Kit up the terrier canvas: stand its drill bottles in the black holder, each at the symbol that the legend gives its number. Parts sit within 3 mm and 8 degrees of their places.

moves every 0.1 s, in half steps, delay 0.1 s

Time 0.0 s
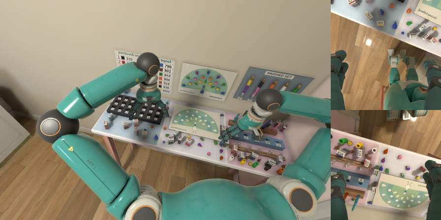C547 R586636341500600500400500491126t500425646i512574647m488574647e659592333 L488619355500600501600500509126t500575645i512426647m488426647e432585312

hold
R502492503500504500500 L500496500500492500500
R505480511501512502500 L498488501502482499500
R514464524501530504500 L496480505502462496500
R524446539501548504500 L491476508503436493500
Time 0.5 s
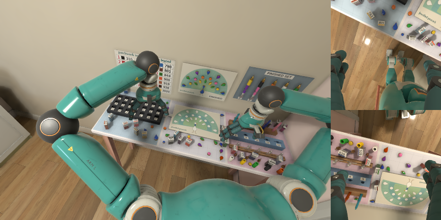C547 R588632344499600500400499503126t500425646i512574647m488574647e660591332 L488617356501600502597499524126t500575645i512426647m488426647e433585311

R532434553499562506500 L482474520503418491500e494504495
R537428565498572508500 L470474530502410489500e494504495
R542432573498576508500 L460478541501406487500e495500493
R546438578498576508500 L456480549499406488500e499498496
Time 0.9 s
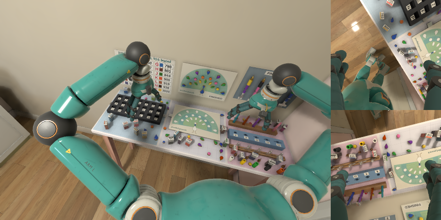C547 R596617358493600501415494553126t500425646i512574647m488574647e661590329 L482611362507600506561491579126t500575645i512426647m488426647e431585310

R548446581497576509500 L449484557498406487500e500500500
R549452585495574511500 L446486559498408487500e502500503
R545458588493574512500 L444490560497408485500e505500507
R541462586492574513500 L444496560494408485500e507500510
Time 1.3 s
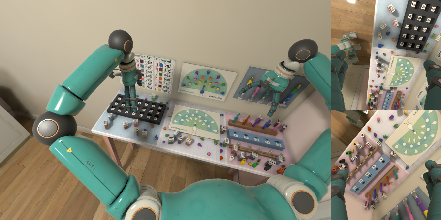C547 R607606376486599502459492591126t500425646i512574647m488574647e659589330 L471608375513599510493490599126t500575645i512426647m488426647e432585311

R536482577492570513500 L447500558493408483500e507500510
R530508565492562513500 L450506554492408481500
R519522543495546511500 L457510546491408480500
R510524522497528507500 L467514537490406478500
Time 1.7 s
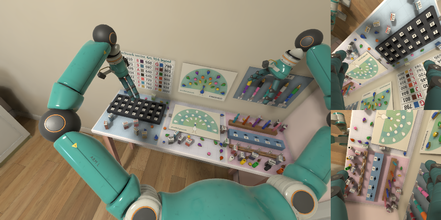C547 R614606390479598504505497600126t500425646i512574647m488574647e657589332 L460609387519597515430503571126t500575645i512426647m488426647e433586314

R505518507499512503500 L477516523490412478500
L485518513489424481500
R500500500500500500500 L493518507492444484500
L498516504493464490500
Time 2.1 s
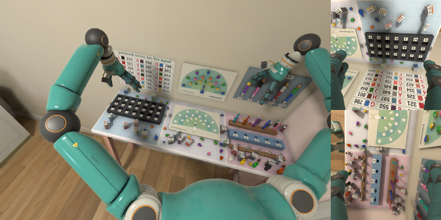C547 R615608391478597505511497599126t500425646i512574647m488574647e659590332 L457613391524595519404519521126t500575645i512426647m488426647e432588313

L500510500497480495500
hold
hold
hold
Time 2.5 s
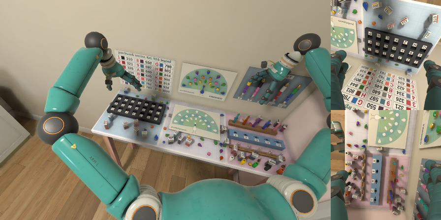C547 R615608391478597505510497599126t500425646i512574647m488574647e659590332 L457614391524595520403522512126t500575645i512426647m488426647e431588312

R491490497t500505500i500495500m500495500 L500490500497500502500t500495500i500505500m500505500
R479480495501500497500t500512500i500488500m500488500 L501480497495500506500t500488500i500512500m500512500
R460484491498500494500t500511500i500489500m500489500 L499482491490502514500t500488500i500512500m500512500
R441502487497500492500t500510499i500490499m500490499e475482510 L497494485485500520500t500490500i500511500m500511500
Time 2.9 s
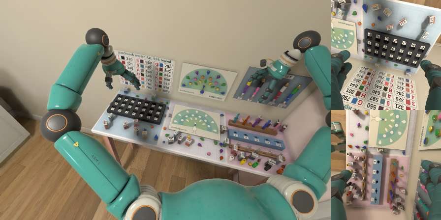C547 R610605390480598505510497599111t500435646i512563647m488563647e655588334 L457611390519597515402517512111t500565646i512437647m488437647e434586314

R425542483499500491500t500507500i500489500m500489500 L497526488481500522500t500493500i500511500m500511500
R416582480498500489500t500506500i500489500m500489500 L498560494482500520500t500495500i500511500m500511500
R420610482495500486500t500505500i500488500m500488500 L503594508484500516500t500495500i500511500m500511500
R429616485496500483500t500506500i500489500m500489500e478514527 L506610520489500512500t500494500i500511500m500511500
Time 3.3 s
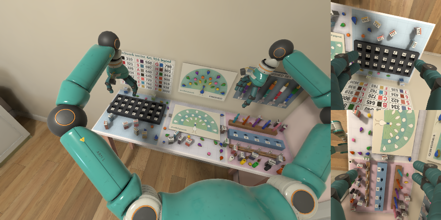C547 R593621386489599503510499599090t500443646i512550647m488550647e652589338 L456623389504600503401504510090t500557646i512450647m488450647e436587318

R441610487497500485500t500507500i500489500m500489500e471512529 L506602515t500492500i500511500m500511500
R451596488497500485500t500508500i500488500m500488500e470514530 L505582507498500504500t500491500i500511500m500511500
R468566493498500489500t500509500i500488500m500488500e477510523 L501554502t500491500i500512500m500512500
R485538496t500509500i500488500m500488500 L501530502t500491500i500512500m500512500
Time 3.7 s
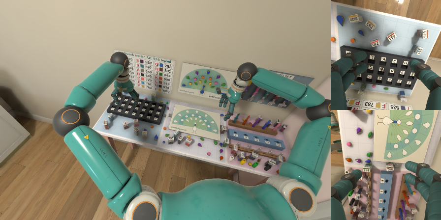C547 R582642384500600500510500600067t500452646i512536647m488536647e645591344 L457641391500600500401500510067t500547646i512463647m488463647e434592321

R496516498499500498500t500509500i500495500m500495500 L500512500t500492500i500506500m500506500
Rt500509500i500495500m500495500 Lt500492500i500506500m500506500
Rt500512500i500496500m500496500 Lt500489500
Rt500505500i500499500m500499500 Li500501500m500501500
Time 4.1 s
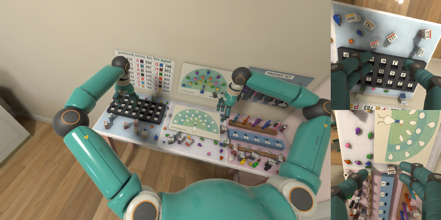C547 R582644383501600500510500600048t500464646i512529647m488529647e645592345 L457643391500600500401500510049t500537646i512471647m488471647e434593321

Rt500507498i500492498m500492498 Lt500493498i500507498m500507498
Rt500504500i500499500m500499500 Lt500496500i500501500m500501500
Rt500506499i500496499m500496499 Lt500494499i500505499m500505499 B501501500
Rt500513497i500492498m500492498 Lt500487497i500508498m500508498 B504505502
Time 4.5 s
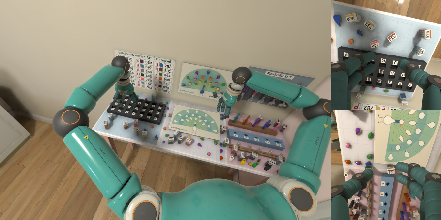C547 R582644383500600500510500600038t500471645i512525646m488525646e645592345 L457643391500600500401500510037t500529645i512474646m488474646e434593321

R498500501t500501500i500502500m500502500 Lt500499500i500499500m500499500 B508511503
Ri500504501m500504501 Li500496501m500496501 B512516505
B516521507
B519526508
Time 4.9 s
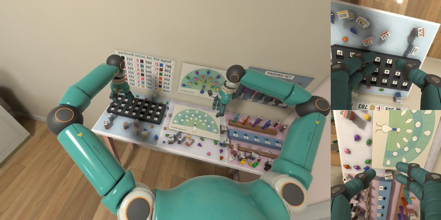C547 R573644388500600500508500600036t500473645i512526646m488526646e636592351 L448643394500600500400500508036t500527645i512474646m488474646e426593323

B522530509
Lt500501500 B524532509
B526534510
B526535511
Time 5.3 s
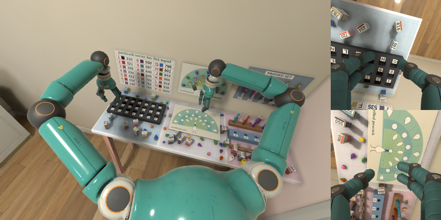C547 R554644398500600500505500600038t500472645i512527646m488527646e619592362 L429643400500600500400500506038t500528645i512473647m488473647e409593329

B526535511
B526535511
B525534510
B523531509
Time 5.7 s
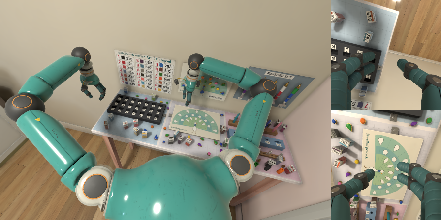C547 R532644408501600500502500600038t500472645i512527646m488527646e598592374 L408643406500600500400500502038t500528645i512473647m488473647e390593334

B520527508
B517523507
B514519506
B510514505
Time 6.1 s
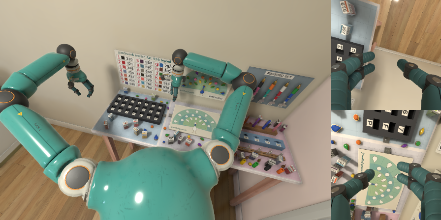C547 R517644414501600500500500600038t500472645i512527646m488527646e584592382 L393643410500600500400500500038t500528645i512473647m488473647e377593337

B506508503
hold
hold
hold
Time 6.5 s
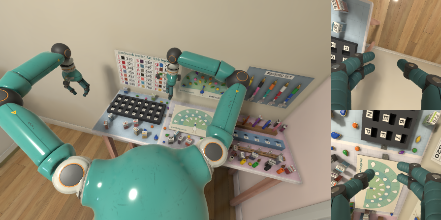C547 R515644415501600500499500600038t500472645i512527646m488527646e581592384 L390643410500600500400500500038t500528645i512473647m488473647e374593338

hold
hold
hold
hold
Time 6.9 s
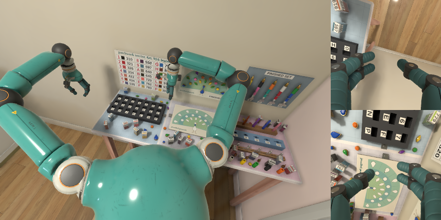C547 R515644415501600500499500600038t500472645i512527646m488527646e582592384 L390643410500600500400500500038t500528645i512473647m488473647e374593338

R498490497500490500500 L497486495
R494480495500476500500 L487472485
R485474486500452500500 L467462462
R474478476500430500500 L448464438
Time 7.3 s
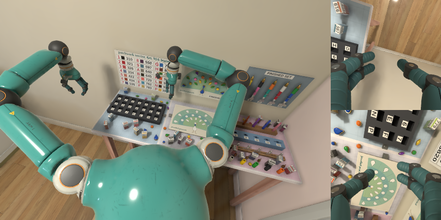C547 R513640414500600500480500598038t500472645i512527646m488527646e580591384 L386638406500600500400500500038t500528645i512473647m488473647e372592334

R455494458500418500500e472496509 L431478416
R437512444502414499500e461496514 L420498404
R428522433502414499500e450502519 L426522413
R425528433500416500500e444506521 L444536432500500500500
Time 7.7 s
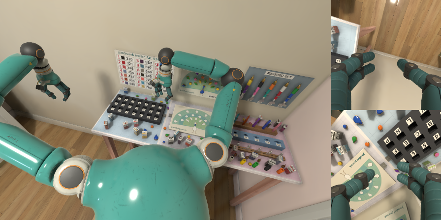C547 R500641403501600501425500566038t500472645i512527646m488527647e572591387 L370637388500600501400500500038t500528645i512473647m488473647e362597315

R431534438500414500500e441510521 L469538461
R437536444500412500500e439514520 L488528486
R441544446497412499500e440524522 L498516497
R442554447498412501500e440532522 L500506500
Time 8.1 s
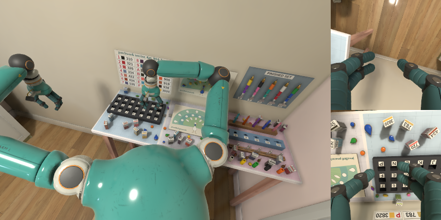C547 R485649390501600500400501505038t500472645i512527646m488527647e559594392 L366643382500600501400500500038t500528645i512473647m488473647e360601309

R443562449500412500500e439536520
R446564452500416500500e436538517
R452562458500426500500e441540513
R459556465498438501500e450532508
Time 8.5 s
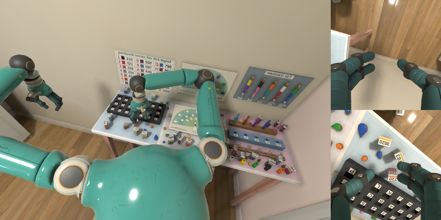C547 R473663379501600500416501445038t500472645i512527646m488527647e545603396 L366643382500600501400500499038t500528645i512473647m488473647e360601309

R474540476498458501500e466522504
R488522489501476502500e482516502
R495510496501488502500
hold
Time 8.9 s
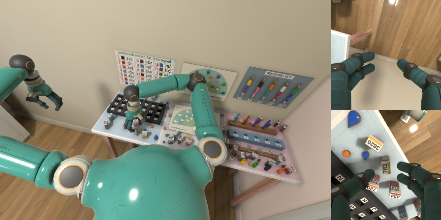C547 R469669376500600500431501427038t500472645i512527646m488527647e540606397 L366643382500600501400500499038t500528645i512473647m488473647e360600309

hold
hold
R499512503t500504500i500495500m500495500
R499524503499498498500
R499530503t500504500i500495500m500495500
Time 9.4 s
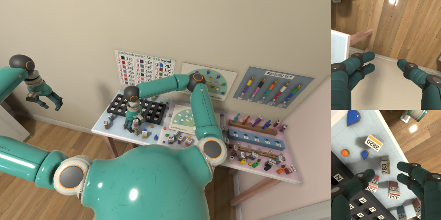C547 R469671376500600500431500427034t500474645i512525647m488525647e540608397 L366643382500600501400500499038t500528645i512473647m488473647e360600309

R499528503t500504500i500495500m500495500
R498522501t500504500i500495500m500495500
R500512500t500504500i500495500m500495500
R500504500t500504500i500495500m500495500
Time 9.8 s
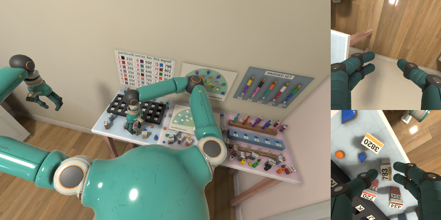C547 R469677377501600500432500427023t500479645i512519647m488519647e539611398 L366643382500600501400500499038t500528645i512473647m488473647e360600309

Rt500504500i500495500m500495500
Rt500504500i500495500m500495500
R500494500t500499500i500495500m500495500
R501482502t500502499i500498499m500498499
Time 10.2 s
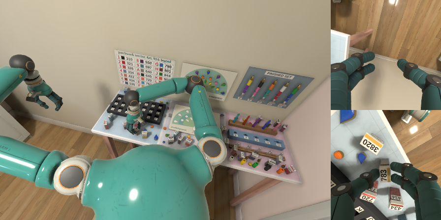C547 R469677377501600500432500427016t500482646i512514647m488514647e539611398 L366643382500600501400500499038t500528645i512473647m488473647e360600309

R502466503t500507497i500496498m500496498
R508442509502496499500t500512496i500494497m500494497
R515424519503494501500e525456490
R528436534504490502500i500493497m500493497
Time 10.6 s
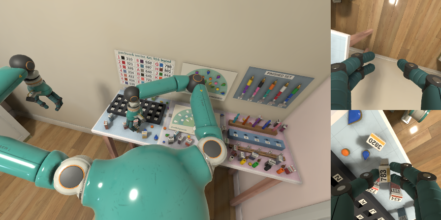C547 R470667378501600501433501426014t500483645i512514646m488514646e543604397 L366643382500600501400500499038t500528645i512473647m488473647e360600309

R542460554507484503500i500492497m500492497
R561484579509476503500
R574498597512470504500
R580506603517464503500e596516492
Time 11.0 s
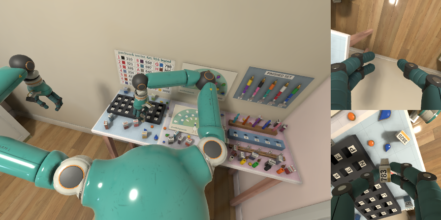C547 R481659392498600506445504417013t500483645i512514646m488514646e559605396 L366643382500600501400500499038t500528645i512473647m488473647e360600309

R579510601518460502500e592514486
R569524591517466500500e578522486
R556538575514474500500e558530489
R530538545509482499500e534520494
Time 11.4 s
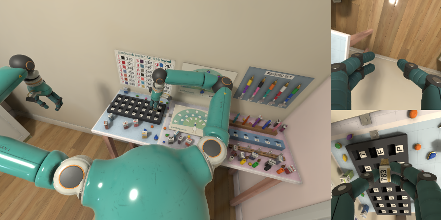C547 R498664413494598517468514406013t500483645i512514646m488514646e577610393 L366643382500600501400500499038t500528645i512473647m488473647e360601309

R511530517504492499500
R501516502
hold
hold
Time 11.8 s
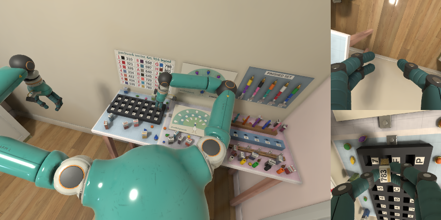C547 R501669417493598519474517405013t500483645i512514646m488514646e578611393 L366643382500600501400500499038t500528645i512473647m488473647e360601309

hold
R499506498
R499512498501498502500
R501512497
R502506496
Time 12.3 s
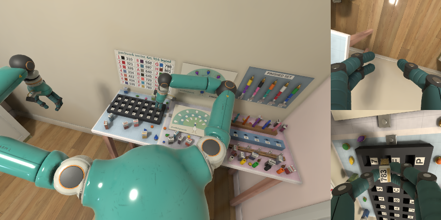C547 R501670417492598520474517405013t500483645i512514646m488514646e579612393 L366643382500600501400500499038t500528645i512473647m488473647e360601309

R504504495
R504502492
R502504499491500497500
R497508507481500494500
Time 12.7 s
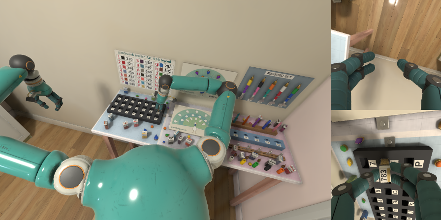C547 R502671415493598519474517405013t500483645i512514646m488514646e579613393 L366643382500600501400500499038t500528645i512473647m488473647e360601309

R493514512477498491500
R493518514477498491500
R493518512482498491500
R496514508488500493500
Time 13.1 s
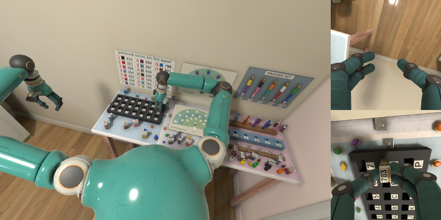C547 R500674418498600502476502403013t500483645i512514646m488514646e572616396 L366643382500600501400500499038t500528645i512473647m488473647e360601309

R498508504493500497500
hold
hold
Rt500507497i500494498m500494498
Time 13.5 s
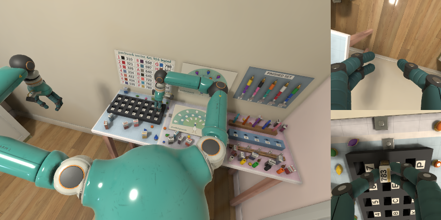C547 R500676418500600498476498403013t500483645i512514646m488514646e571616397 L366643382500600501400500499038t500528645i512473647m488473647e360601309

Rt500503499i500498499m500498499
Rt500499500i500501500m500501500
R500496500t500498500i500502500m500502500
R499484498t500497500i500503500m500503500
R495470496500498500500t500496500i500504500m500504500
R483456485500492500500t500491500i500511500m500511500
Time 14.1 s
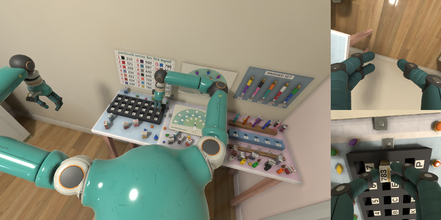C547 R500674418500600498476498403019t500480645i512516646m488516647e570615396 L366643382500600501400500499038t500528645i512473647m488473647e360601309

R466450472502484499500t500493500
R441458448502472499500e452472504
R418472430500464500500e431474506
R406484419500458500500t500499500
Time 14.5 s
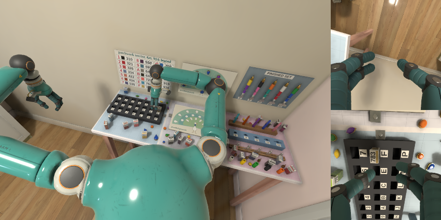C547 R490664410501600499492499400036t500473645i512526647m488526647e560609397 L366643382500600500400500499038t500528645i512473647m488473647e360600309

R406494419503458501500
R418514430503462501500
R434530446500468500500
R463536470498480501500
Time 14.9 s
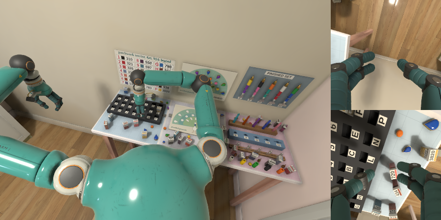C547 R470665394501600500522500402038t500472645i512527647m488527647e542611398 L366643382500600501400500499038t500528645i512473647m488473647e360600309

R487528487498490501500
R498514497
hold
hold
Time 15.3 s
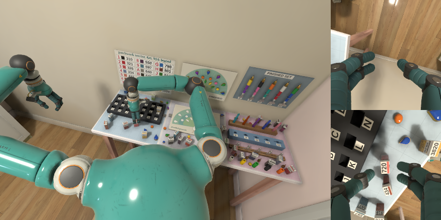C547 R467670391501600500529499404038t500472645i512527647m488527647e540613399 L366643382500600501400500499038t500528645i512473647m488473647e360600309

R501514502501500502500t500503500i500496500m500496500e500500500
R499526503t500504500i500495500m500495500
R499530503t500504500i500495500m500495500
R500528500t500504500i500495500m500495500
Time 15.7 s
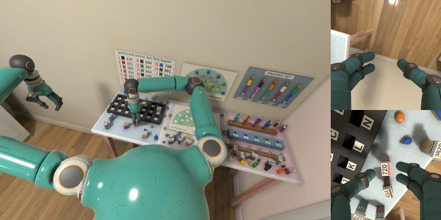C547 R467673392500600500529500404031t500475645i512523647m488523647e540615399 L366643382500600501400500499038t500528645i512473647m488473647e360600309

R500520500t500504500i500495500m500495500
R499512498t500504500i500495500m500495500
Rt500504500i500495500m500495500
Rt500504500i500495500m500495500
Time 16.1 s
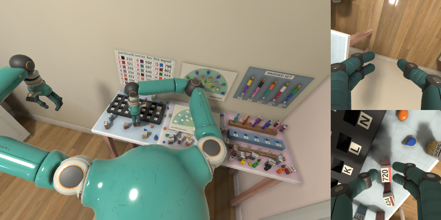C547 R467677391500600500529500404021t500480645i512518647m488518647e540617399 L366643382500600501400500499038t500528645i512473647m488473647e360600309

R500498500t500504500i500495500m500495500
R501494502502500499500t500504500i500495500m500495500
R501482502t500501499i500499499m500498499
R500468500t500505498i500496498m500496498
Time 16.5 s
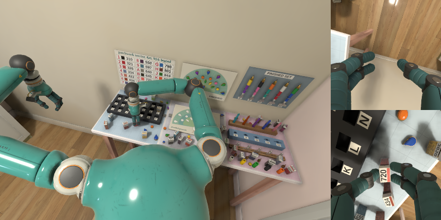C547 R467676392501600501529501404015t500482646i512514647m488514647e540615399 L366643382500600501400500499038t500528645i512473647m488473647e360600309

R503446505501506502500t500510496i500493497m500493497
R506430515504514502500t500511496m500493497
R512440535507524503500i500492497m500492497e522460493
R519462560509532506500
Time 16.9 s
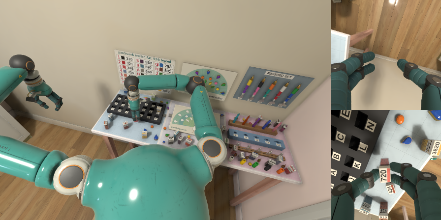C547 R467664394500600503522503403014t500483645i512514646m488514646e543608398 L366643382500600501400500499038t500528645i512473647m488473647e360600309

R530482591511538509500
R537498611515540511500
R534522600515542511500
R526538577513540513500e534516504
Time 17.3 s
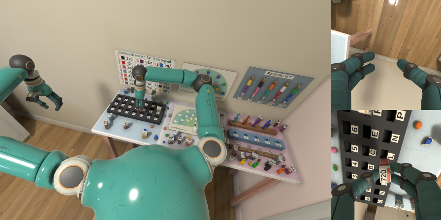C547 R475661415495599513493513401013t500483645i512514646m488514646e552609398 L366643382500600501400500499038t500528645i512473647m488473647e360601309

R512540543508526509500
R503528515503514505500
R501518502
R500504500
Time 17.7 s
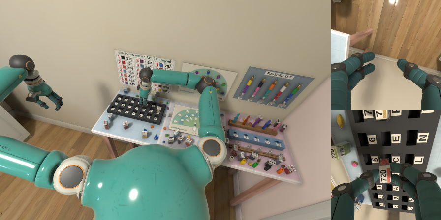C547 R477669423493598519474517405013t500483645i512514646m488514646e555612399 L366643382500600501400500499038t500528645i512473647m488473647e360600309

hold
hold
R499506498503500501500
R499512498504500502500
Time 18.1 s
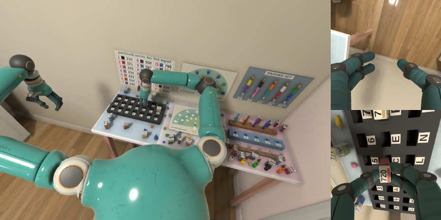C547 R477670423493598520474518405013t500483645i512514646m488514646e555612399 L366643382500600501400500499038t500528645i512473647m488473647e360600309

R502512499
R503508498
R503504493
R504502492
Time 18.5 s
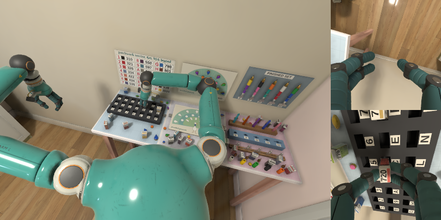C547 R478672422492597521474518405013t500483645i512514646m488514646e556613399 L366643382500600501400500499038t500528645i512473647m488473647e360600309

R502504499491500497500
R497508507481498494500
R493514512477498491500
R492518513477498491500
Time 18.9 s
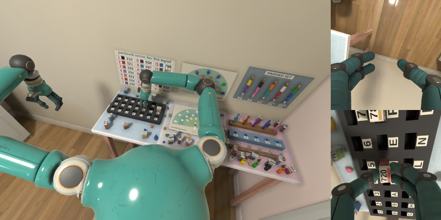C547 R477673423495599510475508403013t500483645i512514646m488514646e553615399 L366643382500600501400500499038t500528645i512473647m488473647e360600309

R493516512483498492500
R496514508488500493500
R498508504
hold
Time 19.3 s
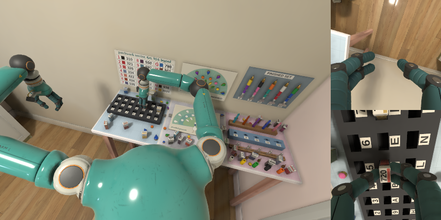C547 R477676424500600500476500403013t500483645i512514646m488514646e547618400 L366643382500600501400500499038t500528645i512473647m488473647e360600309

hold
R501500502t500507497i500494498m500494498
R501502502t500502499i500498499m500498499
Rt500499500i500501500m500501500
R500496500t500498500i500502500m500502500
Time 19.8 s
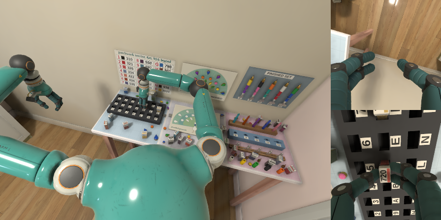C547 R477676424500600500476500403015t500482645i512514646m488514646e547618400 L366643382500600501400500499038t500528645i512473647m488473647e360600309

R503484501t500497500i500503500m500503500
R507468500500502500500t500496500i500504500m500504500
R525456498500506500500t500491500i500511500m500511500e524470496 Le501500502
R548450496502512499500t500493500
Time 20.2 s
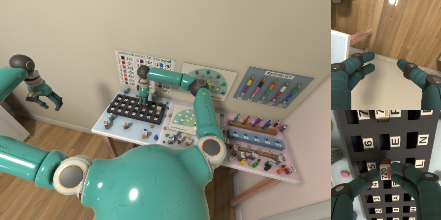C547 R478672424500600500475500403022t500478645i512518646m488518647e550614399 L366643382500600501400500499038t500528645i512473647m488473647e360600309

R585458497504520499500
R613474496506526501500
R628494495506528501500e622490473
R630502496504528499500i500501500e619492462
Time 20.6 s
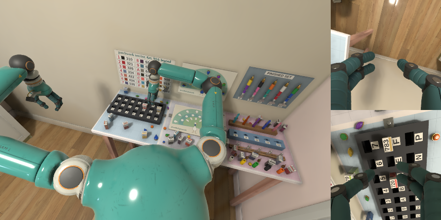C547 R498664423500600504460504409037t500472645i512526646m488526647e572610395 L366643382500600501400500499038t500528645i512473647m488473647e360600309

R630508496504530499500e614498454
R628508495504530499500e610500445
R626504496506530501500e601496436
R627504498506530501500
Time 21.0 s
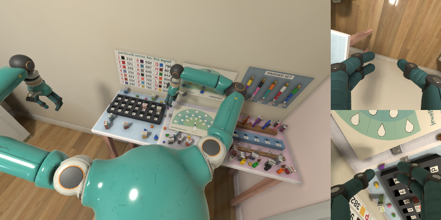C547 R527665421501600508440507420037t500472645i512527646m488527647e596609382 L366643382500600501400500499038t500528645i512473647m488473647e360600309

R627502498506530501500
R627498498507532503500
R629494497507532503500
R629490497507532503500
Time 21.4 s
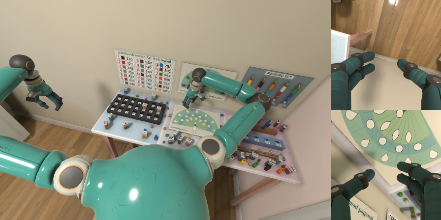C547 R555665420501599513423510437037t500472645i512527646m488527647e614609363 L366643382500600501400500499038t500528645i512473647m488473647e360600309

R627488498508532504500
R626484496508532504500
R626482496508534504500
R626484496506534505500e524498425
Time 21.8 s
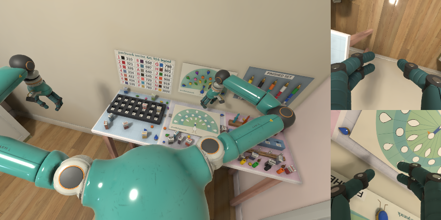C547 R584662419502598519409510459037t500472645i512527646m488527647e623607343 L366643382500600501400500499038t500528645i512473647m488473647e360600309

R626488494506532505500
R627490491508530504500
R627496488508528504500
R627502488508526504500e507504454
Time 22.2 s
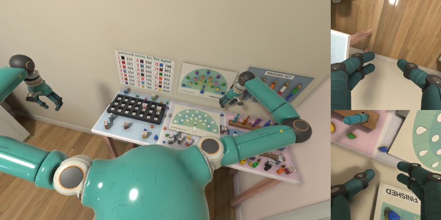C547 R612659417503597523402507482037t500472645i512527646m488527647e626607329 L366643382500600501400500499038t500528645i512473647m488473647e360600309

R628512485508524504500
R624520483508522504500
R626526482508520504500
R623530482508518504500
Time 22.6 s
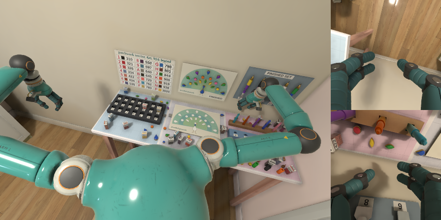C547 R640662412504596528400504500037t500472645i512527646m488527647e627608322 L366643382500600501400500499038t500528645i512473647m488473647e360600309

R611532482507516503500e503512498
R592532483506514501500e504514502
R560524488504508502500
R532516493503504501500
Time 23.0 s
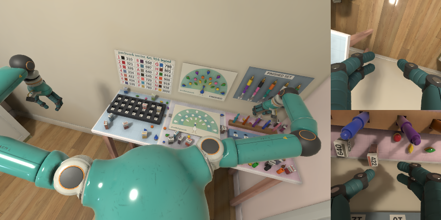C547 R663669408505595532401501512037t500472645i512527646m488527647e627610322 L366643382500600501400500499038t500528645i512473647m488473647e360600309

R512508499
hold
hold
R498512501499502498500t500503500i500496500m500496500
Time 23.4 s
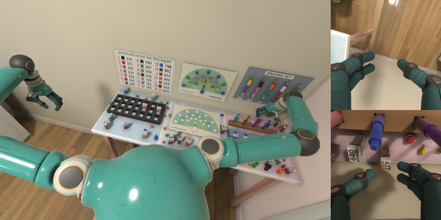C547 R665671407505594533401501513037t500472645i512527646m488527647e627610322 L366643382500600501400500499038t500528645i512473647m488473647e360600309

R497524499497502499500t500504500i500495500m500495500
R497530499m500495500
R498528501t500504500i500495500m500495500
R500520500t500504500i500495500m500495500
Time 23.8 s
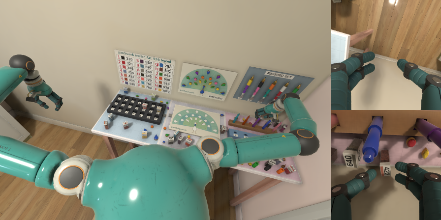C547 R665676407506595532401501513029t500476645i512523646m488522647e628611323 L366643382500600501400500499038t500528645i512473647m488473647e360600309

R500510500i500495500m500495500
R500504500t500504500i500495500m500495500
Rt500504501i500495500m500495500
R500498500i500495500m500495500
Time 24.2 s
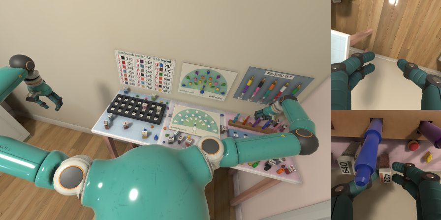C547 R665678407505595532401501513019t500481645i512517646m488516647e628611323 L366643382500600501400500499038t500528645i512473647m488473647e360600309

R500494500t500504500i500495500m500495500
R500484500t500502500i500499500m500499500
R499470498t500506498i500497499m500497499
R493448500500502500500t500510496i500494497m500494497
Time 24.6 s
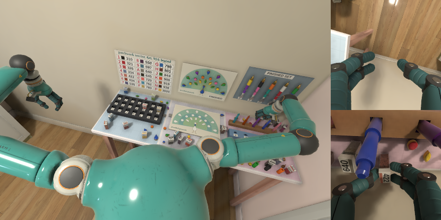C547 R665675407505595532401501513016t500482646i512514647m488514647e627610323 L366643382500600501400500499038t500528645i512473647m488473647e360600309

R482434502t500512495i500492496m500491496
R462446504498506501500
R435466508499514503500t500511496i500491497m500491497
R404484512499520506500e499494484
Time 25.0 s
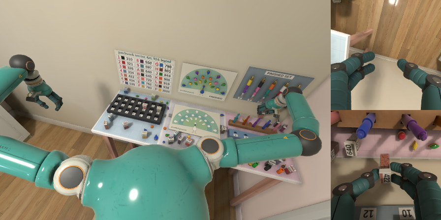C547 R658664408506595531402501517013t500483645i512514646m488514647e627608320 L366643382500600501400500499038t500528645i512473647m488473647e360600309

R381494513497526507500e498496494
R373498516497530507500e497492507
R375500515499532506500e496490519
R375500515500534507500e497494531
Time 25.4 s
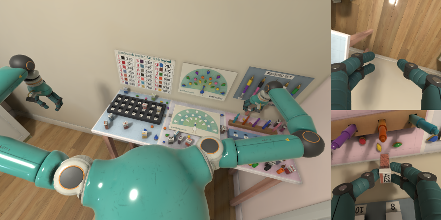C547 R633662412509595529407498537013t500483645i512514646m488514647e626606321 L366643382500600501400500499038t500528645i512473647m488473647e360600309

R375502515498534508500e497500546
R378500516498534508500e495504559
R376498517500534507500
R376498517502534506500
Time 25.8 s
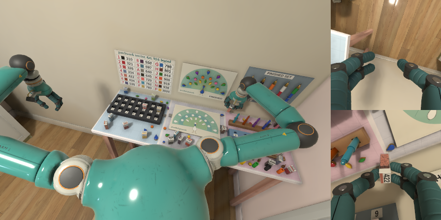C547 R605662416512596527420494559013t500483645i512514646m488514647e625606333 L366643382500600500400500499038t500528645i512473647m488473647e360600309

R376498517501534504500
R376498517499534506500
R376498517500532507500
R376496517502532506500
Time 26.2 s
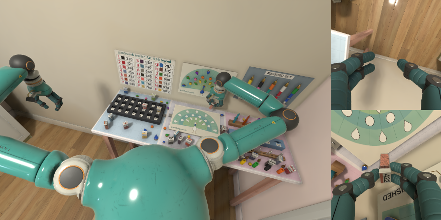C547 R578662421516596524437491577013t500483645i512514646m488514647e619609355 L366643382500600501400500499038t500528645i512473647m488473647e360600309

R376494517502534503500e432510607
R376494517502534503500e417502602
R376496517502532503500
R376496517502532503500
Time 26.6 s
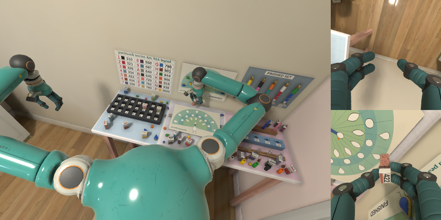C547 R550661425519596522458488590013t500483645i512514646m488514647e601610378 L366643382500600501400500499038t500528645i512473647m488473647e360600309

R375496515502532503500
R373496516502532503500
R373498516502532503500e377484550
R375500515504532502500e374474535
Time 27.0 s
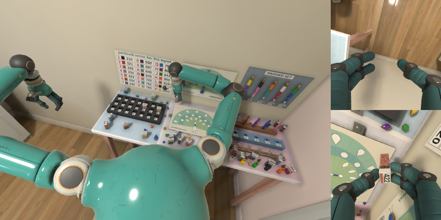C547 R523660429522596518482486597013t500483645i512514646m488514647e575610394 L366643382500600501400500499038t500528645i512473647m488473647e360600309

R375500515507532503500e373488526
R375508515507534503500e365504519
R378516516505534504500e366514509
R393530513505532504500e381516499
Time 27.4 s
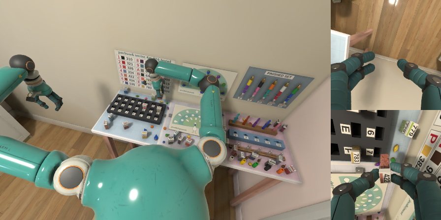C547 R495661434526595516508482598013t500483645i512514646m488514647e546610398 L366643382500600500400500499038t500528645i512473647m488473647e360600309

R415540510507526503500e406522494
R451536507504516502500
R482530502501508502500
R498518501
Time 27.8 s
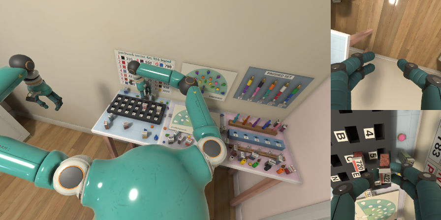C547 R480668436527595514525479595013t500483645i512514646m488514647e532614398 L366643382500600501400500499038t500528645i512473647m488473647e360600309

hold
hold
R500506500500498500500
R503510501499496498500
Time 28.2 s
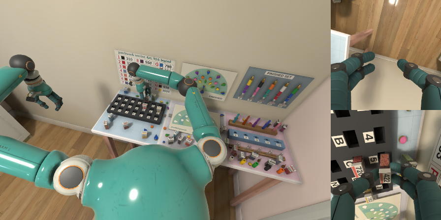C547 R480670436527595514525479595013t500483645i512514646m488514647e533615398 L366643382500600501400500499038t500528645i512473647m488473647e360600309

R503510501
R503508498
R504504492
R506502491
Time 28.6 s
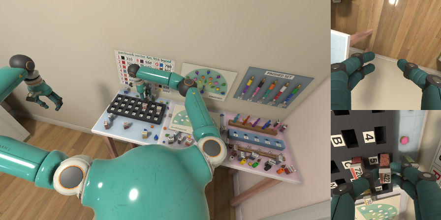C547 R480672435528595514523479595013t500483645i512514646m488514647e533616398 L366643382500600501400500499038t500528645i512473647m488473647e360600309

R502506499491500497500
R496510508483500492500
R493516512479498490500
R495520513476498490500
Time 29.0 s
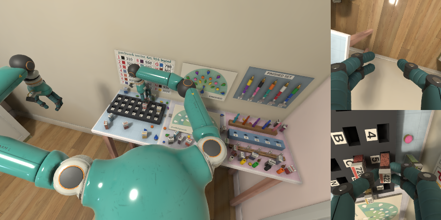C547 R480673436531595506523486596013t500483645i512514646m488514647e527618397 L366643382500600501400500499038t500528645i512473647m488473647e360600309

R495518511480498492500
R496514508488498496500
R498508504496500498500
hold
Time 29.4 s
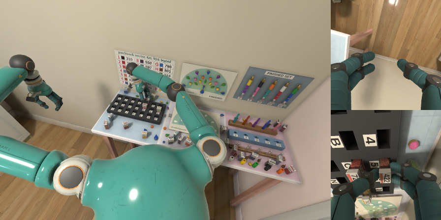C547 R480677437535593494521498598013t500483645i512514646m488514647e517622394 L366643382500600501400500499038t500528645i512473647m488473647e360600309

hold
R501502502500500500500t500508497i500494498m500493497
Rt500503499i500498499m500497499
R500502500t500499500i500501500m500501500
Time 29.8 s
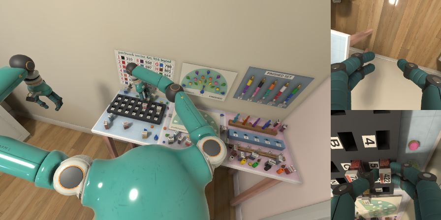C547 R480677437535593494521498598013t500483645i512514646m488514647e517622394 L366643382500600501400500499038t500528645i512473647m488473647e360600309

R500498500t500498500i500502500m500502500
R502484499t500497500i500503500m500503500
R509468499500498500500t500496500i500504500m500504500
R528448495499492503500t500490500i500511500m500512500e545458513 Le500502500
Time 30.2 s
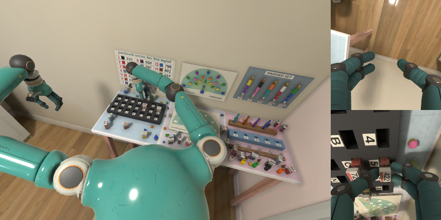C547 R481674437535593494521498598020t500480646i512517647m488517647e518620394 L366643382500600501400500499038t500528645i512473647m488473647e360600309

R551434489498488504500t500492500m500510500e576432516 Le500502500
R581438484498484504500e610418512
R602452479496480505500e634430505
R617468476495476506500e644452499
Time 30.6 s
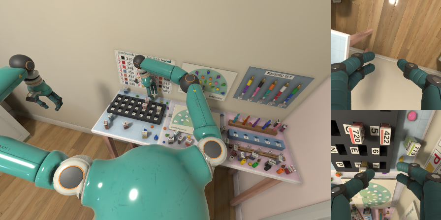C547 R497661434533594497509500600038t500472646i512527647m488526647e541604396 L366643382500600501400500499038t500528645i512473647m488473647e360600309

R624476476495474506500e646474490
R626480475495474506500e642484478
R626486475495474506500e636494468
R626490475496474505500e629496455
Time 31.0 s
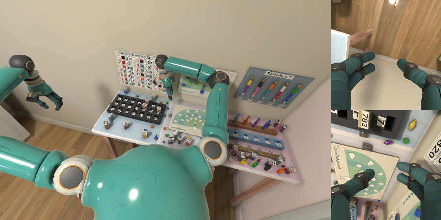C547 R524657428528596500488503599038t500472646i512527647m488527647e573600391 L366643382500600501400500499038t500528645i512473647m488473647e360600309

R627492477496474505500
R627494477496474505500
R627496477497474502500
R627498477497474502500
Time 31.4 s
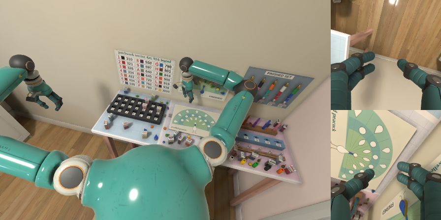C547 R552655422523597503468504595038t500472646i512527647m488527647e599602377 L366643382500600501400500499038t500528645i512473647m488473647e360600309

R628498478497474502500
R626498479498474504500
R626500479498474504500
R626500479497474502500
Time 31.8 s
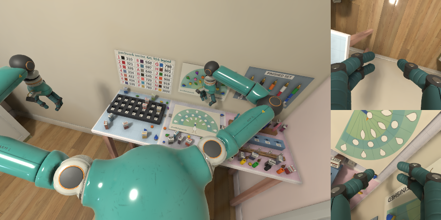C547 R580655416519598506450505587038t500472646i512527647m488527647e617606357 L366643382500600501400500499038t500528645i512473647m488473647e360600309

R626498479498472501500
R626498479498472501500
R626498479499474503500e529518422
R626500482501474502500
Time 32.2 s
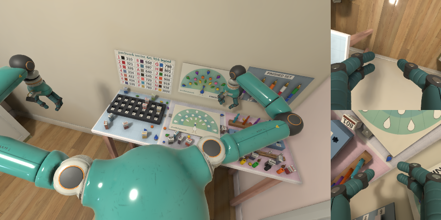C547 R608655411515599508434505575038t500472646i512527647m488527647e625610338 L366643382500600501400500499038t500528645i512473647m488473647e360600309

R626504482500472500500
R626506482500472500500
R626508482501474502500
R626512482501474502500e505510475
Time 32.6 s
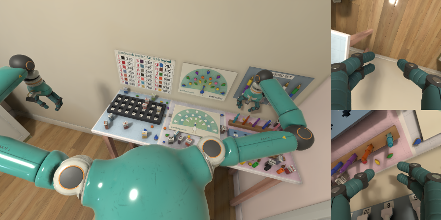C547 R636656406512599511420503560038t500472646i512527647m488527647e627611326 L366643382500600501400500499038t500528645i512473647m488473647e360600309

R626516482502472499500e504512488
R625522485502472499500e502508503
R625528485503474501500e499504513
R612538487503478501500e498502526
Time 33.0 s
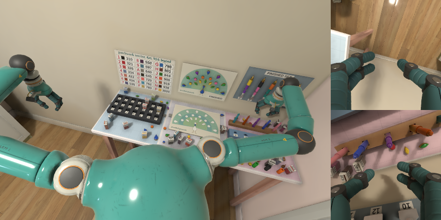C547 R663660401507599513410501543038t500472646i512527647m488527647e628613326 L366643382500600501400500499038t500528645i512473647m488473647e360600309

R591546491502480499500
R554542497501486497500
R522532500501494497500
R503518501
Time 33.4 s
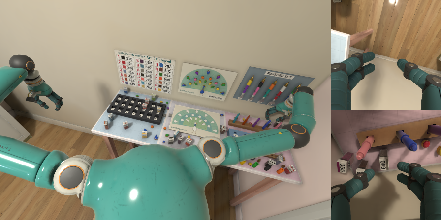C547 R677669399506599514406501533038t500472646i512527647m488527647e627614332 L366643382500600501400500499038t500528645i512473647m488473647e360600309

R500506500
hold
hold
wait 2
R500512500t500505500i500495500m500494500
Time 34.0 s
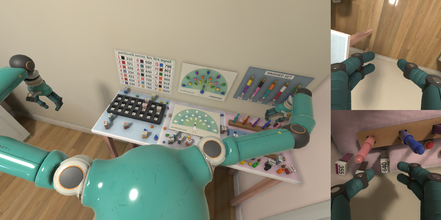C547 R677670399507599515406501533038t500472646i512527647m488527647e627614331 L366643382500600501400500499038t500528645i512473647m488473647e360600309

R500524500
R498528501t500505500i500495500m500494500
R499526503t500505500i500495500m500494500
R500520500t500505500i500495500m500494500
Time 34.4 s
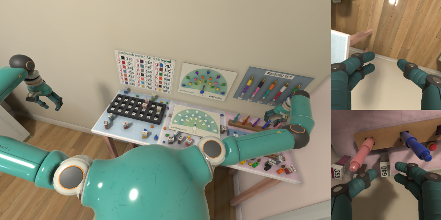C547 R677675399507599514406501533027t500477646i512522647m488521647e627614332 L366643382500600501400500499038t500528645i512473647m488473647e360600309

R500512500t500505500i500495500m500494500
Rt500505500i500495500m500494500
Rt500505500i500495500m500494500
R500498500t500501500i500495500m500499500
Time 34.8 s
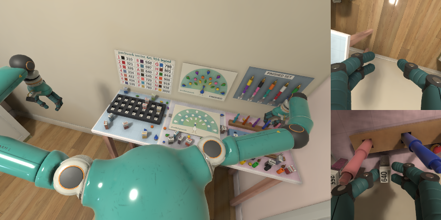C547 R677677399507599515406501533016t500482646i512516647m488515647e627615332 L366643382500600501400500499038t500528645i512473647m488473647e360600309

R500494500t500502499i500499500m500497499
R500484500t500507497i500496498m500494497
R497468499500498500500t500512495i500494497m500491496
R485440503t500512495i500492496m500490496
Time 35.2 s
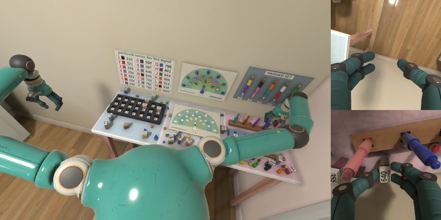C547 R677674399507599515406501533014t500483646i512515647m488514647e627614331 L366643382500600501400500499038t500528645i512473647m488473647e360600309

R470418509500498500500i500493497m500491497
R441418516500494500500t500511496
R413430521500492500500e502500484
R392448526499488498500e502502489
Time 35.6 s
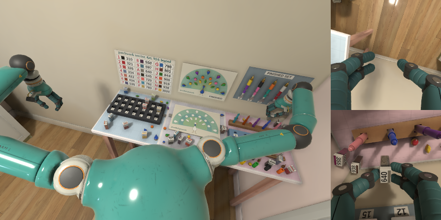C547 R667658402506599515405501530013t500484645i512515646m488513647e627612329 L366643382500600501400500499038t500528645i512473647m488473647e360600309

R379464529499484498500e501500497
R374480528499482498500e499498506
R373490526499478498500e498498511
R370496523499474498500e496494519
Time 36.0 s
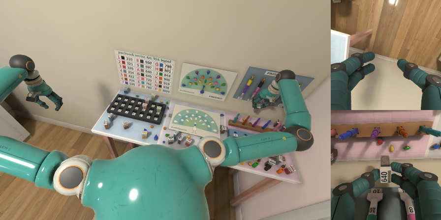C547 R640651409507599515402504518013t500484645i512515646m488514647e627612329 L366643382500600500400500499038t500528645i512473647m488473647e360600309

R371500520499472498500e495494525
R371504517499470498500
R371504517499468498500
R372506515498468497500
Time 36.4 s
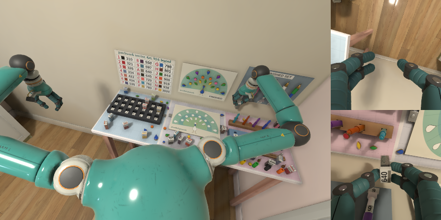C547 R612651414505599516400506496013t500484645i512515646m488514647e626610336 L366643382500600501400500499038t500528645i512473647m488473647e360600309

R373506512498468497500
R373506512499466496500
R373506512501466497500
R370506509499466498500
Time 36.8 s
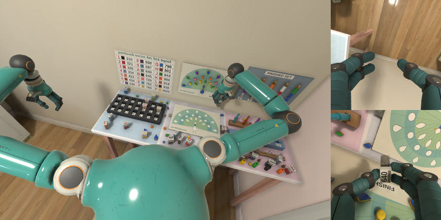C547 R583653418505599516405510471013t500484645i512515646m488514647e621607349 L366643382500600501400500499038t500528645i512473647m488473647e360600309

R372504507498468497500
R373504509499468496500e445476576
R372502507501468497500
R371500506501470497500
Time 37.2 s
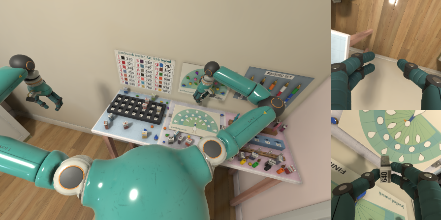C547 R555654421504599516415512448013t500484645i512515646m488514647e609602367 L366643382500600500400500499038t500528645i512473647m488473647e360600309

R372504507499472496500
R372504507501472497500
R372502507501472497500e403486564
R372504507501472497500e397486555
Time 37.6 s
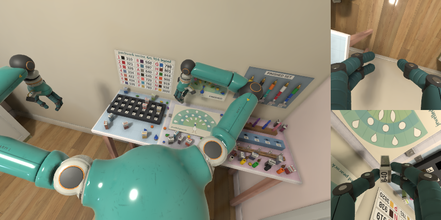C547 R526655423503599517429514431013t500484645i512515646m488514647e589600383 L366643382500600501400500499038t500528645i512473647m488473647e360600309

R371504506501472497500e390490548
R372508507501470497500e387496541
R372510507501470497500
R372512507501472497500
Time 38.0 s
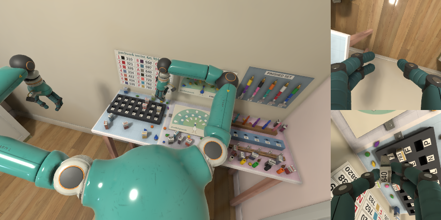C547 R497656425502599517447516417013t500484645i512515646m488514647e564599393 L366643382500600501400500499038t500528645i512473647m488473647e360600309

R372516507501472497500
R370522509501470497500e375516505
R372526507502472496500
R388534506502476496500
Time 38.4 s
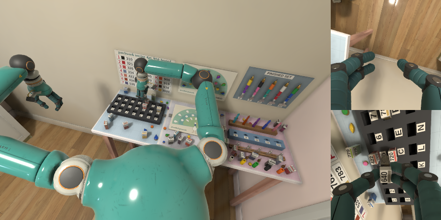C547 R469660428501599517467517407013t500484645i512515646m488514647e536603395 L366643382500600501400500499038t500528645i512473647m488473647e360600309

R412544506502480499500
R448538506501486502500
R481528504
R498516501
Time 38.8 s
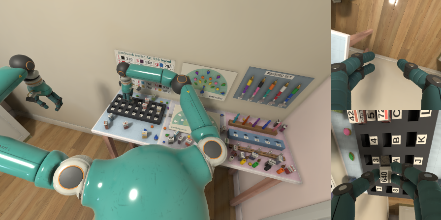C547 R453668429501598518479517404013t500484645i512515646m488514647e523609394 L366643382500600501400500499038t500528645i512473647m488473647e360600309

hold
R500500500
hold
R500500500500498500500
R500500500501494502500
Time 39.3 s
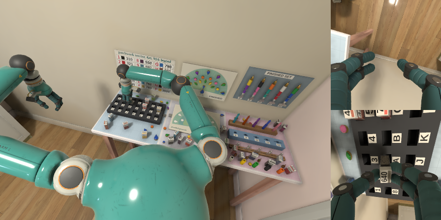C547 R453669429500598518479518404013t500484645i512515646m488514647e523610394 L366643382500600501400500499038t500528645i512473647m488473647e360600309

R498502501501490504500
R498508501501492504500
R500512500
R500510500e502496499
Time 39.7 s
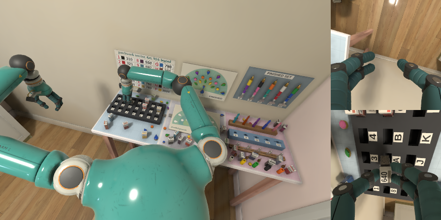C547 R452671429497598518484518403013t500484645i512515646m488514647e525611395 L366643382500600501400500499038t500528645i512473647m488473647e360600309

R497506499e496496498
R495502496
R491502494498500501500
R497506499493500507500
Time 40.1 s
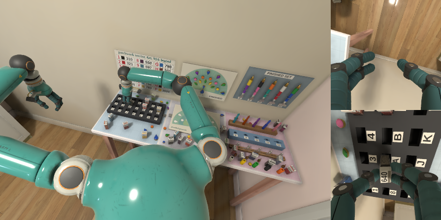C547 R452672429497598518484518403013t500484645i512515646m488514647e524611395 L366643382500600501400500499038t500528645i512473647m488473647e360600309

R503510505487502513500m500489496
R510514510484502518500
R510516510484500518500
R508518509486502515500
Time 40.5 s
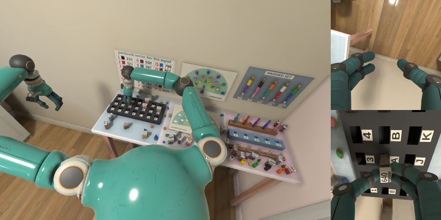C547 R453674430487599509482506402013t500484645i512515646m488514647e531615397 L366643382500600501400500499038t500528645i512473647m488473647e360600309

R506514505491502511500
R502508503
hold
R499500503500500500500
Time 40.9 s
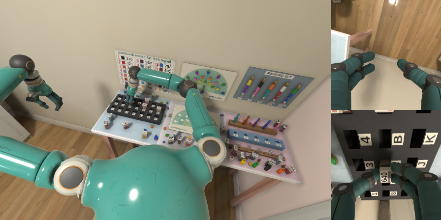C547 R454677430480598503481500402013t500484645i512515646m488514647e533618398 L366643382500600501400500499038t500528645i512473647m488473647e360600309

hold
R500500500
hold
Rt500508498i500495499m500492497
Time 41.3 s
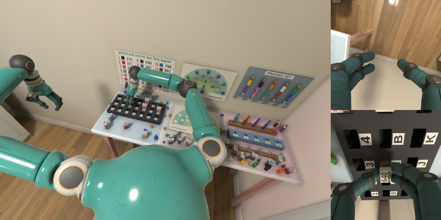C547 R454677430480598503481499402013t500484645i512515646m488514647e533618398 L366643382500600501400500499038t500528645i512473647m488473647e360600309

R500502500t500503499i500498500m500497499
Rt500499500i500501500m500501500
Rt500498500i500502500m500502500
R498498501t500497500i500503500m500503500
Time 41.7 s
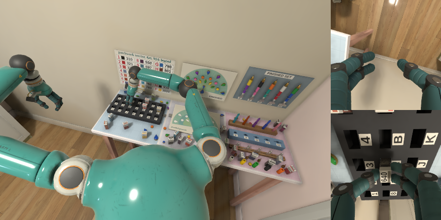C547 R454677430480598503481500402016t500482646i512516646m488515647e533618398 L366643382500600501400500499038t500528645i512473647m488473647e360600309

R499486498t500496500i500504500m500504500
R497470495497504499500t500491500i500510500m500512500
R489456483496518498500
R478450464494532495500m500507499e474462486
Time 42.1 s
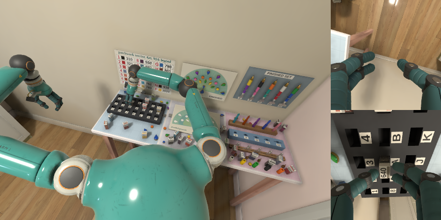C547 R453672430481598503477498403030t500476646i512522646m488522647e532615398 L366643382500600501400500499038t500528645i512473647m488473647e360600309

R460456438490548492500e455458480
R445468416488560489500e439462471
R439478404489564488500
R439484399491564487500
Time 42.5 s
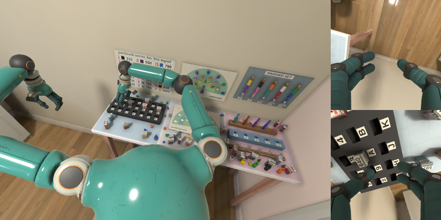C547 R443664415488599502442495418037t500472646i512527646m488527646e520607392 L366643382500600500400500499038t500528645i512473647m488473647e360600309

R436492399492564488500
R437504400495564489500
R446522413496560491500e427498453
R458536432497552492500e444506461
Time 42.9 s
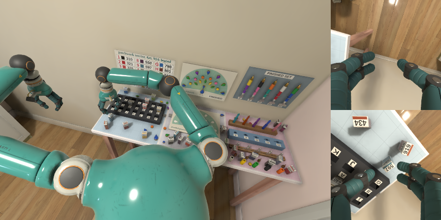C547 R429663393497600502411498455037t500472646i512527646m488527646e503605382 L366643382500600501400500499038t500528645i512473647m488473647e360600309

R477534463498534494500
R491528487499516498500
R499516498
hold
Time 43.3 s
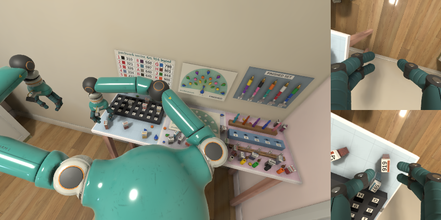C547 R424670386501600501403501475037t500472646i512527646m488527646e498607379 L366643382500600501400500499038t500528645i512473647m488473647e360600309

R500498500500500500500
hold
R500502500t500505500i500496500m500496500
R500512500500506500500m500495500
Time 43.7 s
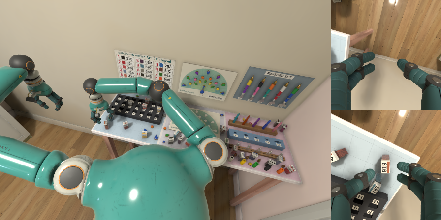C547 R424670386501600501403501475037t500472646i512527646m488527646e498607379 L366643382500600501400500499038t500528645i512473647m488473647e360600309

R500522500498512501500t500505500i500495500
R499528498498508501500t500505500i500496500m500495500
R500528500500504500500t500505500i500496500m500495500
R502520499t500505500i500496500m500495500
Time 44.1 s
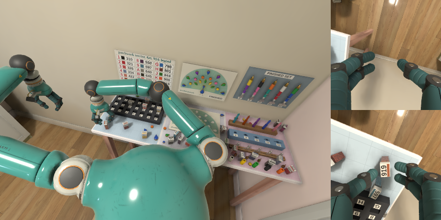C547 R424675386501600500402501481025t500479646i512521646m488521646e498610380 L366643382500600501400500499038t500528645i512473647m488473647e360600309

R500510500t500505500i500496500m500495500
Rt500505500i500496500m500495500
R500502500t500505500i500496500m500495500
R500500500t500500499i500499500m500501500
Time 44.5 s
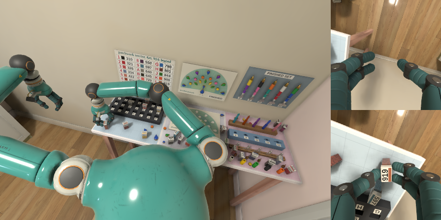C547 R424677386501600501402501481016t500484646i512517647m488516647e498611380 L366643382500600501400500499038t500528645i512473647m488473647e360600309

R500496500t500505498i500498499m500497499
R500486500t500509496i500495498m500494497
R501472502500498500500t500512495i500492497m500491496
R507448503500492500500m500491497e507468495
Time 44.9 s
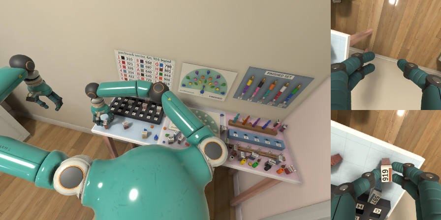C547 R424675386501600501402501481014t500485645i512517646m488516646e498609380 L366643382500600501400500499038t500528645i512473647m488473647e360600309

R513430505500484500500t500510496
R529440514503472501500
R550462524506460501500
R576480540509450503500e584472545
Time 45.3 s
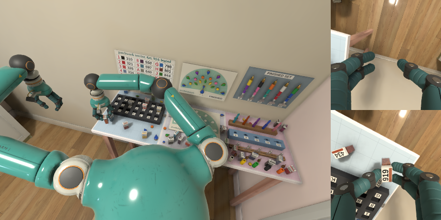C547 R429662388500600502406501465013t500486645i512517646m488516646e506602383 L366643382500600501400500499038t500528645i512473647m488473647e360600309

R597490550511444502500
R605496554514442500500
R605500554514442500500
R604504553515444497500e614498529
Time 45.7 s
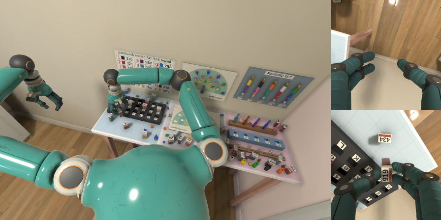C547 R450660399496599511429505430013t500486645i512517646m488516646e530599393 L366643382500600501400500499038t500528645i512473647m488473647e360600309

R603510551517444496500e610502519
R585524544514446495500e591510513
R564538534510454493500
R535534520505470494500
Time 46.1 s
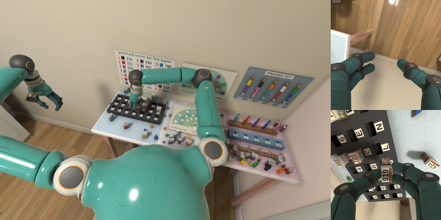C547 R471664409492598519464515408013t500486645i512517646m488516646e551601396 L366643382500600501400500499038t500528645i512473647m488473647e360600309

R512526507502484496500
R501514502
hold
hold
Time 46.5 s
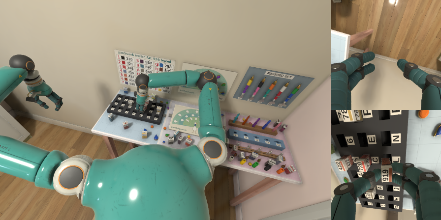C547 R474669411493598520475517405013t500486645i512517646m488516646e553603396 L366643382500600501400500499038t500528645i512473647m488473647e360600309

hold
R500504500498496501500
R501510502498494501500
R501510502498496501500
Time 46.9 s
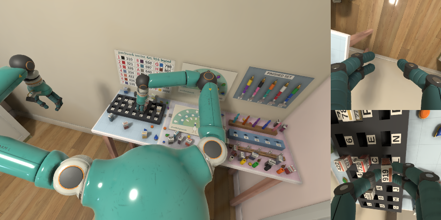C547 R474670411492598519477516404013t500486645i512517646m488516646e553604397 L366643382500600501400500499038t500528645i512473647m488473647e360600309

R502508499
R504504495
R506502491
R502504499491498497500
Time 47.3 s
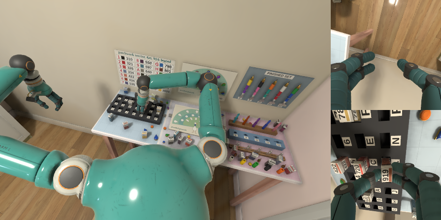C547 R475671410491598518477516404013t500486645i512517646m488516646e554605397 L366643382500600501400500499038t500528645i512473647m488473647e360600309

R496510508481498494500
R493514512477498491500
R493516514477498491500
R493518512481500494500
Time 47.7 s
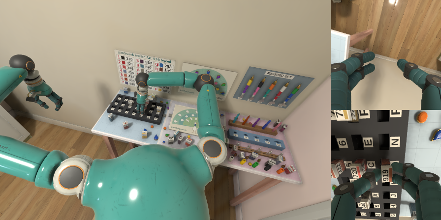C547 R474674412497600503479502402013t500486645i512517646m488516647e550609398 L366643382500600501400500499038t500528645i512473647m488473647e360600309

R496514508487500495500
R498508504
hold
hold
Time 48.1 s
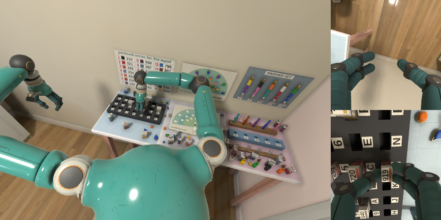C547 R474676413499600496479496402014t500486645i512517646m488516647e547611399 L366643382500600501400500499038t500528645i512473647m488473647e360600309

Rt500507498i500494498m500493498
R500502500t500502499i500498499m500498499
Rt500499500i500501500m500501500
R500498500t500498500i500502500m500502500
R500486500t500497500i500503500m500503500
R501470494500498500500t500496500i500504500m500504500e499480496
R504456478502494499500t500489500i500509500m500509500e506466491
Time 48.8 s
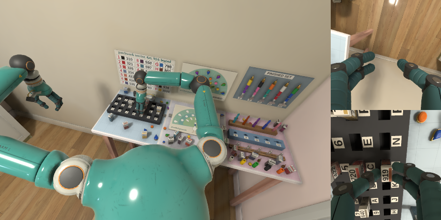C547 R474674412499600497479496402019t500482645i512519646m488518647e547609398 L366643382500600501400500499038t500528645i512473647m488473647e360600309

R508450458502490499500i500507500
R515458427502484499500
R521470396502478499500
R523482381502472499500e518472490
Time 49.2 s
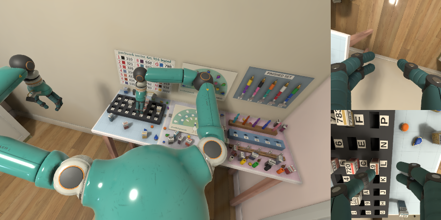C547 R476664400500600498489498401037t500473645i512526646m488526647e551603396 L366643382500600501400500499038t500528645i512473647m488473647e360600309

R523494378502470499500e508472490
R522514393502474499500
R517532418501478497500
R509536453499486498500
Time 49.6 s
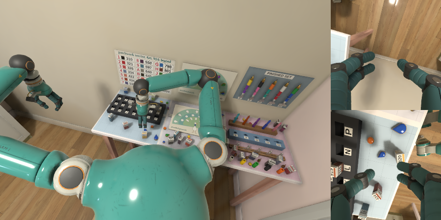C547 R480665375500600500510500400038t500472645i512527646m488527647e551599395 L366643382500600501400500499038t500528645i512473647m488473647e360600309

R502528482
R501516497
hold
hold
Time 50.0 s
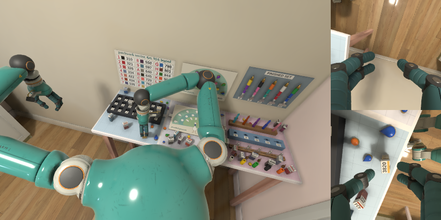C547 R481670371501600500514500401038t500472645i512527646m488527647e550602396 L366643382500600501400500499038t500528645i512473647m488473647e360600309

hold
R500512500t500505500i500496500m500495500
R500524500500498500500
R500530500t500505500i500496500m500495500
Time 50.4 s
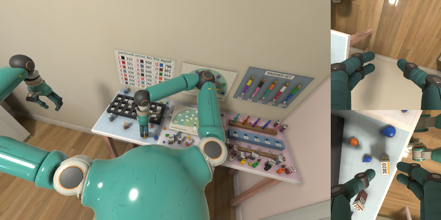C547 R481672371501600500514500401031t500476645i512524646m488524647e550603396 L366643382500600501400500499038t500528645i512473647m488473647e360600309

R498528501t500505500i500496500m500495500
R499520503t500505500i500496500m500495500e496504501
R501510502t500505500i500496500m500495500
R500504500t500505500i500496500m500495500
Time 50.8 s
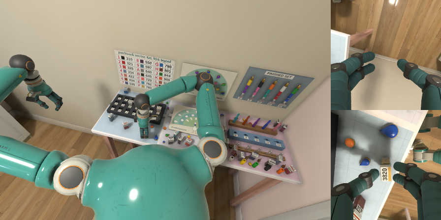C547 R481677371501600500515500401021t500481645i512520646m488518647e549605397 L366643382500600501400500499038t500528645i512473647m488473647e360600309

Rt500505500i500496500m500495500
R500498500t500505500i500496500m500495500
R500494500t500499500i500496501m500500499
R500482500t500504498i500498499m500496498
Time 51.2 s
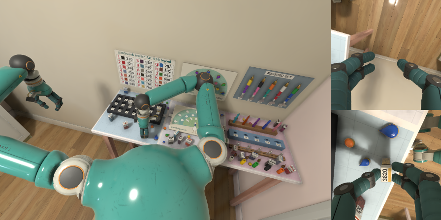C547 R481676371501600500515500401016t500484646i512517647m488516647e549605397 L366643382500600501400500499038t500528645i512473647m488473647e360600309

R501466502500502500500t500508496i500496498m500493497
R505444507500504500500t500512495i500494497m500491497
R508430516503508501500
R521440541506516501500
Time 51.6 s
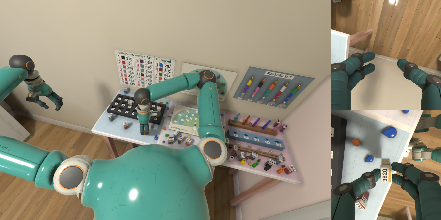C547 R482665373500600501511501401013t500485645i512516646m488515646e552599395 L366643382500600501400500499038t500528645i512473647m488473647e360600309

R532460568508522504500i500493497e560482488
R546482597513528508500e578492486
R555498613517532510500
R551520603518532512500
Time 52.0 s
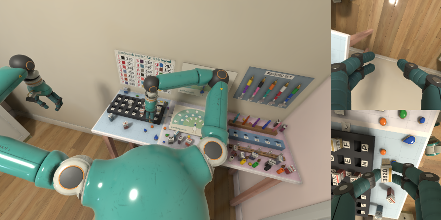C547 R492660393496599510490510401013t500485645i512516646m488515646e568598392 L366643382500600501400500499038t500528645i512473647m488473647e360600309

R539540582517528510500
R523542547510518508500
R508532519505510504500
R499518503
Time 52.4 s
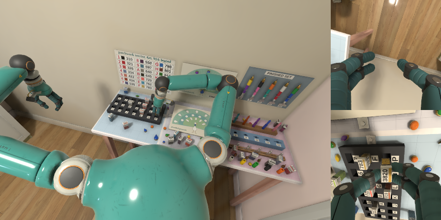C547 R498668405493598519475516405013t500485645i512516646m488515646e576604391 L366643382500600501400500499038t500528645i512473647m488473647e360600309

R499506498503500501500
hold
hold
R499504503500496500500
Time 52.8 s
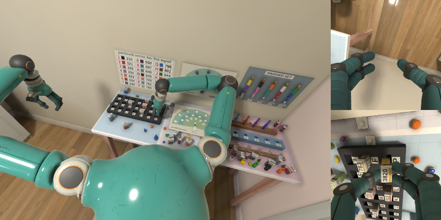C547 R498669405492598520475517405013t500485645i512516646m488515646e576604392 L366643382500600501400500499038t500528645i512473647m488473647e360600309

R499510503499492498500
R501512502
R502508499
R504504492
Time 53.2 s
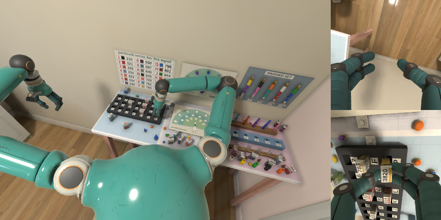C547 R498671405492598519478517404013t500485645i512516646m488515646e576605392 L366643382500600501400500499038t500528645i512473647m488473647e360600309

R506502491
R502504499491500497500
R496508508481498494500e483502507
R492514513477498491500
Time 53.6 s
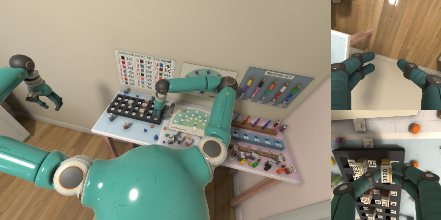C547 R498672404495599512479511403013t500485645i512516646m488515646e575605392 L366643382500600501400500499038t500528645i512473647m488473647e360600309

R492518513477498491500
R495518511483498492500
R496514508487500495500
R498506504
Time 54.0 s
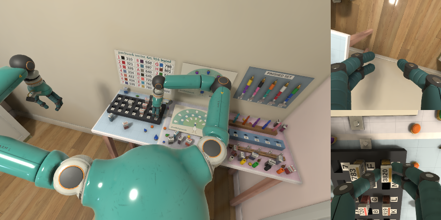C547 R497676406500600498480498402013t500485645i512516646m488515646e570608395 L366643382500600501400500499038t500528645i512473647m488473647e360600309

hold
R500500500
hold
Rt500507498i500495499m500493498
R501502502t500502499i500498499m500498499
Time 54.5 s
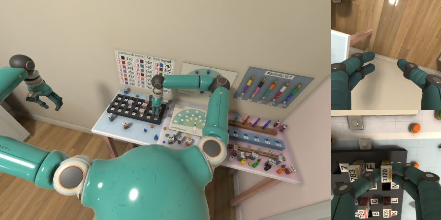C547 R497676407500600497480498402014t500485645i512516646m488515647e570609395 L366643382500600501400500499038t500528645i512473647m488473647e360600309

Rt500499500i500501500m500501500
R500500500t500498500i500502500m500502500
R500496500t500497500i500503500m500503500
R502484499t500497500i500503500m500503500
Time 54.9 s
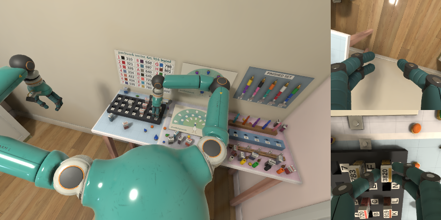C547 R497676407500600498480498402018t500483645i512518646m488517647e570609395 L366643382500600501400500499038t500528645i512473647m488473647e360600309

R507470500500502500500t500497500m500503500
R524454500501508497500t500497500i500501500
R546446500502516496500m500502500
R579454499502526496500m500501500e568472465
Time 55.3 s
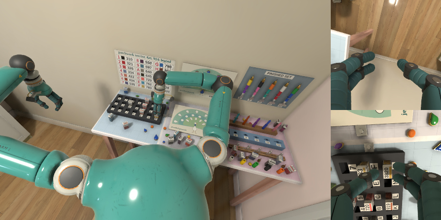C547 R503667407501600498474499404024t500479645i512520646m488520647e575605392 L366643382500600501400500499038t500528645i512473647m488473647e360600309

R609468501503534493500t500499500e588478455
R622484502504536492500i500501501e595492447
R624494500505538494500e593500441
R624498500504538492500e590506436
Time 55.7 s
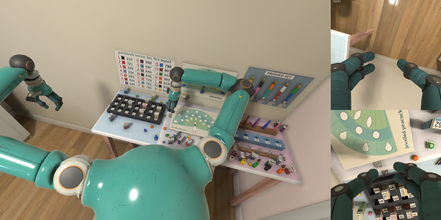C547 R528662406505600501448503414026t500478645i512521647m488521647e595602380 L366643382500600501400500499038t500528645i512473647m488473647e360600309

R623498503504538492500e582508432
R623498503505538494500
R622494502507538495500
R622494502505536494500
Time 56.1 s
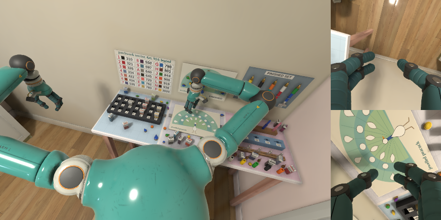C547 R556661406510599503426509433026t500478645i512521647m488521647e612605364 L366643382500600501400500499038t500528645i512473647m488473647e360600309

R623492503507536493500
R622488504507536493500
R622484504508536494500
R622482504510536493500
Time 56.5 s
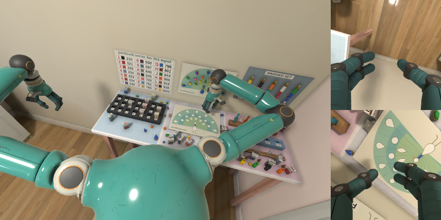C547 R583658406515599505411516457026t500478645i512521647m488521647e622608347 L366643382500600501400500499038t500528645i512473647m488473647e360600309

R622480502510536493500
R621478500511536495500e519516446
R621480500511536495500
R621484500511534495500
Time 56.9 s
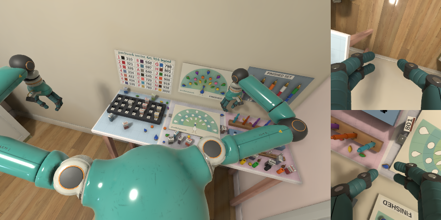C547 R610654406521598507404522484026t500478645i512521647m488521647e626611334 L366643382500600501400500499038t500528645i512473647m488473647e360600309

R623488499511534495500
R623494499511536495500
R623500496514534495500e505510472
R620512495514532495500e505512475
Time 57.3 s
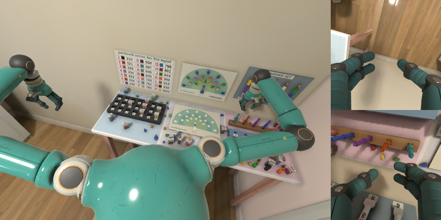C547 R638652404526596509404525512026t500478645i512521647m488521647e628612326 L366643382500600501400500499038t500528645i512473647m488473647e360600309

R620522495514532495500e503506483
R619530494514532495500e502502489
R618536492514530495500e502504496
R618544495514530495500e500506500
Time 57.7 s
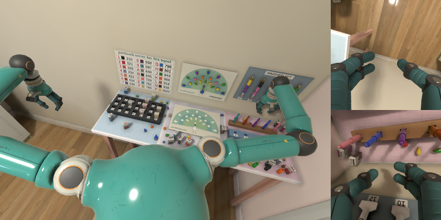C547 R665658402532594511411526537026t500478645i512521647m488521647e628613323 L366643382500600501400500499038t500528645i512473647m488473647e360600309

R613546496514528495500e500504514
R601546496512524497500e498504518
R583542497512520497500
R553530500509512496500
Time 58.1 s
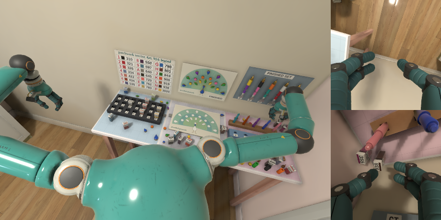C547 R687668400537592514420524555026t500478645i512521647m488521647e628614327 L366643382500600501400500499038t500528645i512473647m488473647e360600309

R526518502506506498500
R509508503502504499500
hold
R498500501500500500500
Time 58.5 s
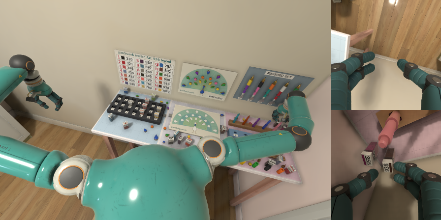C547 R691670400538591514422523558026t500478645i512521647m488521647e628614329 L366643382500600501400500499038t500528645i512473647m488473647e360600309

hold
R500502500
R501508502
R499516503500498500500
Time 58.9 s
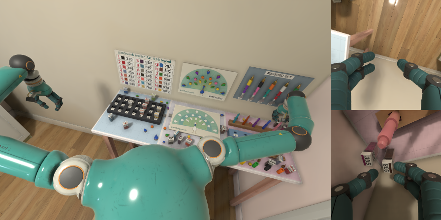C547 R691671400538591514422523558026t500478645i512521647m488521647e628614329 L366643382500600501400500499038t500528645i512473647m488473647e360600309

R499524503
R501530504
R501526504501500502500
R501518502
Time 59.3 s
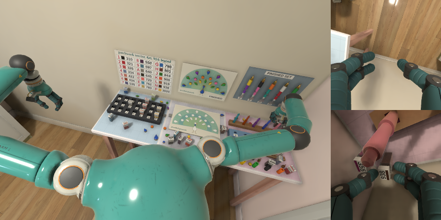C547 R691677401537592515422523558026t500478645i512521647m488521647e628615331 L366643382500600501400500499038t500528645i512473647m488473647e360600309

hold
hold
hold
R500502500t500504500i500494500m500495500
R500504500
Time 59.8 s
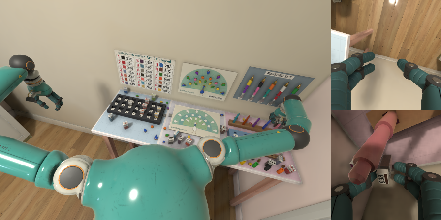C547 R691678401537592515421522558024t500479645i512520647m488520647e628615331 L366643382500600501400500499038t500528645i512473647m488473647e360600309

Rt500504501i500494500m500495500
Rt500504501i500494500m500494500
Rt500499500i500494500m500494500
Rt500503499i500497499m500498499
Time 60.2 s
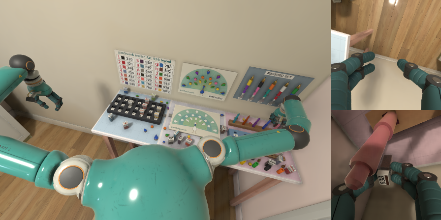C547 R691678401537592515421522558016t500481647i512515648m488515647e628615331 L366643382500600501400500499038t500528645i512473647m488473647e360600309

Rt500508497i500496498m500497498
R500496500t500513495i500494497m500495497
R499482498500498500500t500513495i500492496m500492497
R497462495497494499500i500490496m500491497
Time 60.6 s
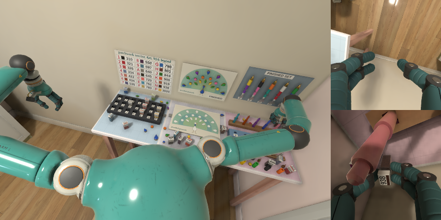C547 R691677401537592515421522557014t500484645i512515647m488515647e628614330 L366643382500600501400500499038t500528645i512473647m488473647e360600309

R487432492492480496500
R474406491487464495500
R449400493481448494500e501496473
R424410499478438493500e501500473
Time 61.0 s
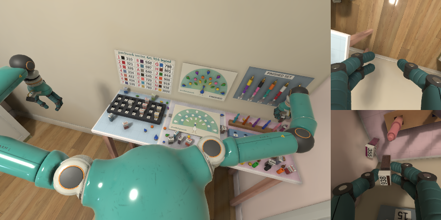C547 R685659399536592516410529533014t500484645i512515647m488515647e628613325 L366643382500600501400500499038t500528645i512473647m488473647e360600309

R400428503479438495500e500498476
R385448506483446497500e500496478
R374468506487458499500e501500487
R369484507492468503500
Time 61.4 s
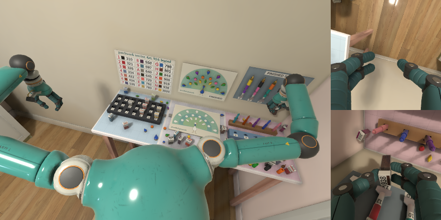C547 R661646401532593518406533492014t500484645i512515647m488515647e628613320 L366643382500600501400500499038t500528645i512473647m488473647e360600309

R366494509495476506500
R368500508497482509500
R366506509500484510500e500504514
R365508507500486510500e500504524
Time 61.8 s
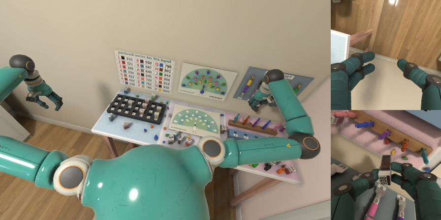C547 R632646403525595520407529476014t500484645i512515647m488515647e628613321 L366643382500600500400500499038t500528645i512473647m488473647e360600309

R365510507500486510500e497496531
R366510506498486508500e496492537
R366512506498486508500e494492545
R368512505500484510500e488488554
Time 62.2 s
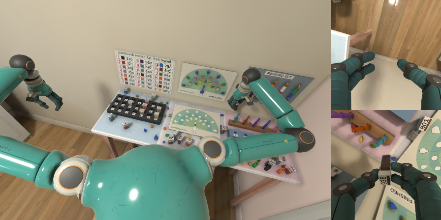C547 R602647406517596523409524467014t500484645i512515647m488515647e627611329 L366643382500600501400500499038t500528645i512473647m488473647e360600309

R370512504500480507500e486486558
R369510502500478507500e479484568
R369510502499476506500
R370508501501472504500
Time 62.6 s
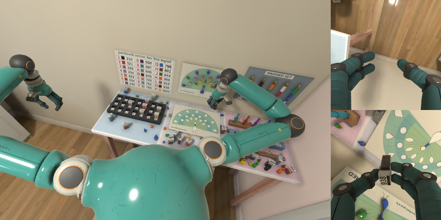C547 R573650407509596525414520452014t500484645i512515647m488515647e623608344 L366643382500600500400500499038t500528645i512473647m488473647e360600309

R370508501502468503500
R370508501502468503500
R371508499502466503500t500510497m500490496
R371508499503464501500e428476583
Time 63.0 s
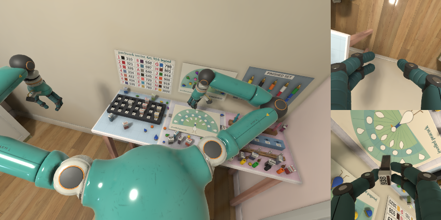C547 R544652408501596528428520433014t500484645i512515647m488515647e612603363 L366643382500600501400500499038t500528645i512473647m488473647e360600309

R371510499504462499500
R371510499506462501500
R372514497504462499500
R371516496506460498500e399492564
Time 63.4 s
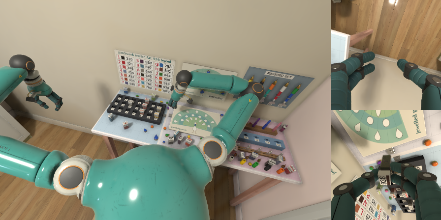C547 R515654408494595530451523416014t500484645i512515647m488515647e593600381 L366643382500600501400500499038t500528645i512473647m488473647e360600309

R371524496506462498500e396496557
R378532496506466498500e397506548
R403548496507474500500
R435558496506482501500
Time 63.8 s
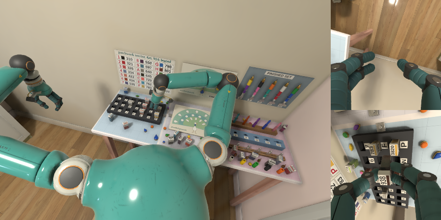C547 R489662408488594532474528408014t500484645i512515647m488515647e570601392 L366643382500600500400500499038t500528645i512473647m488473647e360600309

R468550500
R491534501500496500500
R501516502
R502504499
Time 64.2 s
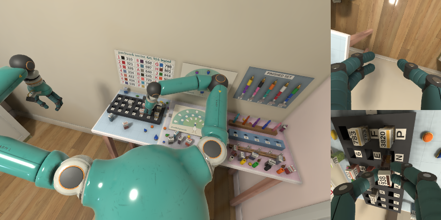C547 R485670408486594532478528407014t500484645i512515647m488515647e566605395 L366643382500600501400500499038t500528645i512473647m488473647e360600309

R502500499
hold
hold
R502504499503502501500
R502508499506504501500
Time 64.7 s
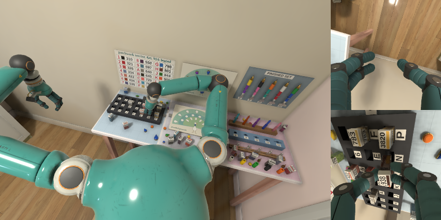C547 R485670408486594532478529407014t500484645i512515647m488515647e566605395 L366643382500600501400500499038t500528645i512473647m488473647e360600309

R500510500504502499500
R500512500
R500510500
R497506499
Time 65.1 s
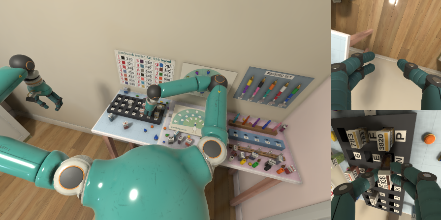C547 R485672408487593535477531408014t500484645i512515647m488515647e566606395 L366643382500600501400500499038t500528645i512473647m488473647e360600309

R493504497
R491502494498500501500
R497504499493500507500
R505508507487502513500
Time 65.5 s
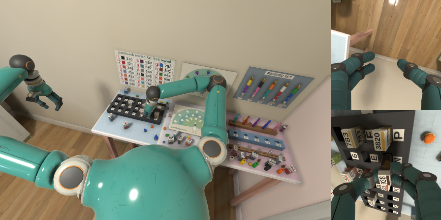C547 R483673407486593534477530407014t500484645i512514647m488515647e566607396 L366643382500600501400500499038t500528645i512473647m488473647e360600309

R511514509485502517500
R511518509484502518500
R507516507486500515500
R506514505491500511500e527510494
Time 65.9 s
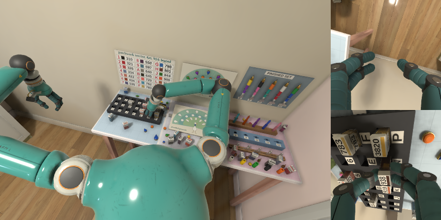C547 R485676409474594523472516405014t500484646i512514647m488514646e575612394 L366643382500600501400500499038t500528645i512473647m488473647e360600309

hold
hold
hold
R500502500t500505498i500495498m500496498
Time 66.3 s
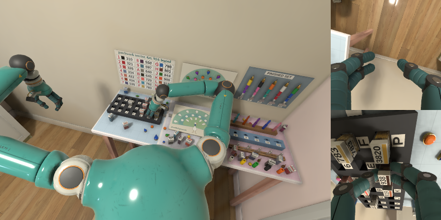C547 R486678409471593521472512405014t500484646i512514647m488514646e577613394 L366643382500600501400500499038t500528645i512473647m488473647e360600309

Rt500499500i500499500m500499500
Rt500498500i500502500m500501500
R500498500t500498500i500503500m500503500
R501486502499500498500t500497500i500504500m500504500
R504468499498500497500t500493500i500508500m500508500
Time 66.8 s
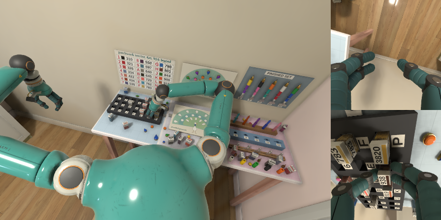C547 R486677409471594521472512405019t500481646i512517647m488517646e577612394 L366643382500600501400500499038t500528645i512473647m488473647e360600309

R518444495493500490500t500491500i500510500m500510500
R534430494489500483500
R551436489485500479500
R560456488484500477500
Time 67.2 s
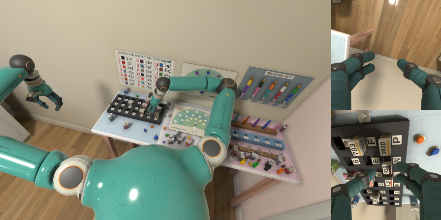C547 R492665408480597515473509404037t500472646i512526647m488526646e578605391 L366643382500600501400500499038t500528645i512473647m488473647e360600309

R543482492483500475500
R521500498483500475500e471490508
R504510499486500480500e468494510
R500512500494500487500e476496507
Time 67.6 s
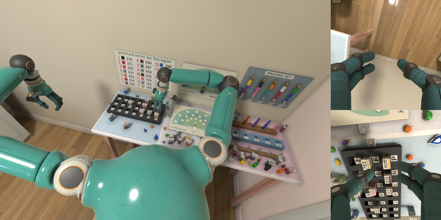C547 R500662406497600502473501404038t500472646i512527647m488527646e574603392 L366643382500600500400500499038t500528645i512473647m488473647e360600309

R500508500498500494500e488498503
Re497502502
hold
R500500500
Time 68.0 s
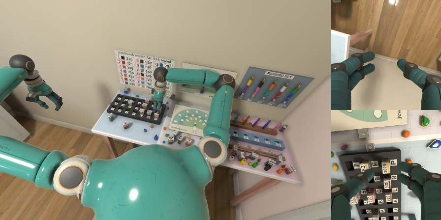C547 R500663406501600500473500404038t500472646i512527647m488527646e573603393 L366643382500600501400500499038t500528645i512473647m488473647e360600309

hold
B502503495
B505508487
B509514478
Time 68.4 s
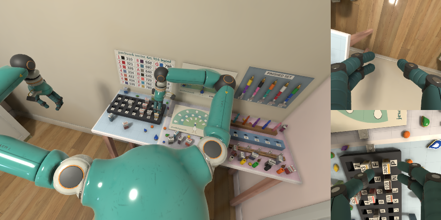C547 R501663406501600500472500404038t500472646i512527647m488527646e573603392 L366643385500600501400500501038t500528645i512473647m488473647e359600312

B513520470
B516524462
B518528456
B520531451
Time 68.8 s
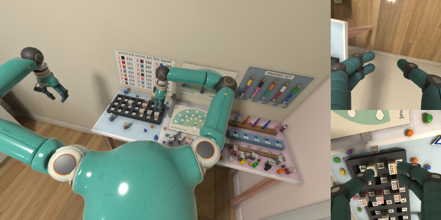C547 R503663410501600500461500408038t500472646i512527647m488527646e574603387 L367643404500600501401500512038t500528645i512473647m488473647e351600332

B522533447
B523533445
B523533445
B523533447
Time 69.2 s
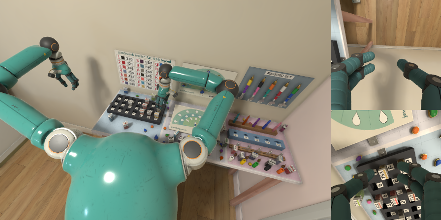C547 R507663414501600500446500416038t500472646i512527647m488527646e573603380 L372643431500600501404500529038t500528645i512473647m488473647e345600363

B522531450
B519528454
B516525460
B513521467
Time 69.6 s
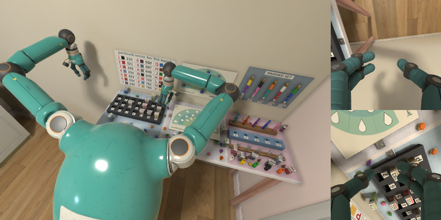C547 R512663418501600500435500424038t500472646i512527647m488527646e572603375 L380643454500600500409500542038t500528645i512473647m488473647e344600390

B510516475
B507510484
B503504492
hold
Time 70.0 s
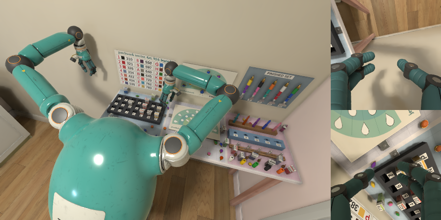C547 R514663419501600500431500428038t500472646i512527647m488527646e572603373 L384643463500600500412500547038t500528645i512473647m488473647e344600401

hold
hold
hold
hold
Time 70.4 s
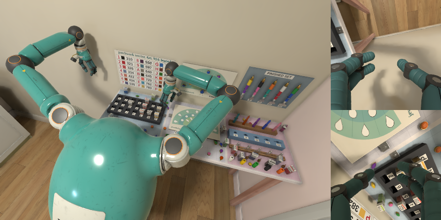C547 R514663419501600500431500428038t500472646i512527647m488527646e572603373 L385643462500600501412500547038t500528645i512473647m488473647e345600400

hold
R505488497500502500500
R513476491500506500500
R536468475500514500500
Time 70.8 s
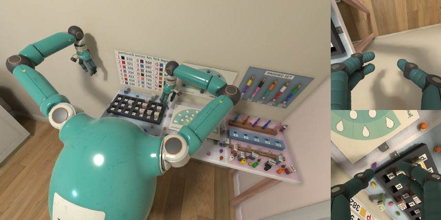C547 R515660418501600500429500429038t500472646i512527647m488527646e573602371 L385643462500600501412500547038t500528645i512473647m488473647e345600400

R562468460500524500500
R584476445500532500500
R599488435500536500500e561498398
R602502433498538501500e557504388
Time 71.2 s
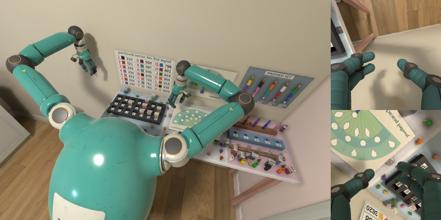C547 R532655406501600500415501447038t500472646i512527647m488527646e584601353 L385643462500600501412500547038t500528645i512473647m488473647e344600400

R600510434498538501500e547510388
R600514434499536498500
R600514434499534498500
R600510434497534499500
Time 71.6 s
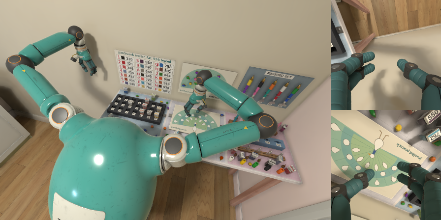C547 R554658391500600500404500472038t500472646i512527647m488527646e593604327 L385643462500600501412500547038t500528645i512473647m488473647e344600400

R600504434497536499500
R602504433499536498500
R600508434500536500500
R601516436500538500500
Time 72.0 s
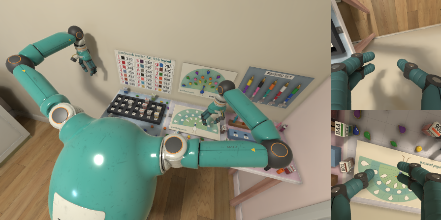C547 R576659375500600499400500500038t500472646i512527647m488527646e592608303 L385643462500600501412500547038t500528645i512473647m488473647e344600400

R600526437499538498500e483518422
R584534445499532498500
R564538459499524498500
R537534477499516498500
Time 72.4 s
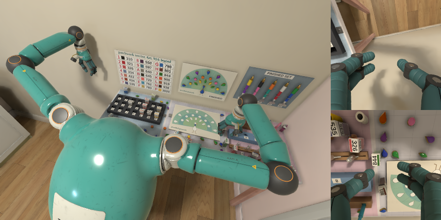C547 R594666363500600498403500524038t500472646i512527647m488527646e588611289 L385643462500600501412500547038t500528645i512473647m488473647e344600400

R514526493
R504514499500502500500
hold
R498500501
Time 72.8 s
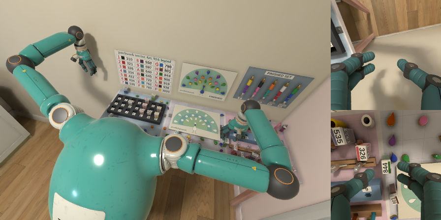C547 R596670362500600498404500527038t500472646i512527647m488527646e588610288 L385643462500600501412500547038t500528645i512473647m488473647e344600400

hold
hold
hold
R500512500502498499500t500506499i500494499m500495500
R498524501502496499500
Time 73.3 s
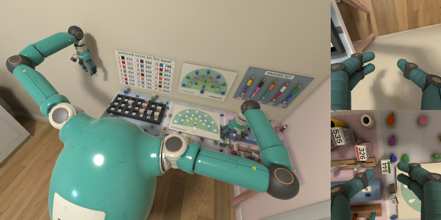C547 R596670362500600499404500527038t500472646i512527647m488527646e588610288 L385643462500600501412500547038t500528645i512473647m488473647e345600400

R498528501t500505500i500494500
R500528500t500504500i500495500m500495500
R500520500t500504500i500495500m500495500
R500512500500498500500t500505500i500495500m500495500
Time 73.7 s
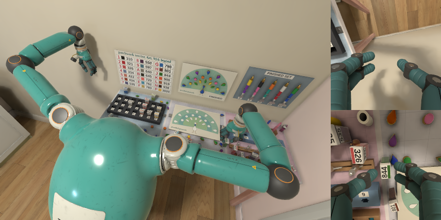C547 R596676362500600499403501525025t500478645i512520647m488521646e588610288 L385643462500600501412500547038t500528645i512473647m488473647e345600400

Rt500504500i500495500m500495500
Rt500504500i500495500m500495500
R500498500t500504500i500495500m500495500
R500494500t500501500i500499500m500499500
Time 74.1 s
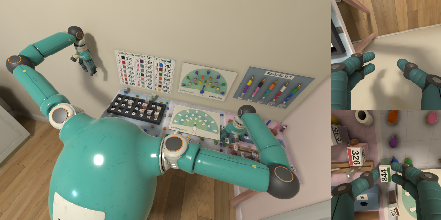C547 R596677362500600499403501525016t500483646i512515647m488516647e588610289 L385643462500600501412500547038t500528645i512473647m488473647e345600400

R500482500t500504498i500497498m500497498
R497468499t500508496i500494497m500495497
R491448501500498500500t500511495i500492496m500492497e502506499
R482434505500492500500t500510496i500492497e505506507
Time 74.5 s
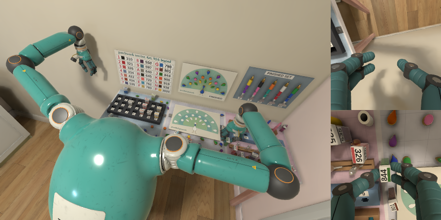C547 R596671362500600499403501525014t500484645i512514646m488515646e588611288 L385643462500600501412500547038t500528645i512473647m488473647e345600400

R452440515501484502500e506500513
R419458526503474501500e509496528
R394474536503468501500e514492541
R380486541504464502500e516490559
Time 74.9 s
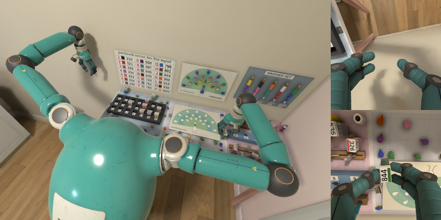C547 R583660367500600501400500510013t500484645i512514646m488515646e590610294 L385643462500600501412500547038t500528645i512473647m488473647e345600400

R376492541506460501500
R376494541506460501500
R377496543506460501500
R377498543507460503500
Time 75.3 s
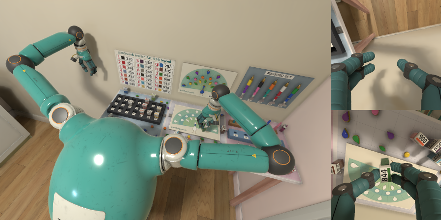C547 R555658377499600505402500480013t500484645i512514646m488515646e593606313 L385643462500600501412500547038t500528645i512473647m488473647e345600400

R377500543506462501500e489470619
R377500543506462501500e474470629
R377498543507462500500e462474632
R377498543507462500500e446478634
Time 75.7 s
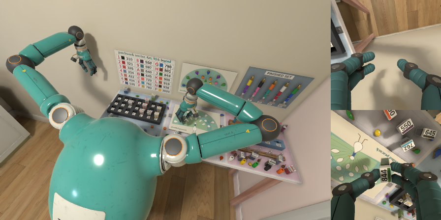C547 R528658387498600509412502452013t500484645i512514646m488515646e588600342 L385643462500600501412500547038t500528645i512473647m488473647e345600400

R377498543507462500500e431476627
R377500543507462500500e420480617
R377500543507462500500e409484608
R376500541506464498500
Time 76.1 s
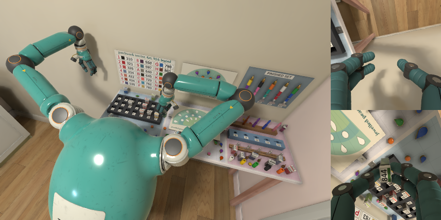C547 R501657397496599513430506429013t500484645i512514646m488515646e571595369 L385643462500600501412500547038t500528645i512473647m488473647e345600400

R376502541508464497500
R377504543508462497500e391498574
R377510543508462497500e387500562
R378518542509466496500
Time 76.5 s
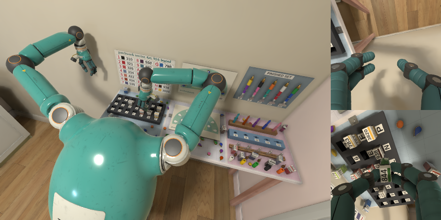C547 R473658408494599516453511412013t500484645i512514646m488515646e547595387 L385643462500600501412500547038t500528645i512473647m488473647e345600400

R391532536508470497500
R412542531506474498500
R450540519504484499500
R483532507503494501500
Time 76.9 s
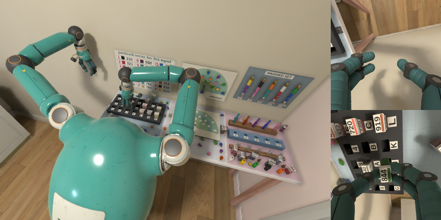C547 R452666415494598519473517405013t500484645i512514646m488515646e528600395 L385643462500600501412500547038t500528645i512473647m488473647e345600400

R498516501
R503506501501500502500
R503500501
Re501492497
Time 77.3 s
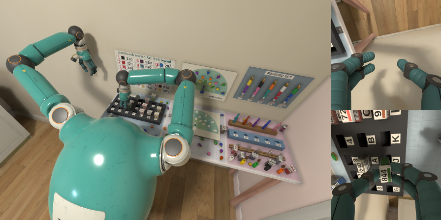C547 R451669416493598520474518405013t500484645i512514646m488515646e529602395 L385643462500600501412500547038t500528645i512473647m488473647e345600400

hold
R500500500
hold
R498506501499502503500
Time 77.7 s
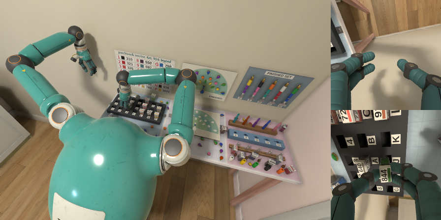C547 R451669416493598520474517405013t500484645i512514646m488515646e528601395 L385643462500600501412500547038t500528645i512473647m488473647e344600400

R497512499501504504500
R499512498
R501508497
R505504494
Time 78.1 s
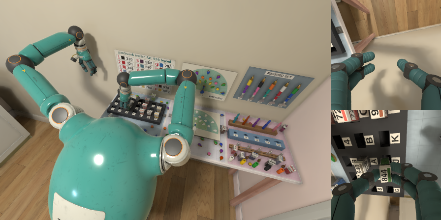C547 R451671416491597520472517406013t500484645i512514646m488515646e529602395 L385643462500600501412500547038t500528645i512473647m488473647e344600400

R507502493497500499500
R502504499491500497500
R496510508483500492500
R493514512477500491500
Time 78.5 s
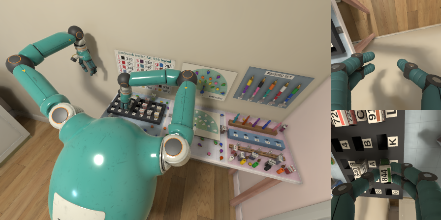C547 R451672415493598516472513405013t500484645i512514646m488515646e528604396 L385643462500600501412500547038t500528645i512473647m488473647e344600400

R495516513477498491500
R495516511481498494500
R496514508487498495500
R498508504
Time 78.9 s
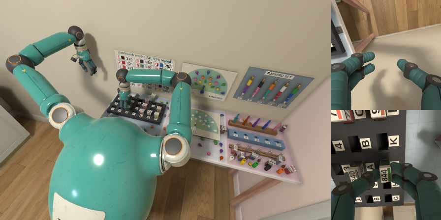C547 R450675417498600500474499404013t500484645i512514646m488515646e522609398 L385643462500600501412500547038t500528645i512473647m488473647e345600400

hold
hold
R501502502t500507498i500494498m500494498
Rt500502499i500498499m500498499
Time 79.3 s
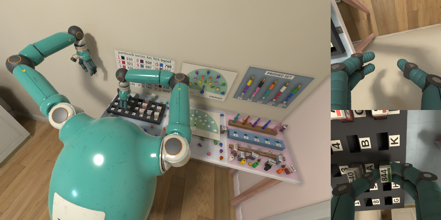C547 R450676417499600499474498403013t500484645i512514646m488515646e522609398 L385643462500600501412500547038t500528645i512473647m488473647e345600400

Rt500499500i500501500m500501500
R500498500t500498500i500502500m500502500
R502486499500502500500t500497500i500503500m500503500
R506470498t500496500i500504500m500504500
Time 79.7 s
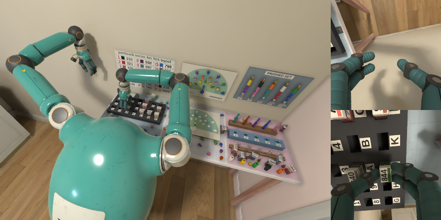C547 R450675418499600499473498404018t500481645i512516646m488517646e522608398 L385643462500600501412500547038t500528645i512473647m488473647e344600400

R520452491500508500500t500491500i500510500m500509500e519466489
R539442483500514500500m500509500e539458483
R571448473500522500500i500507500e571462476
R599462461499528498500e597470468
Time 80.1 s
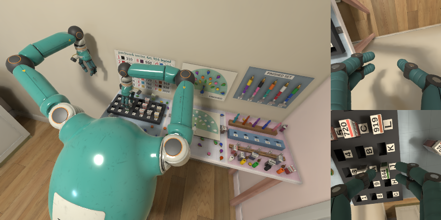C547 R459664414499600499463499407035t500473645i512525646m488526646e532601394 L384643462500600501412500547038t500528645i512473647m488473647e344600400

R612476455499534498500e609474457
R615490453499536498500e612482448
R615496453499534498500
R617500454499534498500
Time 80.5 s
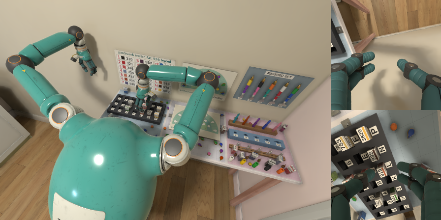C547 R484660403499600499441499419037t500473645i512527646m488527646e556597383 L385643462500600501412500547038t500528645i512473647m488473647e344600400

R617502454499534498500e603502420
R615502453497534499500e597502407
R615502453497534499500e589506396
R614502454499534498500
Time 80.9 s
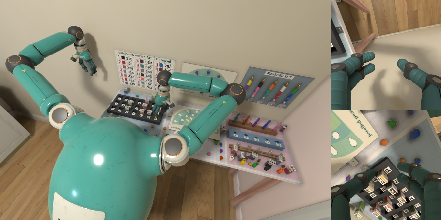C547 R510661392499600499422498438037t500473645i512527646m488527646e578598361 L385643462500600501412500547038t500528645i512473647m488473647e344600400

R614500454499534498500
R615500453499534498500
R615498453499534498500
R614496454499534498500
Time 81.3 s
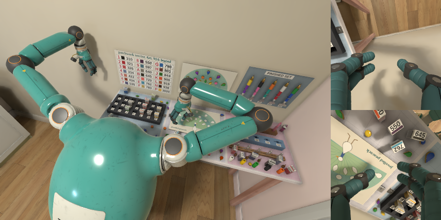C547 R535661381499600499408498460037t500473645i512527646m488527646e592603332 L385643462500600501412500547038t500528645i512473647m488473647e344600400

R615496456499534498500
R617496454499536498500
R617498454499536498500
R614502454501534497500e485524396
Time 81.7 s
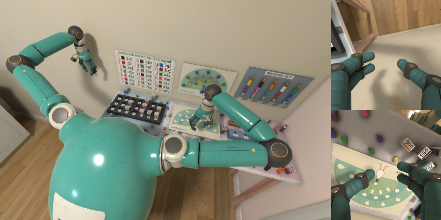C547 R560660370499600499401498486037t500473645i512527646m488527646e592608303 L385643462500600501412500547038t500528645i512473647m488473647e344600400

R614508454499534496500
R613514457499534498500
R615520456499536498500
R613524457501534497500e480512449
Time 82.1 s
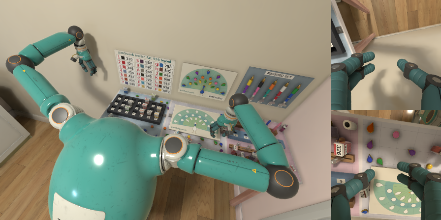C547 R586663359499600498401499513037t500473645i512527646m488527646e587611286 L385643462500600501412500547038t500528645i512473647m488473647e344600400

R601526460501530497500e484510462
R582526471501526497500e490504478
R553522481501518497500
R525516490499508498500
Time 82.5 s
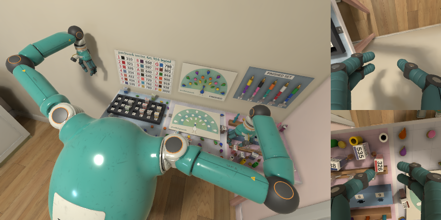C547 R603668351500600499405500532037t500473645i512527646m488527646e584613280 L385643462500600501412500547038t500528645i512473647m488473647e344600400

R511508498500504500500
R503504501
hold
hold
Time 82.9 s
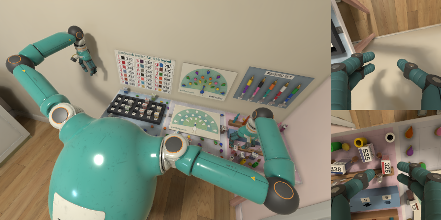C547 R605670351500600499406500533037t500473645i512527646m488527646e584613280 L385643462500600501412500547038t500528645i512473647m488473647e344600400

R498510501t500503500i500496500m500496500
R497522502499498498500t500504500
R497528502i500496500m500496500
R498528501t500504500i500496500m500496500
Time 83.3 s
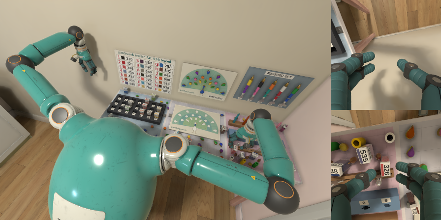C547 R604674351501600498405501532031t500476645i512523646m488524646e585612280 L385643462500600501412500547038t500528645i512473647m488473647e344600400

R500520500t500504500i500496500m500496500
R500512500i500496500m500496500
Rt500504500i500496500m500496500
Ri500496500m500496500
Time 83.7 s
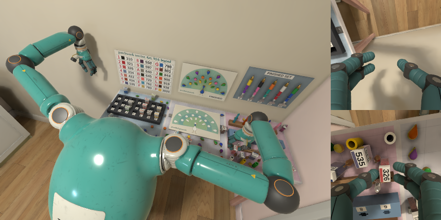C547 R604677351501600498405501532022t500480645i512519646m488519646e585612281 L385643462500600501412500547038t500528645i512473647m488473647e345600400

R500498500t500504500i500496500m500496500
R500494500t500504500i500496500m500496500
R500484500i500496500m500496500
R500470500t500499500i500499500m500499500
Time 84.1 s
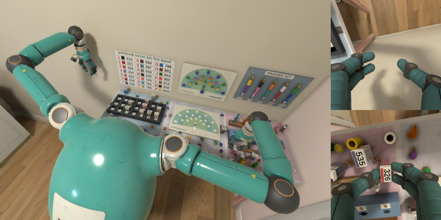C547 R604675351501600498405501532016t500483645i512516647m488516647e584612280 L385643462500600501412500547038t500528645i512473647m488473647e345600400

R497450502500502500500t500504499i500497499m500497499e502506499
R486436507500506500500t500509497i500494498m500494498
R461444521499512503500t500511496i500493497m500493497
R435458537497518502500
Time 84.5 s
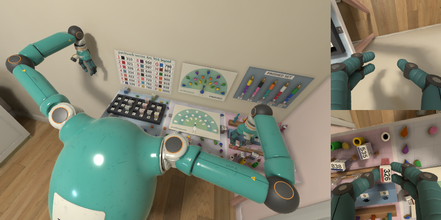C547 R600663354500600498407501537014t500484645i512515647m488515646e585612282 L385643462500600501412500547038t500528645i512473647m488473647e345600400

R412474552497524502500t500510496i500491497m500491497
R397484563497530502500
R391490564496532505500
R391494564496532505500
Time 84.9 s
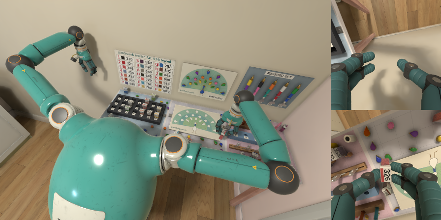C547 R579659367498600496417501556013t500484645i512515646m488515646e591609296 L385643462500600501412500547038t500528645i512473647m488473647e345600400

R394498565497532502500
R394498565497532502500
R393498563496532505500
R394498565495532503500e492484619
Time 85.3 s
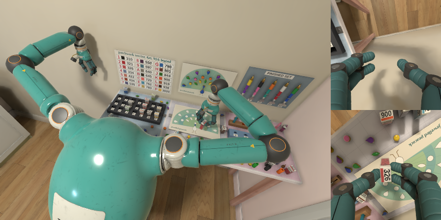C547 R556658382495600494432502574013t500484645i512515646m488515646e594606320 L385643462500600501412500547038t500528645i512473647m488473647e345600400

R394498565497532502500e479478618
R393498566497532502500e467480619
R393500563495532503500e459488617
R394500565497532502500e448488613
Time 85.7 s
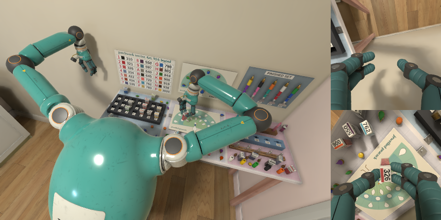C547 R532658397493599491452504588013t500484645i512515646m488515646e587602347 L385643462500600501412500547038t500528645i512473647m488473647e345600400

R393500566497532502500e438488608
R393500566496530501500e429488602
R394500565496530501500e421488593
R393500563494530502500e415492585
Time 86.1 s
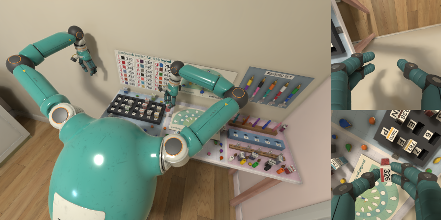C547 R509658412491599490474507596013t500484645i512515646m488515646e572599371 L385643462500600501412500547038t500528645i512473647m488473647e345600400

R393500563494530502500e409494576
R393502563496530501500
R393504563496530501500
R391506564496528501500
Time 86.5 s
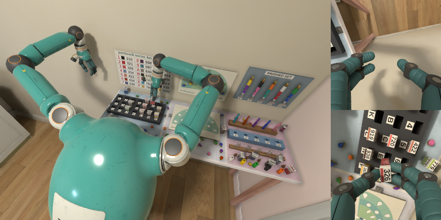C547 R485659427488599488497512599013t500484645i512515646m488515646e550599387 L385643462500600501412500547038t500528645i512473647m488473647e345600400

R390510565496528501500e385514547
R394518565496528501500e381518538
R412530555496524501500e394528529
R433538541496518501500e417536520
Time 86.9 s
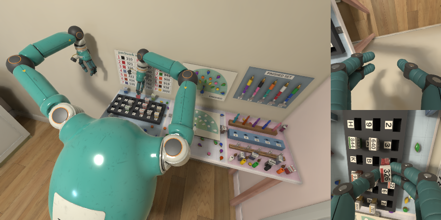C547 R463663441486598486517516597013t500484645i512515646m488515646e524604397 L385643462500600501412500547038t500528645i512473647m488473647e345600400

R464536522498510501500e458526509
R487528509
R499516503
hold
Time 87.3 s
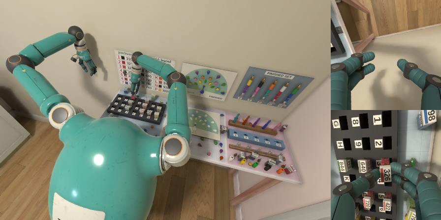C547 R458669444485598486521517596013t500484645i512515646m488515646e518608398 L385643462500600501412500547038t500528645i512473647m488473647e345600400

hold
R502506499501502502500
R503510501
R503508501498502501500
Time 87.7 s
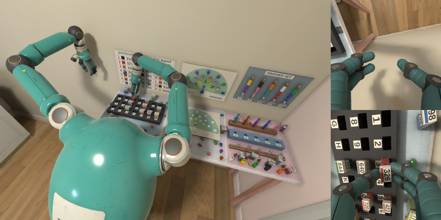C547 R458670444484598486521517596013t500484645i512515646m488515646e520609398 L385643462500600501412500547038t500528645i512473647m488473647e344600400

R504506502
R507504503
R509502506502500499500
R503504501507500493500
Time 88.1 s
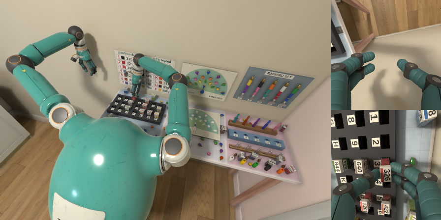C547 R459671444484598486522517596013t500484645i512515646m488515646e520610399 L385643462500600501412500547038t500528645i512473647m488473647e344600400

R494510495514502485500
R489514491518502483500
R489518488516502482500
R492518491514502485500
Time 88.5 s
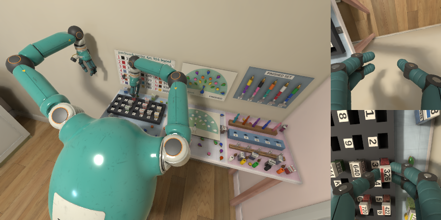C547 R458674443496600497524504597013t500484645i512515646m488515647e518606398 L385643462500600501412500547038t500528645i512473647m488473647e344600400

R494516495510500490500
hold
R499502498501500497500
hold
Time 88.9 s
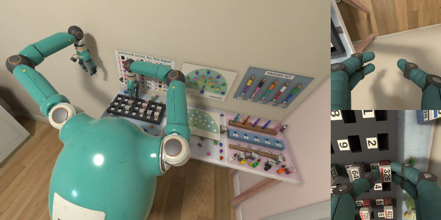C547 R457676442500600502525498597013t500484645i512515646m488515646e516605397 L385643462500600501412500547038t500528645i512473647m488473647e345600400

hold
R500502500t500508497i500494498m500494498
R500504500t500503499i500498499m500498499
Rt500499500i500501500m500501500
R500498500t500498500i500502500m500502500
R503484498t500497500i500503500m500503500
R509468496500502500500t500496500i500504500m500504500
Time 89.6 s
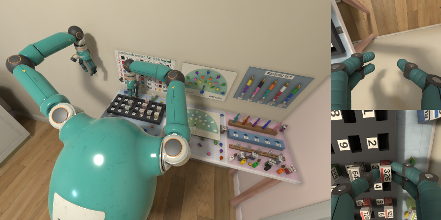C547 R457674442501600502525498597018t500482645i512517647m488517647e516604397 L385643462500600501412500547038t500528645i512473647m488473647e345600400

R529452485500506500500t500490500i500510500m500510500e530462487
R551444472500508500500e556450479
R583452455500512500500e589450471
R609466443499518498500e611456461
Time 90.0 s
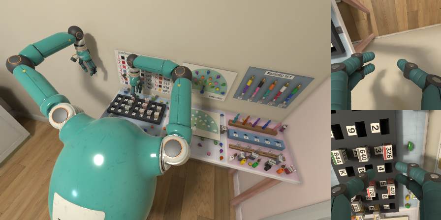C547 R468664436501600502531498595036t500473645i512526647m488526647e529595393 L384643462500600501412500547038t500528645i512473647m488473647e344600400

R619480441499520498500e617466452
R618490439499518498500e613478445
R618498439499518496500e608486438
R618500439499520496500e602490430
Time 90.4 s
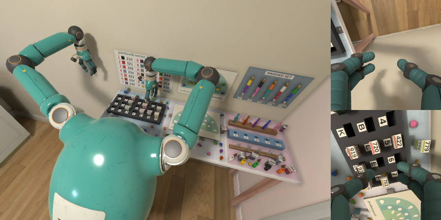C547 R494661422503600502544497590038t500472645i512527647m488527647e554589380 L385643462500600501412500547038t500528645i512473647m488473647e344600400

R616500440499520498500e598498424
R618502439499520498500e594506414
R618502439498520497500e587510407
R615502438498518497500e579518403
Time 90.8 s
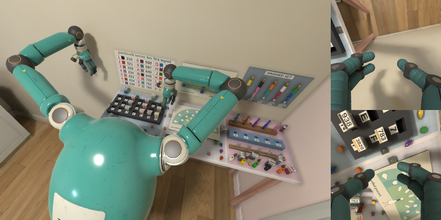C547 R520661408504600501557497582038t500472645i512527647m488527647e575590360 L385643462500600501412500547038t500528645i512473647m488473647e344600400

R614502439501518497500e573524394
R618502439501520497500e566532384
R617500437501520497500e554538384
R615500438499520496500
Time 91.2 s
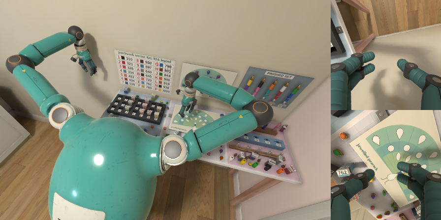C547 R545661393505600502569495573038t500472645i512527647m488527647e589597335 L385643462500600501412500547038t500528645i512473647m488473647e344600400

R615500438499520496500
R616500440501520497500
R616498440501520497500
R615496438501520497500
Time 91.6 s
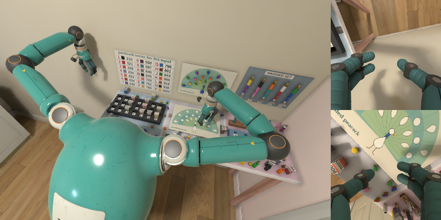C547 R571661379507600501579494561038t500472645i512527647m488527647e593608309 L385643462500600501412500547038t500528645i512473647m488473647e344600400

R615496438501518497500
R618496439499520496500
R616496440499520496500e485530435
R616498440501520497500e484528445
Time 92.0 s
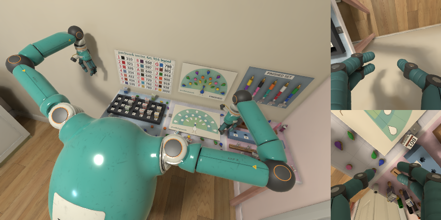C547 R596660364509600500587492549038t500472645i512527647m488527647e590616291 L385643462500600501412500547038t500528645i512473647m488473647e344600400

R616500440502520496500e485522457
R616502440502520496500e487514467
R615506441502518496500e491506480
R616510443502518496500e495502489
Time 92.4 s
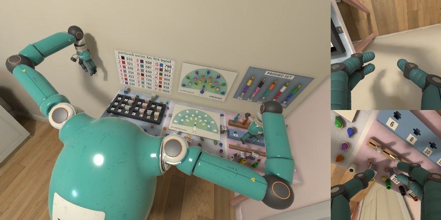C547 R621661350510599500593490535038t500472645i512527647m488527647e587619283 L385643462500600501412500547038t500528645i512473647m488473647e344600400

R618512442502520496500e499500498
R616514443502518496500e502496506
R618518442502518496500e507492517
R617522444502518496500e513490530
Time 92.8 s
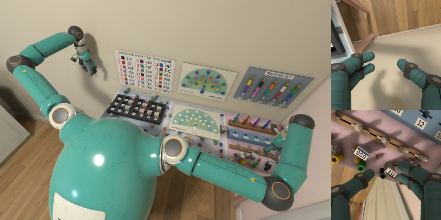C547 R647664335511599500597489521038t500472645i512527647m488527647e588619284 L385643462500600501412500547038t500528645i512473647m488473647e345601400

R607524451502516496500e519490543
R592522461502514496500e519488550
R562518474501510494500
R535510488499506496500
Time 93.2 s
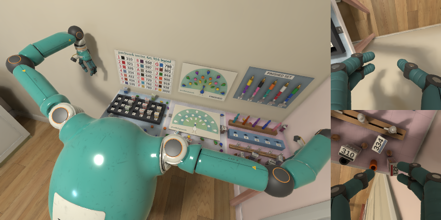C547 R666669325513599499599487511038t500472645i512527647m488527647e591616293 L385643462500600501412500547038t500528645i512473647m488473647e344600400

R515506497
hold
hold
hold
hold
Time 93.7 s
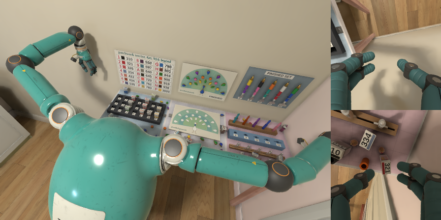C547 R668670324514599499599486510038t500472645i512527647m488527647e592616294 L385643462500600501412500547038t500528645i512473647m488473647e344600400

hold
R503510501t500504500i500495500m500495500
R506524501503498501500
R507530503t500504500i500495500m500495500
R504528499t500504500i500495500m500495500
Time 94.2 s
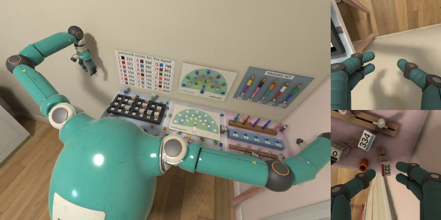C547 R668673325514599500599486510031t500475645i512523647m488523647e592616295 L385643462500600501412500547038t500528645i512473647m488473647e345600400

R502520499t500504500i500495500m500495500
R500512500t500504500i500495500m500495500
Rt500504500i500495500m500495500
Rt500504500i500495500m500495500
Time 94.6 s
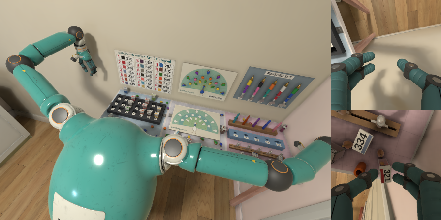C547 R669677324514599500598486511021t500480645i512518647m488518647e592617295 L385643462500600501412500547038t500528645i512473647m488473647e345600400

R500498500t500504500i500495500m500495500
R500494500t500499500i500495500m500495500
R498482501t500502499i500498499m500498499
R497466502t500507498i500496498m500496498
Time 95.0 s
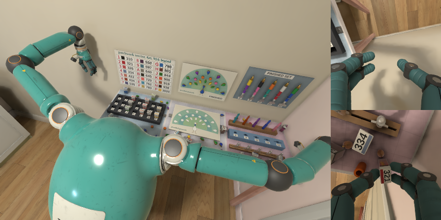C547 R669676325514599500598486511016t500481646i512513647m488514647e592616295 L385643462500600501412500547038t500528645i512473647m488473647e345600400

R489440505498498501500t500512496i500494497m500494497
R475422510
R451428524498496501500t500511496i500492497m500492497
R425446536498494501500e491512465
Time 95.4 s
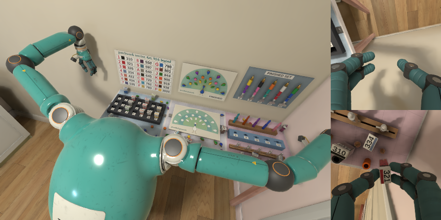C547 R665662327513599500598487512014t500483645i512513646m488514646e591615292 L385643462500600501412500547038t500528645i512473647m488473647e345600400

R403468549498490504500
R387488558498488504500
R381502559496486505500
R381508559496482505500
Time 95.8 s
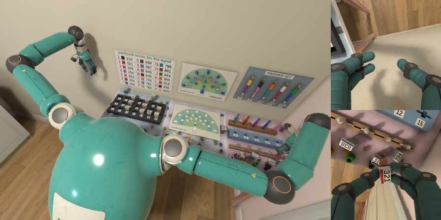C547 R643656339512599499597488520013t500483645i512513646m488513646e588618285 L385643462500600501412500547038t500528645i512473647m488473647e345600400

R380512562497480507500
R380512562497480507500
R383510563497478507500
R381510564497478507500
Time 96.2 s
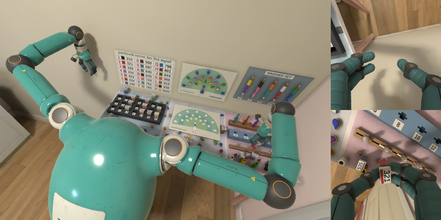C547 R618658352510599498594491534013t500483645i512513646m488513646e588616285 L385643462500600501412500547038t500528645i512473647m488473647e345600400

R380508562498478508500e514490539
R382508561498476508500e517490554
R382506561497476507500
R380504562497478507500
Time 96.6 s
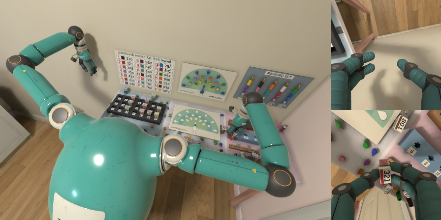C547 R592660367506600498587496550013t500483645i512513646m488513646e592613296 L385643462500600501412500547038t500528645i512473647m488473647e345600400

R382504561498478508500
R385502562498478508500
R385500562497478507500
R382496561499480506500
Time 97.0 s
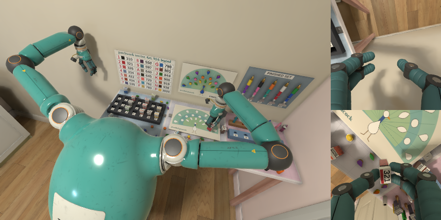C547 R566660381502600497577500564013t500483645i512513646m488513646e593605317 L385643462500600501412500547038t500528645i512473647m488473647e345600400

R382496561500480507500e479460611
R385494559500480507500
R385492562500482507500
R385494562500482507500
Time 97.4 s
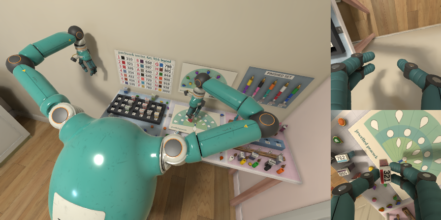C547 R541659395499600496566504575013t500483645i512513646m488513646e587598343 L385643462500600501412500547038t500528645i512473647m488473647e345600400

R385494562500482507500e440474607
R384492560499484506500e429476602
R385490559501484504500e423484596
R385492559502482506500e419490587
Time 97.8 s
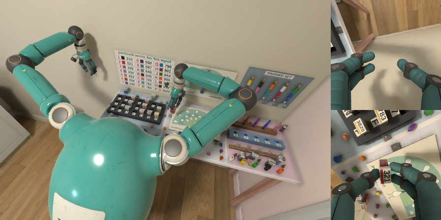C547 R515658409495600495556507583013t500483645i512513646m488513646e572593366 L385643462500600501412500547038t500528645i512473647m488473647e345600400

R384492560502482506500e413496581
R384494560502484506500e406502576
R384494560502482506500e401506568
R385496559502482506500e396514561
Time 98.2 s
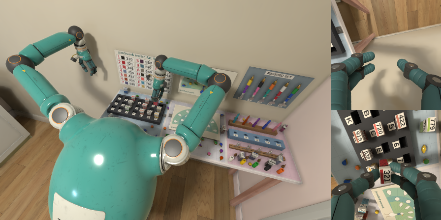C547 R490656423492600495544508589013t500483645i512513646m488513646e551593384 L385643462500600501412500547038t500528645i512473647m488473647e345600400

R384498560502484506500e389518554
R384502560502484506500e383522546
R384514560502482506500e374534540
R390526558502484506500e375540527
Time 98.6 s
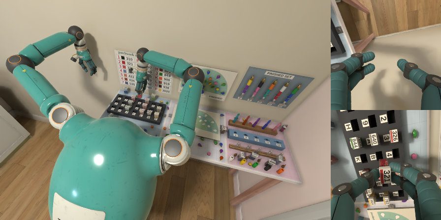C547 R464656437489599494531510594013t500483645i512513646m488513646e525599395 L385643462500600501412500547038t500528645i512473647m488473647e345600400

R412544548502488506500
R439554534502492503500
R469548519504496502500
R491534508503498501500
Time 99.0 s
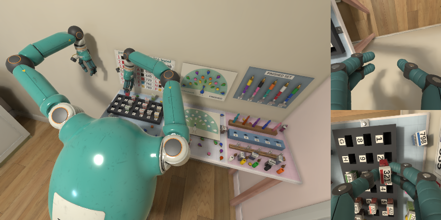C547 R446666446487599493523510597013t500483645i512513646m488513646e507608398 L385643462500600501412500547038t500528645i512473647m488473647e345600400

R501518502
R502506499501500502500
hold
hold
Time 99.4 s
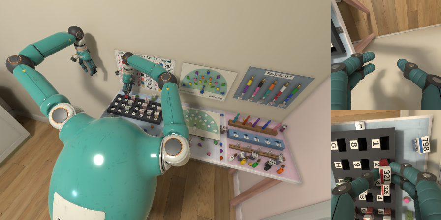C547 R446670447486599494522509597013t500483645i512513646m488513646e508609398 L385643462500600501412500547038t500528645i512473647m488473647e345600400

R501506502
R501510502500502500500
R501510502
R504506502
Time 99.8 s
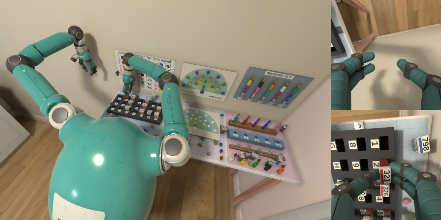C547 R446671447486599494523509597013t500483645i512513646m488513646e508610399 L385643462500600501412500547038t500528645i512473647m488473647e344600400

R508504504
R509504506
R503506501505502494500
R495510493513502487500
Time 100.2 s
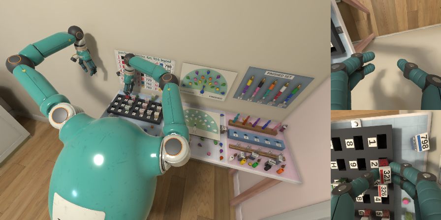C547 R448672448486599494523509597013t500483645i512513646m488513646e509610399 L385643462500600501412500547038t500528645i512473647m488473647e344600400

R489514491516502482500
R489518491516502482500
R492518491514500485500
R494514495510500490500e484486494
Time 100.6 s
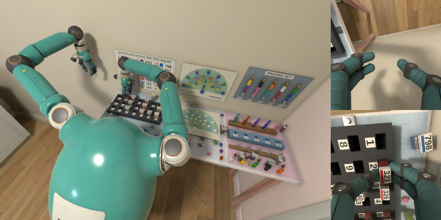C547 R446675446499600506525495597013t500483645i512513646m488514646e505607397 L385643462500600501412500547038t500528645i512473647m488473647e344600400

R496508498505500494500
hold
R500502500
hold
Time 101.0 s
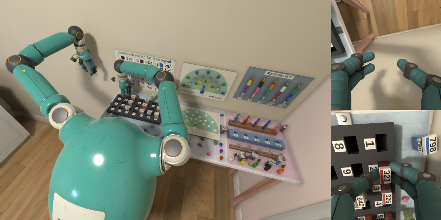C547 R445676446503599510524490596013t500483645i512513646m488513646e503606397 L385643462500600501412500547038t500528645i512473647m488473647e345600400

Rt500509497i500495498m500494498
Rt500503499i500498499m500498499
R500504500t500499500i500501500m500501500
R500502500t500498500i500502500m500502500
R500498500t500497500i500503500m500503500
R503484498t500496500i500504500m500504500
R508468494t500490500i500511500m500511500
R524452486500502500500t500493500
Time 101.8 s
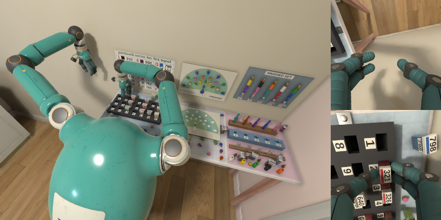C547 R446674445503600510524490596022t500479645i512518646m488518647e505604396 L385643462500600501412500547038t500528645i512473647m488473647e344600400

R546444476498502501500t500495500
R578450461499502503500e596448485
R602462447499502503500e621448475
R612476441499504503500e629458465
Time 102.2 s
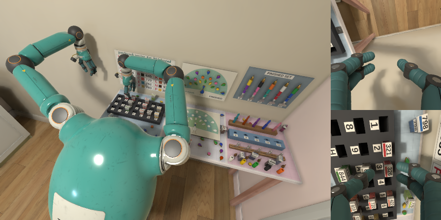C547 R458664438501600510526490596037t500472645i512526646m488526647e524593393 L385643462500600501412500547038t500528645i512473647m488473647e344600400

R615488441e624476462
R615494441498504501500e620484452
R615498441498504504500e616490443
R612500441e613498435
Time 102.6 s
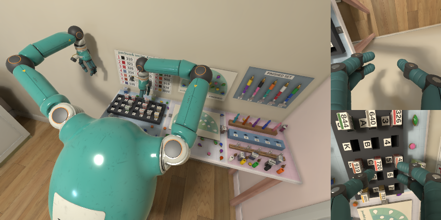C547 R483661424499600510529491595038t500472645i512527646m488527647e551589381 L385643462500600501412500547038t500528645i512473647m488473647e344600400

R614500439497502502500e607504427
R613502442497504502500e601508417
R613502442498504501500
R614502439498504501500
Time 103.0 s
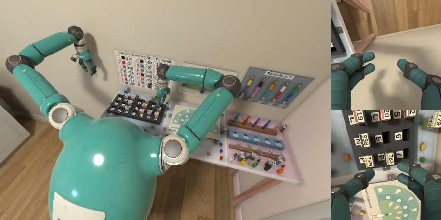C547 R508661411497600509531493595038t500472645i512527646m488527647e574591362 L385643462500600501412500547038t500528645i512473647m488473647e344600400

R614502439498504501500
R613502442499504503500
R611500443498504504500
R612500441
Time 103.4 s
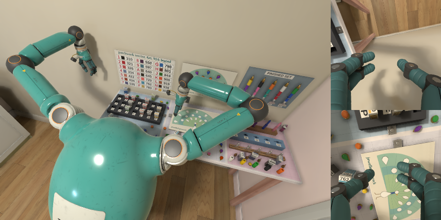C547 R532661397494599509534494594038t500472645i512527646m488527647e590599335 L385643462500600501412500547038t500528645i512473647m488473647e344600400

R612498441498502501500
R612498441498504501500
R612498441498504501500
R614496439498504504500e496542394
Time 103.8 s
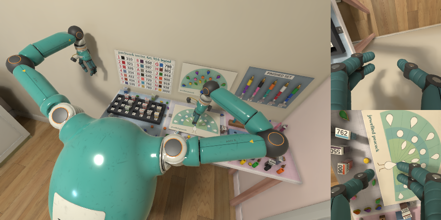C547 R557661383493599508536495593038t500472645i512527646m488527647e593608308 L385643462500600501412500547038t500528645i512473647m488473647e344600400

R612496441
R611498443498504501500
R613498442498504501500
R613500442498504501500e484524448
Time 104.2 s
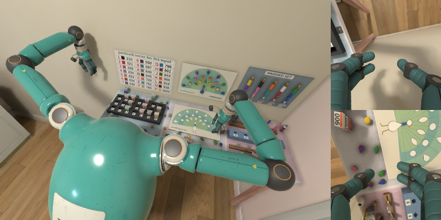C547 R581660369490599507539497592038t500472645i512527646m488527647e590615289 L385643462500600501412500547038t500528645i512473647m488473647e344600400

R613504442498502501500e486524459
R611506443498502501500e489512473
R613510442498504501500e492506481
R613512442498504501500e496504491
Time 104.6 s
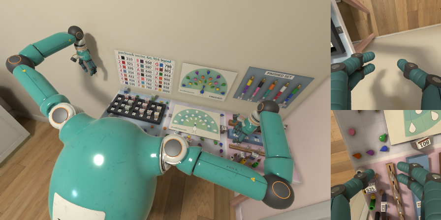C547 R606661355488599507541499591038t500472645i512527646m488527647e587619283 L385643462500600501412500547038t500528645i512473647m488473647e344600400

R611516443498502501500e502500503
R613520445498502501500e506492515
R614522447500504500500e510488525
R603524452500504500500e513490533
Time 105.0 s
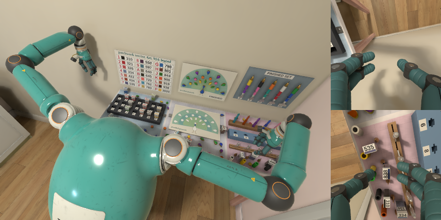C547 R630665341485599506544501590038t500472645i512527646m488527647e588618285 L385643462500600501412500547038t500528645i512473647m488473647e345600400

R585520461e518488541
R558518475499500498500
R532512490499500498500
R513506498
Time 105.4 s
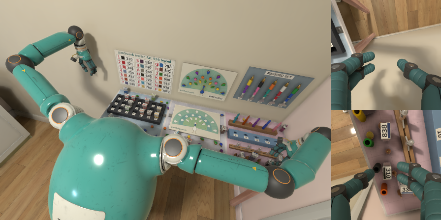C547 R646669332484599506545502589038t500472645i512527646m488527647e591616292 L385643462500600501412500547038t500528645i512473647m488473647e344600400

hold
hold
hold
R498512501500502500500t500505500i500495500m500495500
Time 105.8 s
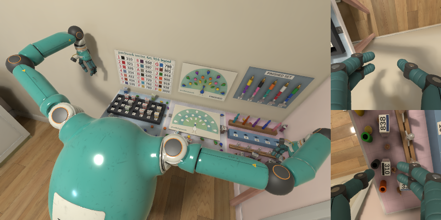C547 R647670332485599506545502589038t500472645i512527646m488527647e591616292 L385643462500600501412500547038t500528645i512473647m488473647e344600400

R498526501500504500500
R499532503500504500500t500505500i500495500m500495500
R499530503t500505500i500495500m500495500
R499520503t500505500i500495500m500495500
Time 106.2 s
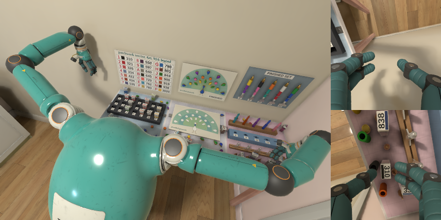C547 R647675332485599506547502588028t500477645i512522646m488522647e591617292 L385643462500600501412500547038t500528645i512473647m488473647e344600400

R500510500t500505500i500495500m500495500
R501506502t500499500i500495500m500495500
R501506502t500499500i500495500m500495500
R501504502i500495500m500495500
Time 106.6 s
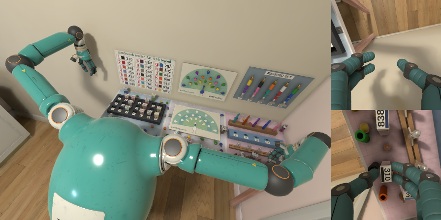C547 R647676332485599506547502588020t500479645i512516647m488516647e591616292 L384643462500600501412500547038t500528645i512473647m488473647e344600400

R501500502i500495500m500495500
R500488500i500495500m500495500
R498472501i500495500m500495500
R491446504500500500500i500499500m500499500
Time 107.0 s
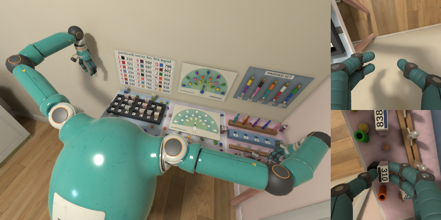C547 R647675333485599506547502588016t500478646i512511647m488511647e591616292 L385643462500600501412500547038t500528645i512473647m488473647e344600400

R481428508t500506498i500497498m500497498
R456436520498498501500t500510497i500495497m500495497e495502486
R430452536t500512496i500493497m500492497e491508477
R408468546498496504500m500492497e490502475
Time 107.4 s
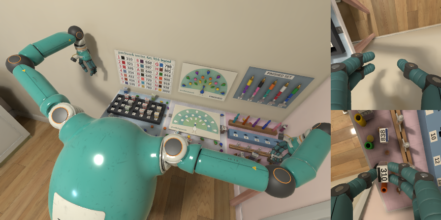C547 R640661337485599506546502589014t500479645i512510646m488510646e589616288 L385643462500600501412500547038t500528645i512473647m488473647e345600400

R390480555498496504500i500492497e490494478
R385490559498496504500e493496486
R385494559498496504500e499500498
R385494559499496506500e504500509
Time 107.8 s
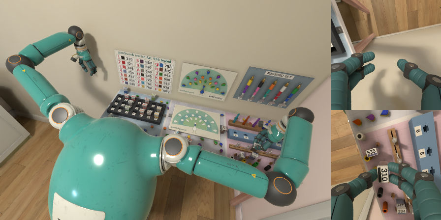C547 R616657349483599503544504590013t500480645i512510646m488510647e588616285 L385643462500600501412500547038t500528645i512473647m488473647e345600400

R386496561499496506500e508496519
R386498561498496504500e510488529
R386498561498496504500e513484540
R386498561499496506500e514486546
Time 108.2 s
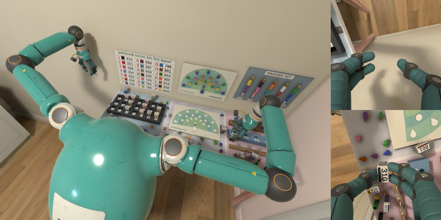C547 R592656363482598501541506591013t500480645i512510646m488510647e590614291 L385643462500600501412500547038t500528645i512473647m488473647e345600400

R386498561499496506500e515482558
R386500561499496506500
R386500561499496506500
R386500561498496504500
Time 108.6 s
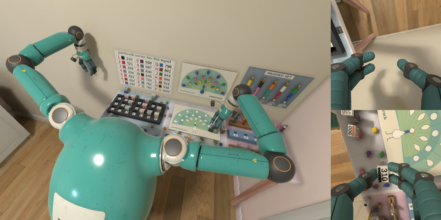C547 R567656376479598500538508592013t500480645i512510646m488510647e593608306 L385643462500600501412500547038t500528645i512473647m488473647e345600400

R386500561499496503500
R386500561501496504500
R388498559499496506500e481468607
R388500559e471466610
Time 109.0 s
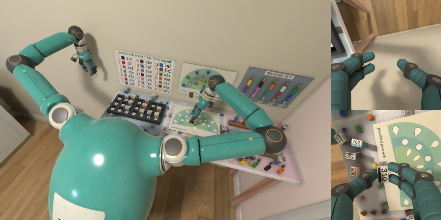C547 R542656390477597498535510593013t500480645i512510646m488510647e592602330 L385643462500600501412500547038t500528645i512473647m488473647e345600400

R388498559499496503500e462468608
R388500559499496506500
R388500559501496504500
R388500559501496504500
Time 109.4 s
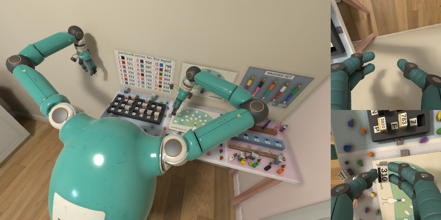C547 R517656404475597496532512594013t500480645i512510646m488510647e581596355 L385643462500600501412500547038t500528645i512473647m488473647e345600400

R388498559499496503500e426486597
R387500558498496504500e414484590
R387500558
R388502559501498504500
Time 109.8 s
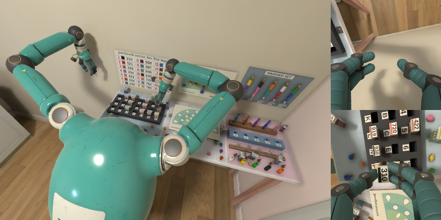C547 R492656418473596494529514595013t500480645i512510646m488510647e563594376 L385643462500600501412500547038t500528645i512473647m488473647e345600400

R388502559501496504500
R388502559501496504500e395512562
R388504559499496503500e388514552
R388504559499496503500e382520544
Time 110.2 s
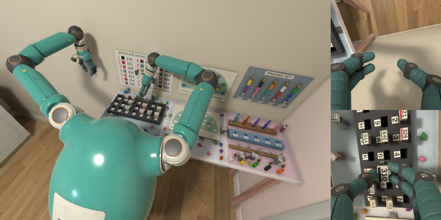C547 R468657432471595493526515595013t500480645i512510646m488510647e539597391 L385643462500600501412500547038t500528645i512473647m488473647e345600400

R389506557501496504500e379528536
R396512554501496504500e380536526
R407520551499498503500e376540514
R426532541499498503500
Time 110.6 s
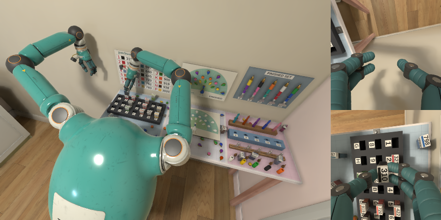C547 R444659444469595491523517596013t500480645i512510646m488510647e512605397 L385643462500600501412500547038t500528645i512473647m488473647e345600400

R450544527
R475544517
R493536507
R501522502
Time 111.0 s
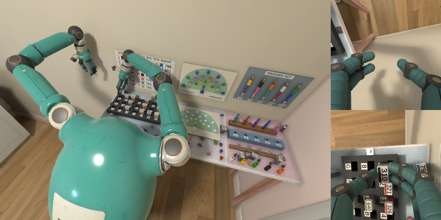C547 R435668449468594490522517596013t500480645i512510646m488510647e501613398 L385643462500600501412500547038t500528645i512473647m488473647e345600400

hold
hold
R501496502508502509500
R502490503516504516500
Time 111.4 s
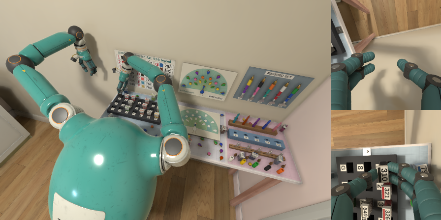C547 R435669449468594491522516596013t500480645i512510646m488510647e505612399 L385643462500600501412500547038t500528645i512473647m488473647e344600400

R505490504518504519500
R502496503517504518500
R502504503510502510500
R501508502
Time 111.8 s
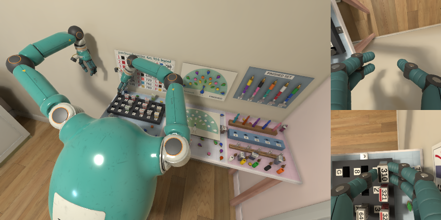C547 R435668451456590504523506597013t500480645i512510646m488510647e517610399 L385643462500600501412500547038t500528645i512473647m488473647e344600400

R500510500
R501508502
R506504505
R509502506
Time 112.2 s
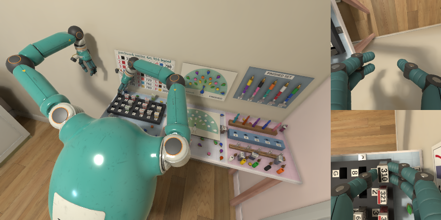C547 R436670451455589505523506597013t500480645i512510646m488510647e517612399 L385643462500600501412500547038t500528645i512473647m488473647e344600400

R502504499505502494500e497480495
R494508492513502487500
R488512489518502483500
R488520489516502482500
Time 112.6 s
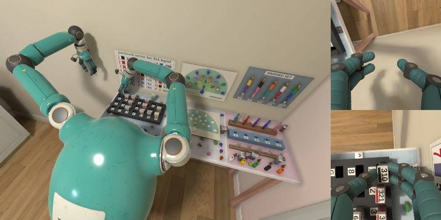C547 R435671451461591511524499597013t500480645i512510646m488510646e515606398 L385643462500600501412500547038t500528645i512473647m488473647e344600400

R490524490513500484500
R493522493509500489500
R498514497
R499508498501500497500
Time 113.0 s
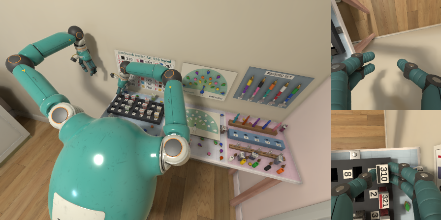C547 R434674449470594519524488596013t500480645i512510646m488510646e512603397 L385643462500600501412500547038t500528645i512473647m488473647e344600400

hold
hold
R500498500
R499488498
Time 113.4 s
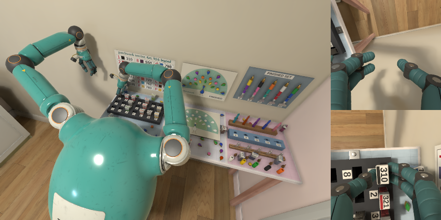C547 R434674449471594519524487596013t500480645i512510646m488510646e511603397 L385643462500600501412500547038t500528645i512473647m488473647e344600400

R499482498
R500480500
hold
R500496500
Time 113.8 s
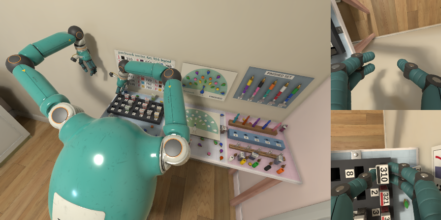C547 R434670449471594519524487596013t500480645i512510646m488510647e511602396 L385643462500600501412500547038t500528645i512473647m488473647e344600400

hold
R500500500
hold
R504500502495500503500
R505500504488500508500
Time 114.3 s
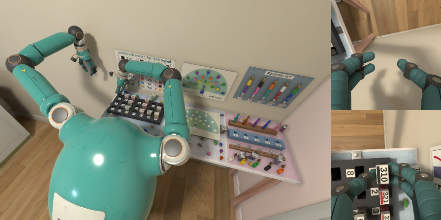C547 R434670449470594518524489597013t500480645i512510646m488510647e512603397 L385643462500600501412500547038t500528645i512473647m488473647e344600400

R507504507480498514500
R508506509475498517500
R507508507477498516500
R505506504485498510500
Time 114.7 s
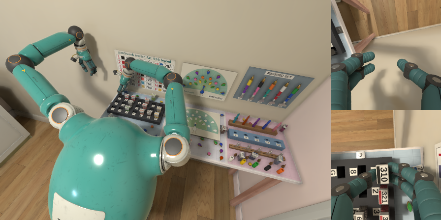C547 R435672450460591502523508597013t500480645i512510646m488510647e514611399 L385643462500600501412500547038t500528645i512473647m488473647e344600400

R503508501493498505500
R500512500
R500510500
R502508503
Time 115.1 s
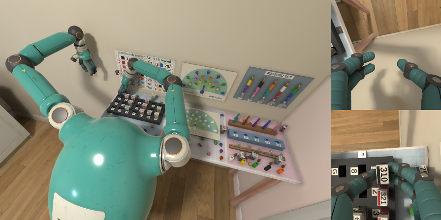C547 R436674450458591499522511597013t500480645i512510646m488510647e515614400 L385643462500600501412500547038t500528645i512473647m488473647e344600400

R506504505
R509504506
R506508501505502494500e499486496
R498512497513502487500
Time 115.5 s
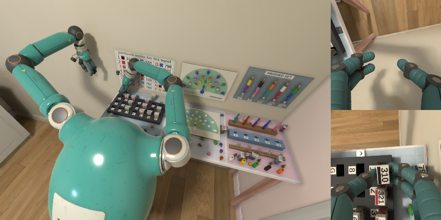C547 R436674451459591501523509597013t500480645i512510646m488510647e515613399 L385643462500600501412500547038t500528645i512473647m488473647e344600400

R493518493518502480500
R493526493518502480500
R492522496514502485500
R495514496509500489500
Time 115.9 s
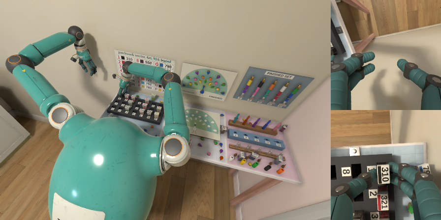C547 R435678449471595512524495597013t500480645i512510647m488510646e511608398 L385643462500600501412500547038t500528645i512473647m488473647e345600400

R497506499505500494500
hold
hold
R500502500t500505498i500496498m500496498
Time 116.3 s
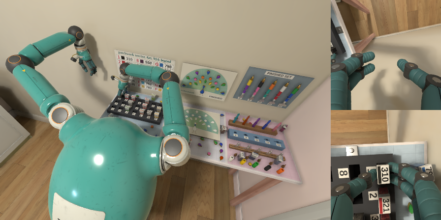C547 R435679449474595514524492597013t500480645i512510647m488510646e509607398 L385643462500600501412500547038t500528645i512473647m488473647e345600400

Rt500501500i500500501m500499500
Rt500499500i500502500m500502500
R500498500t500498500i500503500m500503500
R502484499t500497499i500504499m500505500
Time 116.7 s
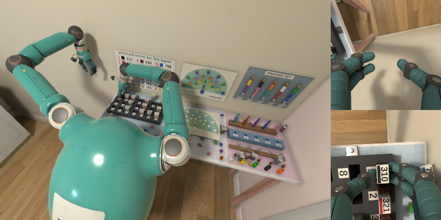C547 R435679449474595514524492597017t500478645i512512647m488511646e510607398 L385643462500600501412500547038t500528645i512473647m488473647e344600400

R509468496500502500500t500492500i500512500m500512500
R527454486497508499500t500492500i500514500m500514500
R552446477496514501500t500496500e552446484
R585454461493518500500t500501500e582438475
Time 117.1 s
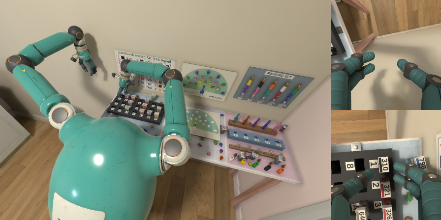C547 R441669446474596514529494595037t500470645i512525647m488524646e516599396 L385643462500600501412500547038t500528645i512473647m488473647e344600400

R610470449492522498500
R618484446492526498500
R620494445490526500500e608466456
R620500445490526500500e603474449
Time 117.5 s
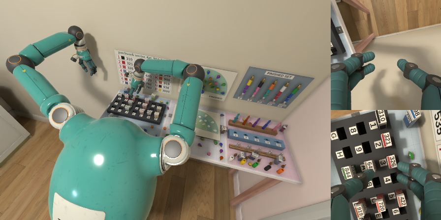C547 R466665434477596513547499588037t500472645i512527647m488526646e540589387 L385643462500600501412500547038t500528645i512473647m488473647e344600400

R620502445489526498500e600480441
R620504445489526498500e594486436
R618504446491526497500
R618504446491526497500
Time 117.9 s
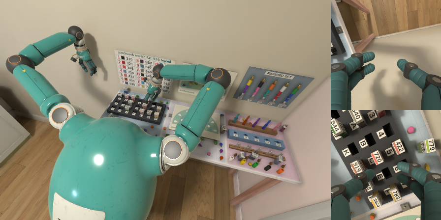C547 R492665421480597511563504577037t500472645i512527647m488526646e561586372 L385643462500600501412500547038t500528645i512473647m488473647e344600400

R617502444492526498500
R617502444492526498500
R618502446492526498500
R618502446491526497500
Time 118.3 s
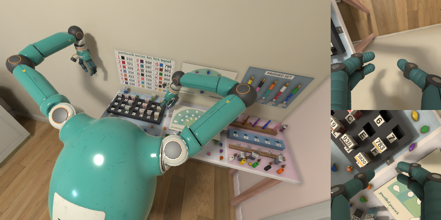C547 R518666408482598509578508562037t500472645i512527647m488526646e580591352 L385643462500600501412500547038t500528645i512473647m488473647e344600400

R618500446492526496500
R618498446493526497500
R617498444493526497500
R617496444492526496500
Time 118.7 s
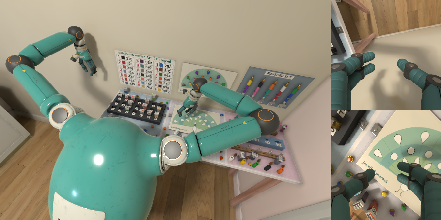C547 R544666395485599507589510545037t500472645i512527647m488526646e591600327 L385643462500600501412500547038t500528645i512473647m488473647e344600400

R620492445492526496500
R621490447492526496500
R618490446493526497500
R618488446495526496500
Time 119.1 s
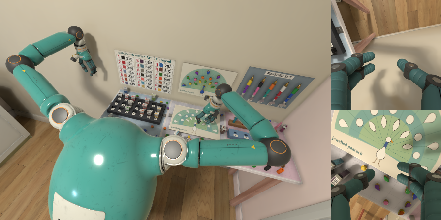C547 R570664382488599505596510526037t500472645i512527647m488527646e593610306 L385643462500600501412500547038t500528645i512473647m488473647e344600400

R618488446494526495500
R618488446494526495500
R619490448495526496500e493524461
R619492448495526496500e493518468
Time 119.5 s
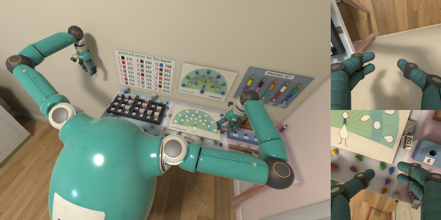C547 R595661369491600503599509505037t500472645i512527647m488527646e591616294 L385643462500600501412500547038t500528645i512473647m488473647e344600400

R619494448495526493500e495508482
R619496448495528493500e497506488
R619498448497528495500e500498500
R619504448497528495500e502494506
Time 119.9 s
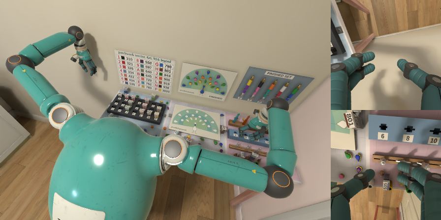C547 R621661356494600501599506484037t500472645i512527647m488527646e590617291 L385643462500600501412500547038t500528645i512473647m488473647e344600400

R620508449495528493500e504490517
R620510449495526493500e506484527
R620516449497526495500e512486543
R609524457498524494500
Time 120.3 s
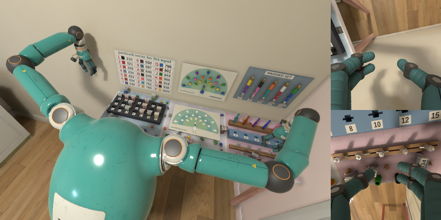C547 R647663343496600499593503464037t500472645i512527647m488527646e592615296 L385643462500600501412500547038t500528645i512473647m488473647e344600400

R591528467498520494500
R560526478498514494500
R529520492
R510512500501502497500
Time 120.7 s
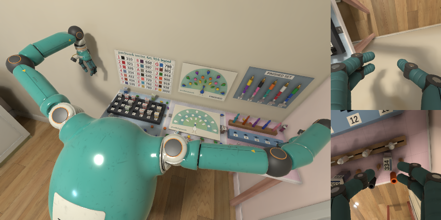C547 R660669337499600498589500454037t500472645i512527647m488527646e594612305 L385643462500600501412500547038t500528645i512473647m488473647e344600400

R504504502
hold
hold
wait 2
R499512503t500504500i500495500m500496500
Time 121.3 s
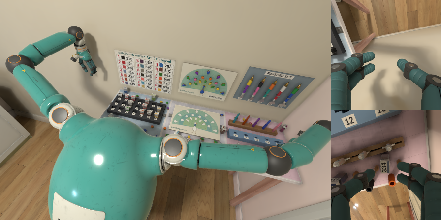C547 R661669337500600498589500454037t500472645i512527647m488527646e594612305 L385643462500600501412500547038t500528645i512473647m488473647e344600400

R499524503
R499530503497500499500t500504500i500495500m500496500
R499528503t500504500i500495500m500496500
R500520500t500504500i500495500m500496500
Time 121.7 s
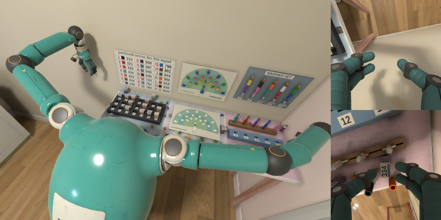C547 R661674337500600497589499454029t500477645i512522647m488523646e594612306 L385643462500600501412500547038t500528645i512473647m488473647e344600400

R499512498t500504500i500495500m500496500
Rt500504500i500495500m500496500
Rt500504500i500495500m500496500
Rt500504500i500495500m500496500
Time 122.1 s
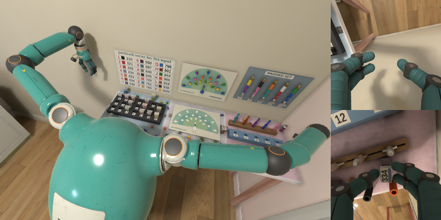C547 R661677337500600497589499454019t500482645i512516647m488518646e594613306 L385643462500600501412500547038t500528645i512473647m488473647e344600400

R501494502t500504501i500495500m500496501
R500482500t500499500i500499499m500501500
R498466501502496499500t500504498i500496498m500497498
R488438503500488500500t500508496i500494497m500494497
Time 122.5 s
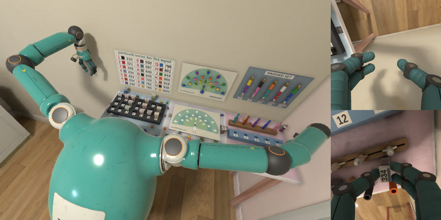C547 R661674337500600497589499454016t500482646i512514647m488516647e594612305 L385643462500600501412500547038t500528645i512473647m488473647e344600400

R474416508500476500500t500511495i500492497m500492497
R452422518500460500500t500510496m500493498
R429442527502444499500
R410464535501428497500i500492497
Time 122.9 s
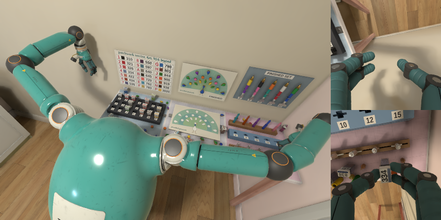C547 R653658341501600498597499477014t500484644i512514646m488515646e592613298 L385643462500600501412500547038t500528645i512473647m488473647e344600400

R398484543501420497500
R393498549499418498500
R391504550499418498500
R390506551499420498500e498512489
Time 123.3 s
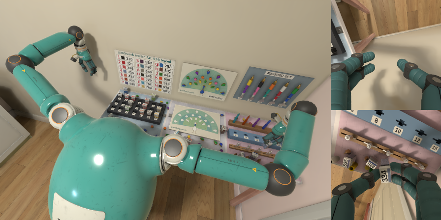C547 R631655351504600500593496536014t500484644i512514646m488515646e590615290 L385643462500600501412500547038t500528645i512473647m488473647e345600400

R391506553499422498500e502508503
R389506554499424498500e505498514
R387508555499424498500e506494520
R389506554499424498500e509488530
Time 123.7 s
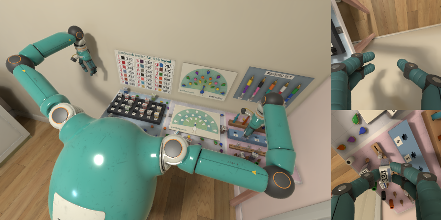C547 R607656363506600501558495582014t500484644i512514646m488515646e591616292 L385643462500600501412500547038t500528645i512473647m488473647e345600400

R389504554498424497500e510482544
R389504554498426497500
R389502554498426497500
R390500551497426495500
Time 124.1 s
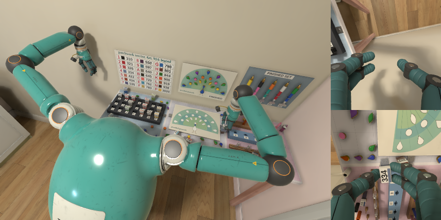C547 R583656376508600504504496600014t500484644i512514646m488515646e593610304 L385643462500600501412500547038t500528645i512473647m488473647e345600400

R387498551498428494500
R388496549497428495500
R388494549495426493500
R389494547495426493500e473452603
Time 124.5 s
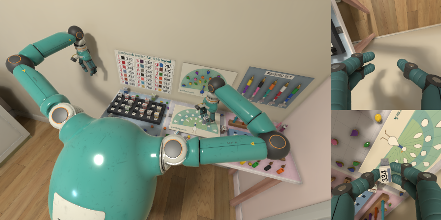C547 R559656388510599506449500586014t500484644i512514646m488515646e592601324 L385643462500600501412500547038t500528645i512473647m488473647e345600400

R389494547495426493500e462450604
R390492548495426493500
R390494548494426492500
R390494548494426492500
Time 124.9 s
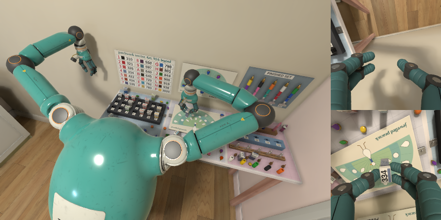C547 R535654399512599508411507545014t500484644i512514646m488515646e582592349 L385643462500600501412500547038t500528645i512473647m488473647e345600400

R391494550494424492500e427474598
R392496552493424490500e418476592
R393496553493424490500
R395500555493422490500
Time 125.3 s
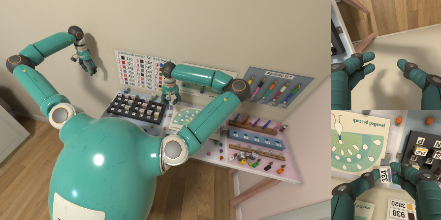C547 R511653411514599509402515488014t500484644i512514646m488515646e564587370 L385643462500600501412500547038t500528645i512473647m488473647e345600400

R396502557493422490500e408508575
R399506557492422488500e402510566
R400510559492422488500e400518559
R399520561490422490500e398528553
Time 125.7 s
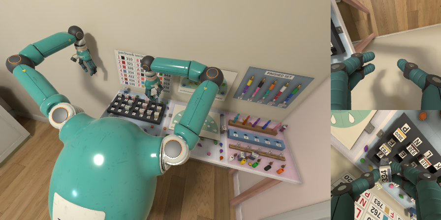C547 R488654424516598512427520434014t500484644i512514646m488515646e542590386 L385643462500600501412500547038t500528645i512473647m488473647e345600400

R404530561490424490500e398534545
R421546551493438490500
R443558537495454493500
R472552519498472497500
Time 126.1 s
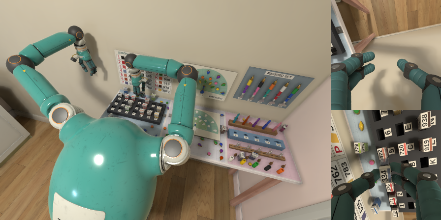C547 R469662436517598512470517406014t500484644i512514646m488515646e523599395 L385643462500600501412500547038t500528645i512473647m488473647e345600400

R493534507502488499500
R501516502
hold
hold
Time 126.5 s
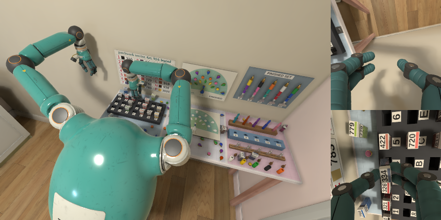C547 R467669438517597514479517404014t500484644i512514646m488515646e522602396 L385643462500600501412500547038t500528645i512473647m488473647e345600400

hold
R503502501499506503500
R503504501499510506500
R502508499
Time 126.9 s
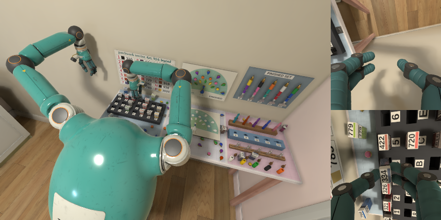C547 R467669438516598513475517405014t500484644i512514646m488515646e524602396 L385643462500600501412500547038t500528645i512473647m488473647e345600400

R500510500
R498510501
R497506499
R494504495
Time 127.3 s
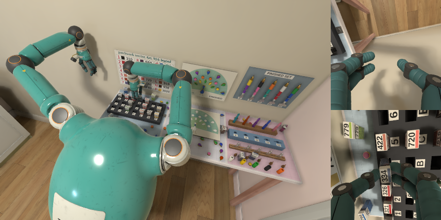C547 R467671438515598513474517405014t500484644i512514646m488515646e524603397 L385643462500600501412500547038t500528645i512473647m488473647e344600400

R491502494
R497504499493502507500
R505508507487502513500
R511514509484502518500
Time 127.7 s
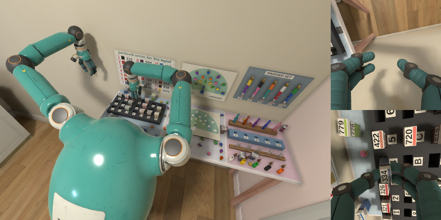C547 R467672438511599508473511404013t500484644i512514646m488515646e525606397 L385643462500600501412500547038t500528645i512473647m488473647e344600400

R512516511484500518500e525526505
R511516509486500515500e521522503
R506514505491502511500e514518503
R502508503e507506500
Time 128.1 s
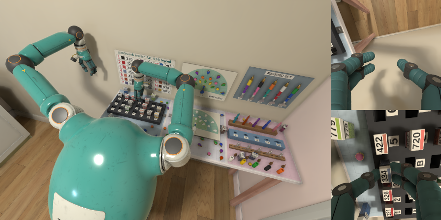C547 R468676439499600498471498404013t500484644i512514646m488515646e530610398 L385643462500600501412500547038t500528645i512473647m488473647e344600400

R501504502498500501500
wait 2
Rt500507498i500493498m500495499
R500502500t500502499i500498499m500498499
Rt500499500i500501500m500501500
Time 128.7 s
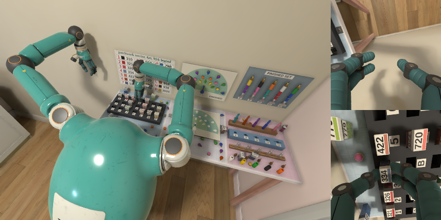C547 R468676440498600497471497404015t500483645i512514646m488516646e530611398 L385643462500600501412500547038t500528645i512473647m488473647e345600400

R500496500t500498500i500502500m500502500
R502480499t500497500i500503500m500503500
R508460497t500496500i500504500m500504500
R524434493t500491500i500511500m500509500
R540420492502500499500
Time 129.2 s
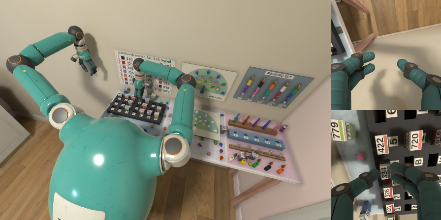C547 R470670439498600497471497404022t500479645i512518647m488519646e532607396 L385643462500600501412500547038t500528645i512473647m488473647e345600400

R554442490503500498500t500494501m500506500e544466480
R557478488502500496500e547478480
R542508491
R523522494501500497500
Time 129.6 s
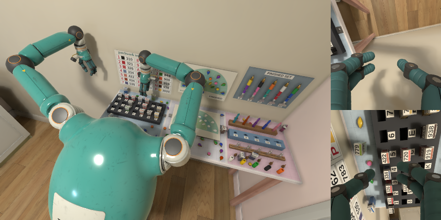C547 R481660437500600499471500404038t500472646i512527647m488526647e541602392 L385643462500600501412500547038t500528645i512473647m488473647e345600400

R509518499
hold
hold
hold
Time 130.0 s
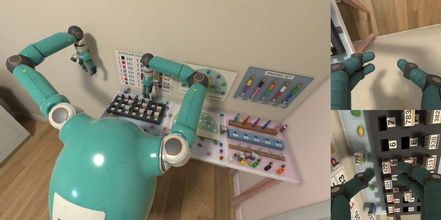C547 R483663436501600500471500404038t500472646i512527647m488527647e542603392 L385643462500600501412500547038t500528645i512473647m488473647e344600400

B499502499
B497509497
B495516494
B494520493
B495518494
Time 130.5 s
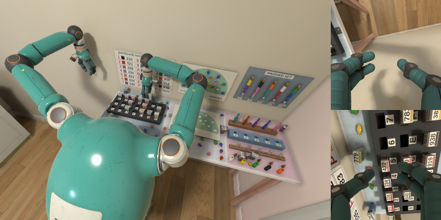C547 R480663436501600500470500405038t500472646i512527647m488527647e537603391 L382643463500600501412500548038t500528645i512473647m488473647e340600402

B497510497
hold
B500500500
B500501499
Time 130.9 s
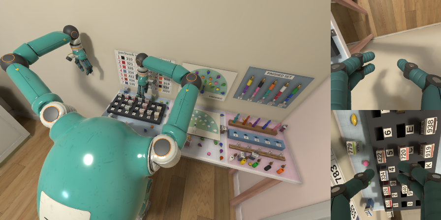C547 R476663436501600500469500405038t500472646i512527647m488527647e535603390 L379643463500600501413500549038t500528645i512473647m488473647e337600403

B500502499
B499504499
B498505498
B498505498
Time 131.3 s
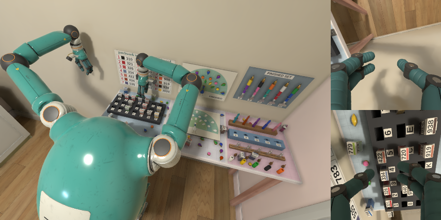C547 R476663436501600500469500405038t500472646i512527647m488527647e534603390 L378643464500600501413500549038t500528645i512473647m488473647e336600403

B498506498
B498507498
B498508497
B498508497
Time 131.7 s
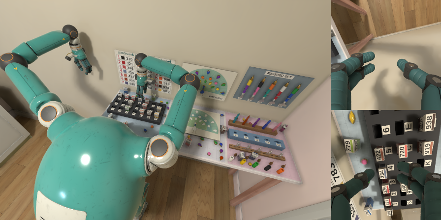C547 R473663435501600500468500405038t500472646i512527647m488527647e531603390 L376643464500600501413500550038t500528645i512473647m488473647e334600404

B498508497
B497509497
B497509497
B497510496
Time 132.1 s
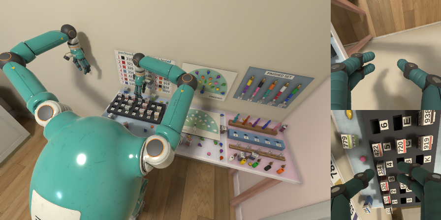C547 R471663435501600500467500405038t500472646i512527647m488527647e528603389 L374643465500600501414500550038t500528645i512473647m488473647e331600405

B497510496
B497510496
B497510497
B497510497
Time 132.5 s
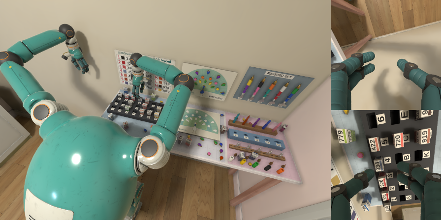C547 R467663435501600500466500406038t500472646i512527647m488527647e524603388 L371643466500600501414500551038t500528645i512473647m488473647e327600407

B497510497
B497510496
B497510496
B497509497
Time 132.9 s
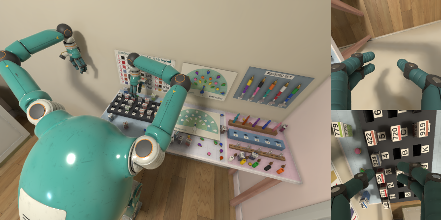C547 R464663435501600500465500406038t500472646i512527647m488527647e520603387 L368643467500600501415500552038t500528645i512473647m488473647e323600408

B497509497
B498509497
B498508497
B498507497
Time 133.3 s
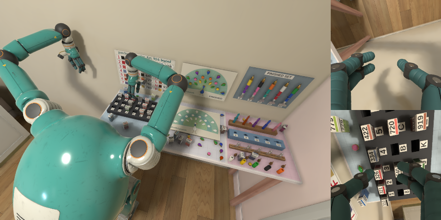C547 R461663435501600500464500407038t500472646i512527647m488527647e517603387 L365643468500600501415500553038t500528645i512473647m488473647e320600409

B498507497
B498506498
B498506498
B498505498
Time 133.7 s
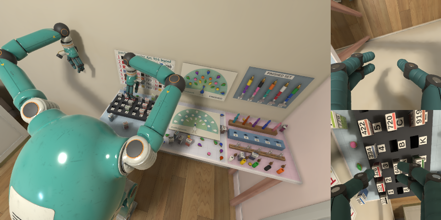C547 R459663435501600500464500407038t500472646i512527647m488527647e514603386 L363643469500600501416500554038t500528645i512473647m488473647e318600410

B499504499
B499503499
hold
B500501500
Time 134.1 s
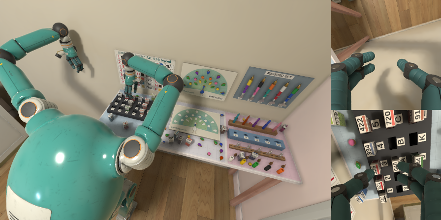C547 R458663435501600499463500407038t500472646i512527647m488527647e513603386 L362643469500600501416500554038t500528645i512473647m488473647e317600411

hold
hold
hold
hold
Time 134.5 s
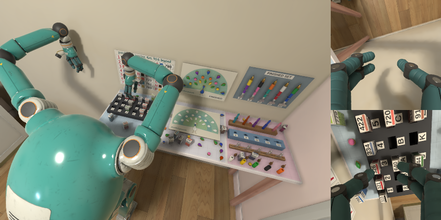C547 R458663435501600500463500407038t500472646i512527647m488527647e513603386 L362643469500600501416500554038t500528645i512473647m488473647e317600411

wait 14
R502498499
R505488497500502500500
R516476492500504500500
R542470476500510500500
R569472460500518500500
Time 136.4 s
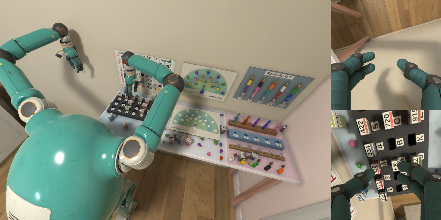C547 R460660433501600500461500408038t500472646i512527647m488527647e517601383 L362643469500600501416500554038t500528645i512473647m488473647e317600411

R592482447500524500500e584482438
R608492438500528500500e594486421
R613498435500530500500e591498416
R613502435497530499500e583502409
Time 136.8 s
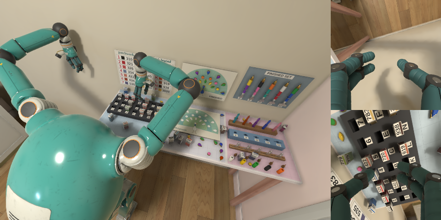C547 R481656421501600500444501417038t500472646i512527647m488527647e537599366 L362643469500600501416500554038t500528645i512473647m488473647e317600411

R611502436497528499500
R610502437500528500500
R611502436500528500500
R610502435497530499500e546510394
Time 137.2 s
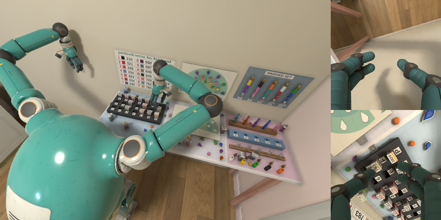C547 R505657406500600500427500431038t500472646i512527647m488527647e552601344 L362643469500600501416500554038t500528645i512473647m488473647e317600411

R610504435497530499500e535508391
R610502437499528498500
R611502436499528498500
R611502436500528500500
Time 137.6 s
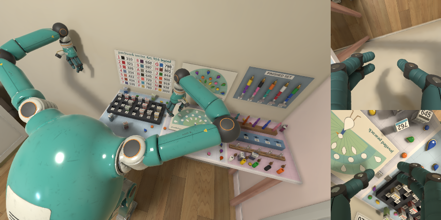C547 R530657391500600499414500449038t500472646i512527647m488527647e558604319 L362643469500600501416500554038t500528645i512473647m488473647e317600411

R611504436500528500500
R610502437499530498500
R611502436499530498500
R611504436499528498500
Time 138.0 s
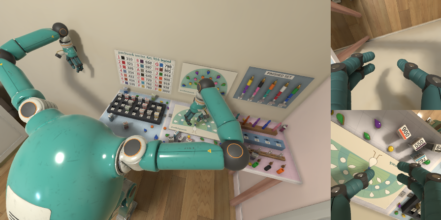C547 R554658376500600499405500470038t500472646i512527647m488527647e557608300 L362643469500600501416500554038t500528645i512473647m488473647e317600411

R610506437500528500500
R610508437500530500500
R611510436499530498500
R611510436499528498500e495508479
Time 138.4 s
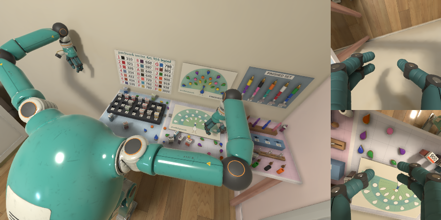C547 R578659361499600499400499492038t500472646i512527647m488527647e555609291 L362643469500600501416500554038t500528645i512473647m488473647e317600411

R613514438499528498500e499512488
R609520440499528498500e501502502
R598530445499524498500e504502509
R579536456501520497500e506504513
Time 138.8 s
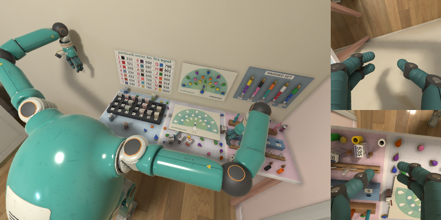C547 R602663346499600498401499513038t500472646i512527647m488527647e555610290 L362643469500600501416500554038t500528645i512473647m488473647e317600411

R547532477501514497500
R519528492
R504514499
R500504500
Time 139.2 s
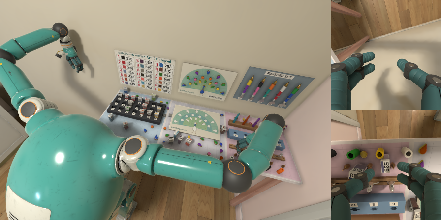C547 R611669341500600498402500521038t500472646i512527647m488527647e556610292 L362643469500600501416500554038t500528645i512473647m488473647e317600411

hold
hold
R498512501500502500500t500506500i500495500m500495500
R498524501
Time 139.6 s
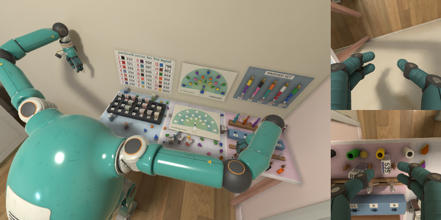C547 R611670341500600498402501522036t500473646i512526647m488526647e556610292 L362643469500600501416500554038t500528645i512473647m488473647e317600411

R500530500t500506500i500495500m500495500
R500528500t500506500i500495500m500495500
R498520501t500506500i500495500m500495500
R499512503t500506500i500495500m500495500
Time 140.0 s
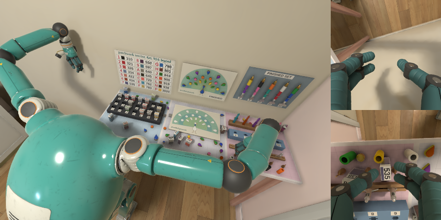C547 R611676341500600498402501522022t500481646i512520647m488520647e556611292 L362643469500600501416500554038t500528645i512473647m488473647e317600411

Rt500506500i500495500m500495500
R500500500t500506500i500495500m500495500
R500498500t500501500i500499500m500499500
R500494500t500505498i500497499m500497499
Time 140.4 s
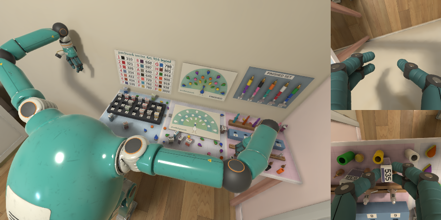C547 R611677341500600498402501522015t500485647i512517647m488517647e556611292 L362643469500600501416500554038t500528645i512473647m488473647e317600411

R500482500t500509495i500494497m500494497
R498468501t500512494i500491496m500491496
R493446505501504502500t500511495
R483430511501508502500m500491497
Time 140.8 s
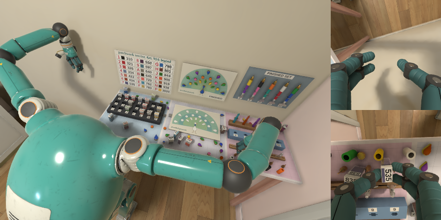C547 R610669341500600498403500523013t500486645i512516646m488516646e556610292 L362643469500600501416500554038t500528645i512473647m488473647e317600411

R461440529498516501500
R437458550497524502500
R416476569495534503500
R402488579495540503500
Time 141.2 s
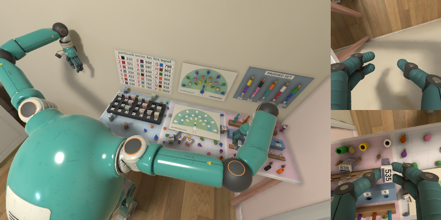C547 R598659352499600497408500540013t500486645i512516646m488516646e556609293 L362643469500600501416500554038t500528645i512473647m488473647e317600411

R397494583493544505500
R399496583495544506500
R399500583495544503500
R399500583495544503500
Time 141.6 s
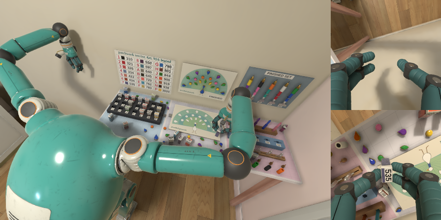C547 R575659371495600494426501567013t500486645i512516646m488516646e558608303 L362643469500600501416500554038t500528645i512473647m488473647e317600411

R399498583495544503500e504490573
R399500583492544503500e499486580
R399498583492544503500e494484587
R401500582494544502500e489488587
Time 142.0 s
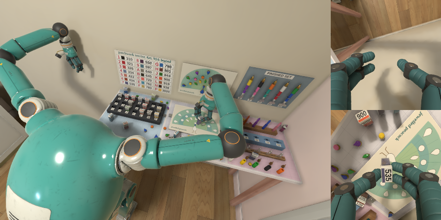C547 R553659390492599491452504588013t500486645i512516646m488516646e558605321 L362643469500600501416500554038t500528645i512473647m488473647e317600411

R399500583494544502500
R399500583492544503500
R399502583491542501500
R399506583493542500500e458492599
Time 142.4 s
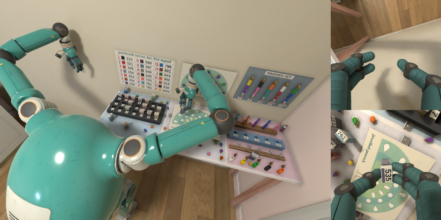C547 R531659409488599488482510598013t500486645i512516646m488516646e553604343 L362643469500600501416500554038t500528645i512473647m488473647e317600411

R399510583493542500500e448490598
R401514582490540500500
R410528574492536498500
R428540558494530499500
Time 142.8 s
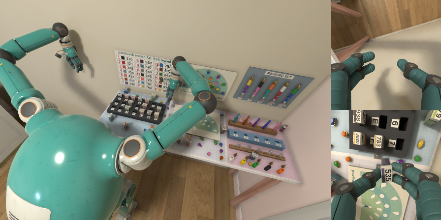C547 R510663427486598485512517598013t500486645i512516646m488516646e541604364 L362643469500600501416500554038t500528645i512473647m488473647e317600411

R459538535497520499500
R485530513500510500500
R497516502
hold
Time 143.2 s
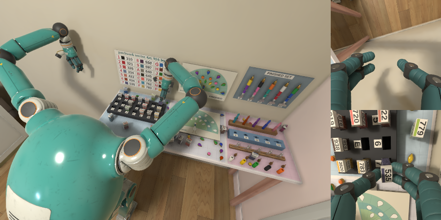C547 R505669432484598485522518596013t500486645i512516646m488516646e538607370 L362643469500600501416500554038t500528645i512473647m488473647e317600411

hold
hold
R502506496502500499500
R504512495504500499500
R502510496504500499500
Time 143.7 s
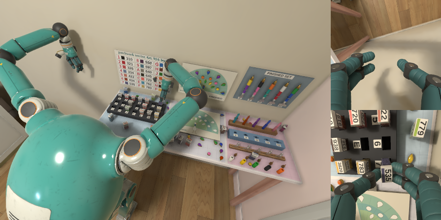C547 R505670432485598487522516596013t500486645i512516646m488516646e539607369 L362643469500600501416500554038t500528645i512473647m488473647e317600411

R503506501
R505504504
R509504506501500497500
R503506501507502493500e501488494
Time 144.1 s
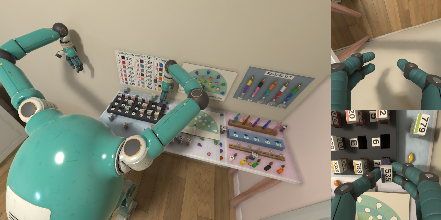C547 R506671432485598488522515596013t500486645i512516646m488516646e539608369 L362643469500600501416500554038t500528645i512473647m488473647e317600411

R494510495513502487500
R490514490515502483500
R489516491516502482500
R490516492514500485500
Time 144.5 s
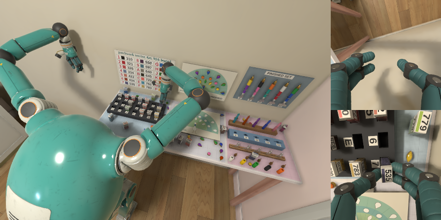C547 R505674431496600497524504597013t500486645i512516646m488516646e540605366 L362643469500600501416500554038t500528645i512473647m488473647e317600411

R494514495510500490500
R498508497
R499502498
hold
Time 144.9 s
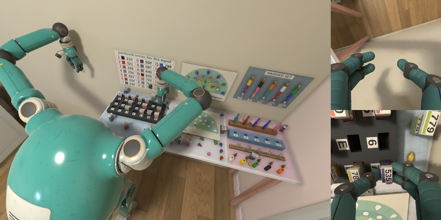C547 R504676430502600504524496597013t500486645i512516646m488516646e541604365 L362643469500600501416500554038t500528645i512473647m488473647e317600411

hold
R500502500t500505499i500496499m500495499
Rt500500499i500499500m500499500
Rt500499500i500502500m500502500
R500498500t500498500i500503500m500503500
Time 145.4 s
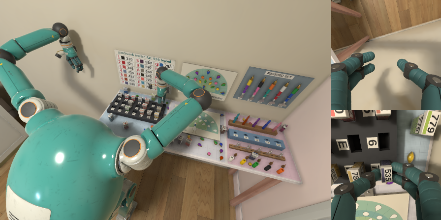C547 R504676430502600504524496597016t500484645i512517646m488517647e541604365 L362643469500600501416500554038t500528645i512473647m488473647e317600411

R502484499t500497500i500504500m500504500
R504468495500502500500t500490500i500508500m500508500
R513456484t500484500i500514500m500514500
R525450469500504500500i500511500m500511500
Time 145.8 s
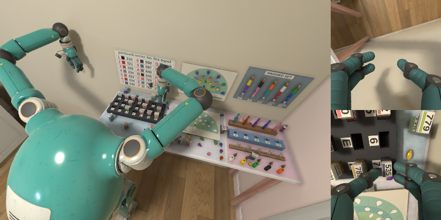C547 R505670428502600503525496597033t500475646i512525647m488525647e542602363 L362643469500600501416500554038t500528645i512473647m488473647e317600411

R540458434500510500500e535478435
R550470403498514501500e548478404
R552480385497514502500
R551486380496516501500
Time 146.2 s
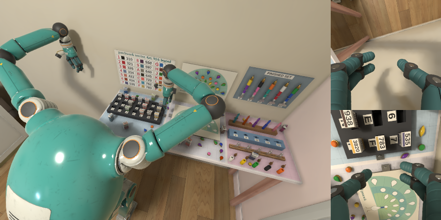C547 R514663409501600503534497594048t500467646i512532647m488532647e551598343 L362643469500600501416500554038t500528645i512473647m488473647e317600411

R550490381496516501500
R549492380496516501500
R550498379497516502500
R550508381497516502500
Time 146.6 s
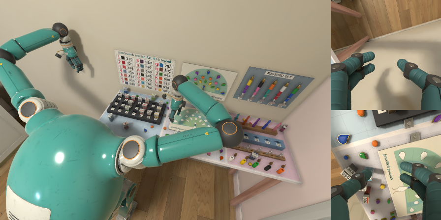C547 R525661382501600501545499589048t500467646i512532647m488532647e558603315 L362643469500600501416500554038t500528645i512473647m488473647e317600411

R542524399496514501500
R532538423497512499500
R518538456497506499500
R508530483
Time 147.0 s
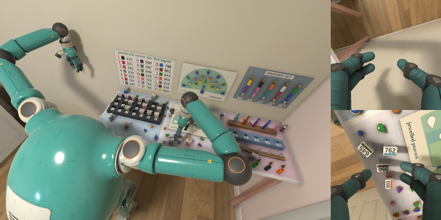C547 R531668364500600500552500585048t500467646i512532647m488532647e556609294 L362643469500600501416500554038t500528645i512473647m488473647e317600411

R502516496
hold
hold
R501510502500502500500t500504500i500496500m500496500
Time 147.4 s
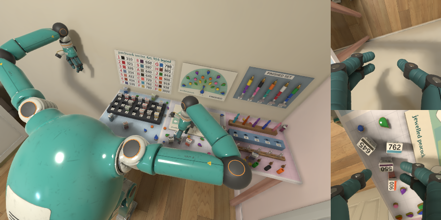C547 R531670364500600499552501585048t500467646i512532647m488532647e556610294 L362643469500600501416500554038t500528645i512473647m488473647e317600411

R502522503t500505500i500495500m500495500
R501528502t500505500i500495500m500495500
R498528501t500505500i500495500m500495500
R500520500t500505500i500495500m500495500
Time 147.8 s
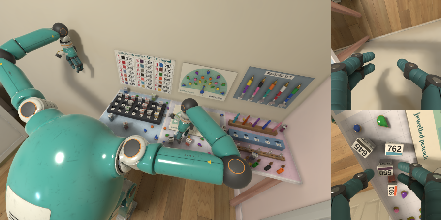C547 R532675364500600499553501585037t500473646i512527647m488527647e556610295 L362643469500600501416500554038t500528645i512473647m488473647e317600411

R500512500t500505500i500495500m500495500
Rt500505500i500495500m500495500
Rt500505500i500495500m500495500
R501498502t500505500i500495500m500495500
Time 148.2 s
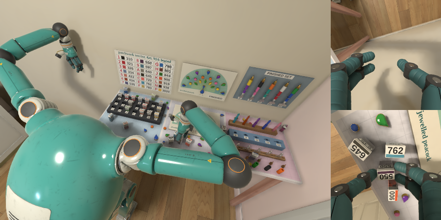C547 R532677364500600499553501585026t500478646i512521647m488521647e556610295 L362643469500600501416500554038t500528645i512473647m488473647e317600411

R501494502t500501500i500499500m500499500
R500484500t500505498i500497499m500497499
R497470499500498500500t500509497i500494498m500494498
R492440503500494500500t500512496i500492497m500491497
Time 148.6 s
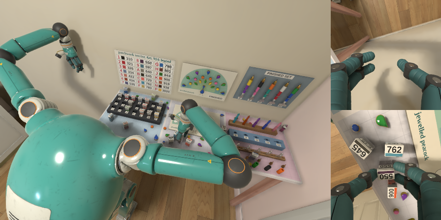C547 R532673364500600499552501585024t500479646i512520647m488520647e556610295 L362643469500600501416500554038t500528645i512473647m488473647e317600411

R484418508500490500500t500511496
R471420517502482499500t500511496i500491497m500490497
R454436529501474497500
R432460542502464496500
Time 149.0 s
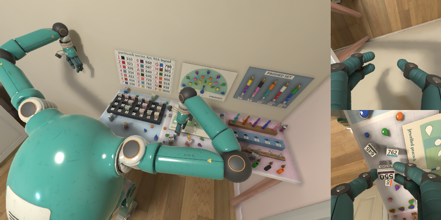C547 R525657368501600500541499591023t500480645i512520646m488520647e557606302 L362643469500600501416500554038t500528645i512473647m488473647e317600411

R413484554502454496500e496456597
R404504561502448496500
R400512566504446495500
R400516566504448495500
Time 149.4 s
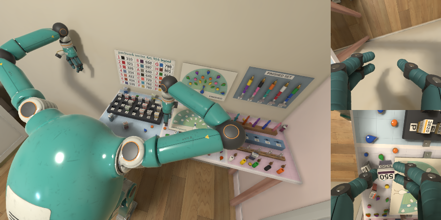C547 R505656382504600503503497600023t500480645i512520646m488520647e554597327 L362643469500600501416500554038t500528645i512473647m488473647e317600411

R399514564504450495500e449470627
R397512565503450493500e438472622
R398508567503450493500e428478614
R397502565503450493500
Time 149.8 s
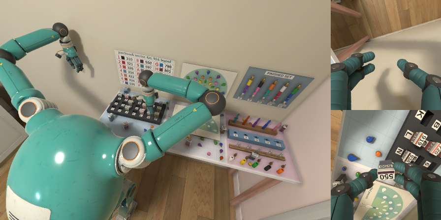C547 R483658398508599507465496594023t500480645i512520646m488520647e541591355 L362643469500600501416500554038t500528645i512473647m488473647e317600411

R399496564502450492500
R399496564502450492500
R399498564502450492500e404496575
R399502564500450490500e398500567
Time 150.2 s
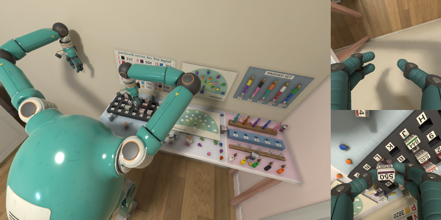C547 R461658413511599511432500574023t500480645i512520646m488520647e521590375 L362643469500600501416500554038t500528645i512473647m488473647e317600411

R399506564500448490500e395512562
R399516564499446491500e395522555
R400524563499448491500e395530548
R413532557499454491500e404532536
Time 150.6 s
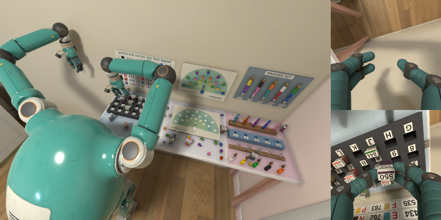C547 R439661427514598514409507542023t500480645i512520646m488520647e498594388 L362643469500600501416500554038t500528645i512473647m488473647e317600411

R431536545500464493500
R462534526499478496500
R487526509501490497500
R498514504
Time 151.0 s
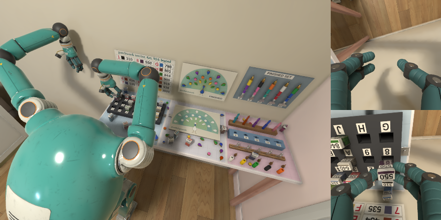C547 R429668434516598515404512524023t500480645i512520646m488520647e486600392 L362643469500600501416500554038t500528645i512473647m488473647e317600411

R500504500501498502500
R500500500
hold
R500502500
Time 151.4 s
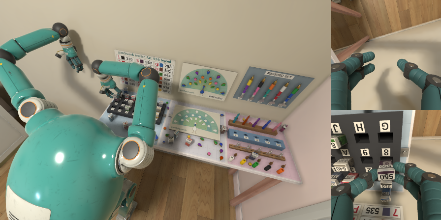C547 R429669434515598516403511523023t500480645i512520646m488520647e486600392 L362643469500600501416500554038t500528645i512473647m488473647e317600411

R502506499502502499500
R503510501
R500510500
R499508498
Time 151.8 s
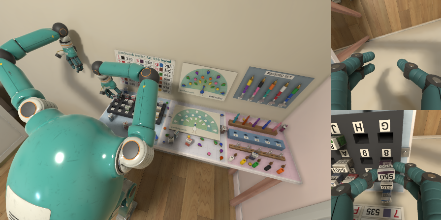C547 R429670434515597517404511524023t500480645i512520646m488520647e486601392 L362643469500600501416500554038t500528645i512473647m488473647e317600411

R495504496
R492502496501502502500
R497504499496502508500
R506508505487500513500
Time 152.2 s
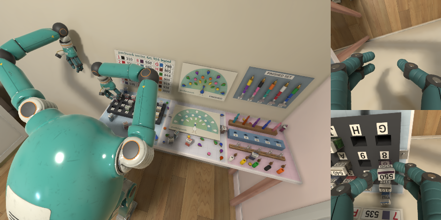C547 R428671434513598516404509525023t500480645i512520646m488520647e487602393 L362643469500600501416500554038t500528645i512473647m488473647e317600411

R510514510482500517500
R511516512484502518500
R510516510487502516500
R507514507491502511500
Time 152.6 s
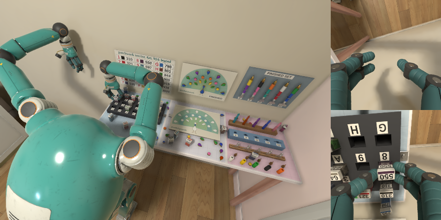C547 R430675435501600504403500525023t500480645i512520646m488520647e493608394 L362643469500600501416500554038t500528645i512473647m488473647e317600411

R504508502495500506500
hold
hold
R500502500t500508497i500493498m500493498
Rt500503499i500498499m500498499
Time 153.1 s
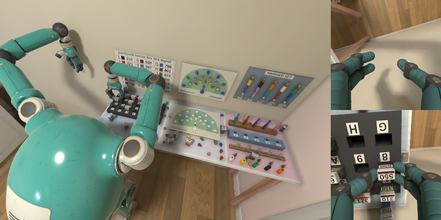C547 R431676436498600502403498525023t500480645i512520646m488520647e494610394 L362643469500600501416500554038t500528645i512473647m488473647e317600411

Rt500499500i500501500m500501500
R500496500t500498500i500502500m500502500
R501482502t500497500i500503500m500503500
R503466508502498499500t500496500i500504500m500504500e495480496
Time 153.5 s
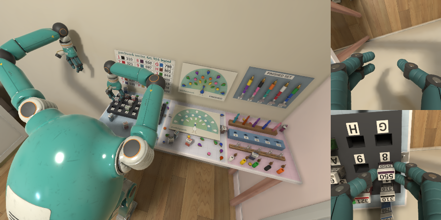C547 R431675436498600502403498525027t500478646i512522646m488522647e494609394 L362643469500600501416500554038t500528645i512473647m488473647e317600411

R506454523503494498500t500489500i500510500m500510500e493474493
R509450542506490498500t500491500e485478496
R519460577512484497500e476490500
R529476606517480496500e465504505
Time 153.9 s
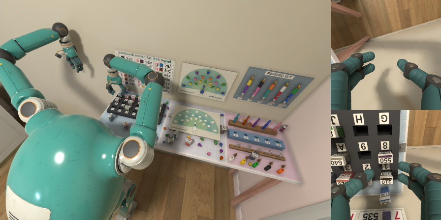C547 R433665443499600505402498519045t500468646i512530647m488530647e490605393 L362643469500600501416500554038t500528645i512473647m488473647e317600411

R528504605517480496500t500499500
R523528586514482495500
R513534551509488496500
R506530520506494498500
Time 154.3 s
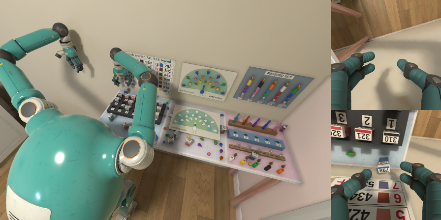C547 R439667463501599515400500505048t500467646i512532647m488532647e483611395 L362643469500600501416500554038t500528645i512473647m488473647e317600411

R502518506
hold
hold
R499514498t500504500i500496500m500495500
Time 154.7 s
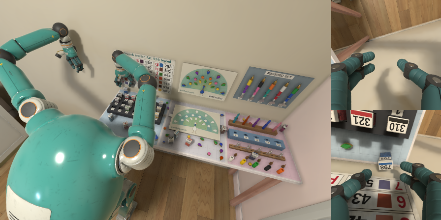C547 R439670465501599517400501503048t500467646i512532647m488532647e484612396 L362643469500600501416500554038t500528645i512473647m488473647e317600411

R499526498500498500500t500505500i500495500
R500530500t500505500i500495500m500494500
R500528500t500505500i500495500m500494500
R500520500t500505500i500495500m500494500
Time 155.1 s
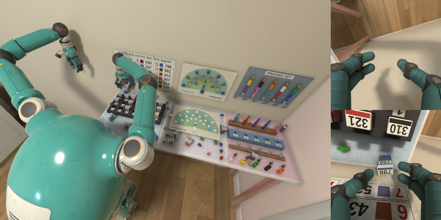C547 R439676465501599517400501502038t500472646i512527647m488526647e485615396 L362643469500600501416500554038t500528645i512473647m488473647e317600411

R500512500t500505500i500495500m500494500
Rt500505500i500495500m500494500
Rt500505500i500495500m500494500
R500498500t500502500i500495500m500497500
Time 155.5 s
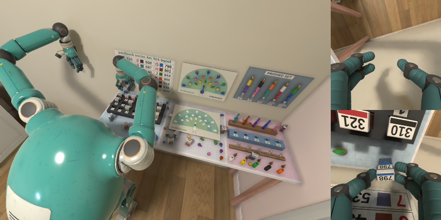C547 R439678465501599517400501502026t500478646i512522646m488520647e485616396 L362643469500600501416500554038t500528645i512473647m488473647e317600411

R500494500t500500499i500495500m500499499
R500484500t500504498i500498499m500496498
R501470497t500510497i500497498m500493498e499478496
R499446491499500498500t500514496i500494497m500491497e495464493
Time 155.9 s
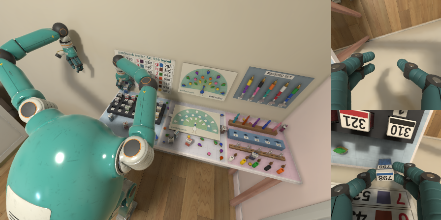C547 R439675465501599517400501502025t500478645i512519647m488519647e485614396 L362643469500600501416500554038t500528645i512473647m488473647e317600411

R495426482497502499500e496456491
R488434465494506499500t500511497i500492498m500490497
R484456445491508497500
R476470419488514496500
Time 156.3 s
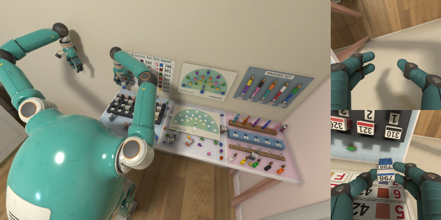C547 R437662459503599514400502505023t500480645i512520646m488519647e485605394 L362643469500600501416500554038t500528645i512473647m488473647e317600411

R470482395484518494500
R468496389483518492500e506474491
R472512398484518494500e501480494
R476534415487514495500
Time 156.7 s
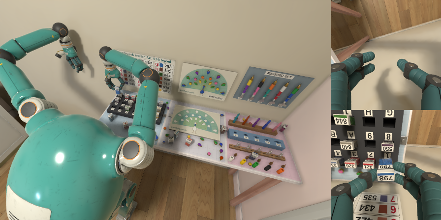C547 R430659437508600503402507517023t500479646i512520646m488519647e487600392 L362643469500600501416500554038t500528645i512473647m488473647e317600411

R481552433489510495500
R489546462493506497500
R494530487497504499500
R499516498
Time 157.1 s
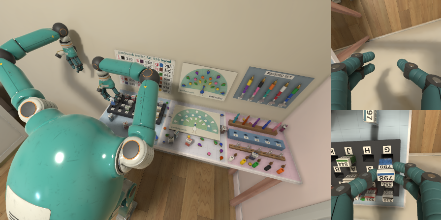C547 R427668425510599497403511524023t500480646i512520646m488519647e487603393 L362643469500600501416500554038t500528645i512473647m488473647e317600411

hold
hold
hold
R501506502496498498500
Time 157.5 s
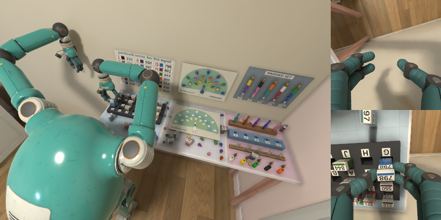C547 R427669425510599496404511524023t500480646i512520646m488519647e487603393 L362643469500600501416500554038t500528645i512473647m488473647e317600411

R501510502493498497500
R498510501
R498506504
R496504508
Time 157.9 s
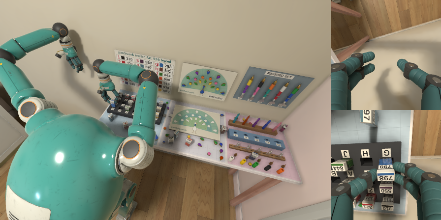C547 R427671425512599493404513523023t500480646i512520646m488519647e485605394 L362643469500600501416500554038t500528645i512473647m488473647e317600411

R494504509503500501500
R498506501509500503500
R503510493517498508500
R507514488523498509500
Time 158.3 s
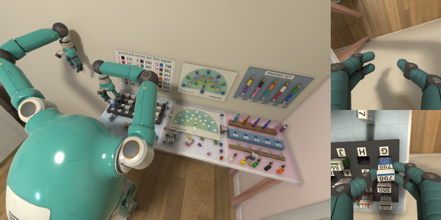C547 R426673425509600500403509523023t500479646i512519646m488519647e488605394 L362643469500600501416500554038t500528645i512473647m488473647e317600411

R505518487523500509500e539484490
R505518489517500508500
R504514492513500505500
R502508496
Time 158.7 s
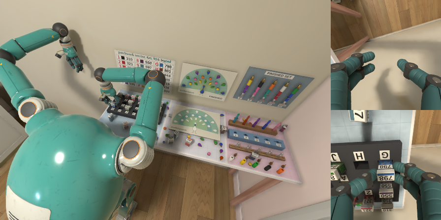C547 R427676423504599514403501523023t500479646i512519646m488519647e494603392 L362643469500600501416500554038t500528645i512473647m488473647e317600411

R502502499501500502500
R500500500
hold
Rt500508497i500494498m500493498
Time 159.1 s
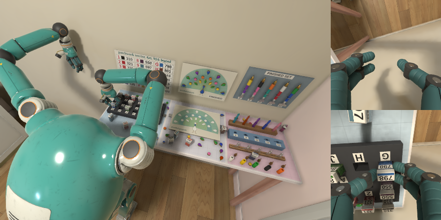C547 R427676423503599515403500523023t500479646i512520646m488519647e495603392 L362643469500600501416500554038t500528645i512473647m488473647e317600411

R500502500t500503499i500498499m500498499
Rt500499500i500501500m500501500
Rt500498500i500502500m500502500
R500498500t500497500i500503500m500503500
R499486498t500496500i500504500m500504500
R501470494t500495500i500505500m500506500
R502456482498502501500
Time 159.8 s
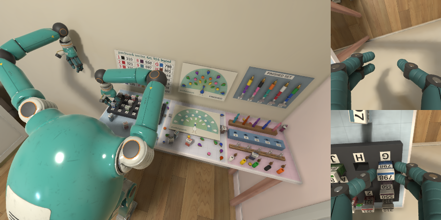C547 R427674423503599515403500523031t500475646i512524646m488523647e495601391 L362643469500600501416500554038t500528645i512473647m488473647e317600411

R502450467494506502500
R504458439488510503500e514470485
R506472416485514503500
R505496419485514503500
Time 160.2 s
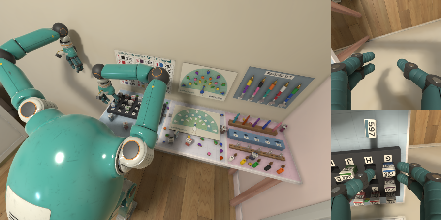C547 R428665412502600509404499529038t500472646i512526647m488527647e499595388 L362643469500600501416500554038t500528645i512473647m488473647e317600411

R504520435487512502500
R503528462489508502500
R502524484494504502500
R501514497
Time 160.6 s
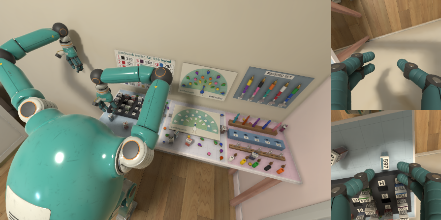C547 R428668400500600501407500536038t500472646i512527647m488527647e501598389 L362643469500600501416500554038t500528645i512473647m488473647e317600411

hold
hold
hold
R500512500499500498500t500506500i500495500m500494500
R500526500
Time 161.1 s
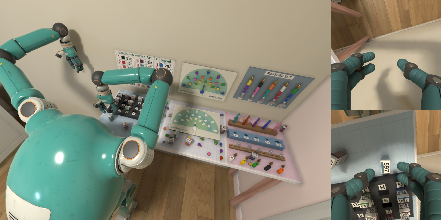C547 R428670400500600500407500536038t500472646i512526647m488527647e500599389 L362643469500600501416500554038t500528645i512473647m488473647e317600411

R500530500t500506500i500495500m500494500e496512505
R500528500t500506500i500495500m500494500e498510504
R498520501500502500500t500506500i500495500m500494500e499506503
R500512500t500506500i500495500m500494500
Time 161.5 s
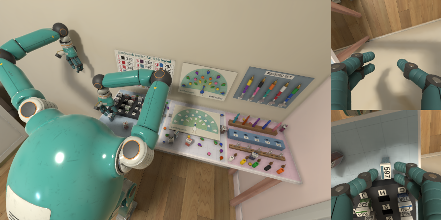C547 R428676400501600500407501537023t500480646i512520647m488519647e500601390 L362643469500600501416500554038t500528645i512473647m488473647e317600411

Rt500506500i500495500m500494500
Rt500506500i500495500m500494500
Rt500502499i500499500m500498499
R500496500t500506497i500497498m500495497
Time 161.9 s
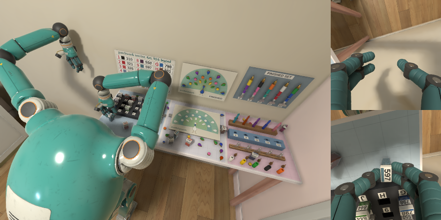C547 R428677400501600500407501537015t500484647i512517647m488516648e499601390 L362643469500600501416500554038t500528645i512473647m488473647e317600411

R500486500t500510495i500494497m500492496
R500470500501506502500t500512495i500492497m500490496
R501446502504526502500
R505430507504546502500
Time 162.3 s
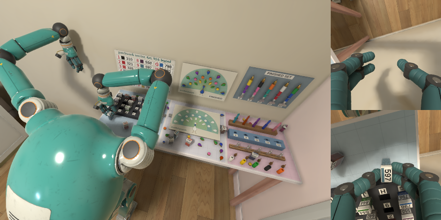C547 R428670400500600501411500545013t500485645i512516646m488515647e500597388 L362643469500600501416500554038t500528645i512473647m488473647e317600411

R512438525508566504500e514452474
R522460546510578508500e521460474
R530476569512580511500
R538488588513578513500
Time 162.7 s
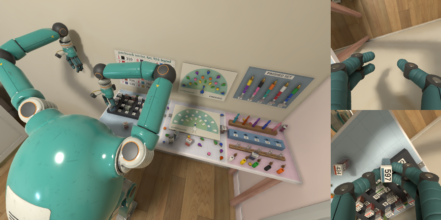C547 R433660410497600509448491585013t500485645i512516646m488515647e505589383 L362643469500600501416500554038t500528645i512473647m488473647e317600411

R539502589513580515500
R537516579510580518500e521506495
R528528563510572518500e515506497
R519538545507560514500
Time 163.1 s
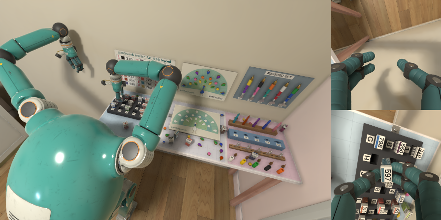C547 R441663428494598520505480598013t500485645i512516646m488515647e509591382 L362643469500600501416500554038t500528645i512473647m488473647e317600411

R511536524502540511500
R504526509502522506500
R502512503
R500504500
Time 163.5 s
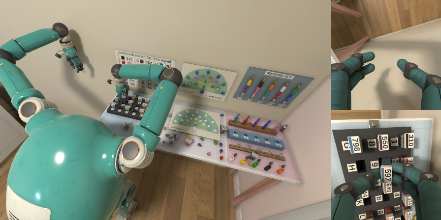C547 R443669431493597523526479594013t500485645i512516646m488515647e510593383 L362643469500600501416500554038t500528645i512473647m488473647e317600411

hold
hold
R499506498500496500500
R501512497499492498500
R501512497
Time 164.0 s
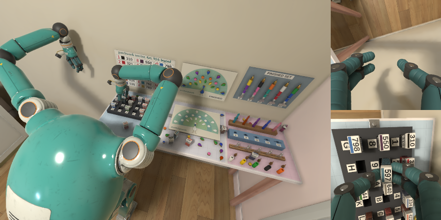C547 R443670431493597523523480595013t500485645i512516646m488515647e510594383 L362643469500600501416500554038t500528645i512473647m488473647e317600411

R501508497
R504504495
R507502493497500499500
R503504498491498497500
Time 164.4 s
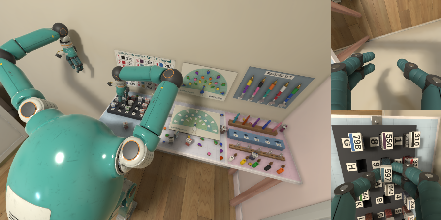C547 R443671429493597522522480595013t500485645i512516646m488515647e511595383 L362643469500600501416500554038t500528645i512473647m488473647e317600411

R497510507483498492500
R493516512477500491500
R493518514477498491500
R495516511483498492500
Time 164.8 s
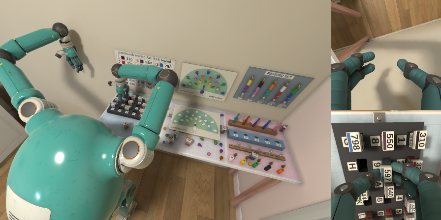C547 R443674432499600507520494598013t500485645i512516646m488515647e504599388 L362643469500600501416500554038t500528645i512473647m488473647e317600411

R496512508487500495500
R498508504493500497500
hold
hold
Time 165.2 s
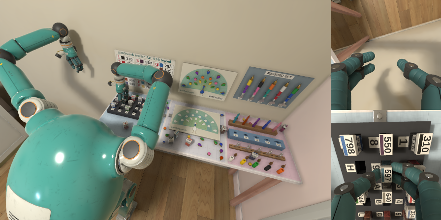C547 R442676432501600501520499598013t500485645i512516646m488515647e501601390 L362643469500600501416500554038t500528645i512473647m488473647e317600411

Rt500505498i500496499m500495499
R500502500t500499500i500499500m500499500
Rt500498500i500501500m500501500
R500498500t500498500i500503500m500503500
R502484499t500497500i500504500m500504500e499486496
R507468495500498500500t500492500i500508500m500508500e503476491
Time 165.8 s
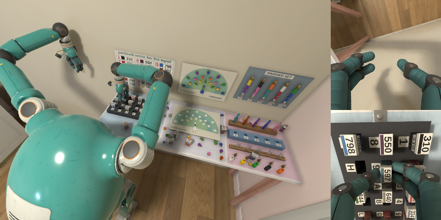C547 R442675432501600501520499598019t500482646i512519646m488518647e501600389 L362643469500600501416500554038t500528645i512473647m488473647e317600411

R520458486500492500500t500490500i500508500m500509500
R538454474500486500500
R571460454500474500500
R597474436499466498500e598480445
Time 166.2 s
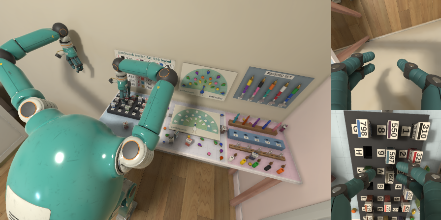C547 R451666426501600501508499600037t500473646i512526646m488526647e511595383 L362643469500600501416500554038t500528645i512473647m488473647e317600411

R607484427499462498500t500499500e606488432
R607488427497458499500e606500425
R607492427497458499500e601506417
R607494427497458499500e594508407
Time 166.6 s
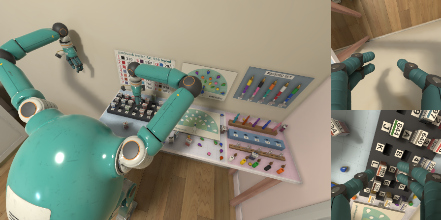C547 R474663409501600501478500598038t500472646i512527646m488527647e534594366 L362643469500600501416500554038t500528645i512473647m488473647e317600411

R609494426497458499500e587514397
R607494427499460498500e577518389
R607498427499460498500e567524382
R606500428497458499500e555526375
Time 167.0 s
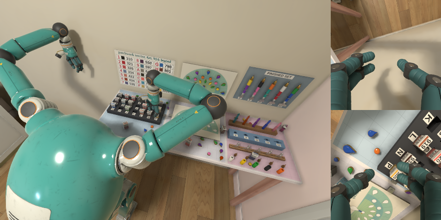C547 R498661392500600500449500586038t500472646i512527646m488527647e551598341 L362643469500600501416500554038t500528645i512473647m488473647e317600411

R609502428497458499500e542528370
R609508428499460498500
R595522437499464498500
R573532450497472499500
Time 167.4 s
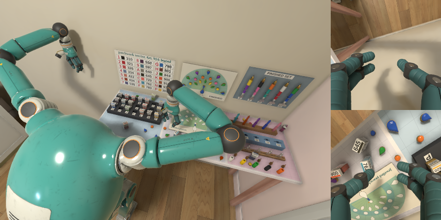C547 R520664376500600500426500567038t500472646i512527646m488527647e558605312 L362643469500600501416500554038t500528645i512473647m488473647e317600411

R542534473499484498500
R516530492500492500500
R503516498
R500504500
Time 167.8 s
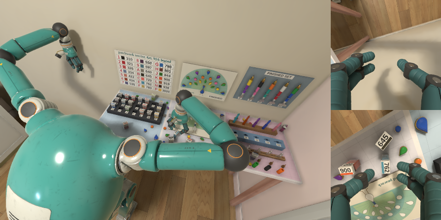C547 R526670372500600499420500561038t500472646i512527646m488527647e558607306 L362643469500600501416500554038t500528645i512473647m488473647e317600411

hold
hold
R499512503t500505500i500495500m500494500
R499524503499498498500
R500528500t500505500i500495500m500494500
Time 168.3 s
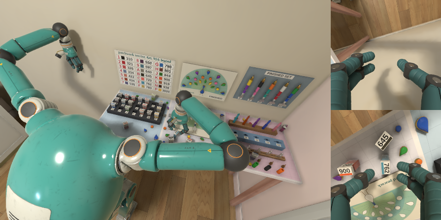C547 R526672373500600499420501560033t500474646i512525647m488524647e558607307 L362643469500600501416500554038t500528645i512473647m488473647e317600411

R501528502t500505500i500495500m500494500
R500520500t500505500i500495500m500494500
R500510500t500505500i500495500m500494500
R500504500t500505500i500495500m500494499
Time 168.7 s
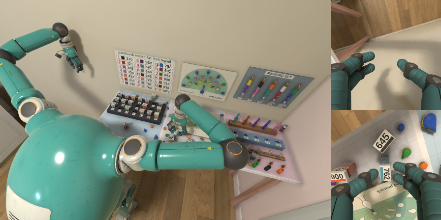C547 R526676373501600498420501560021t500480646i512519647m488517647e558608307 L362643469500600501416500554038t500528645i512473647m488473647e317600411

Rt500505500i500495500m500494499
Rt500501500i500495500m500499500
R500496500t500503499i500499499m500498499
R500482500t500507497i500496498m500495498
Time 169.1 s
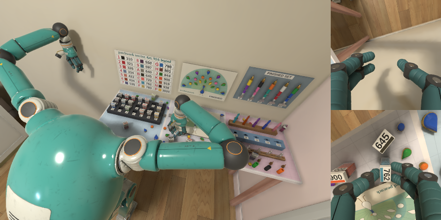C547 R526677373501600498420501560016t500482646i512515647m488515647e558608307 L362643469500600501416500554038t500528645i512473647m488473647e317600411

R498466501500502500500t500512495i500494497m500491496
R496444505500510500500t500512495i500492497
R489430512500520500500m500491497
R470442535497532502500
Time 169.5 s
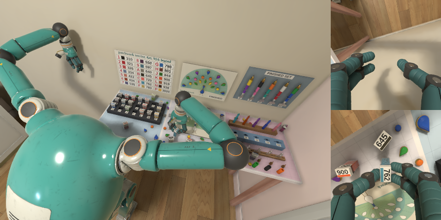C547 R525667374501600499423501564013t500484645i512515646m488514646e558606308 L362643469500600501416500554038t500528645i512473647m488473647e317600411

R453462559495544506500e493472585
R437478582493552507500t500510496
R426484597490556507500
R419490601487558506500
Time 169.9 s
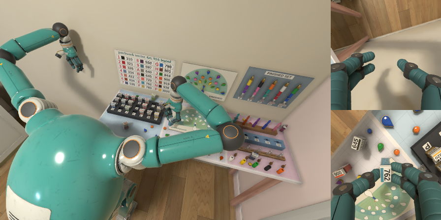C547 R514659388496600495450502586013t500484645i512515646m488514647e555601332 L362643469500600501416500554038t500528645i512473647m488473647e317600411

R419494601487558506500e449482624
R423500601487556506500e443486612
R428510597486556505500e437494603
R443532580487552502500e447510585
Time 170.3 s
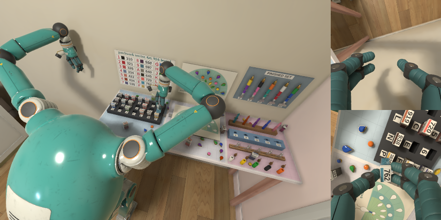C547 R497659411488599488491511599013t500484645i512515646m488514647e543598358 L362643469500600501416500554038t500528645i512473647m488473647e317600411

R462548562490546500500
R482546537494532499500
R495534513499516498500
R499516503502506499500
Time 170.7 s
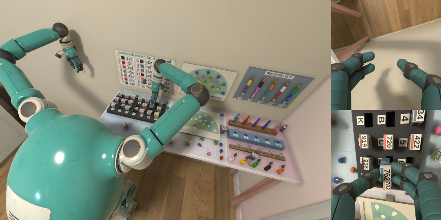C547 R490668422485598485520518596013t500484645i512515646m488514647e537602368 L362643469500600501416500554038t500528645i512473647m488473647e317600411

R500506500
hold
hold
R502506499499496503500
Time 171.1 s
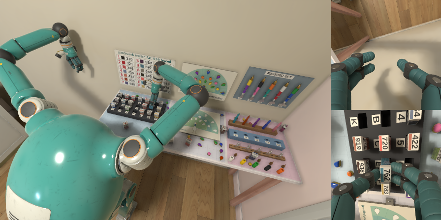C547 R490669423485598485521518596013t500484645i512515646m488514647e537602368 L362643469500600501416500554038t500528645i512473647m488473647e317600411

R503510498499494503500
R504510499
R503506501500498500500
R505504504
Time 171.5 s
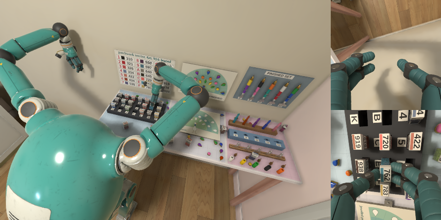C547 R490671422484597485518518597013t500484645i512515646m488514647e538603368 L362643469500600501416500554038t500528645i512473647m488473647e317600411

R509502506
R503504501507500493500
R494510495514500485500
R489514491518502483500
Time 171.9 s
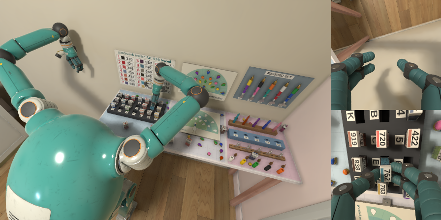C547 R491672423488598488518514597013t500484645i512515646m488514647e538603367 L362643469500600501416500554038t500528645i512473647m488473647e317600411

R489516491518502483500
R492516491513502487500e493482497
R493514493508500490500e493486500
R495508496504500495500
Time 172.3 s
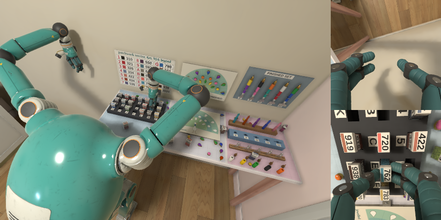C547 R489675421499600499520501598013t500484645i512515646m488514647e537599367 L362643469500600501416500554038t500528645i512473647m488473647e317600411

hold
hold
R500502500500500500500t500507497i500494498m500493497
Rt500503499i500498499m500498499
Rt500499500i500501500m500501500
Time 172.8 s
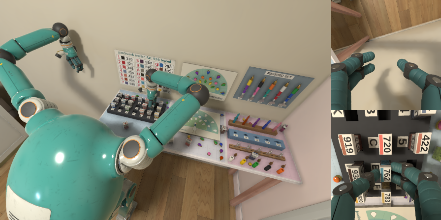C547 R489676421500600500520500598014t500484645i512515646m488514647e537599367 L362643469500600501416500554038t500528645i512473647m488473647e317600411

R502498499t500498500i500502500m500502500
R502486499t500497500i500503500m500503500
R504472495t500496500i500504500m500504500
R511458485500498500500t500491500i500509500m500511500
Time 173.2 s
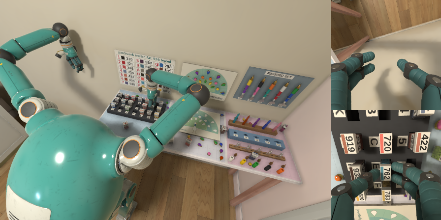C547 R489673420500600500520500598020t500480645i512518646m488517647e537598366 L362643469500600501416500554038t500528645i512473647m488473647e317600411

R521450471499494503500t500492500i500508500
R538458445499490506500t500494500i500506500
R552474421499486506500
R558486405497482507500e559500395
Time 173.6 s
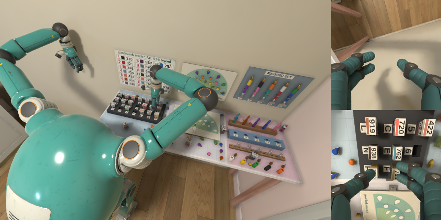C547 R497664409497600500513500599037t500472645i512526646m488527647e546596352 L362643469500600501416500554038t500528645i512473647m488473647e317600411

R559492395498480508500i500501500
R554492391498478508500
R551492390497478509500
R552498392498478511500
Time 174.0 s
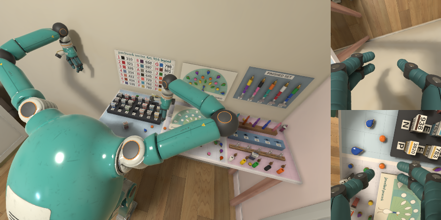C547 R508662385490599498497501600038t500472645i512527646m488527647e556600324 L362643469500600501416500554038t500528645i512473647m488473647e317600411

R553508394497478509500
R547524410498482508500
R536536432499486506500
R520534462499492503500
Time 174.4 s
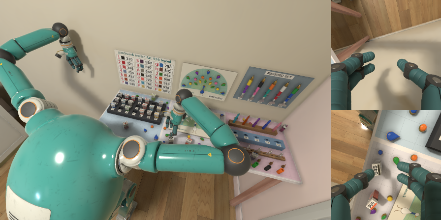C547 R518667364484599496483501599038t500472645i512527646m488527647e557608298 L362643469500600501416500554038t500528645i512473647m488473647e317600411

R508524487
R502514499
R500504500
hold
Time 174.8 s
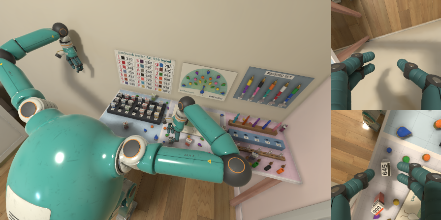C547 R518670362483599496482501598038t500472645i512527646m488527647e557609296 L362643469500600501416500554038t500528645i512473647m488473647e317600411

hold
R498512501500498500500t500504500i500496500m500496500
R499524503498498501500t500505500i500495500m500495500
R501528502m500495500
R501526502t500505500i500495500m500495500
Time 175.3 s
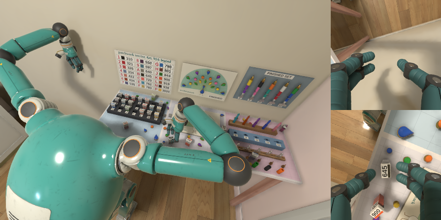C547 R518673363483598495481502598031t500476645i512523646m488524647e557609297 L362643469500600501416500554038t500528645i512473647m488473647e317600411

R498520501t500505500i500495500m500495500
R500512500i500495500m500495500
Rt500505500i500495500m500495500
Rt500504500i500495500m500495500
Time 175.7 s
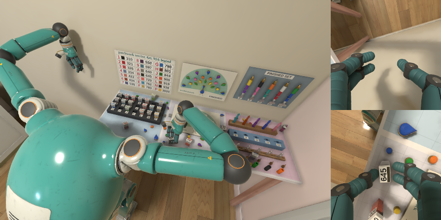C547 R518677363483598495481502598020t500481645i512518646m488518647e557609297 L362643469500600501416500554038t500528645i512473647m488473647e317600411

R500498500t500504500i500495500m500495500
R500494500t500499500i500499500m500497500
R500484500500498500500t500504499i500498499m500497499
R498470501503494501500t500509497i500495498m500495498
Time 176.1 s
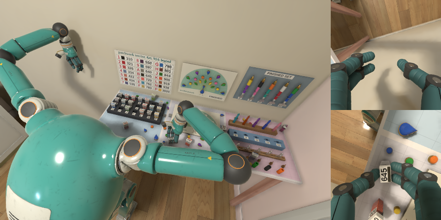C547 R518676363483598495481502598016t500482646i512515647m488515647e557609297 L362643469500600501416500554038t500528645i512473647m488473647e317600411

R495444503504480499500t500512495i500493497m500493497
R490426510507464500500
R476436526512442499500t500511496i500491497m500491497
R460456541513426498500
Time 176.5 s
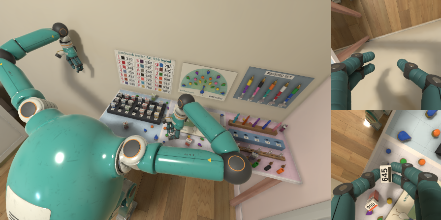C547 R517664365484599497461497592013t500485645i512515646m488515647e557607300 L362643469500600501416500554038t500528645i512473647m488473647e317600411

R445472557515418494500e500464589
R435484568517416493500e492458602
R431490573516418492500
R428494576515422490500
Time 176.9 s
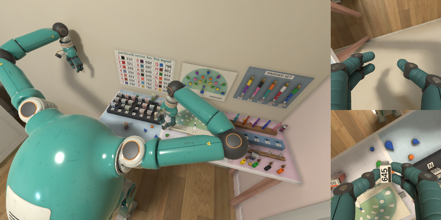C547 R505658378490599500414491551013t500484645i512515646m488515647e556599323 L362643469500600501416500554038t500528645i512473647m488473647e317600411

R428494578515422490500
R428496578512422489500e456474610
R429496577511422488500e447478604
R429496577510420486500e442486600
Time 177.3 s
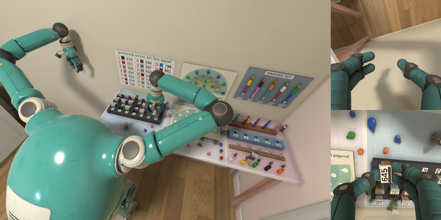C547 R489657396497600505400497493013t500484645i512515646m488515647e546593348 L362643469500600501416500554038t500528645i512473647m488473647e317600411

R430500574509420484500e436492594
R431504573509418484500
R436514573506416484500
R441526569505418482500e436518573
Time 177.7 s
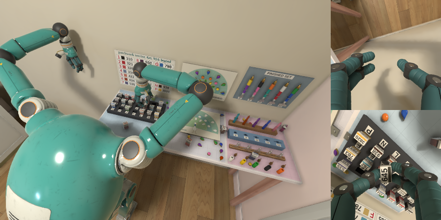C547 R475658413504599510424510436013t500484645i512515646m488515647e532594368 L362643469500600501416500554038t500528645i512473647m488473647e317600411

R453540556503426483500e448518555
R468548539501436487500
R483542521500458493500
R494528509501478494500
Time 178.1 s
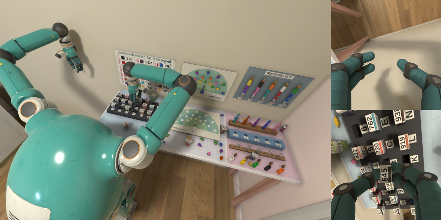C547 R466667424509599514468516407013t500484645i512515646m488515647e524599378 L362643469500600501416500554038t500528645i512473647m488473647e317600411

R499514503501490497500
hold
hold
hold
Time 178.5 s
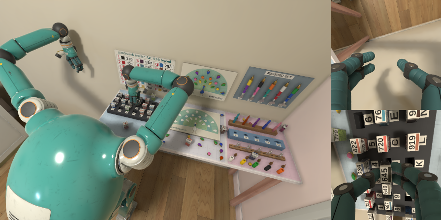C547 R465669425509599514474516405013t500484645i512515646m488515647e523600379 L362643469500600501416500554038t500528645i512473647m488473647e317600411

R500506500499500503500
R501512502
R501512502
R502506499
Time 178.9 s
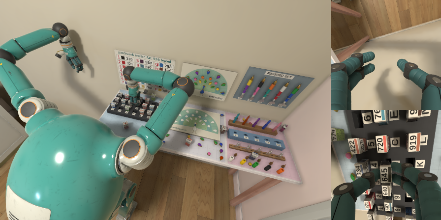C547 R465671425508599514474516405013t500484645i512515646m488515647e524601379 L362643469500600501416500554038t500528645i512473647m488473647e317600411

R503502493
R506502491498500501500
R503506498491500497500
R497510507483498492500
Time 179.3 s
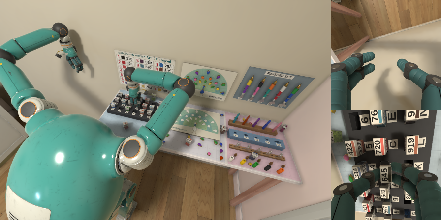C547 R466672424509599511474513404013t500484645i512515647m488515647e524602379 L362643469500600501416500554038t500528645i512473647m488473647e317600411

R492516513477498491500
R493518514477498491500
R495516511481498494500
R496514508487500495500
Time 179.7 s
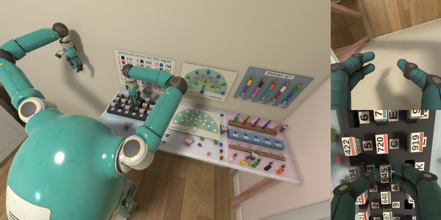C547 R465675427514599495476499403013t500484645i512515647m488515647e516605385 L362643469500600501416500554038t500528645i512473647m488473647e317600411

R498508504
hold
R500500500
hold
Rt500508497i500494498m500493497
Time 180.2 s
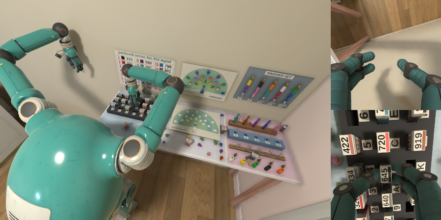C547 R465676427516599493476497403014t500484645i512515647m488515647e514606387 L362643469500600501416500554038t500528645i512473647m488473647e317600411

R500502500t500503499i500498499m500498499
Rt500499500i500501500m500501500
Rt500498500i500502500m500502500
R500498500t500497500i500503500m500503500
R502484499t500496500i500504500m500504500e499486496
R507468495t500490500i500510500m500510500e505476489
R520456484500502500500
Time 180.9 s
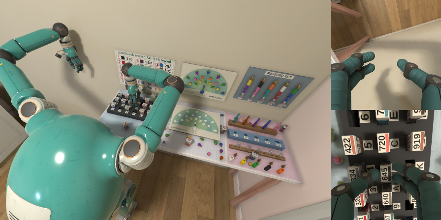C547 R465673426515599493476497403025t500478646i512521647m488521647e515604386 L362643469500600501416500554038t500528645i512473647m488473647e317600411

R539452469499506503500
R568464447499508506500
R591478428499510506500e598484424
R602488419499514506500e602492409
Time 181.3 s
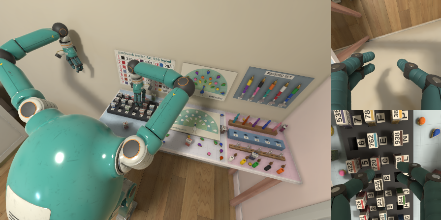C547 R479665415512599492470496405038t500472645i512527647m488527647e530599373 L362643469500600501416500554038t500528645i512473647m488473647e317600411

R602492419498514508500e596496396
R600496420498514508500
R600494420497514507500
R602494419497514507500
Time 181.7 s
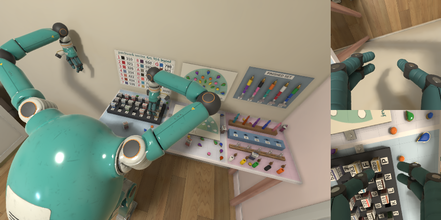C547 R501664396505599491460494408038t500472645i512527647m488527647e550600348 L362643469500600501416500554038t500528645i512473647m488473647e317600411

R600494420497514507500
R600496420497514507500
R602498419495514506500
R602502419495514506500
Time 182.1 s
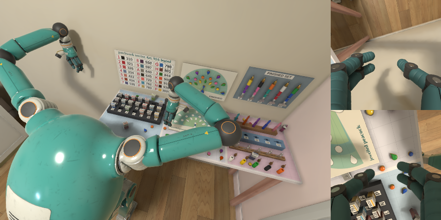C547 R523663378498599489451489413038t500472645i512527647m488527647e558605318 L362643469500600501416500554038t500528645i512473647m488473647e317600411

R600508420497514507500
R586518431498512504500
R566528448497508502500
R537530472498504501500
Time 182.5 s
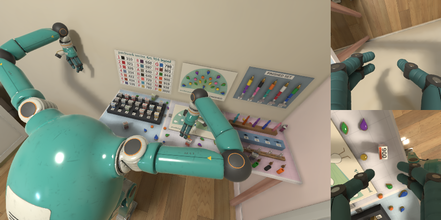C547 R541666362493599487444485418038t500472645i512527647m488527647e556608296 L362643469500600501416500554038t500528645i512473647m488473647e317600411

R513528491500502500500
R503516501
hold
R500500500
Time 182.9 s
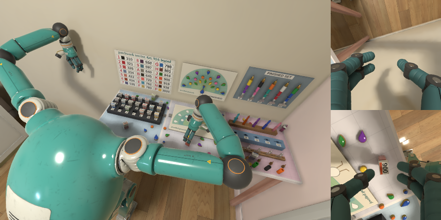C547 R543670361492599487444485419038t500472645i512527647m488527647e556609294 L362643469500600501416500554038t500528645i512473647m488473647e317600411

hold
R500502500t500504500i500496500m500495500
R501512502500502500500t500505500i500495500m500494500
R500522500t500505500i500495500m500494500
R500528500t500505500i500495500m500494500
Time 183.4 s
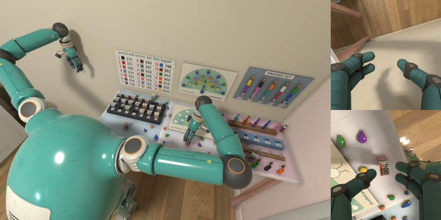C547 R543673361492599487443485419029t500477645i512523647m488522647e556609294 L362643469500600501416500554038t500528645i512473647m488473647e317600411

R500528500t500505500i500495500m500494500
R500520500t500505500i500495500m500494500
R500512500t500505500i500495500m500494499
Rt500505500i500495500m500494499
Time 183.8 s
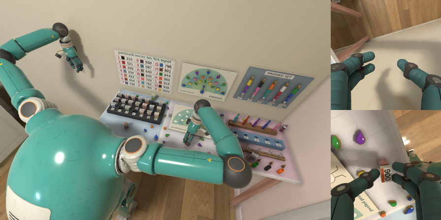C547 R543677361492599487443485419017t500482645i512517647m488515647e556609295 L362643469500600501416500554038t500528645i512473647m488473647e317600411

Rt500499500i500495500m500499500
Rt500502499i500498499m500498499
R501496502t500507497i500496498m500495498
R500484500500502500500t500511496i500494497m500492497
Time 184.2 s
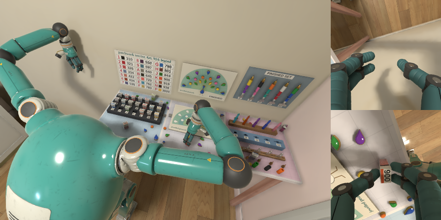C547 R543677361492599487443485419015t500483645i512515647m488514647e556609295 L362643469500600501416500554038t500528645i512473647m488473647e317600411

R498470501500504500500t500512495i500493497m500492497
R495446503499516498500t500511496
R487428506499532496500
R468438517501552494500
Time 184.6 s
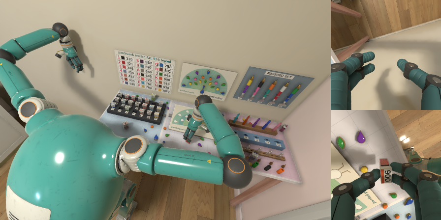C547 R541666362492599489433486427013t500484645i512515646m488514646e556608294 L362643469500600501416500554038t500528645i512473647m488473647e317600411

R449458528501568494500
R431472540504576495500
R416480547505580497500
R410486552506580498500e503482568
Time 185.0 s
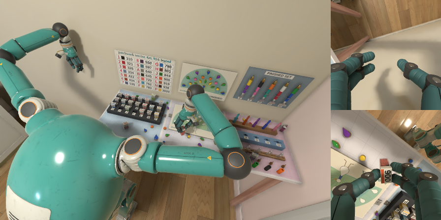C547 R527658370493600496404492474013t500484645i512515646m488514646e558607304 L362643469500600501416500554038t500528645i512473647m488473647e317600411

R408490553507578500500
R403490556508580502500
R405494555508578504500
R406492554509576506500
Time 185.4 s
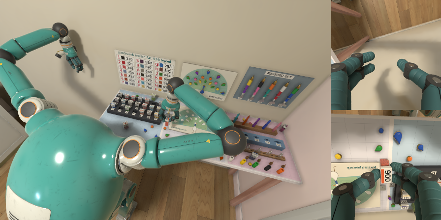C547 R506657383494600506405492530013t500484645i512515646m488514646e557601322 L362643469500600501416500554038t500528645i512473647m488473647e317600411

R406492554507574507500
R408494553507574510500e464466590
R409496555508576512500e456464585
R409500555509578513500e449468585
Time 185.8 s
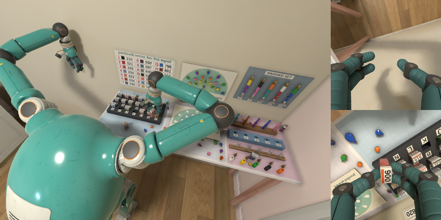C547 R486655396494599515436484576013t500484645i512515646m488514646e549594343 L362643469500600501416500554038t500528645i512473647m488473647e317600411

R411506554508580516500e444472582
R417516552508582519500
R423530547508580519500
R442548539508570519500
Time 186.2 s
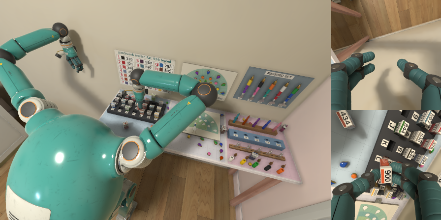C547 R468659408495597525492475596013t500484645i512515646m488514646e536590361 L362643469500600501416500554038t500528645i512473647m488473647e317600411

R463556528505558518500
R484546516503540512500
R495530506503522508500
R498514501501510504500
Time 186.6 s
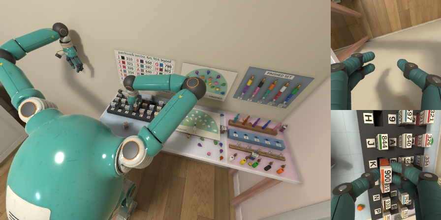C547 R462669413495595530525472593013t500484645i512515646m488514646e532593368 L362643469500600501416500554038t500528645i512473647m488473647e317600411

hold
R502500499500500500500
hold
R500500500
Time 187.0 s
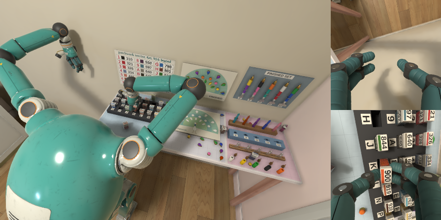C547 R462669413495595530526473592013t500484645i512515646m488514646e532593368 L362643469500600501416500554038t500528645i512473647m488473647e317600411

R500506500502496499500
R500510500502494496500
R502510499502496496500
R502506499
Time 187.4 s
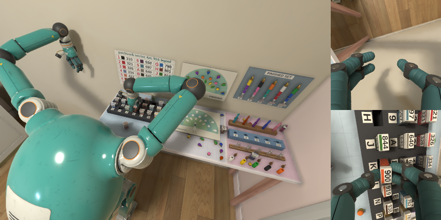C547 R463671413496595531523471593013t500484645i512515646m488514646e532594369 L362643469500600501416500554038t500528645i512473647m488473647e317600411

R505504494e501494494
R506502491497500499500
R501504497491498497500
R496508508483498492500
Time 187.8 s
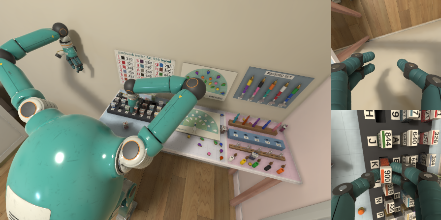C547 R463672412497596528522473594013t500484645i512515646m488514646e531593369 L362643469500600501416500554038t500528645i512473647m488473647e317600411

R495514513477498491500
R493518514477500491500
R495516511483500492500
R496514508487498495500
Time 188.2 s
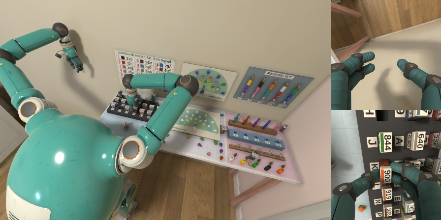C547 R462675414503599513521487597013t500484645i512515646m488514646e525595375 L362643469500600501416500554038t500528645i512473647m488473647e317600411

hold
hold
hold
R500502500t500508497i500495499m500493498
Rt500503499i500498499m500498499
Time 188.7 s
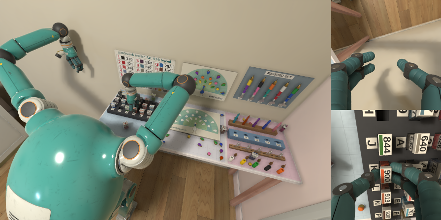C547 R462676414503599510520490598013t500484645i512515646m488514646e524596377 L362643469500600501416500554038t500528645i512473647m488473647e317600411

Rt500499500i500501500m500501500
R500496500t500498500i500502500m500502500
R499482498500498500500t500497500i500503500m500503500
R497466492499494498500t500496500i500504500m500504500
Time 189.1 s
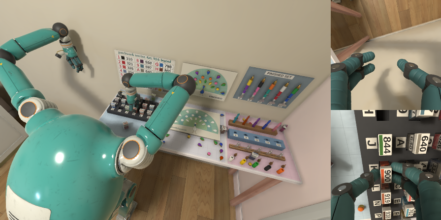C547 R462676414503599510519490598017t500482645i512517646m488516647e524596376 L362643469500600501416500554038t500528645i512473647m488473647e317600411

R493452476496478498500t500491500i500509500m500511500
R487446456494460499500t500492500e504472481
R475458420492446498500i500506500m500507500e502472482
R466474393489438498500e498480489
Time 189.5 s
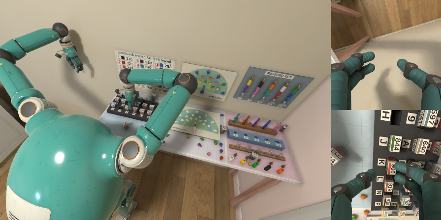C547 R459665407502600507498493600034t500474645i512525646m488525647e525590373 L362643469500600501416500554038t500528645i512473647m488473647e317600411

R467502399490440500500t500499500e496496501
R475524420491446501500
R487532456493462500500
R494528485496476501500
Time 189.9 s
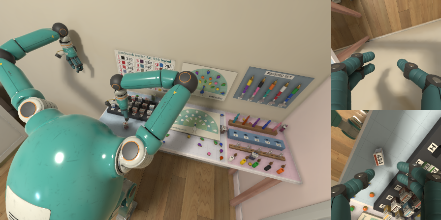C547 R453666387501600501456499590037t500472645i512526646m488527647e523591374 L362643469500600501416500554038t500528645i512473647m488473647e317600411

R498518497
R500506500498498501500
hold
hold
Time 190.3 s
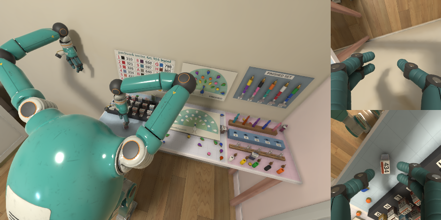C547 R452670386500600500450500587037t500472645i512527646m488527647e524593375 L362643469500600501416500554038t500528645i512473647m488473647e317600411

R500510500t500505500i500495500m500495500
R500522500
R500530500t500505500m500495500
R500528500t500505500i500495500m500495500
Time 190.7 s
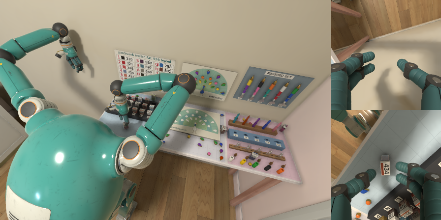C547 R452673386500600500450500587030t500476645i512523646m488523647e523595377 L362643469500600501416500554038t500528645i512473647m488473647e317600411

R500520500t500505500m500495500
R500512500t500505500i500496500m500495500
Rt500505500i500495500m500495500
Rt500505500m500495500
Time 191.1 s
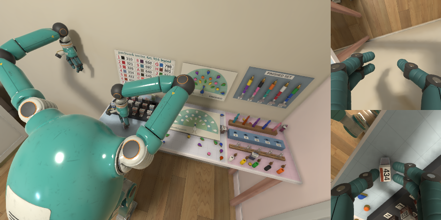C547 R452677386500600499450500587019t500482645i512518646m488518647e523597378 L362643469500600501416500554038t500528645i512473647m488473647e317600411

R500498500t500505500i500495500m500495500
R500494500t500502499i500499499m500498499
R500482500t500506497i500496498m500495497
R501468502t500510495i500493497m500492496
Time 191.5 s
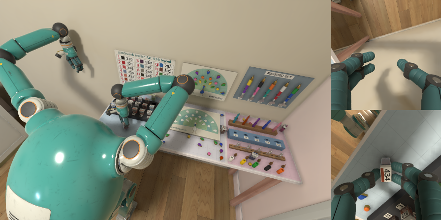C547 R452676386500600500450500587015t500484646i512516647m488516647e523596377 L362643469500600501416500554038t500528645i512473647m488473647e317600411

R506446505500504500500t500511496e506468477
R512430514498508501500t500510496i500492497e515464468
R528438534497516502500
R545460559493524505500m500492497
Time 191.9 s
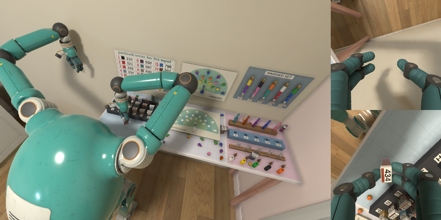C547 R454663389499600499454500589013t500485645i512516646m488515646e527590371 L362643469500600501416500554038t500528645i512473647m488473647e317600411

R565478581492534506500
R579488598490542507500e535522481
R583494603488546508500e525522490
R580496603488544508500e512526504
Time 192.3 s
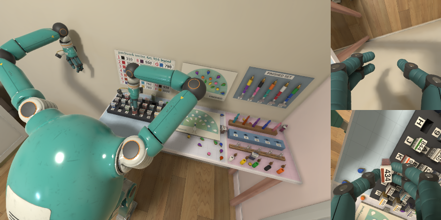C547 R470659407493600493480506598013t500485645i512516646m488515646e534595367 L362643469500600501416500554038t500528645i512473647m488473647e317600411

R580502603489544505500e500526514
R580512600488542503500e490526524
R567530585489534502500e484530530
R548548564493524500500e486536529
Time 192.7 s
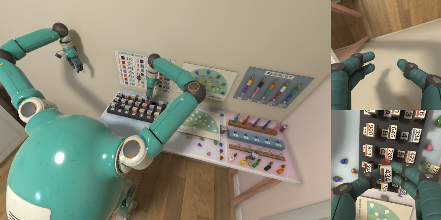C547 R488660428485598487512515598013t500485645i512516646m488515646e533602372 L362643469500600501416500554038t500528645i512473647m488473647e317600411

R526546538497514499500e490528521
R510532515500506500500
R502516503
R500504500502500499500
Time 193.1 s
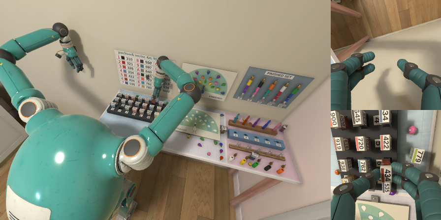C547 R493669435484598485521518596013t500485645i512516646m488515646e532606375 L362643469500600501416500554038t500528645i512473647m488473647e317600411

hold
hold
R499504498498498501500
R499510498498498504500
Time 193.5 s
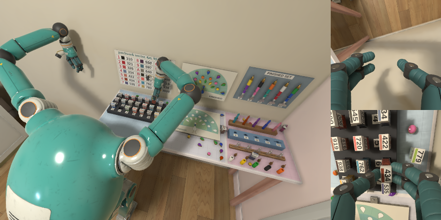C547 R493669435484598485521518596013t500485645i512516646m488515646e532606375 L362643469500600501416500554038t500528645i512473647m488473647e317600411

R500510500
R503508501
R505504504
R509502506501500497500
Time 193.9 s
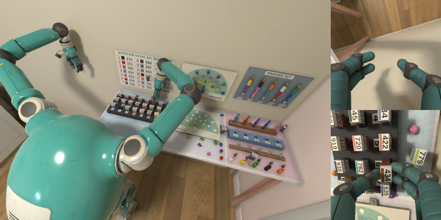C547 R494671435483597484520519596013t500485645i512516646m488515646e532608375 L362643469500600501416500554038t500528645i512473647m488473647e317600411

R503504501507500493500
R494510495513500487500
R489514491515502483500
R488518489516502482500
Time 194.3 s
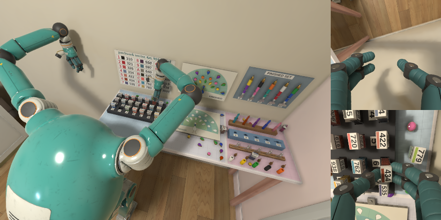C547 R493673435490599490521512597013t500485645i512516646m488515646e533606374 L362643469500600501416500554038t500528645i512473647m488473647e317600411

R492518491514500485500
R494514495510500490500
R496508498
hold
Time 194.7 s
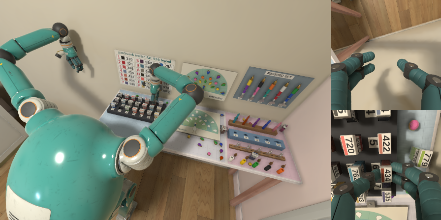C547 R492676433500600500522500597013t500485645i512516646m488515646e534604373 L362643469500600501416500554038t500528645i512473647m488473647e317600411

hold
R500502500t500505498i500496499m500496499
Rt500501500i500499500m500499500
Rt500499500i500502500m500502500
R502498499t500497500i500503500m500503500
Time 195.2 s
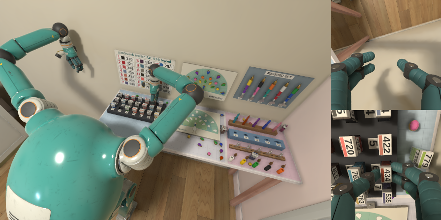C547 R492676433499600500522500597016t500484645i512517646m488516647e534604373 L362643469500600501416500554038t500528645i512473647m488473647e317600411

R502484499t500496500i500504500m500504500
R508468497502496499500t500491500i500508500m500508500e500478490
R522456490502486499500t500491500i500508500m500508500
R543452481500474500500t500493500m500507500
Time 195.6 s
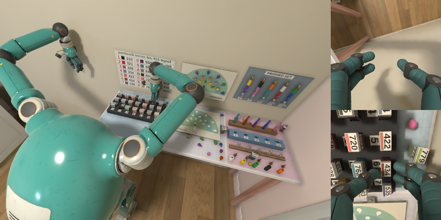C547 R494670432500600500518500598031t500476645i512524646m488523646e535601370 L362643469500600501416500554038t500528645i512473647m488473647e317600411

R577460467500462500500
R608472456500450500500t500498500
R619482451500446500500e559502419
R618488449499444498500
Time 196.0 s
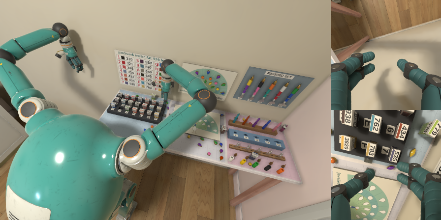C547 R515663423499600500483500599038t500472645i512526646m488527647e546601355 L362643469500600501416500554038t500528645i512473647m488473647e317600411

R618490449499444498500
R618494449499446498500
R618494449499446498500e530510426
R619494448500444500500e523506431
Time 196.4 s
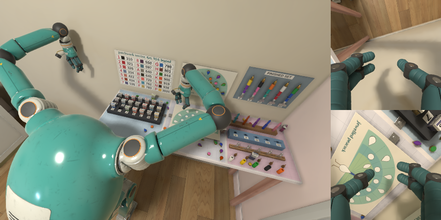C547 R541662410500600499445501583038t500472645i512527646m488527647e555604338 L362643469500600501416500554038t500528645i512473647m488473647e317600411

R618492449500444500500
R619496451499446498500
R619498451499446498500
R619500451501444497500
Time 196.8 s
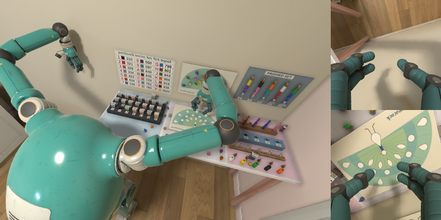C547 R567660398499600498416500554038t500472645i512527646m488527647e558606325 L362643469500600501416500554038t500528645i512473647m488473647e317600411

R620506449502444499500
R619512451500444500500e503506483
R603526456499448498500e503508493
R581538466501456497500e503512498
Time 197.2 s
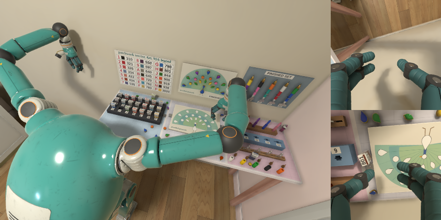C547 R592663387499600498401500516038t500472645i512527646m488527647e559608321 L362643469500600501416500554038t500528645i512473647m488473647e317600411

R548540482501470497500e503510501
R520530494501484497500
R504516499
R500504500500498500500
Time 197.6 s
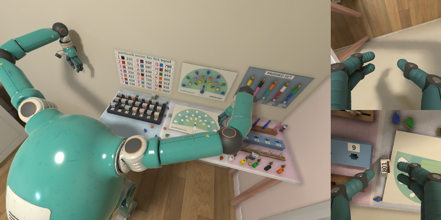C547 R598670384500600498400500502038t500472645i512527646m488527647e559610321 L362643469500600501416500554038t500528645i512473647m488473647e317600411

hold
hold
R498512501t500504500i500497500m500496500
R498524501t500505500i500496500m500495500
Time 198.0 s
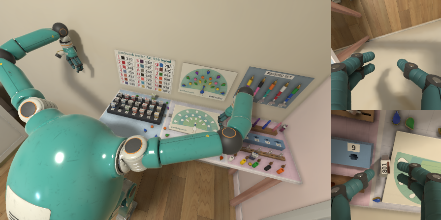C547 R598671384500600498400500501037t500473645i512526646m488526647e559610321 L362643469500600501416500554038t500528645i512473647m488473647e317600411

R500530500i500496500m500495500
R501528502500498500500t500505500i500496500m500495500
R501520502t500505500i500496500m500495500
R500512500t500505500i500496500m500495500
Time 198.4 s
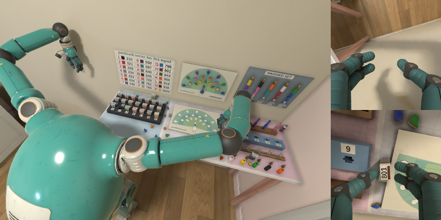C547 R598676384500600498400500500025t500479645i512521646m488520647e560612321 L362643469500600501416500554038t500528645i512473647m488473647e317600411

Rt500505500i500496500m500495500
Rt500505500i500496500m500495500
Rt500505500i500496500m500495500
R500494500t500499500i500496500m500499500
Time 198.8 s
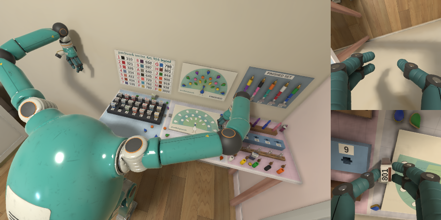C547 R598677384500600498400500500016t500484646i512517646m488516647e560612321 L362643469500600501416500554038t500528645i512473647m488473647e317600411

R500482500t500502499i500499500m500498499
R497466499t500507497i500497499m500495498
R491444501500498500500t500512496i500495498m500493497
R479430502500494500500t500512496i500493497m500492497
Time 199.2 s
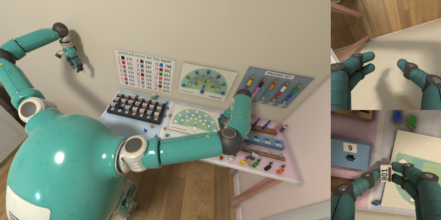C547 R598670384500600498400500500014t500485645i512516647m488515647e560610321 L362643469500600501416500554038t500528645i512473647m488473647e317600411

R450436508502488499500i500492497m500491497
R420454514503482501500t500510496
R391470518504476502500
R375482522504470502500
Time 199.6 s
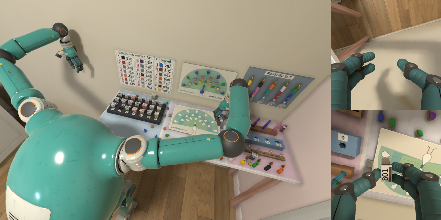C547 R581659388500600501401500487013t500485645i512516646m488515647e559608316 L362643469500600501416500554038t500528645i512473647m488473647e317600411

R370490523504468502500e497488495
R372494525504468502500e496488505
R370496526505468504500e497490517
R372498525505470504500e496490527
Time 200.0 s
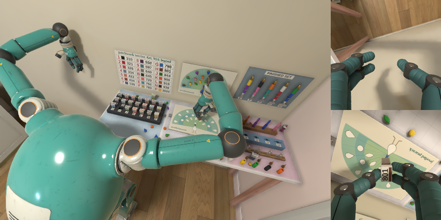C547 R553657394499600504407500463013t500485645i512516646m488515647e558605317 L362643469500600501416500554038t500528645i512473647m488473647e317600411

R370498523506470501500
R370498523506468501500
R372498525506468501500
R373498526506470501500e483484565
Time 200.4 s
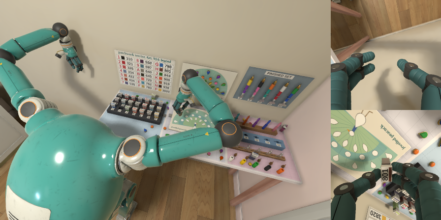C547 R524657400497600508419502442013t500485645i512516646m488515647e557603328 L362643469500600501416500554038t500528645i512473647m488473647e317600411

R373498523506470501500e476480572
R372498525507468500500e471482578
R372500525507470500500e461482585
R372500525507470500500e452482589
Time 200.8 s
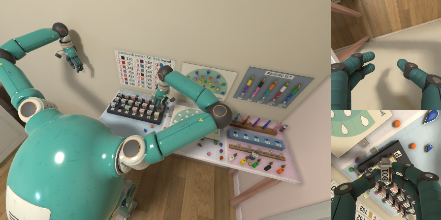C547 R495656406495599512434506425013t500485645i512516646m488515647e550599346 L362643469500600501416500554038t500528645i512473647m488473647e317600411

R373500523506470498500e443482590
R372502525506470498500e432486592
R372504525507470500500e421492590
R372506525507470500500e415492582
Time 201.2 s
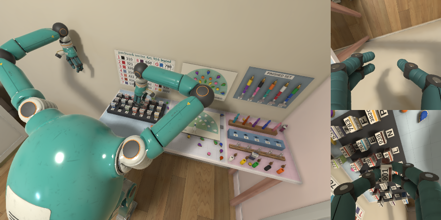C547 R467657413494599515453511412013t500485645i512516646m488515647e535596366 L362643469500600501416500554038t500528645i512473647m488473647e317600411

R375510522508472497500e408492575
R383520520508474497500e408502568
R412536516506480498500e428514551
R445546511503486501500e458522534
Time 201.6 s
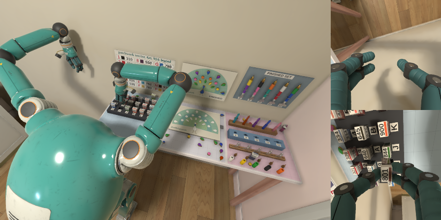C547 R442661418493598519471516406013t500485645i512516646m488515647e516596381 L362643469500600501416500554038t500528645i512473647m488473647e317600411

R475544505
R496534501501498502500
R502518499
hold
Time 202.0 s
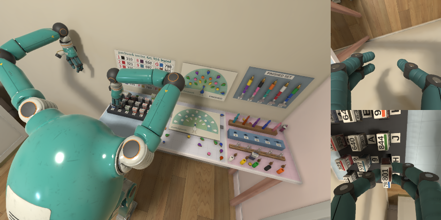C547 R439669418492598519474517405013t500485645i512516646m488515647e514600384 L362643469500600501416500554038t500528645i512473647m488473647e317600411

hold
R499500503499496498500
R498502504498492497500
R498506504499492498500
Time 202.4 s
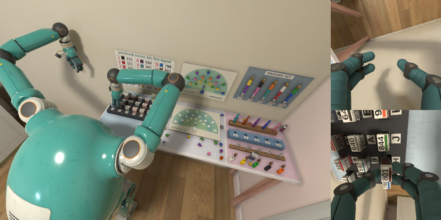C547 R439669419492598518477516404013t500485645i512516646m488515647e513600385 L362643469500600501416500554038t500528645i512473647m488473647e317600411

R499510503
R502510499500500500500
R502506496
R504504495
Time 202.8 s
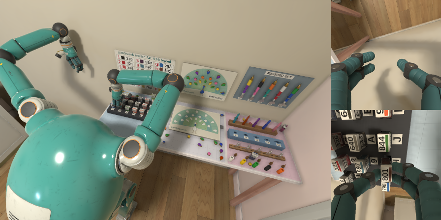C547 R439671419492598518479516404013t500485645i512516646m488515647e514601385 L362643469500600501416500554038t500528645i512473647m488473647e317600411

R507502493499500498500
R503506498491500497500
R496510508483498492500
R492514513477498491500
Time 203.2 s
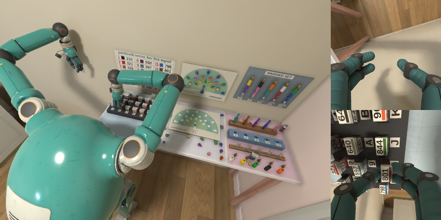C547 R440672418495599511480510403013t500485645i512516646m488515647e512603387 L362643469500600501416500554038t500528645i512473647m488473647e317600411

R492518513477498491500
R495518511483500492500
R496514508487500495500
hold
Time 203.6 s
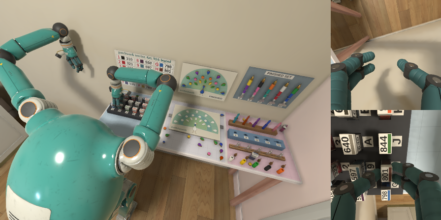C547 R438676420500600497480497402013t500485645i512516646m488515647e505607390 L362643469500600501416500554038t500528645i512473647m488473647e317600411

hold
R500500500
hold
Rt500507498i500494498m500493498
Rt500502499i500498499m500498499
R501502502t500499500i500501500m500501500
Rt500498500i500502500m500502500
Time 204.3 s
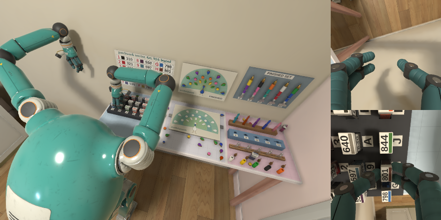C547 R438676421500600496481496402015t500484645i512517646m488516647e505607391 L362643469500600501416500554038t500528645i512473647m488473647e317600411

R500498500t500497500i500503500m500503500
R502484499t500496500i500504500m500504500e498486497
R506464498t500488500i500512500m500512500e502474492
R523434494t500480500i500519500m500519500e515462483
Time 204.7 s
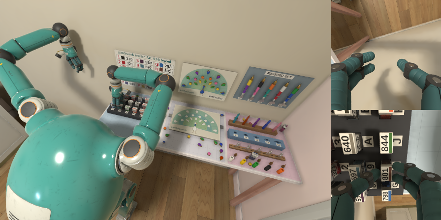C547 R439674421500600496481496402023t500480646i512521646m488520647e505604390 L362643469500600501416500554038t500528645i512473647m488473647e317600411

R539408490i500516500e531452471
R556394486t500489500
R568392485502500499500
R569406484i500501500m500502500
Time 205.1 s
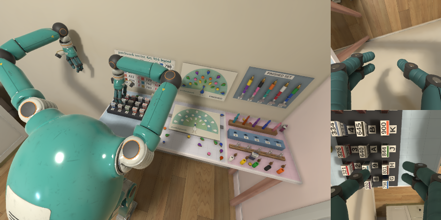C547 R449653418500600497480497402058t500462646i512537646m488537647e515594381 L362643469500600501416500554038t500528645i512473647m488473647e317600411

R565424485502500499500e544466455
R563458486502500499500
R561488487502500499500
R543512492502500499500
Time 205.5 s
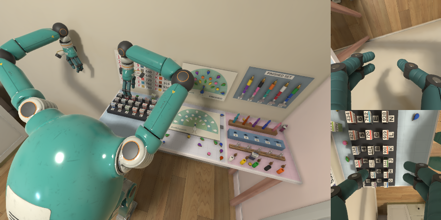C547 R463640415500600499480499402060t500461646i512538646m488538647e525590372 L362643469500600501416500554038t500528645i512473647m488473647e317600411

R521522495
R506516498
hold
hold
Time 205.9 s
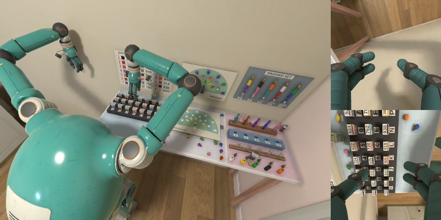C547 R467643414501600499480500402060t500461646i512538646m488538647e528592371 L362643469500600501416500554038t500528645i512473647m488473647e317600411

hold
hold
hold
hold
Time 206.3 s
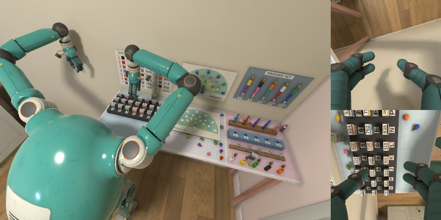C547 R467643414501600499480499402060t500461646i512538646m488538647e528592371 L362643469500600501416500554038t500528645i512473647m488473647e317600411

hold
hold
hold
hold
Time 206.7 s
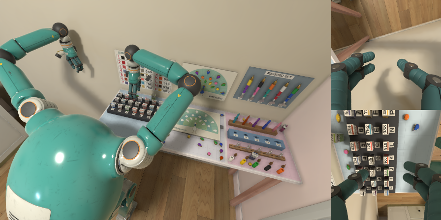C547 R467643414501600499480499402060t500461646i512538646m488538647e528592371 L362643469500600501416500554038t500528645i512473647m488473647e317600411

done
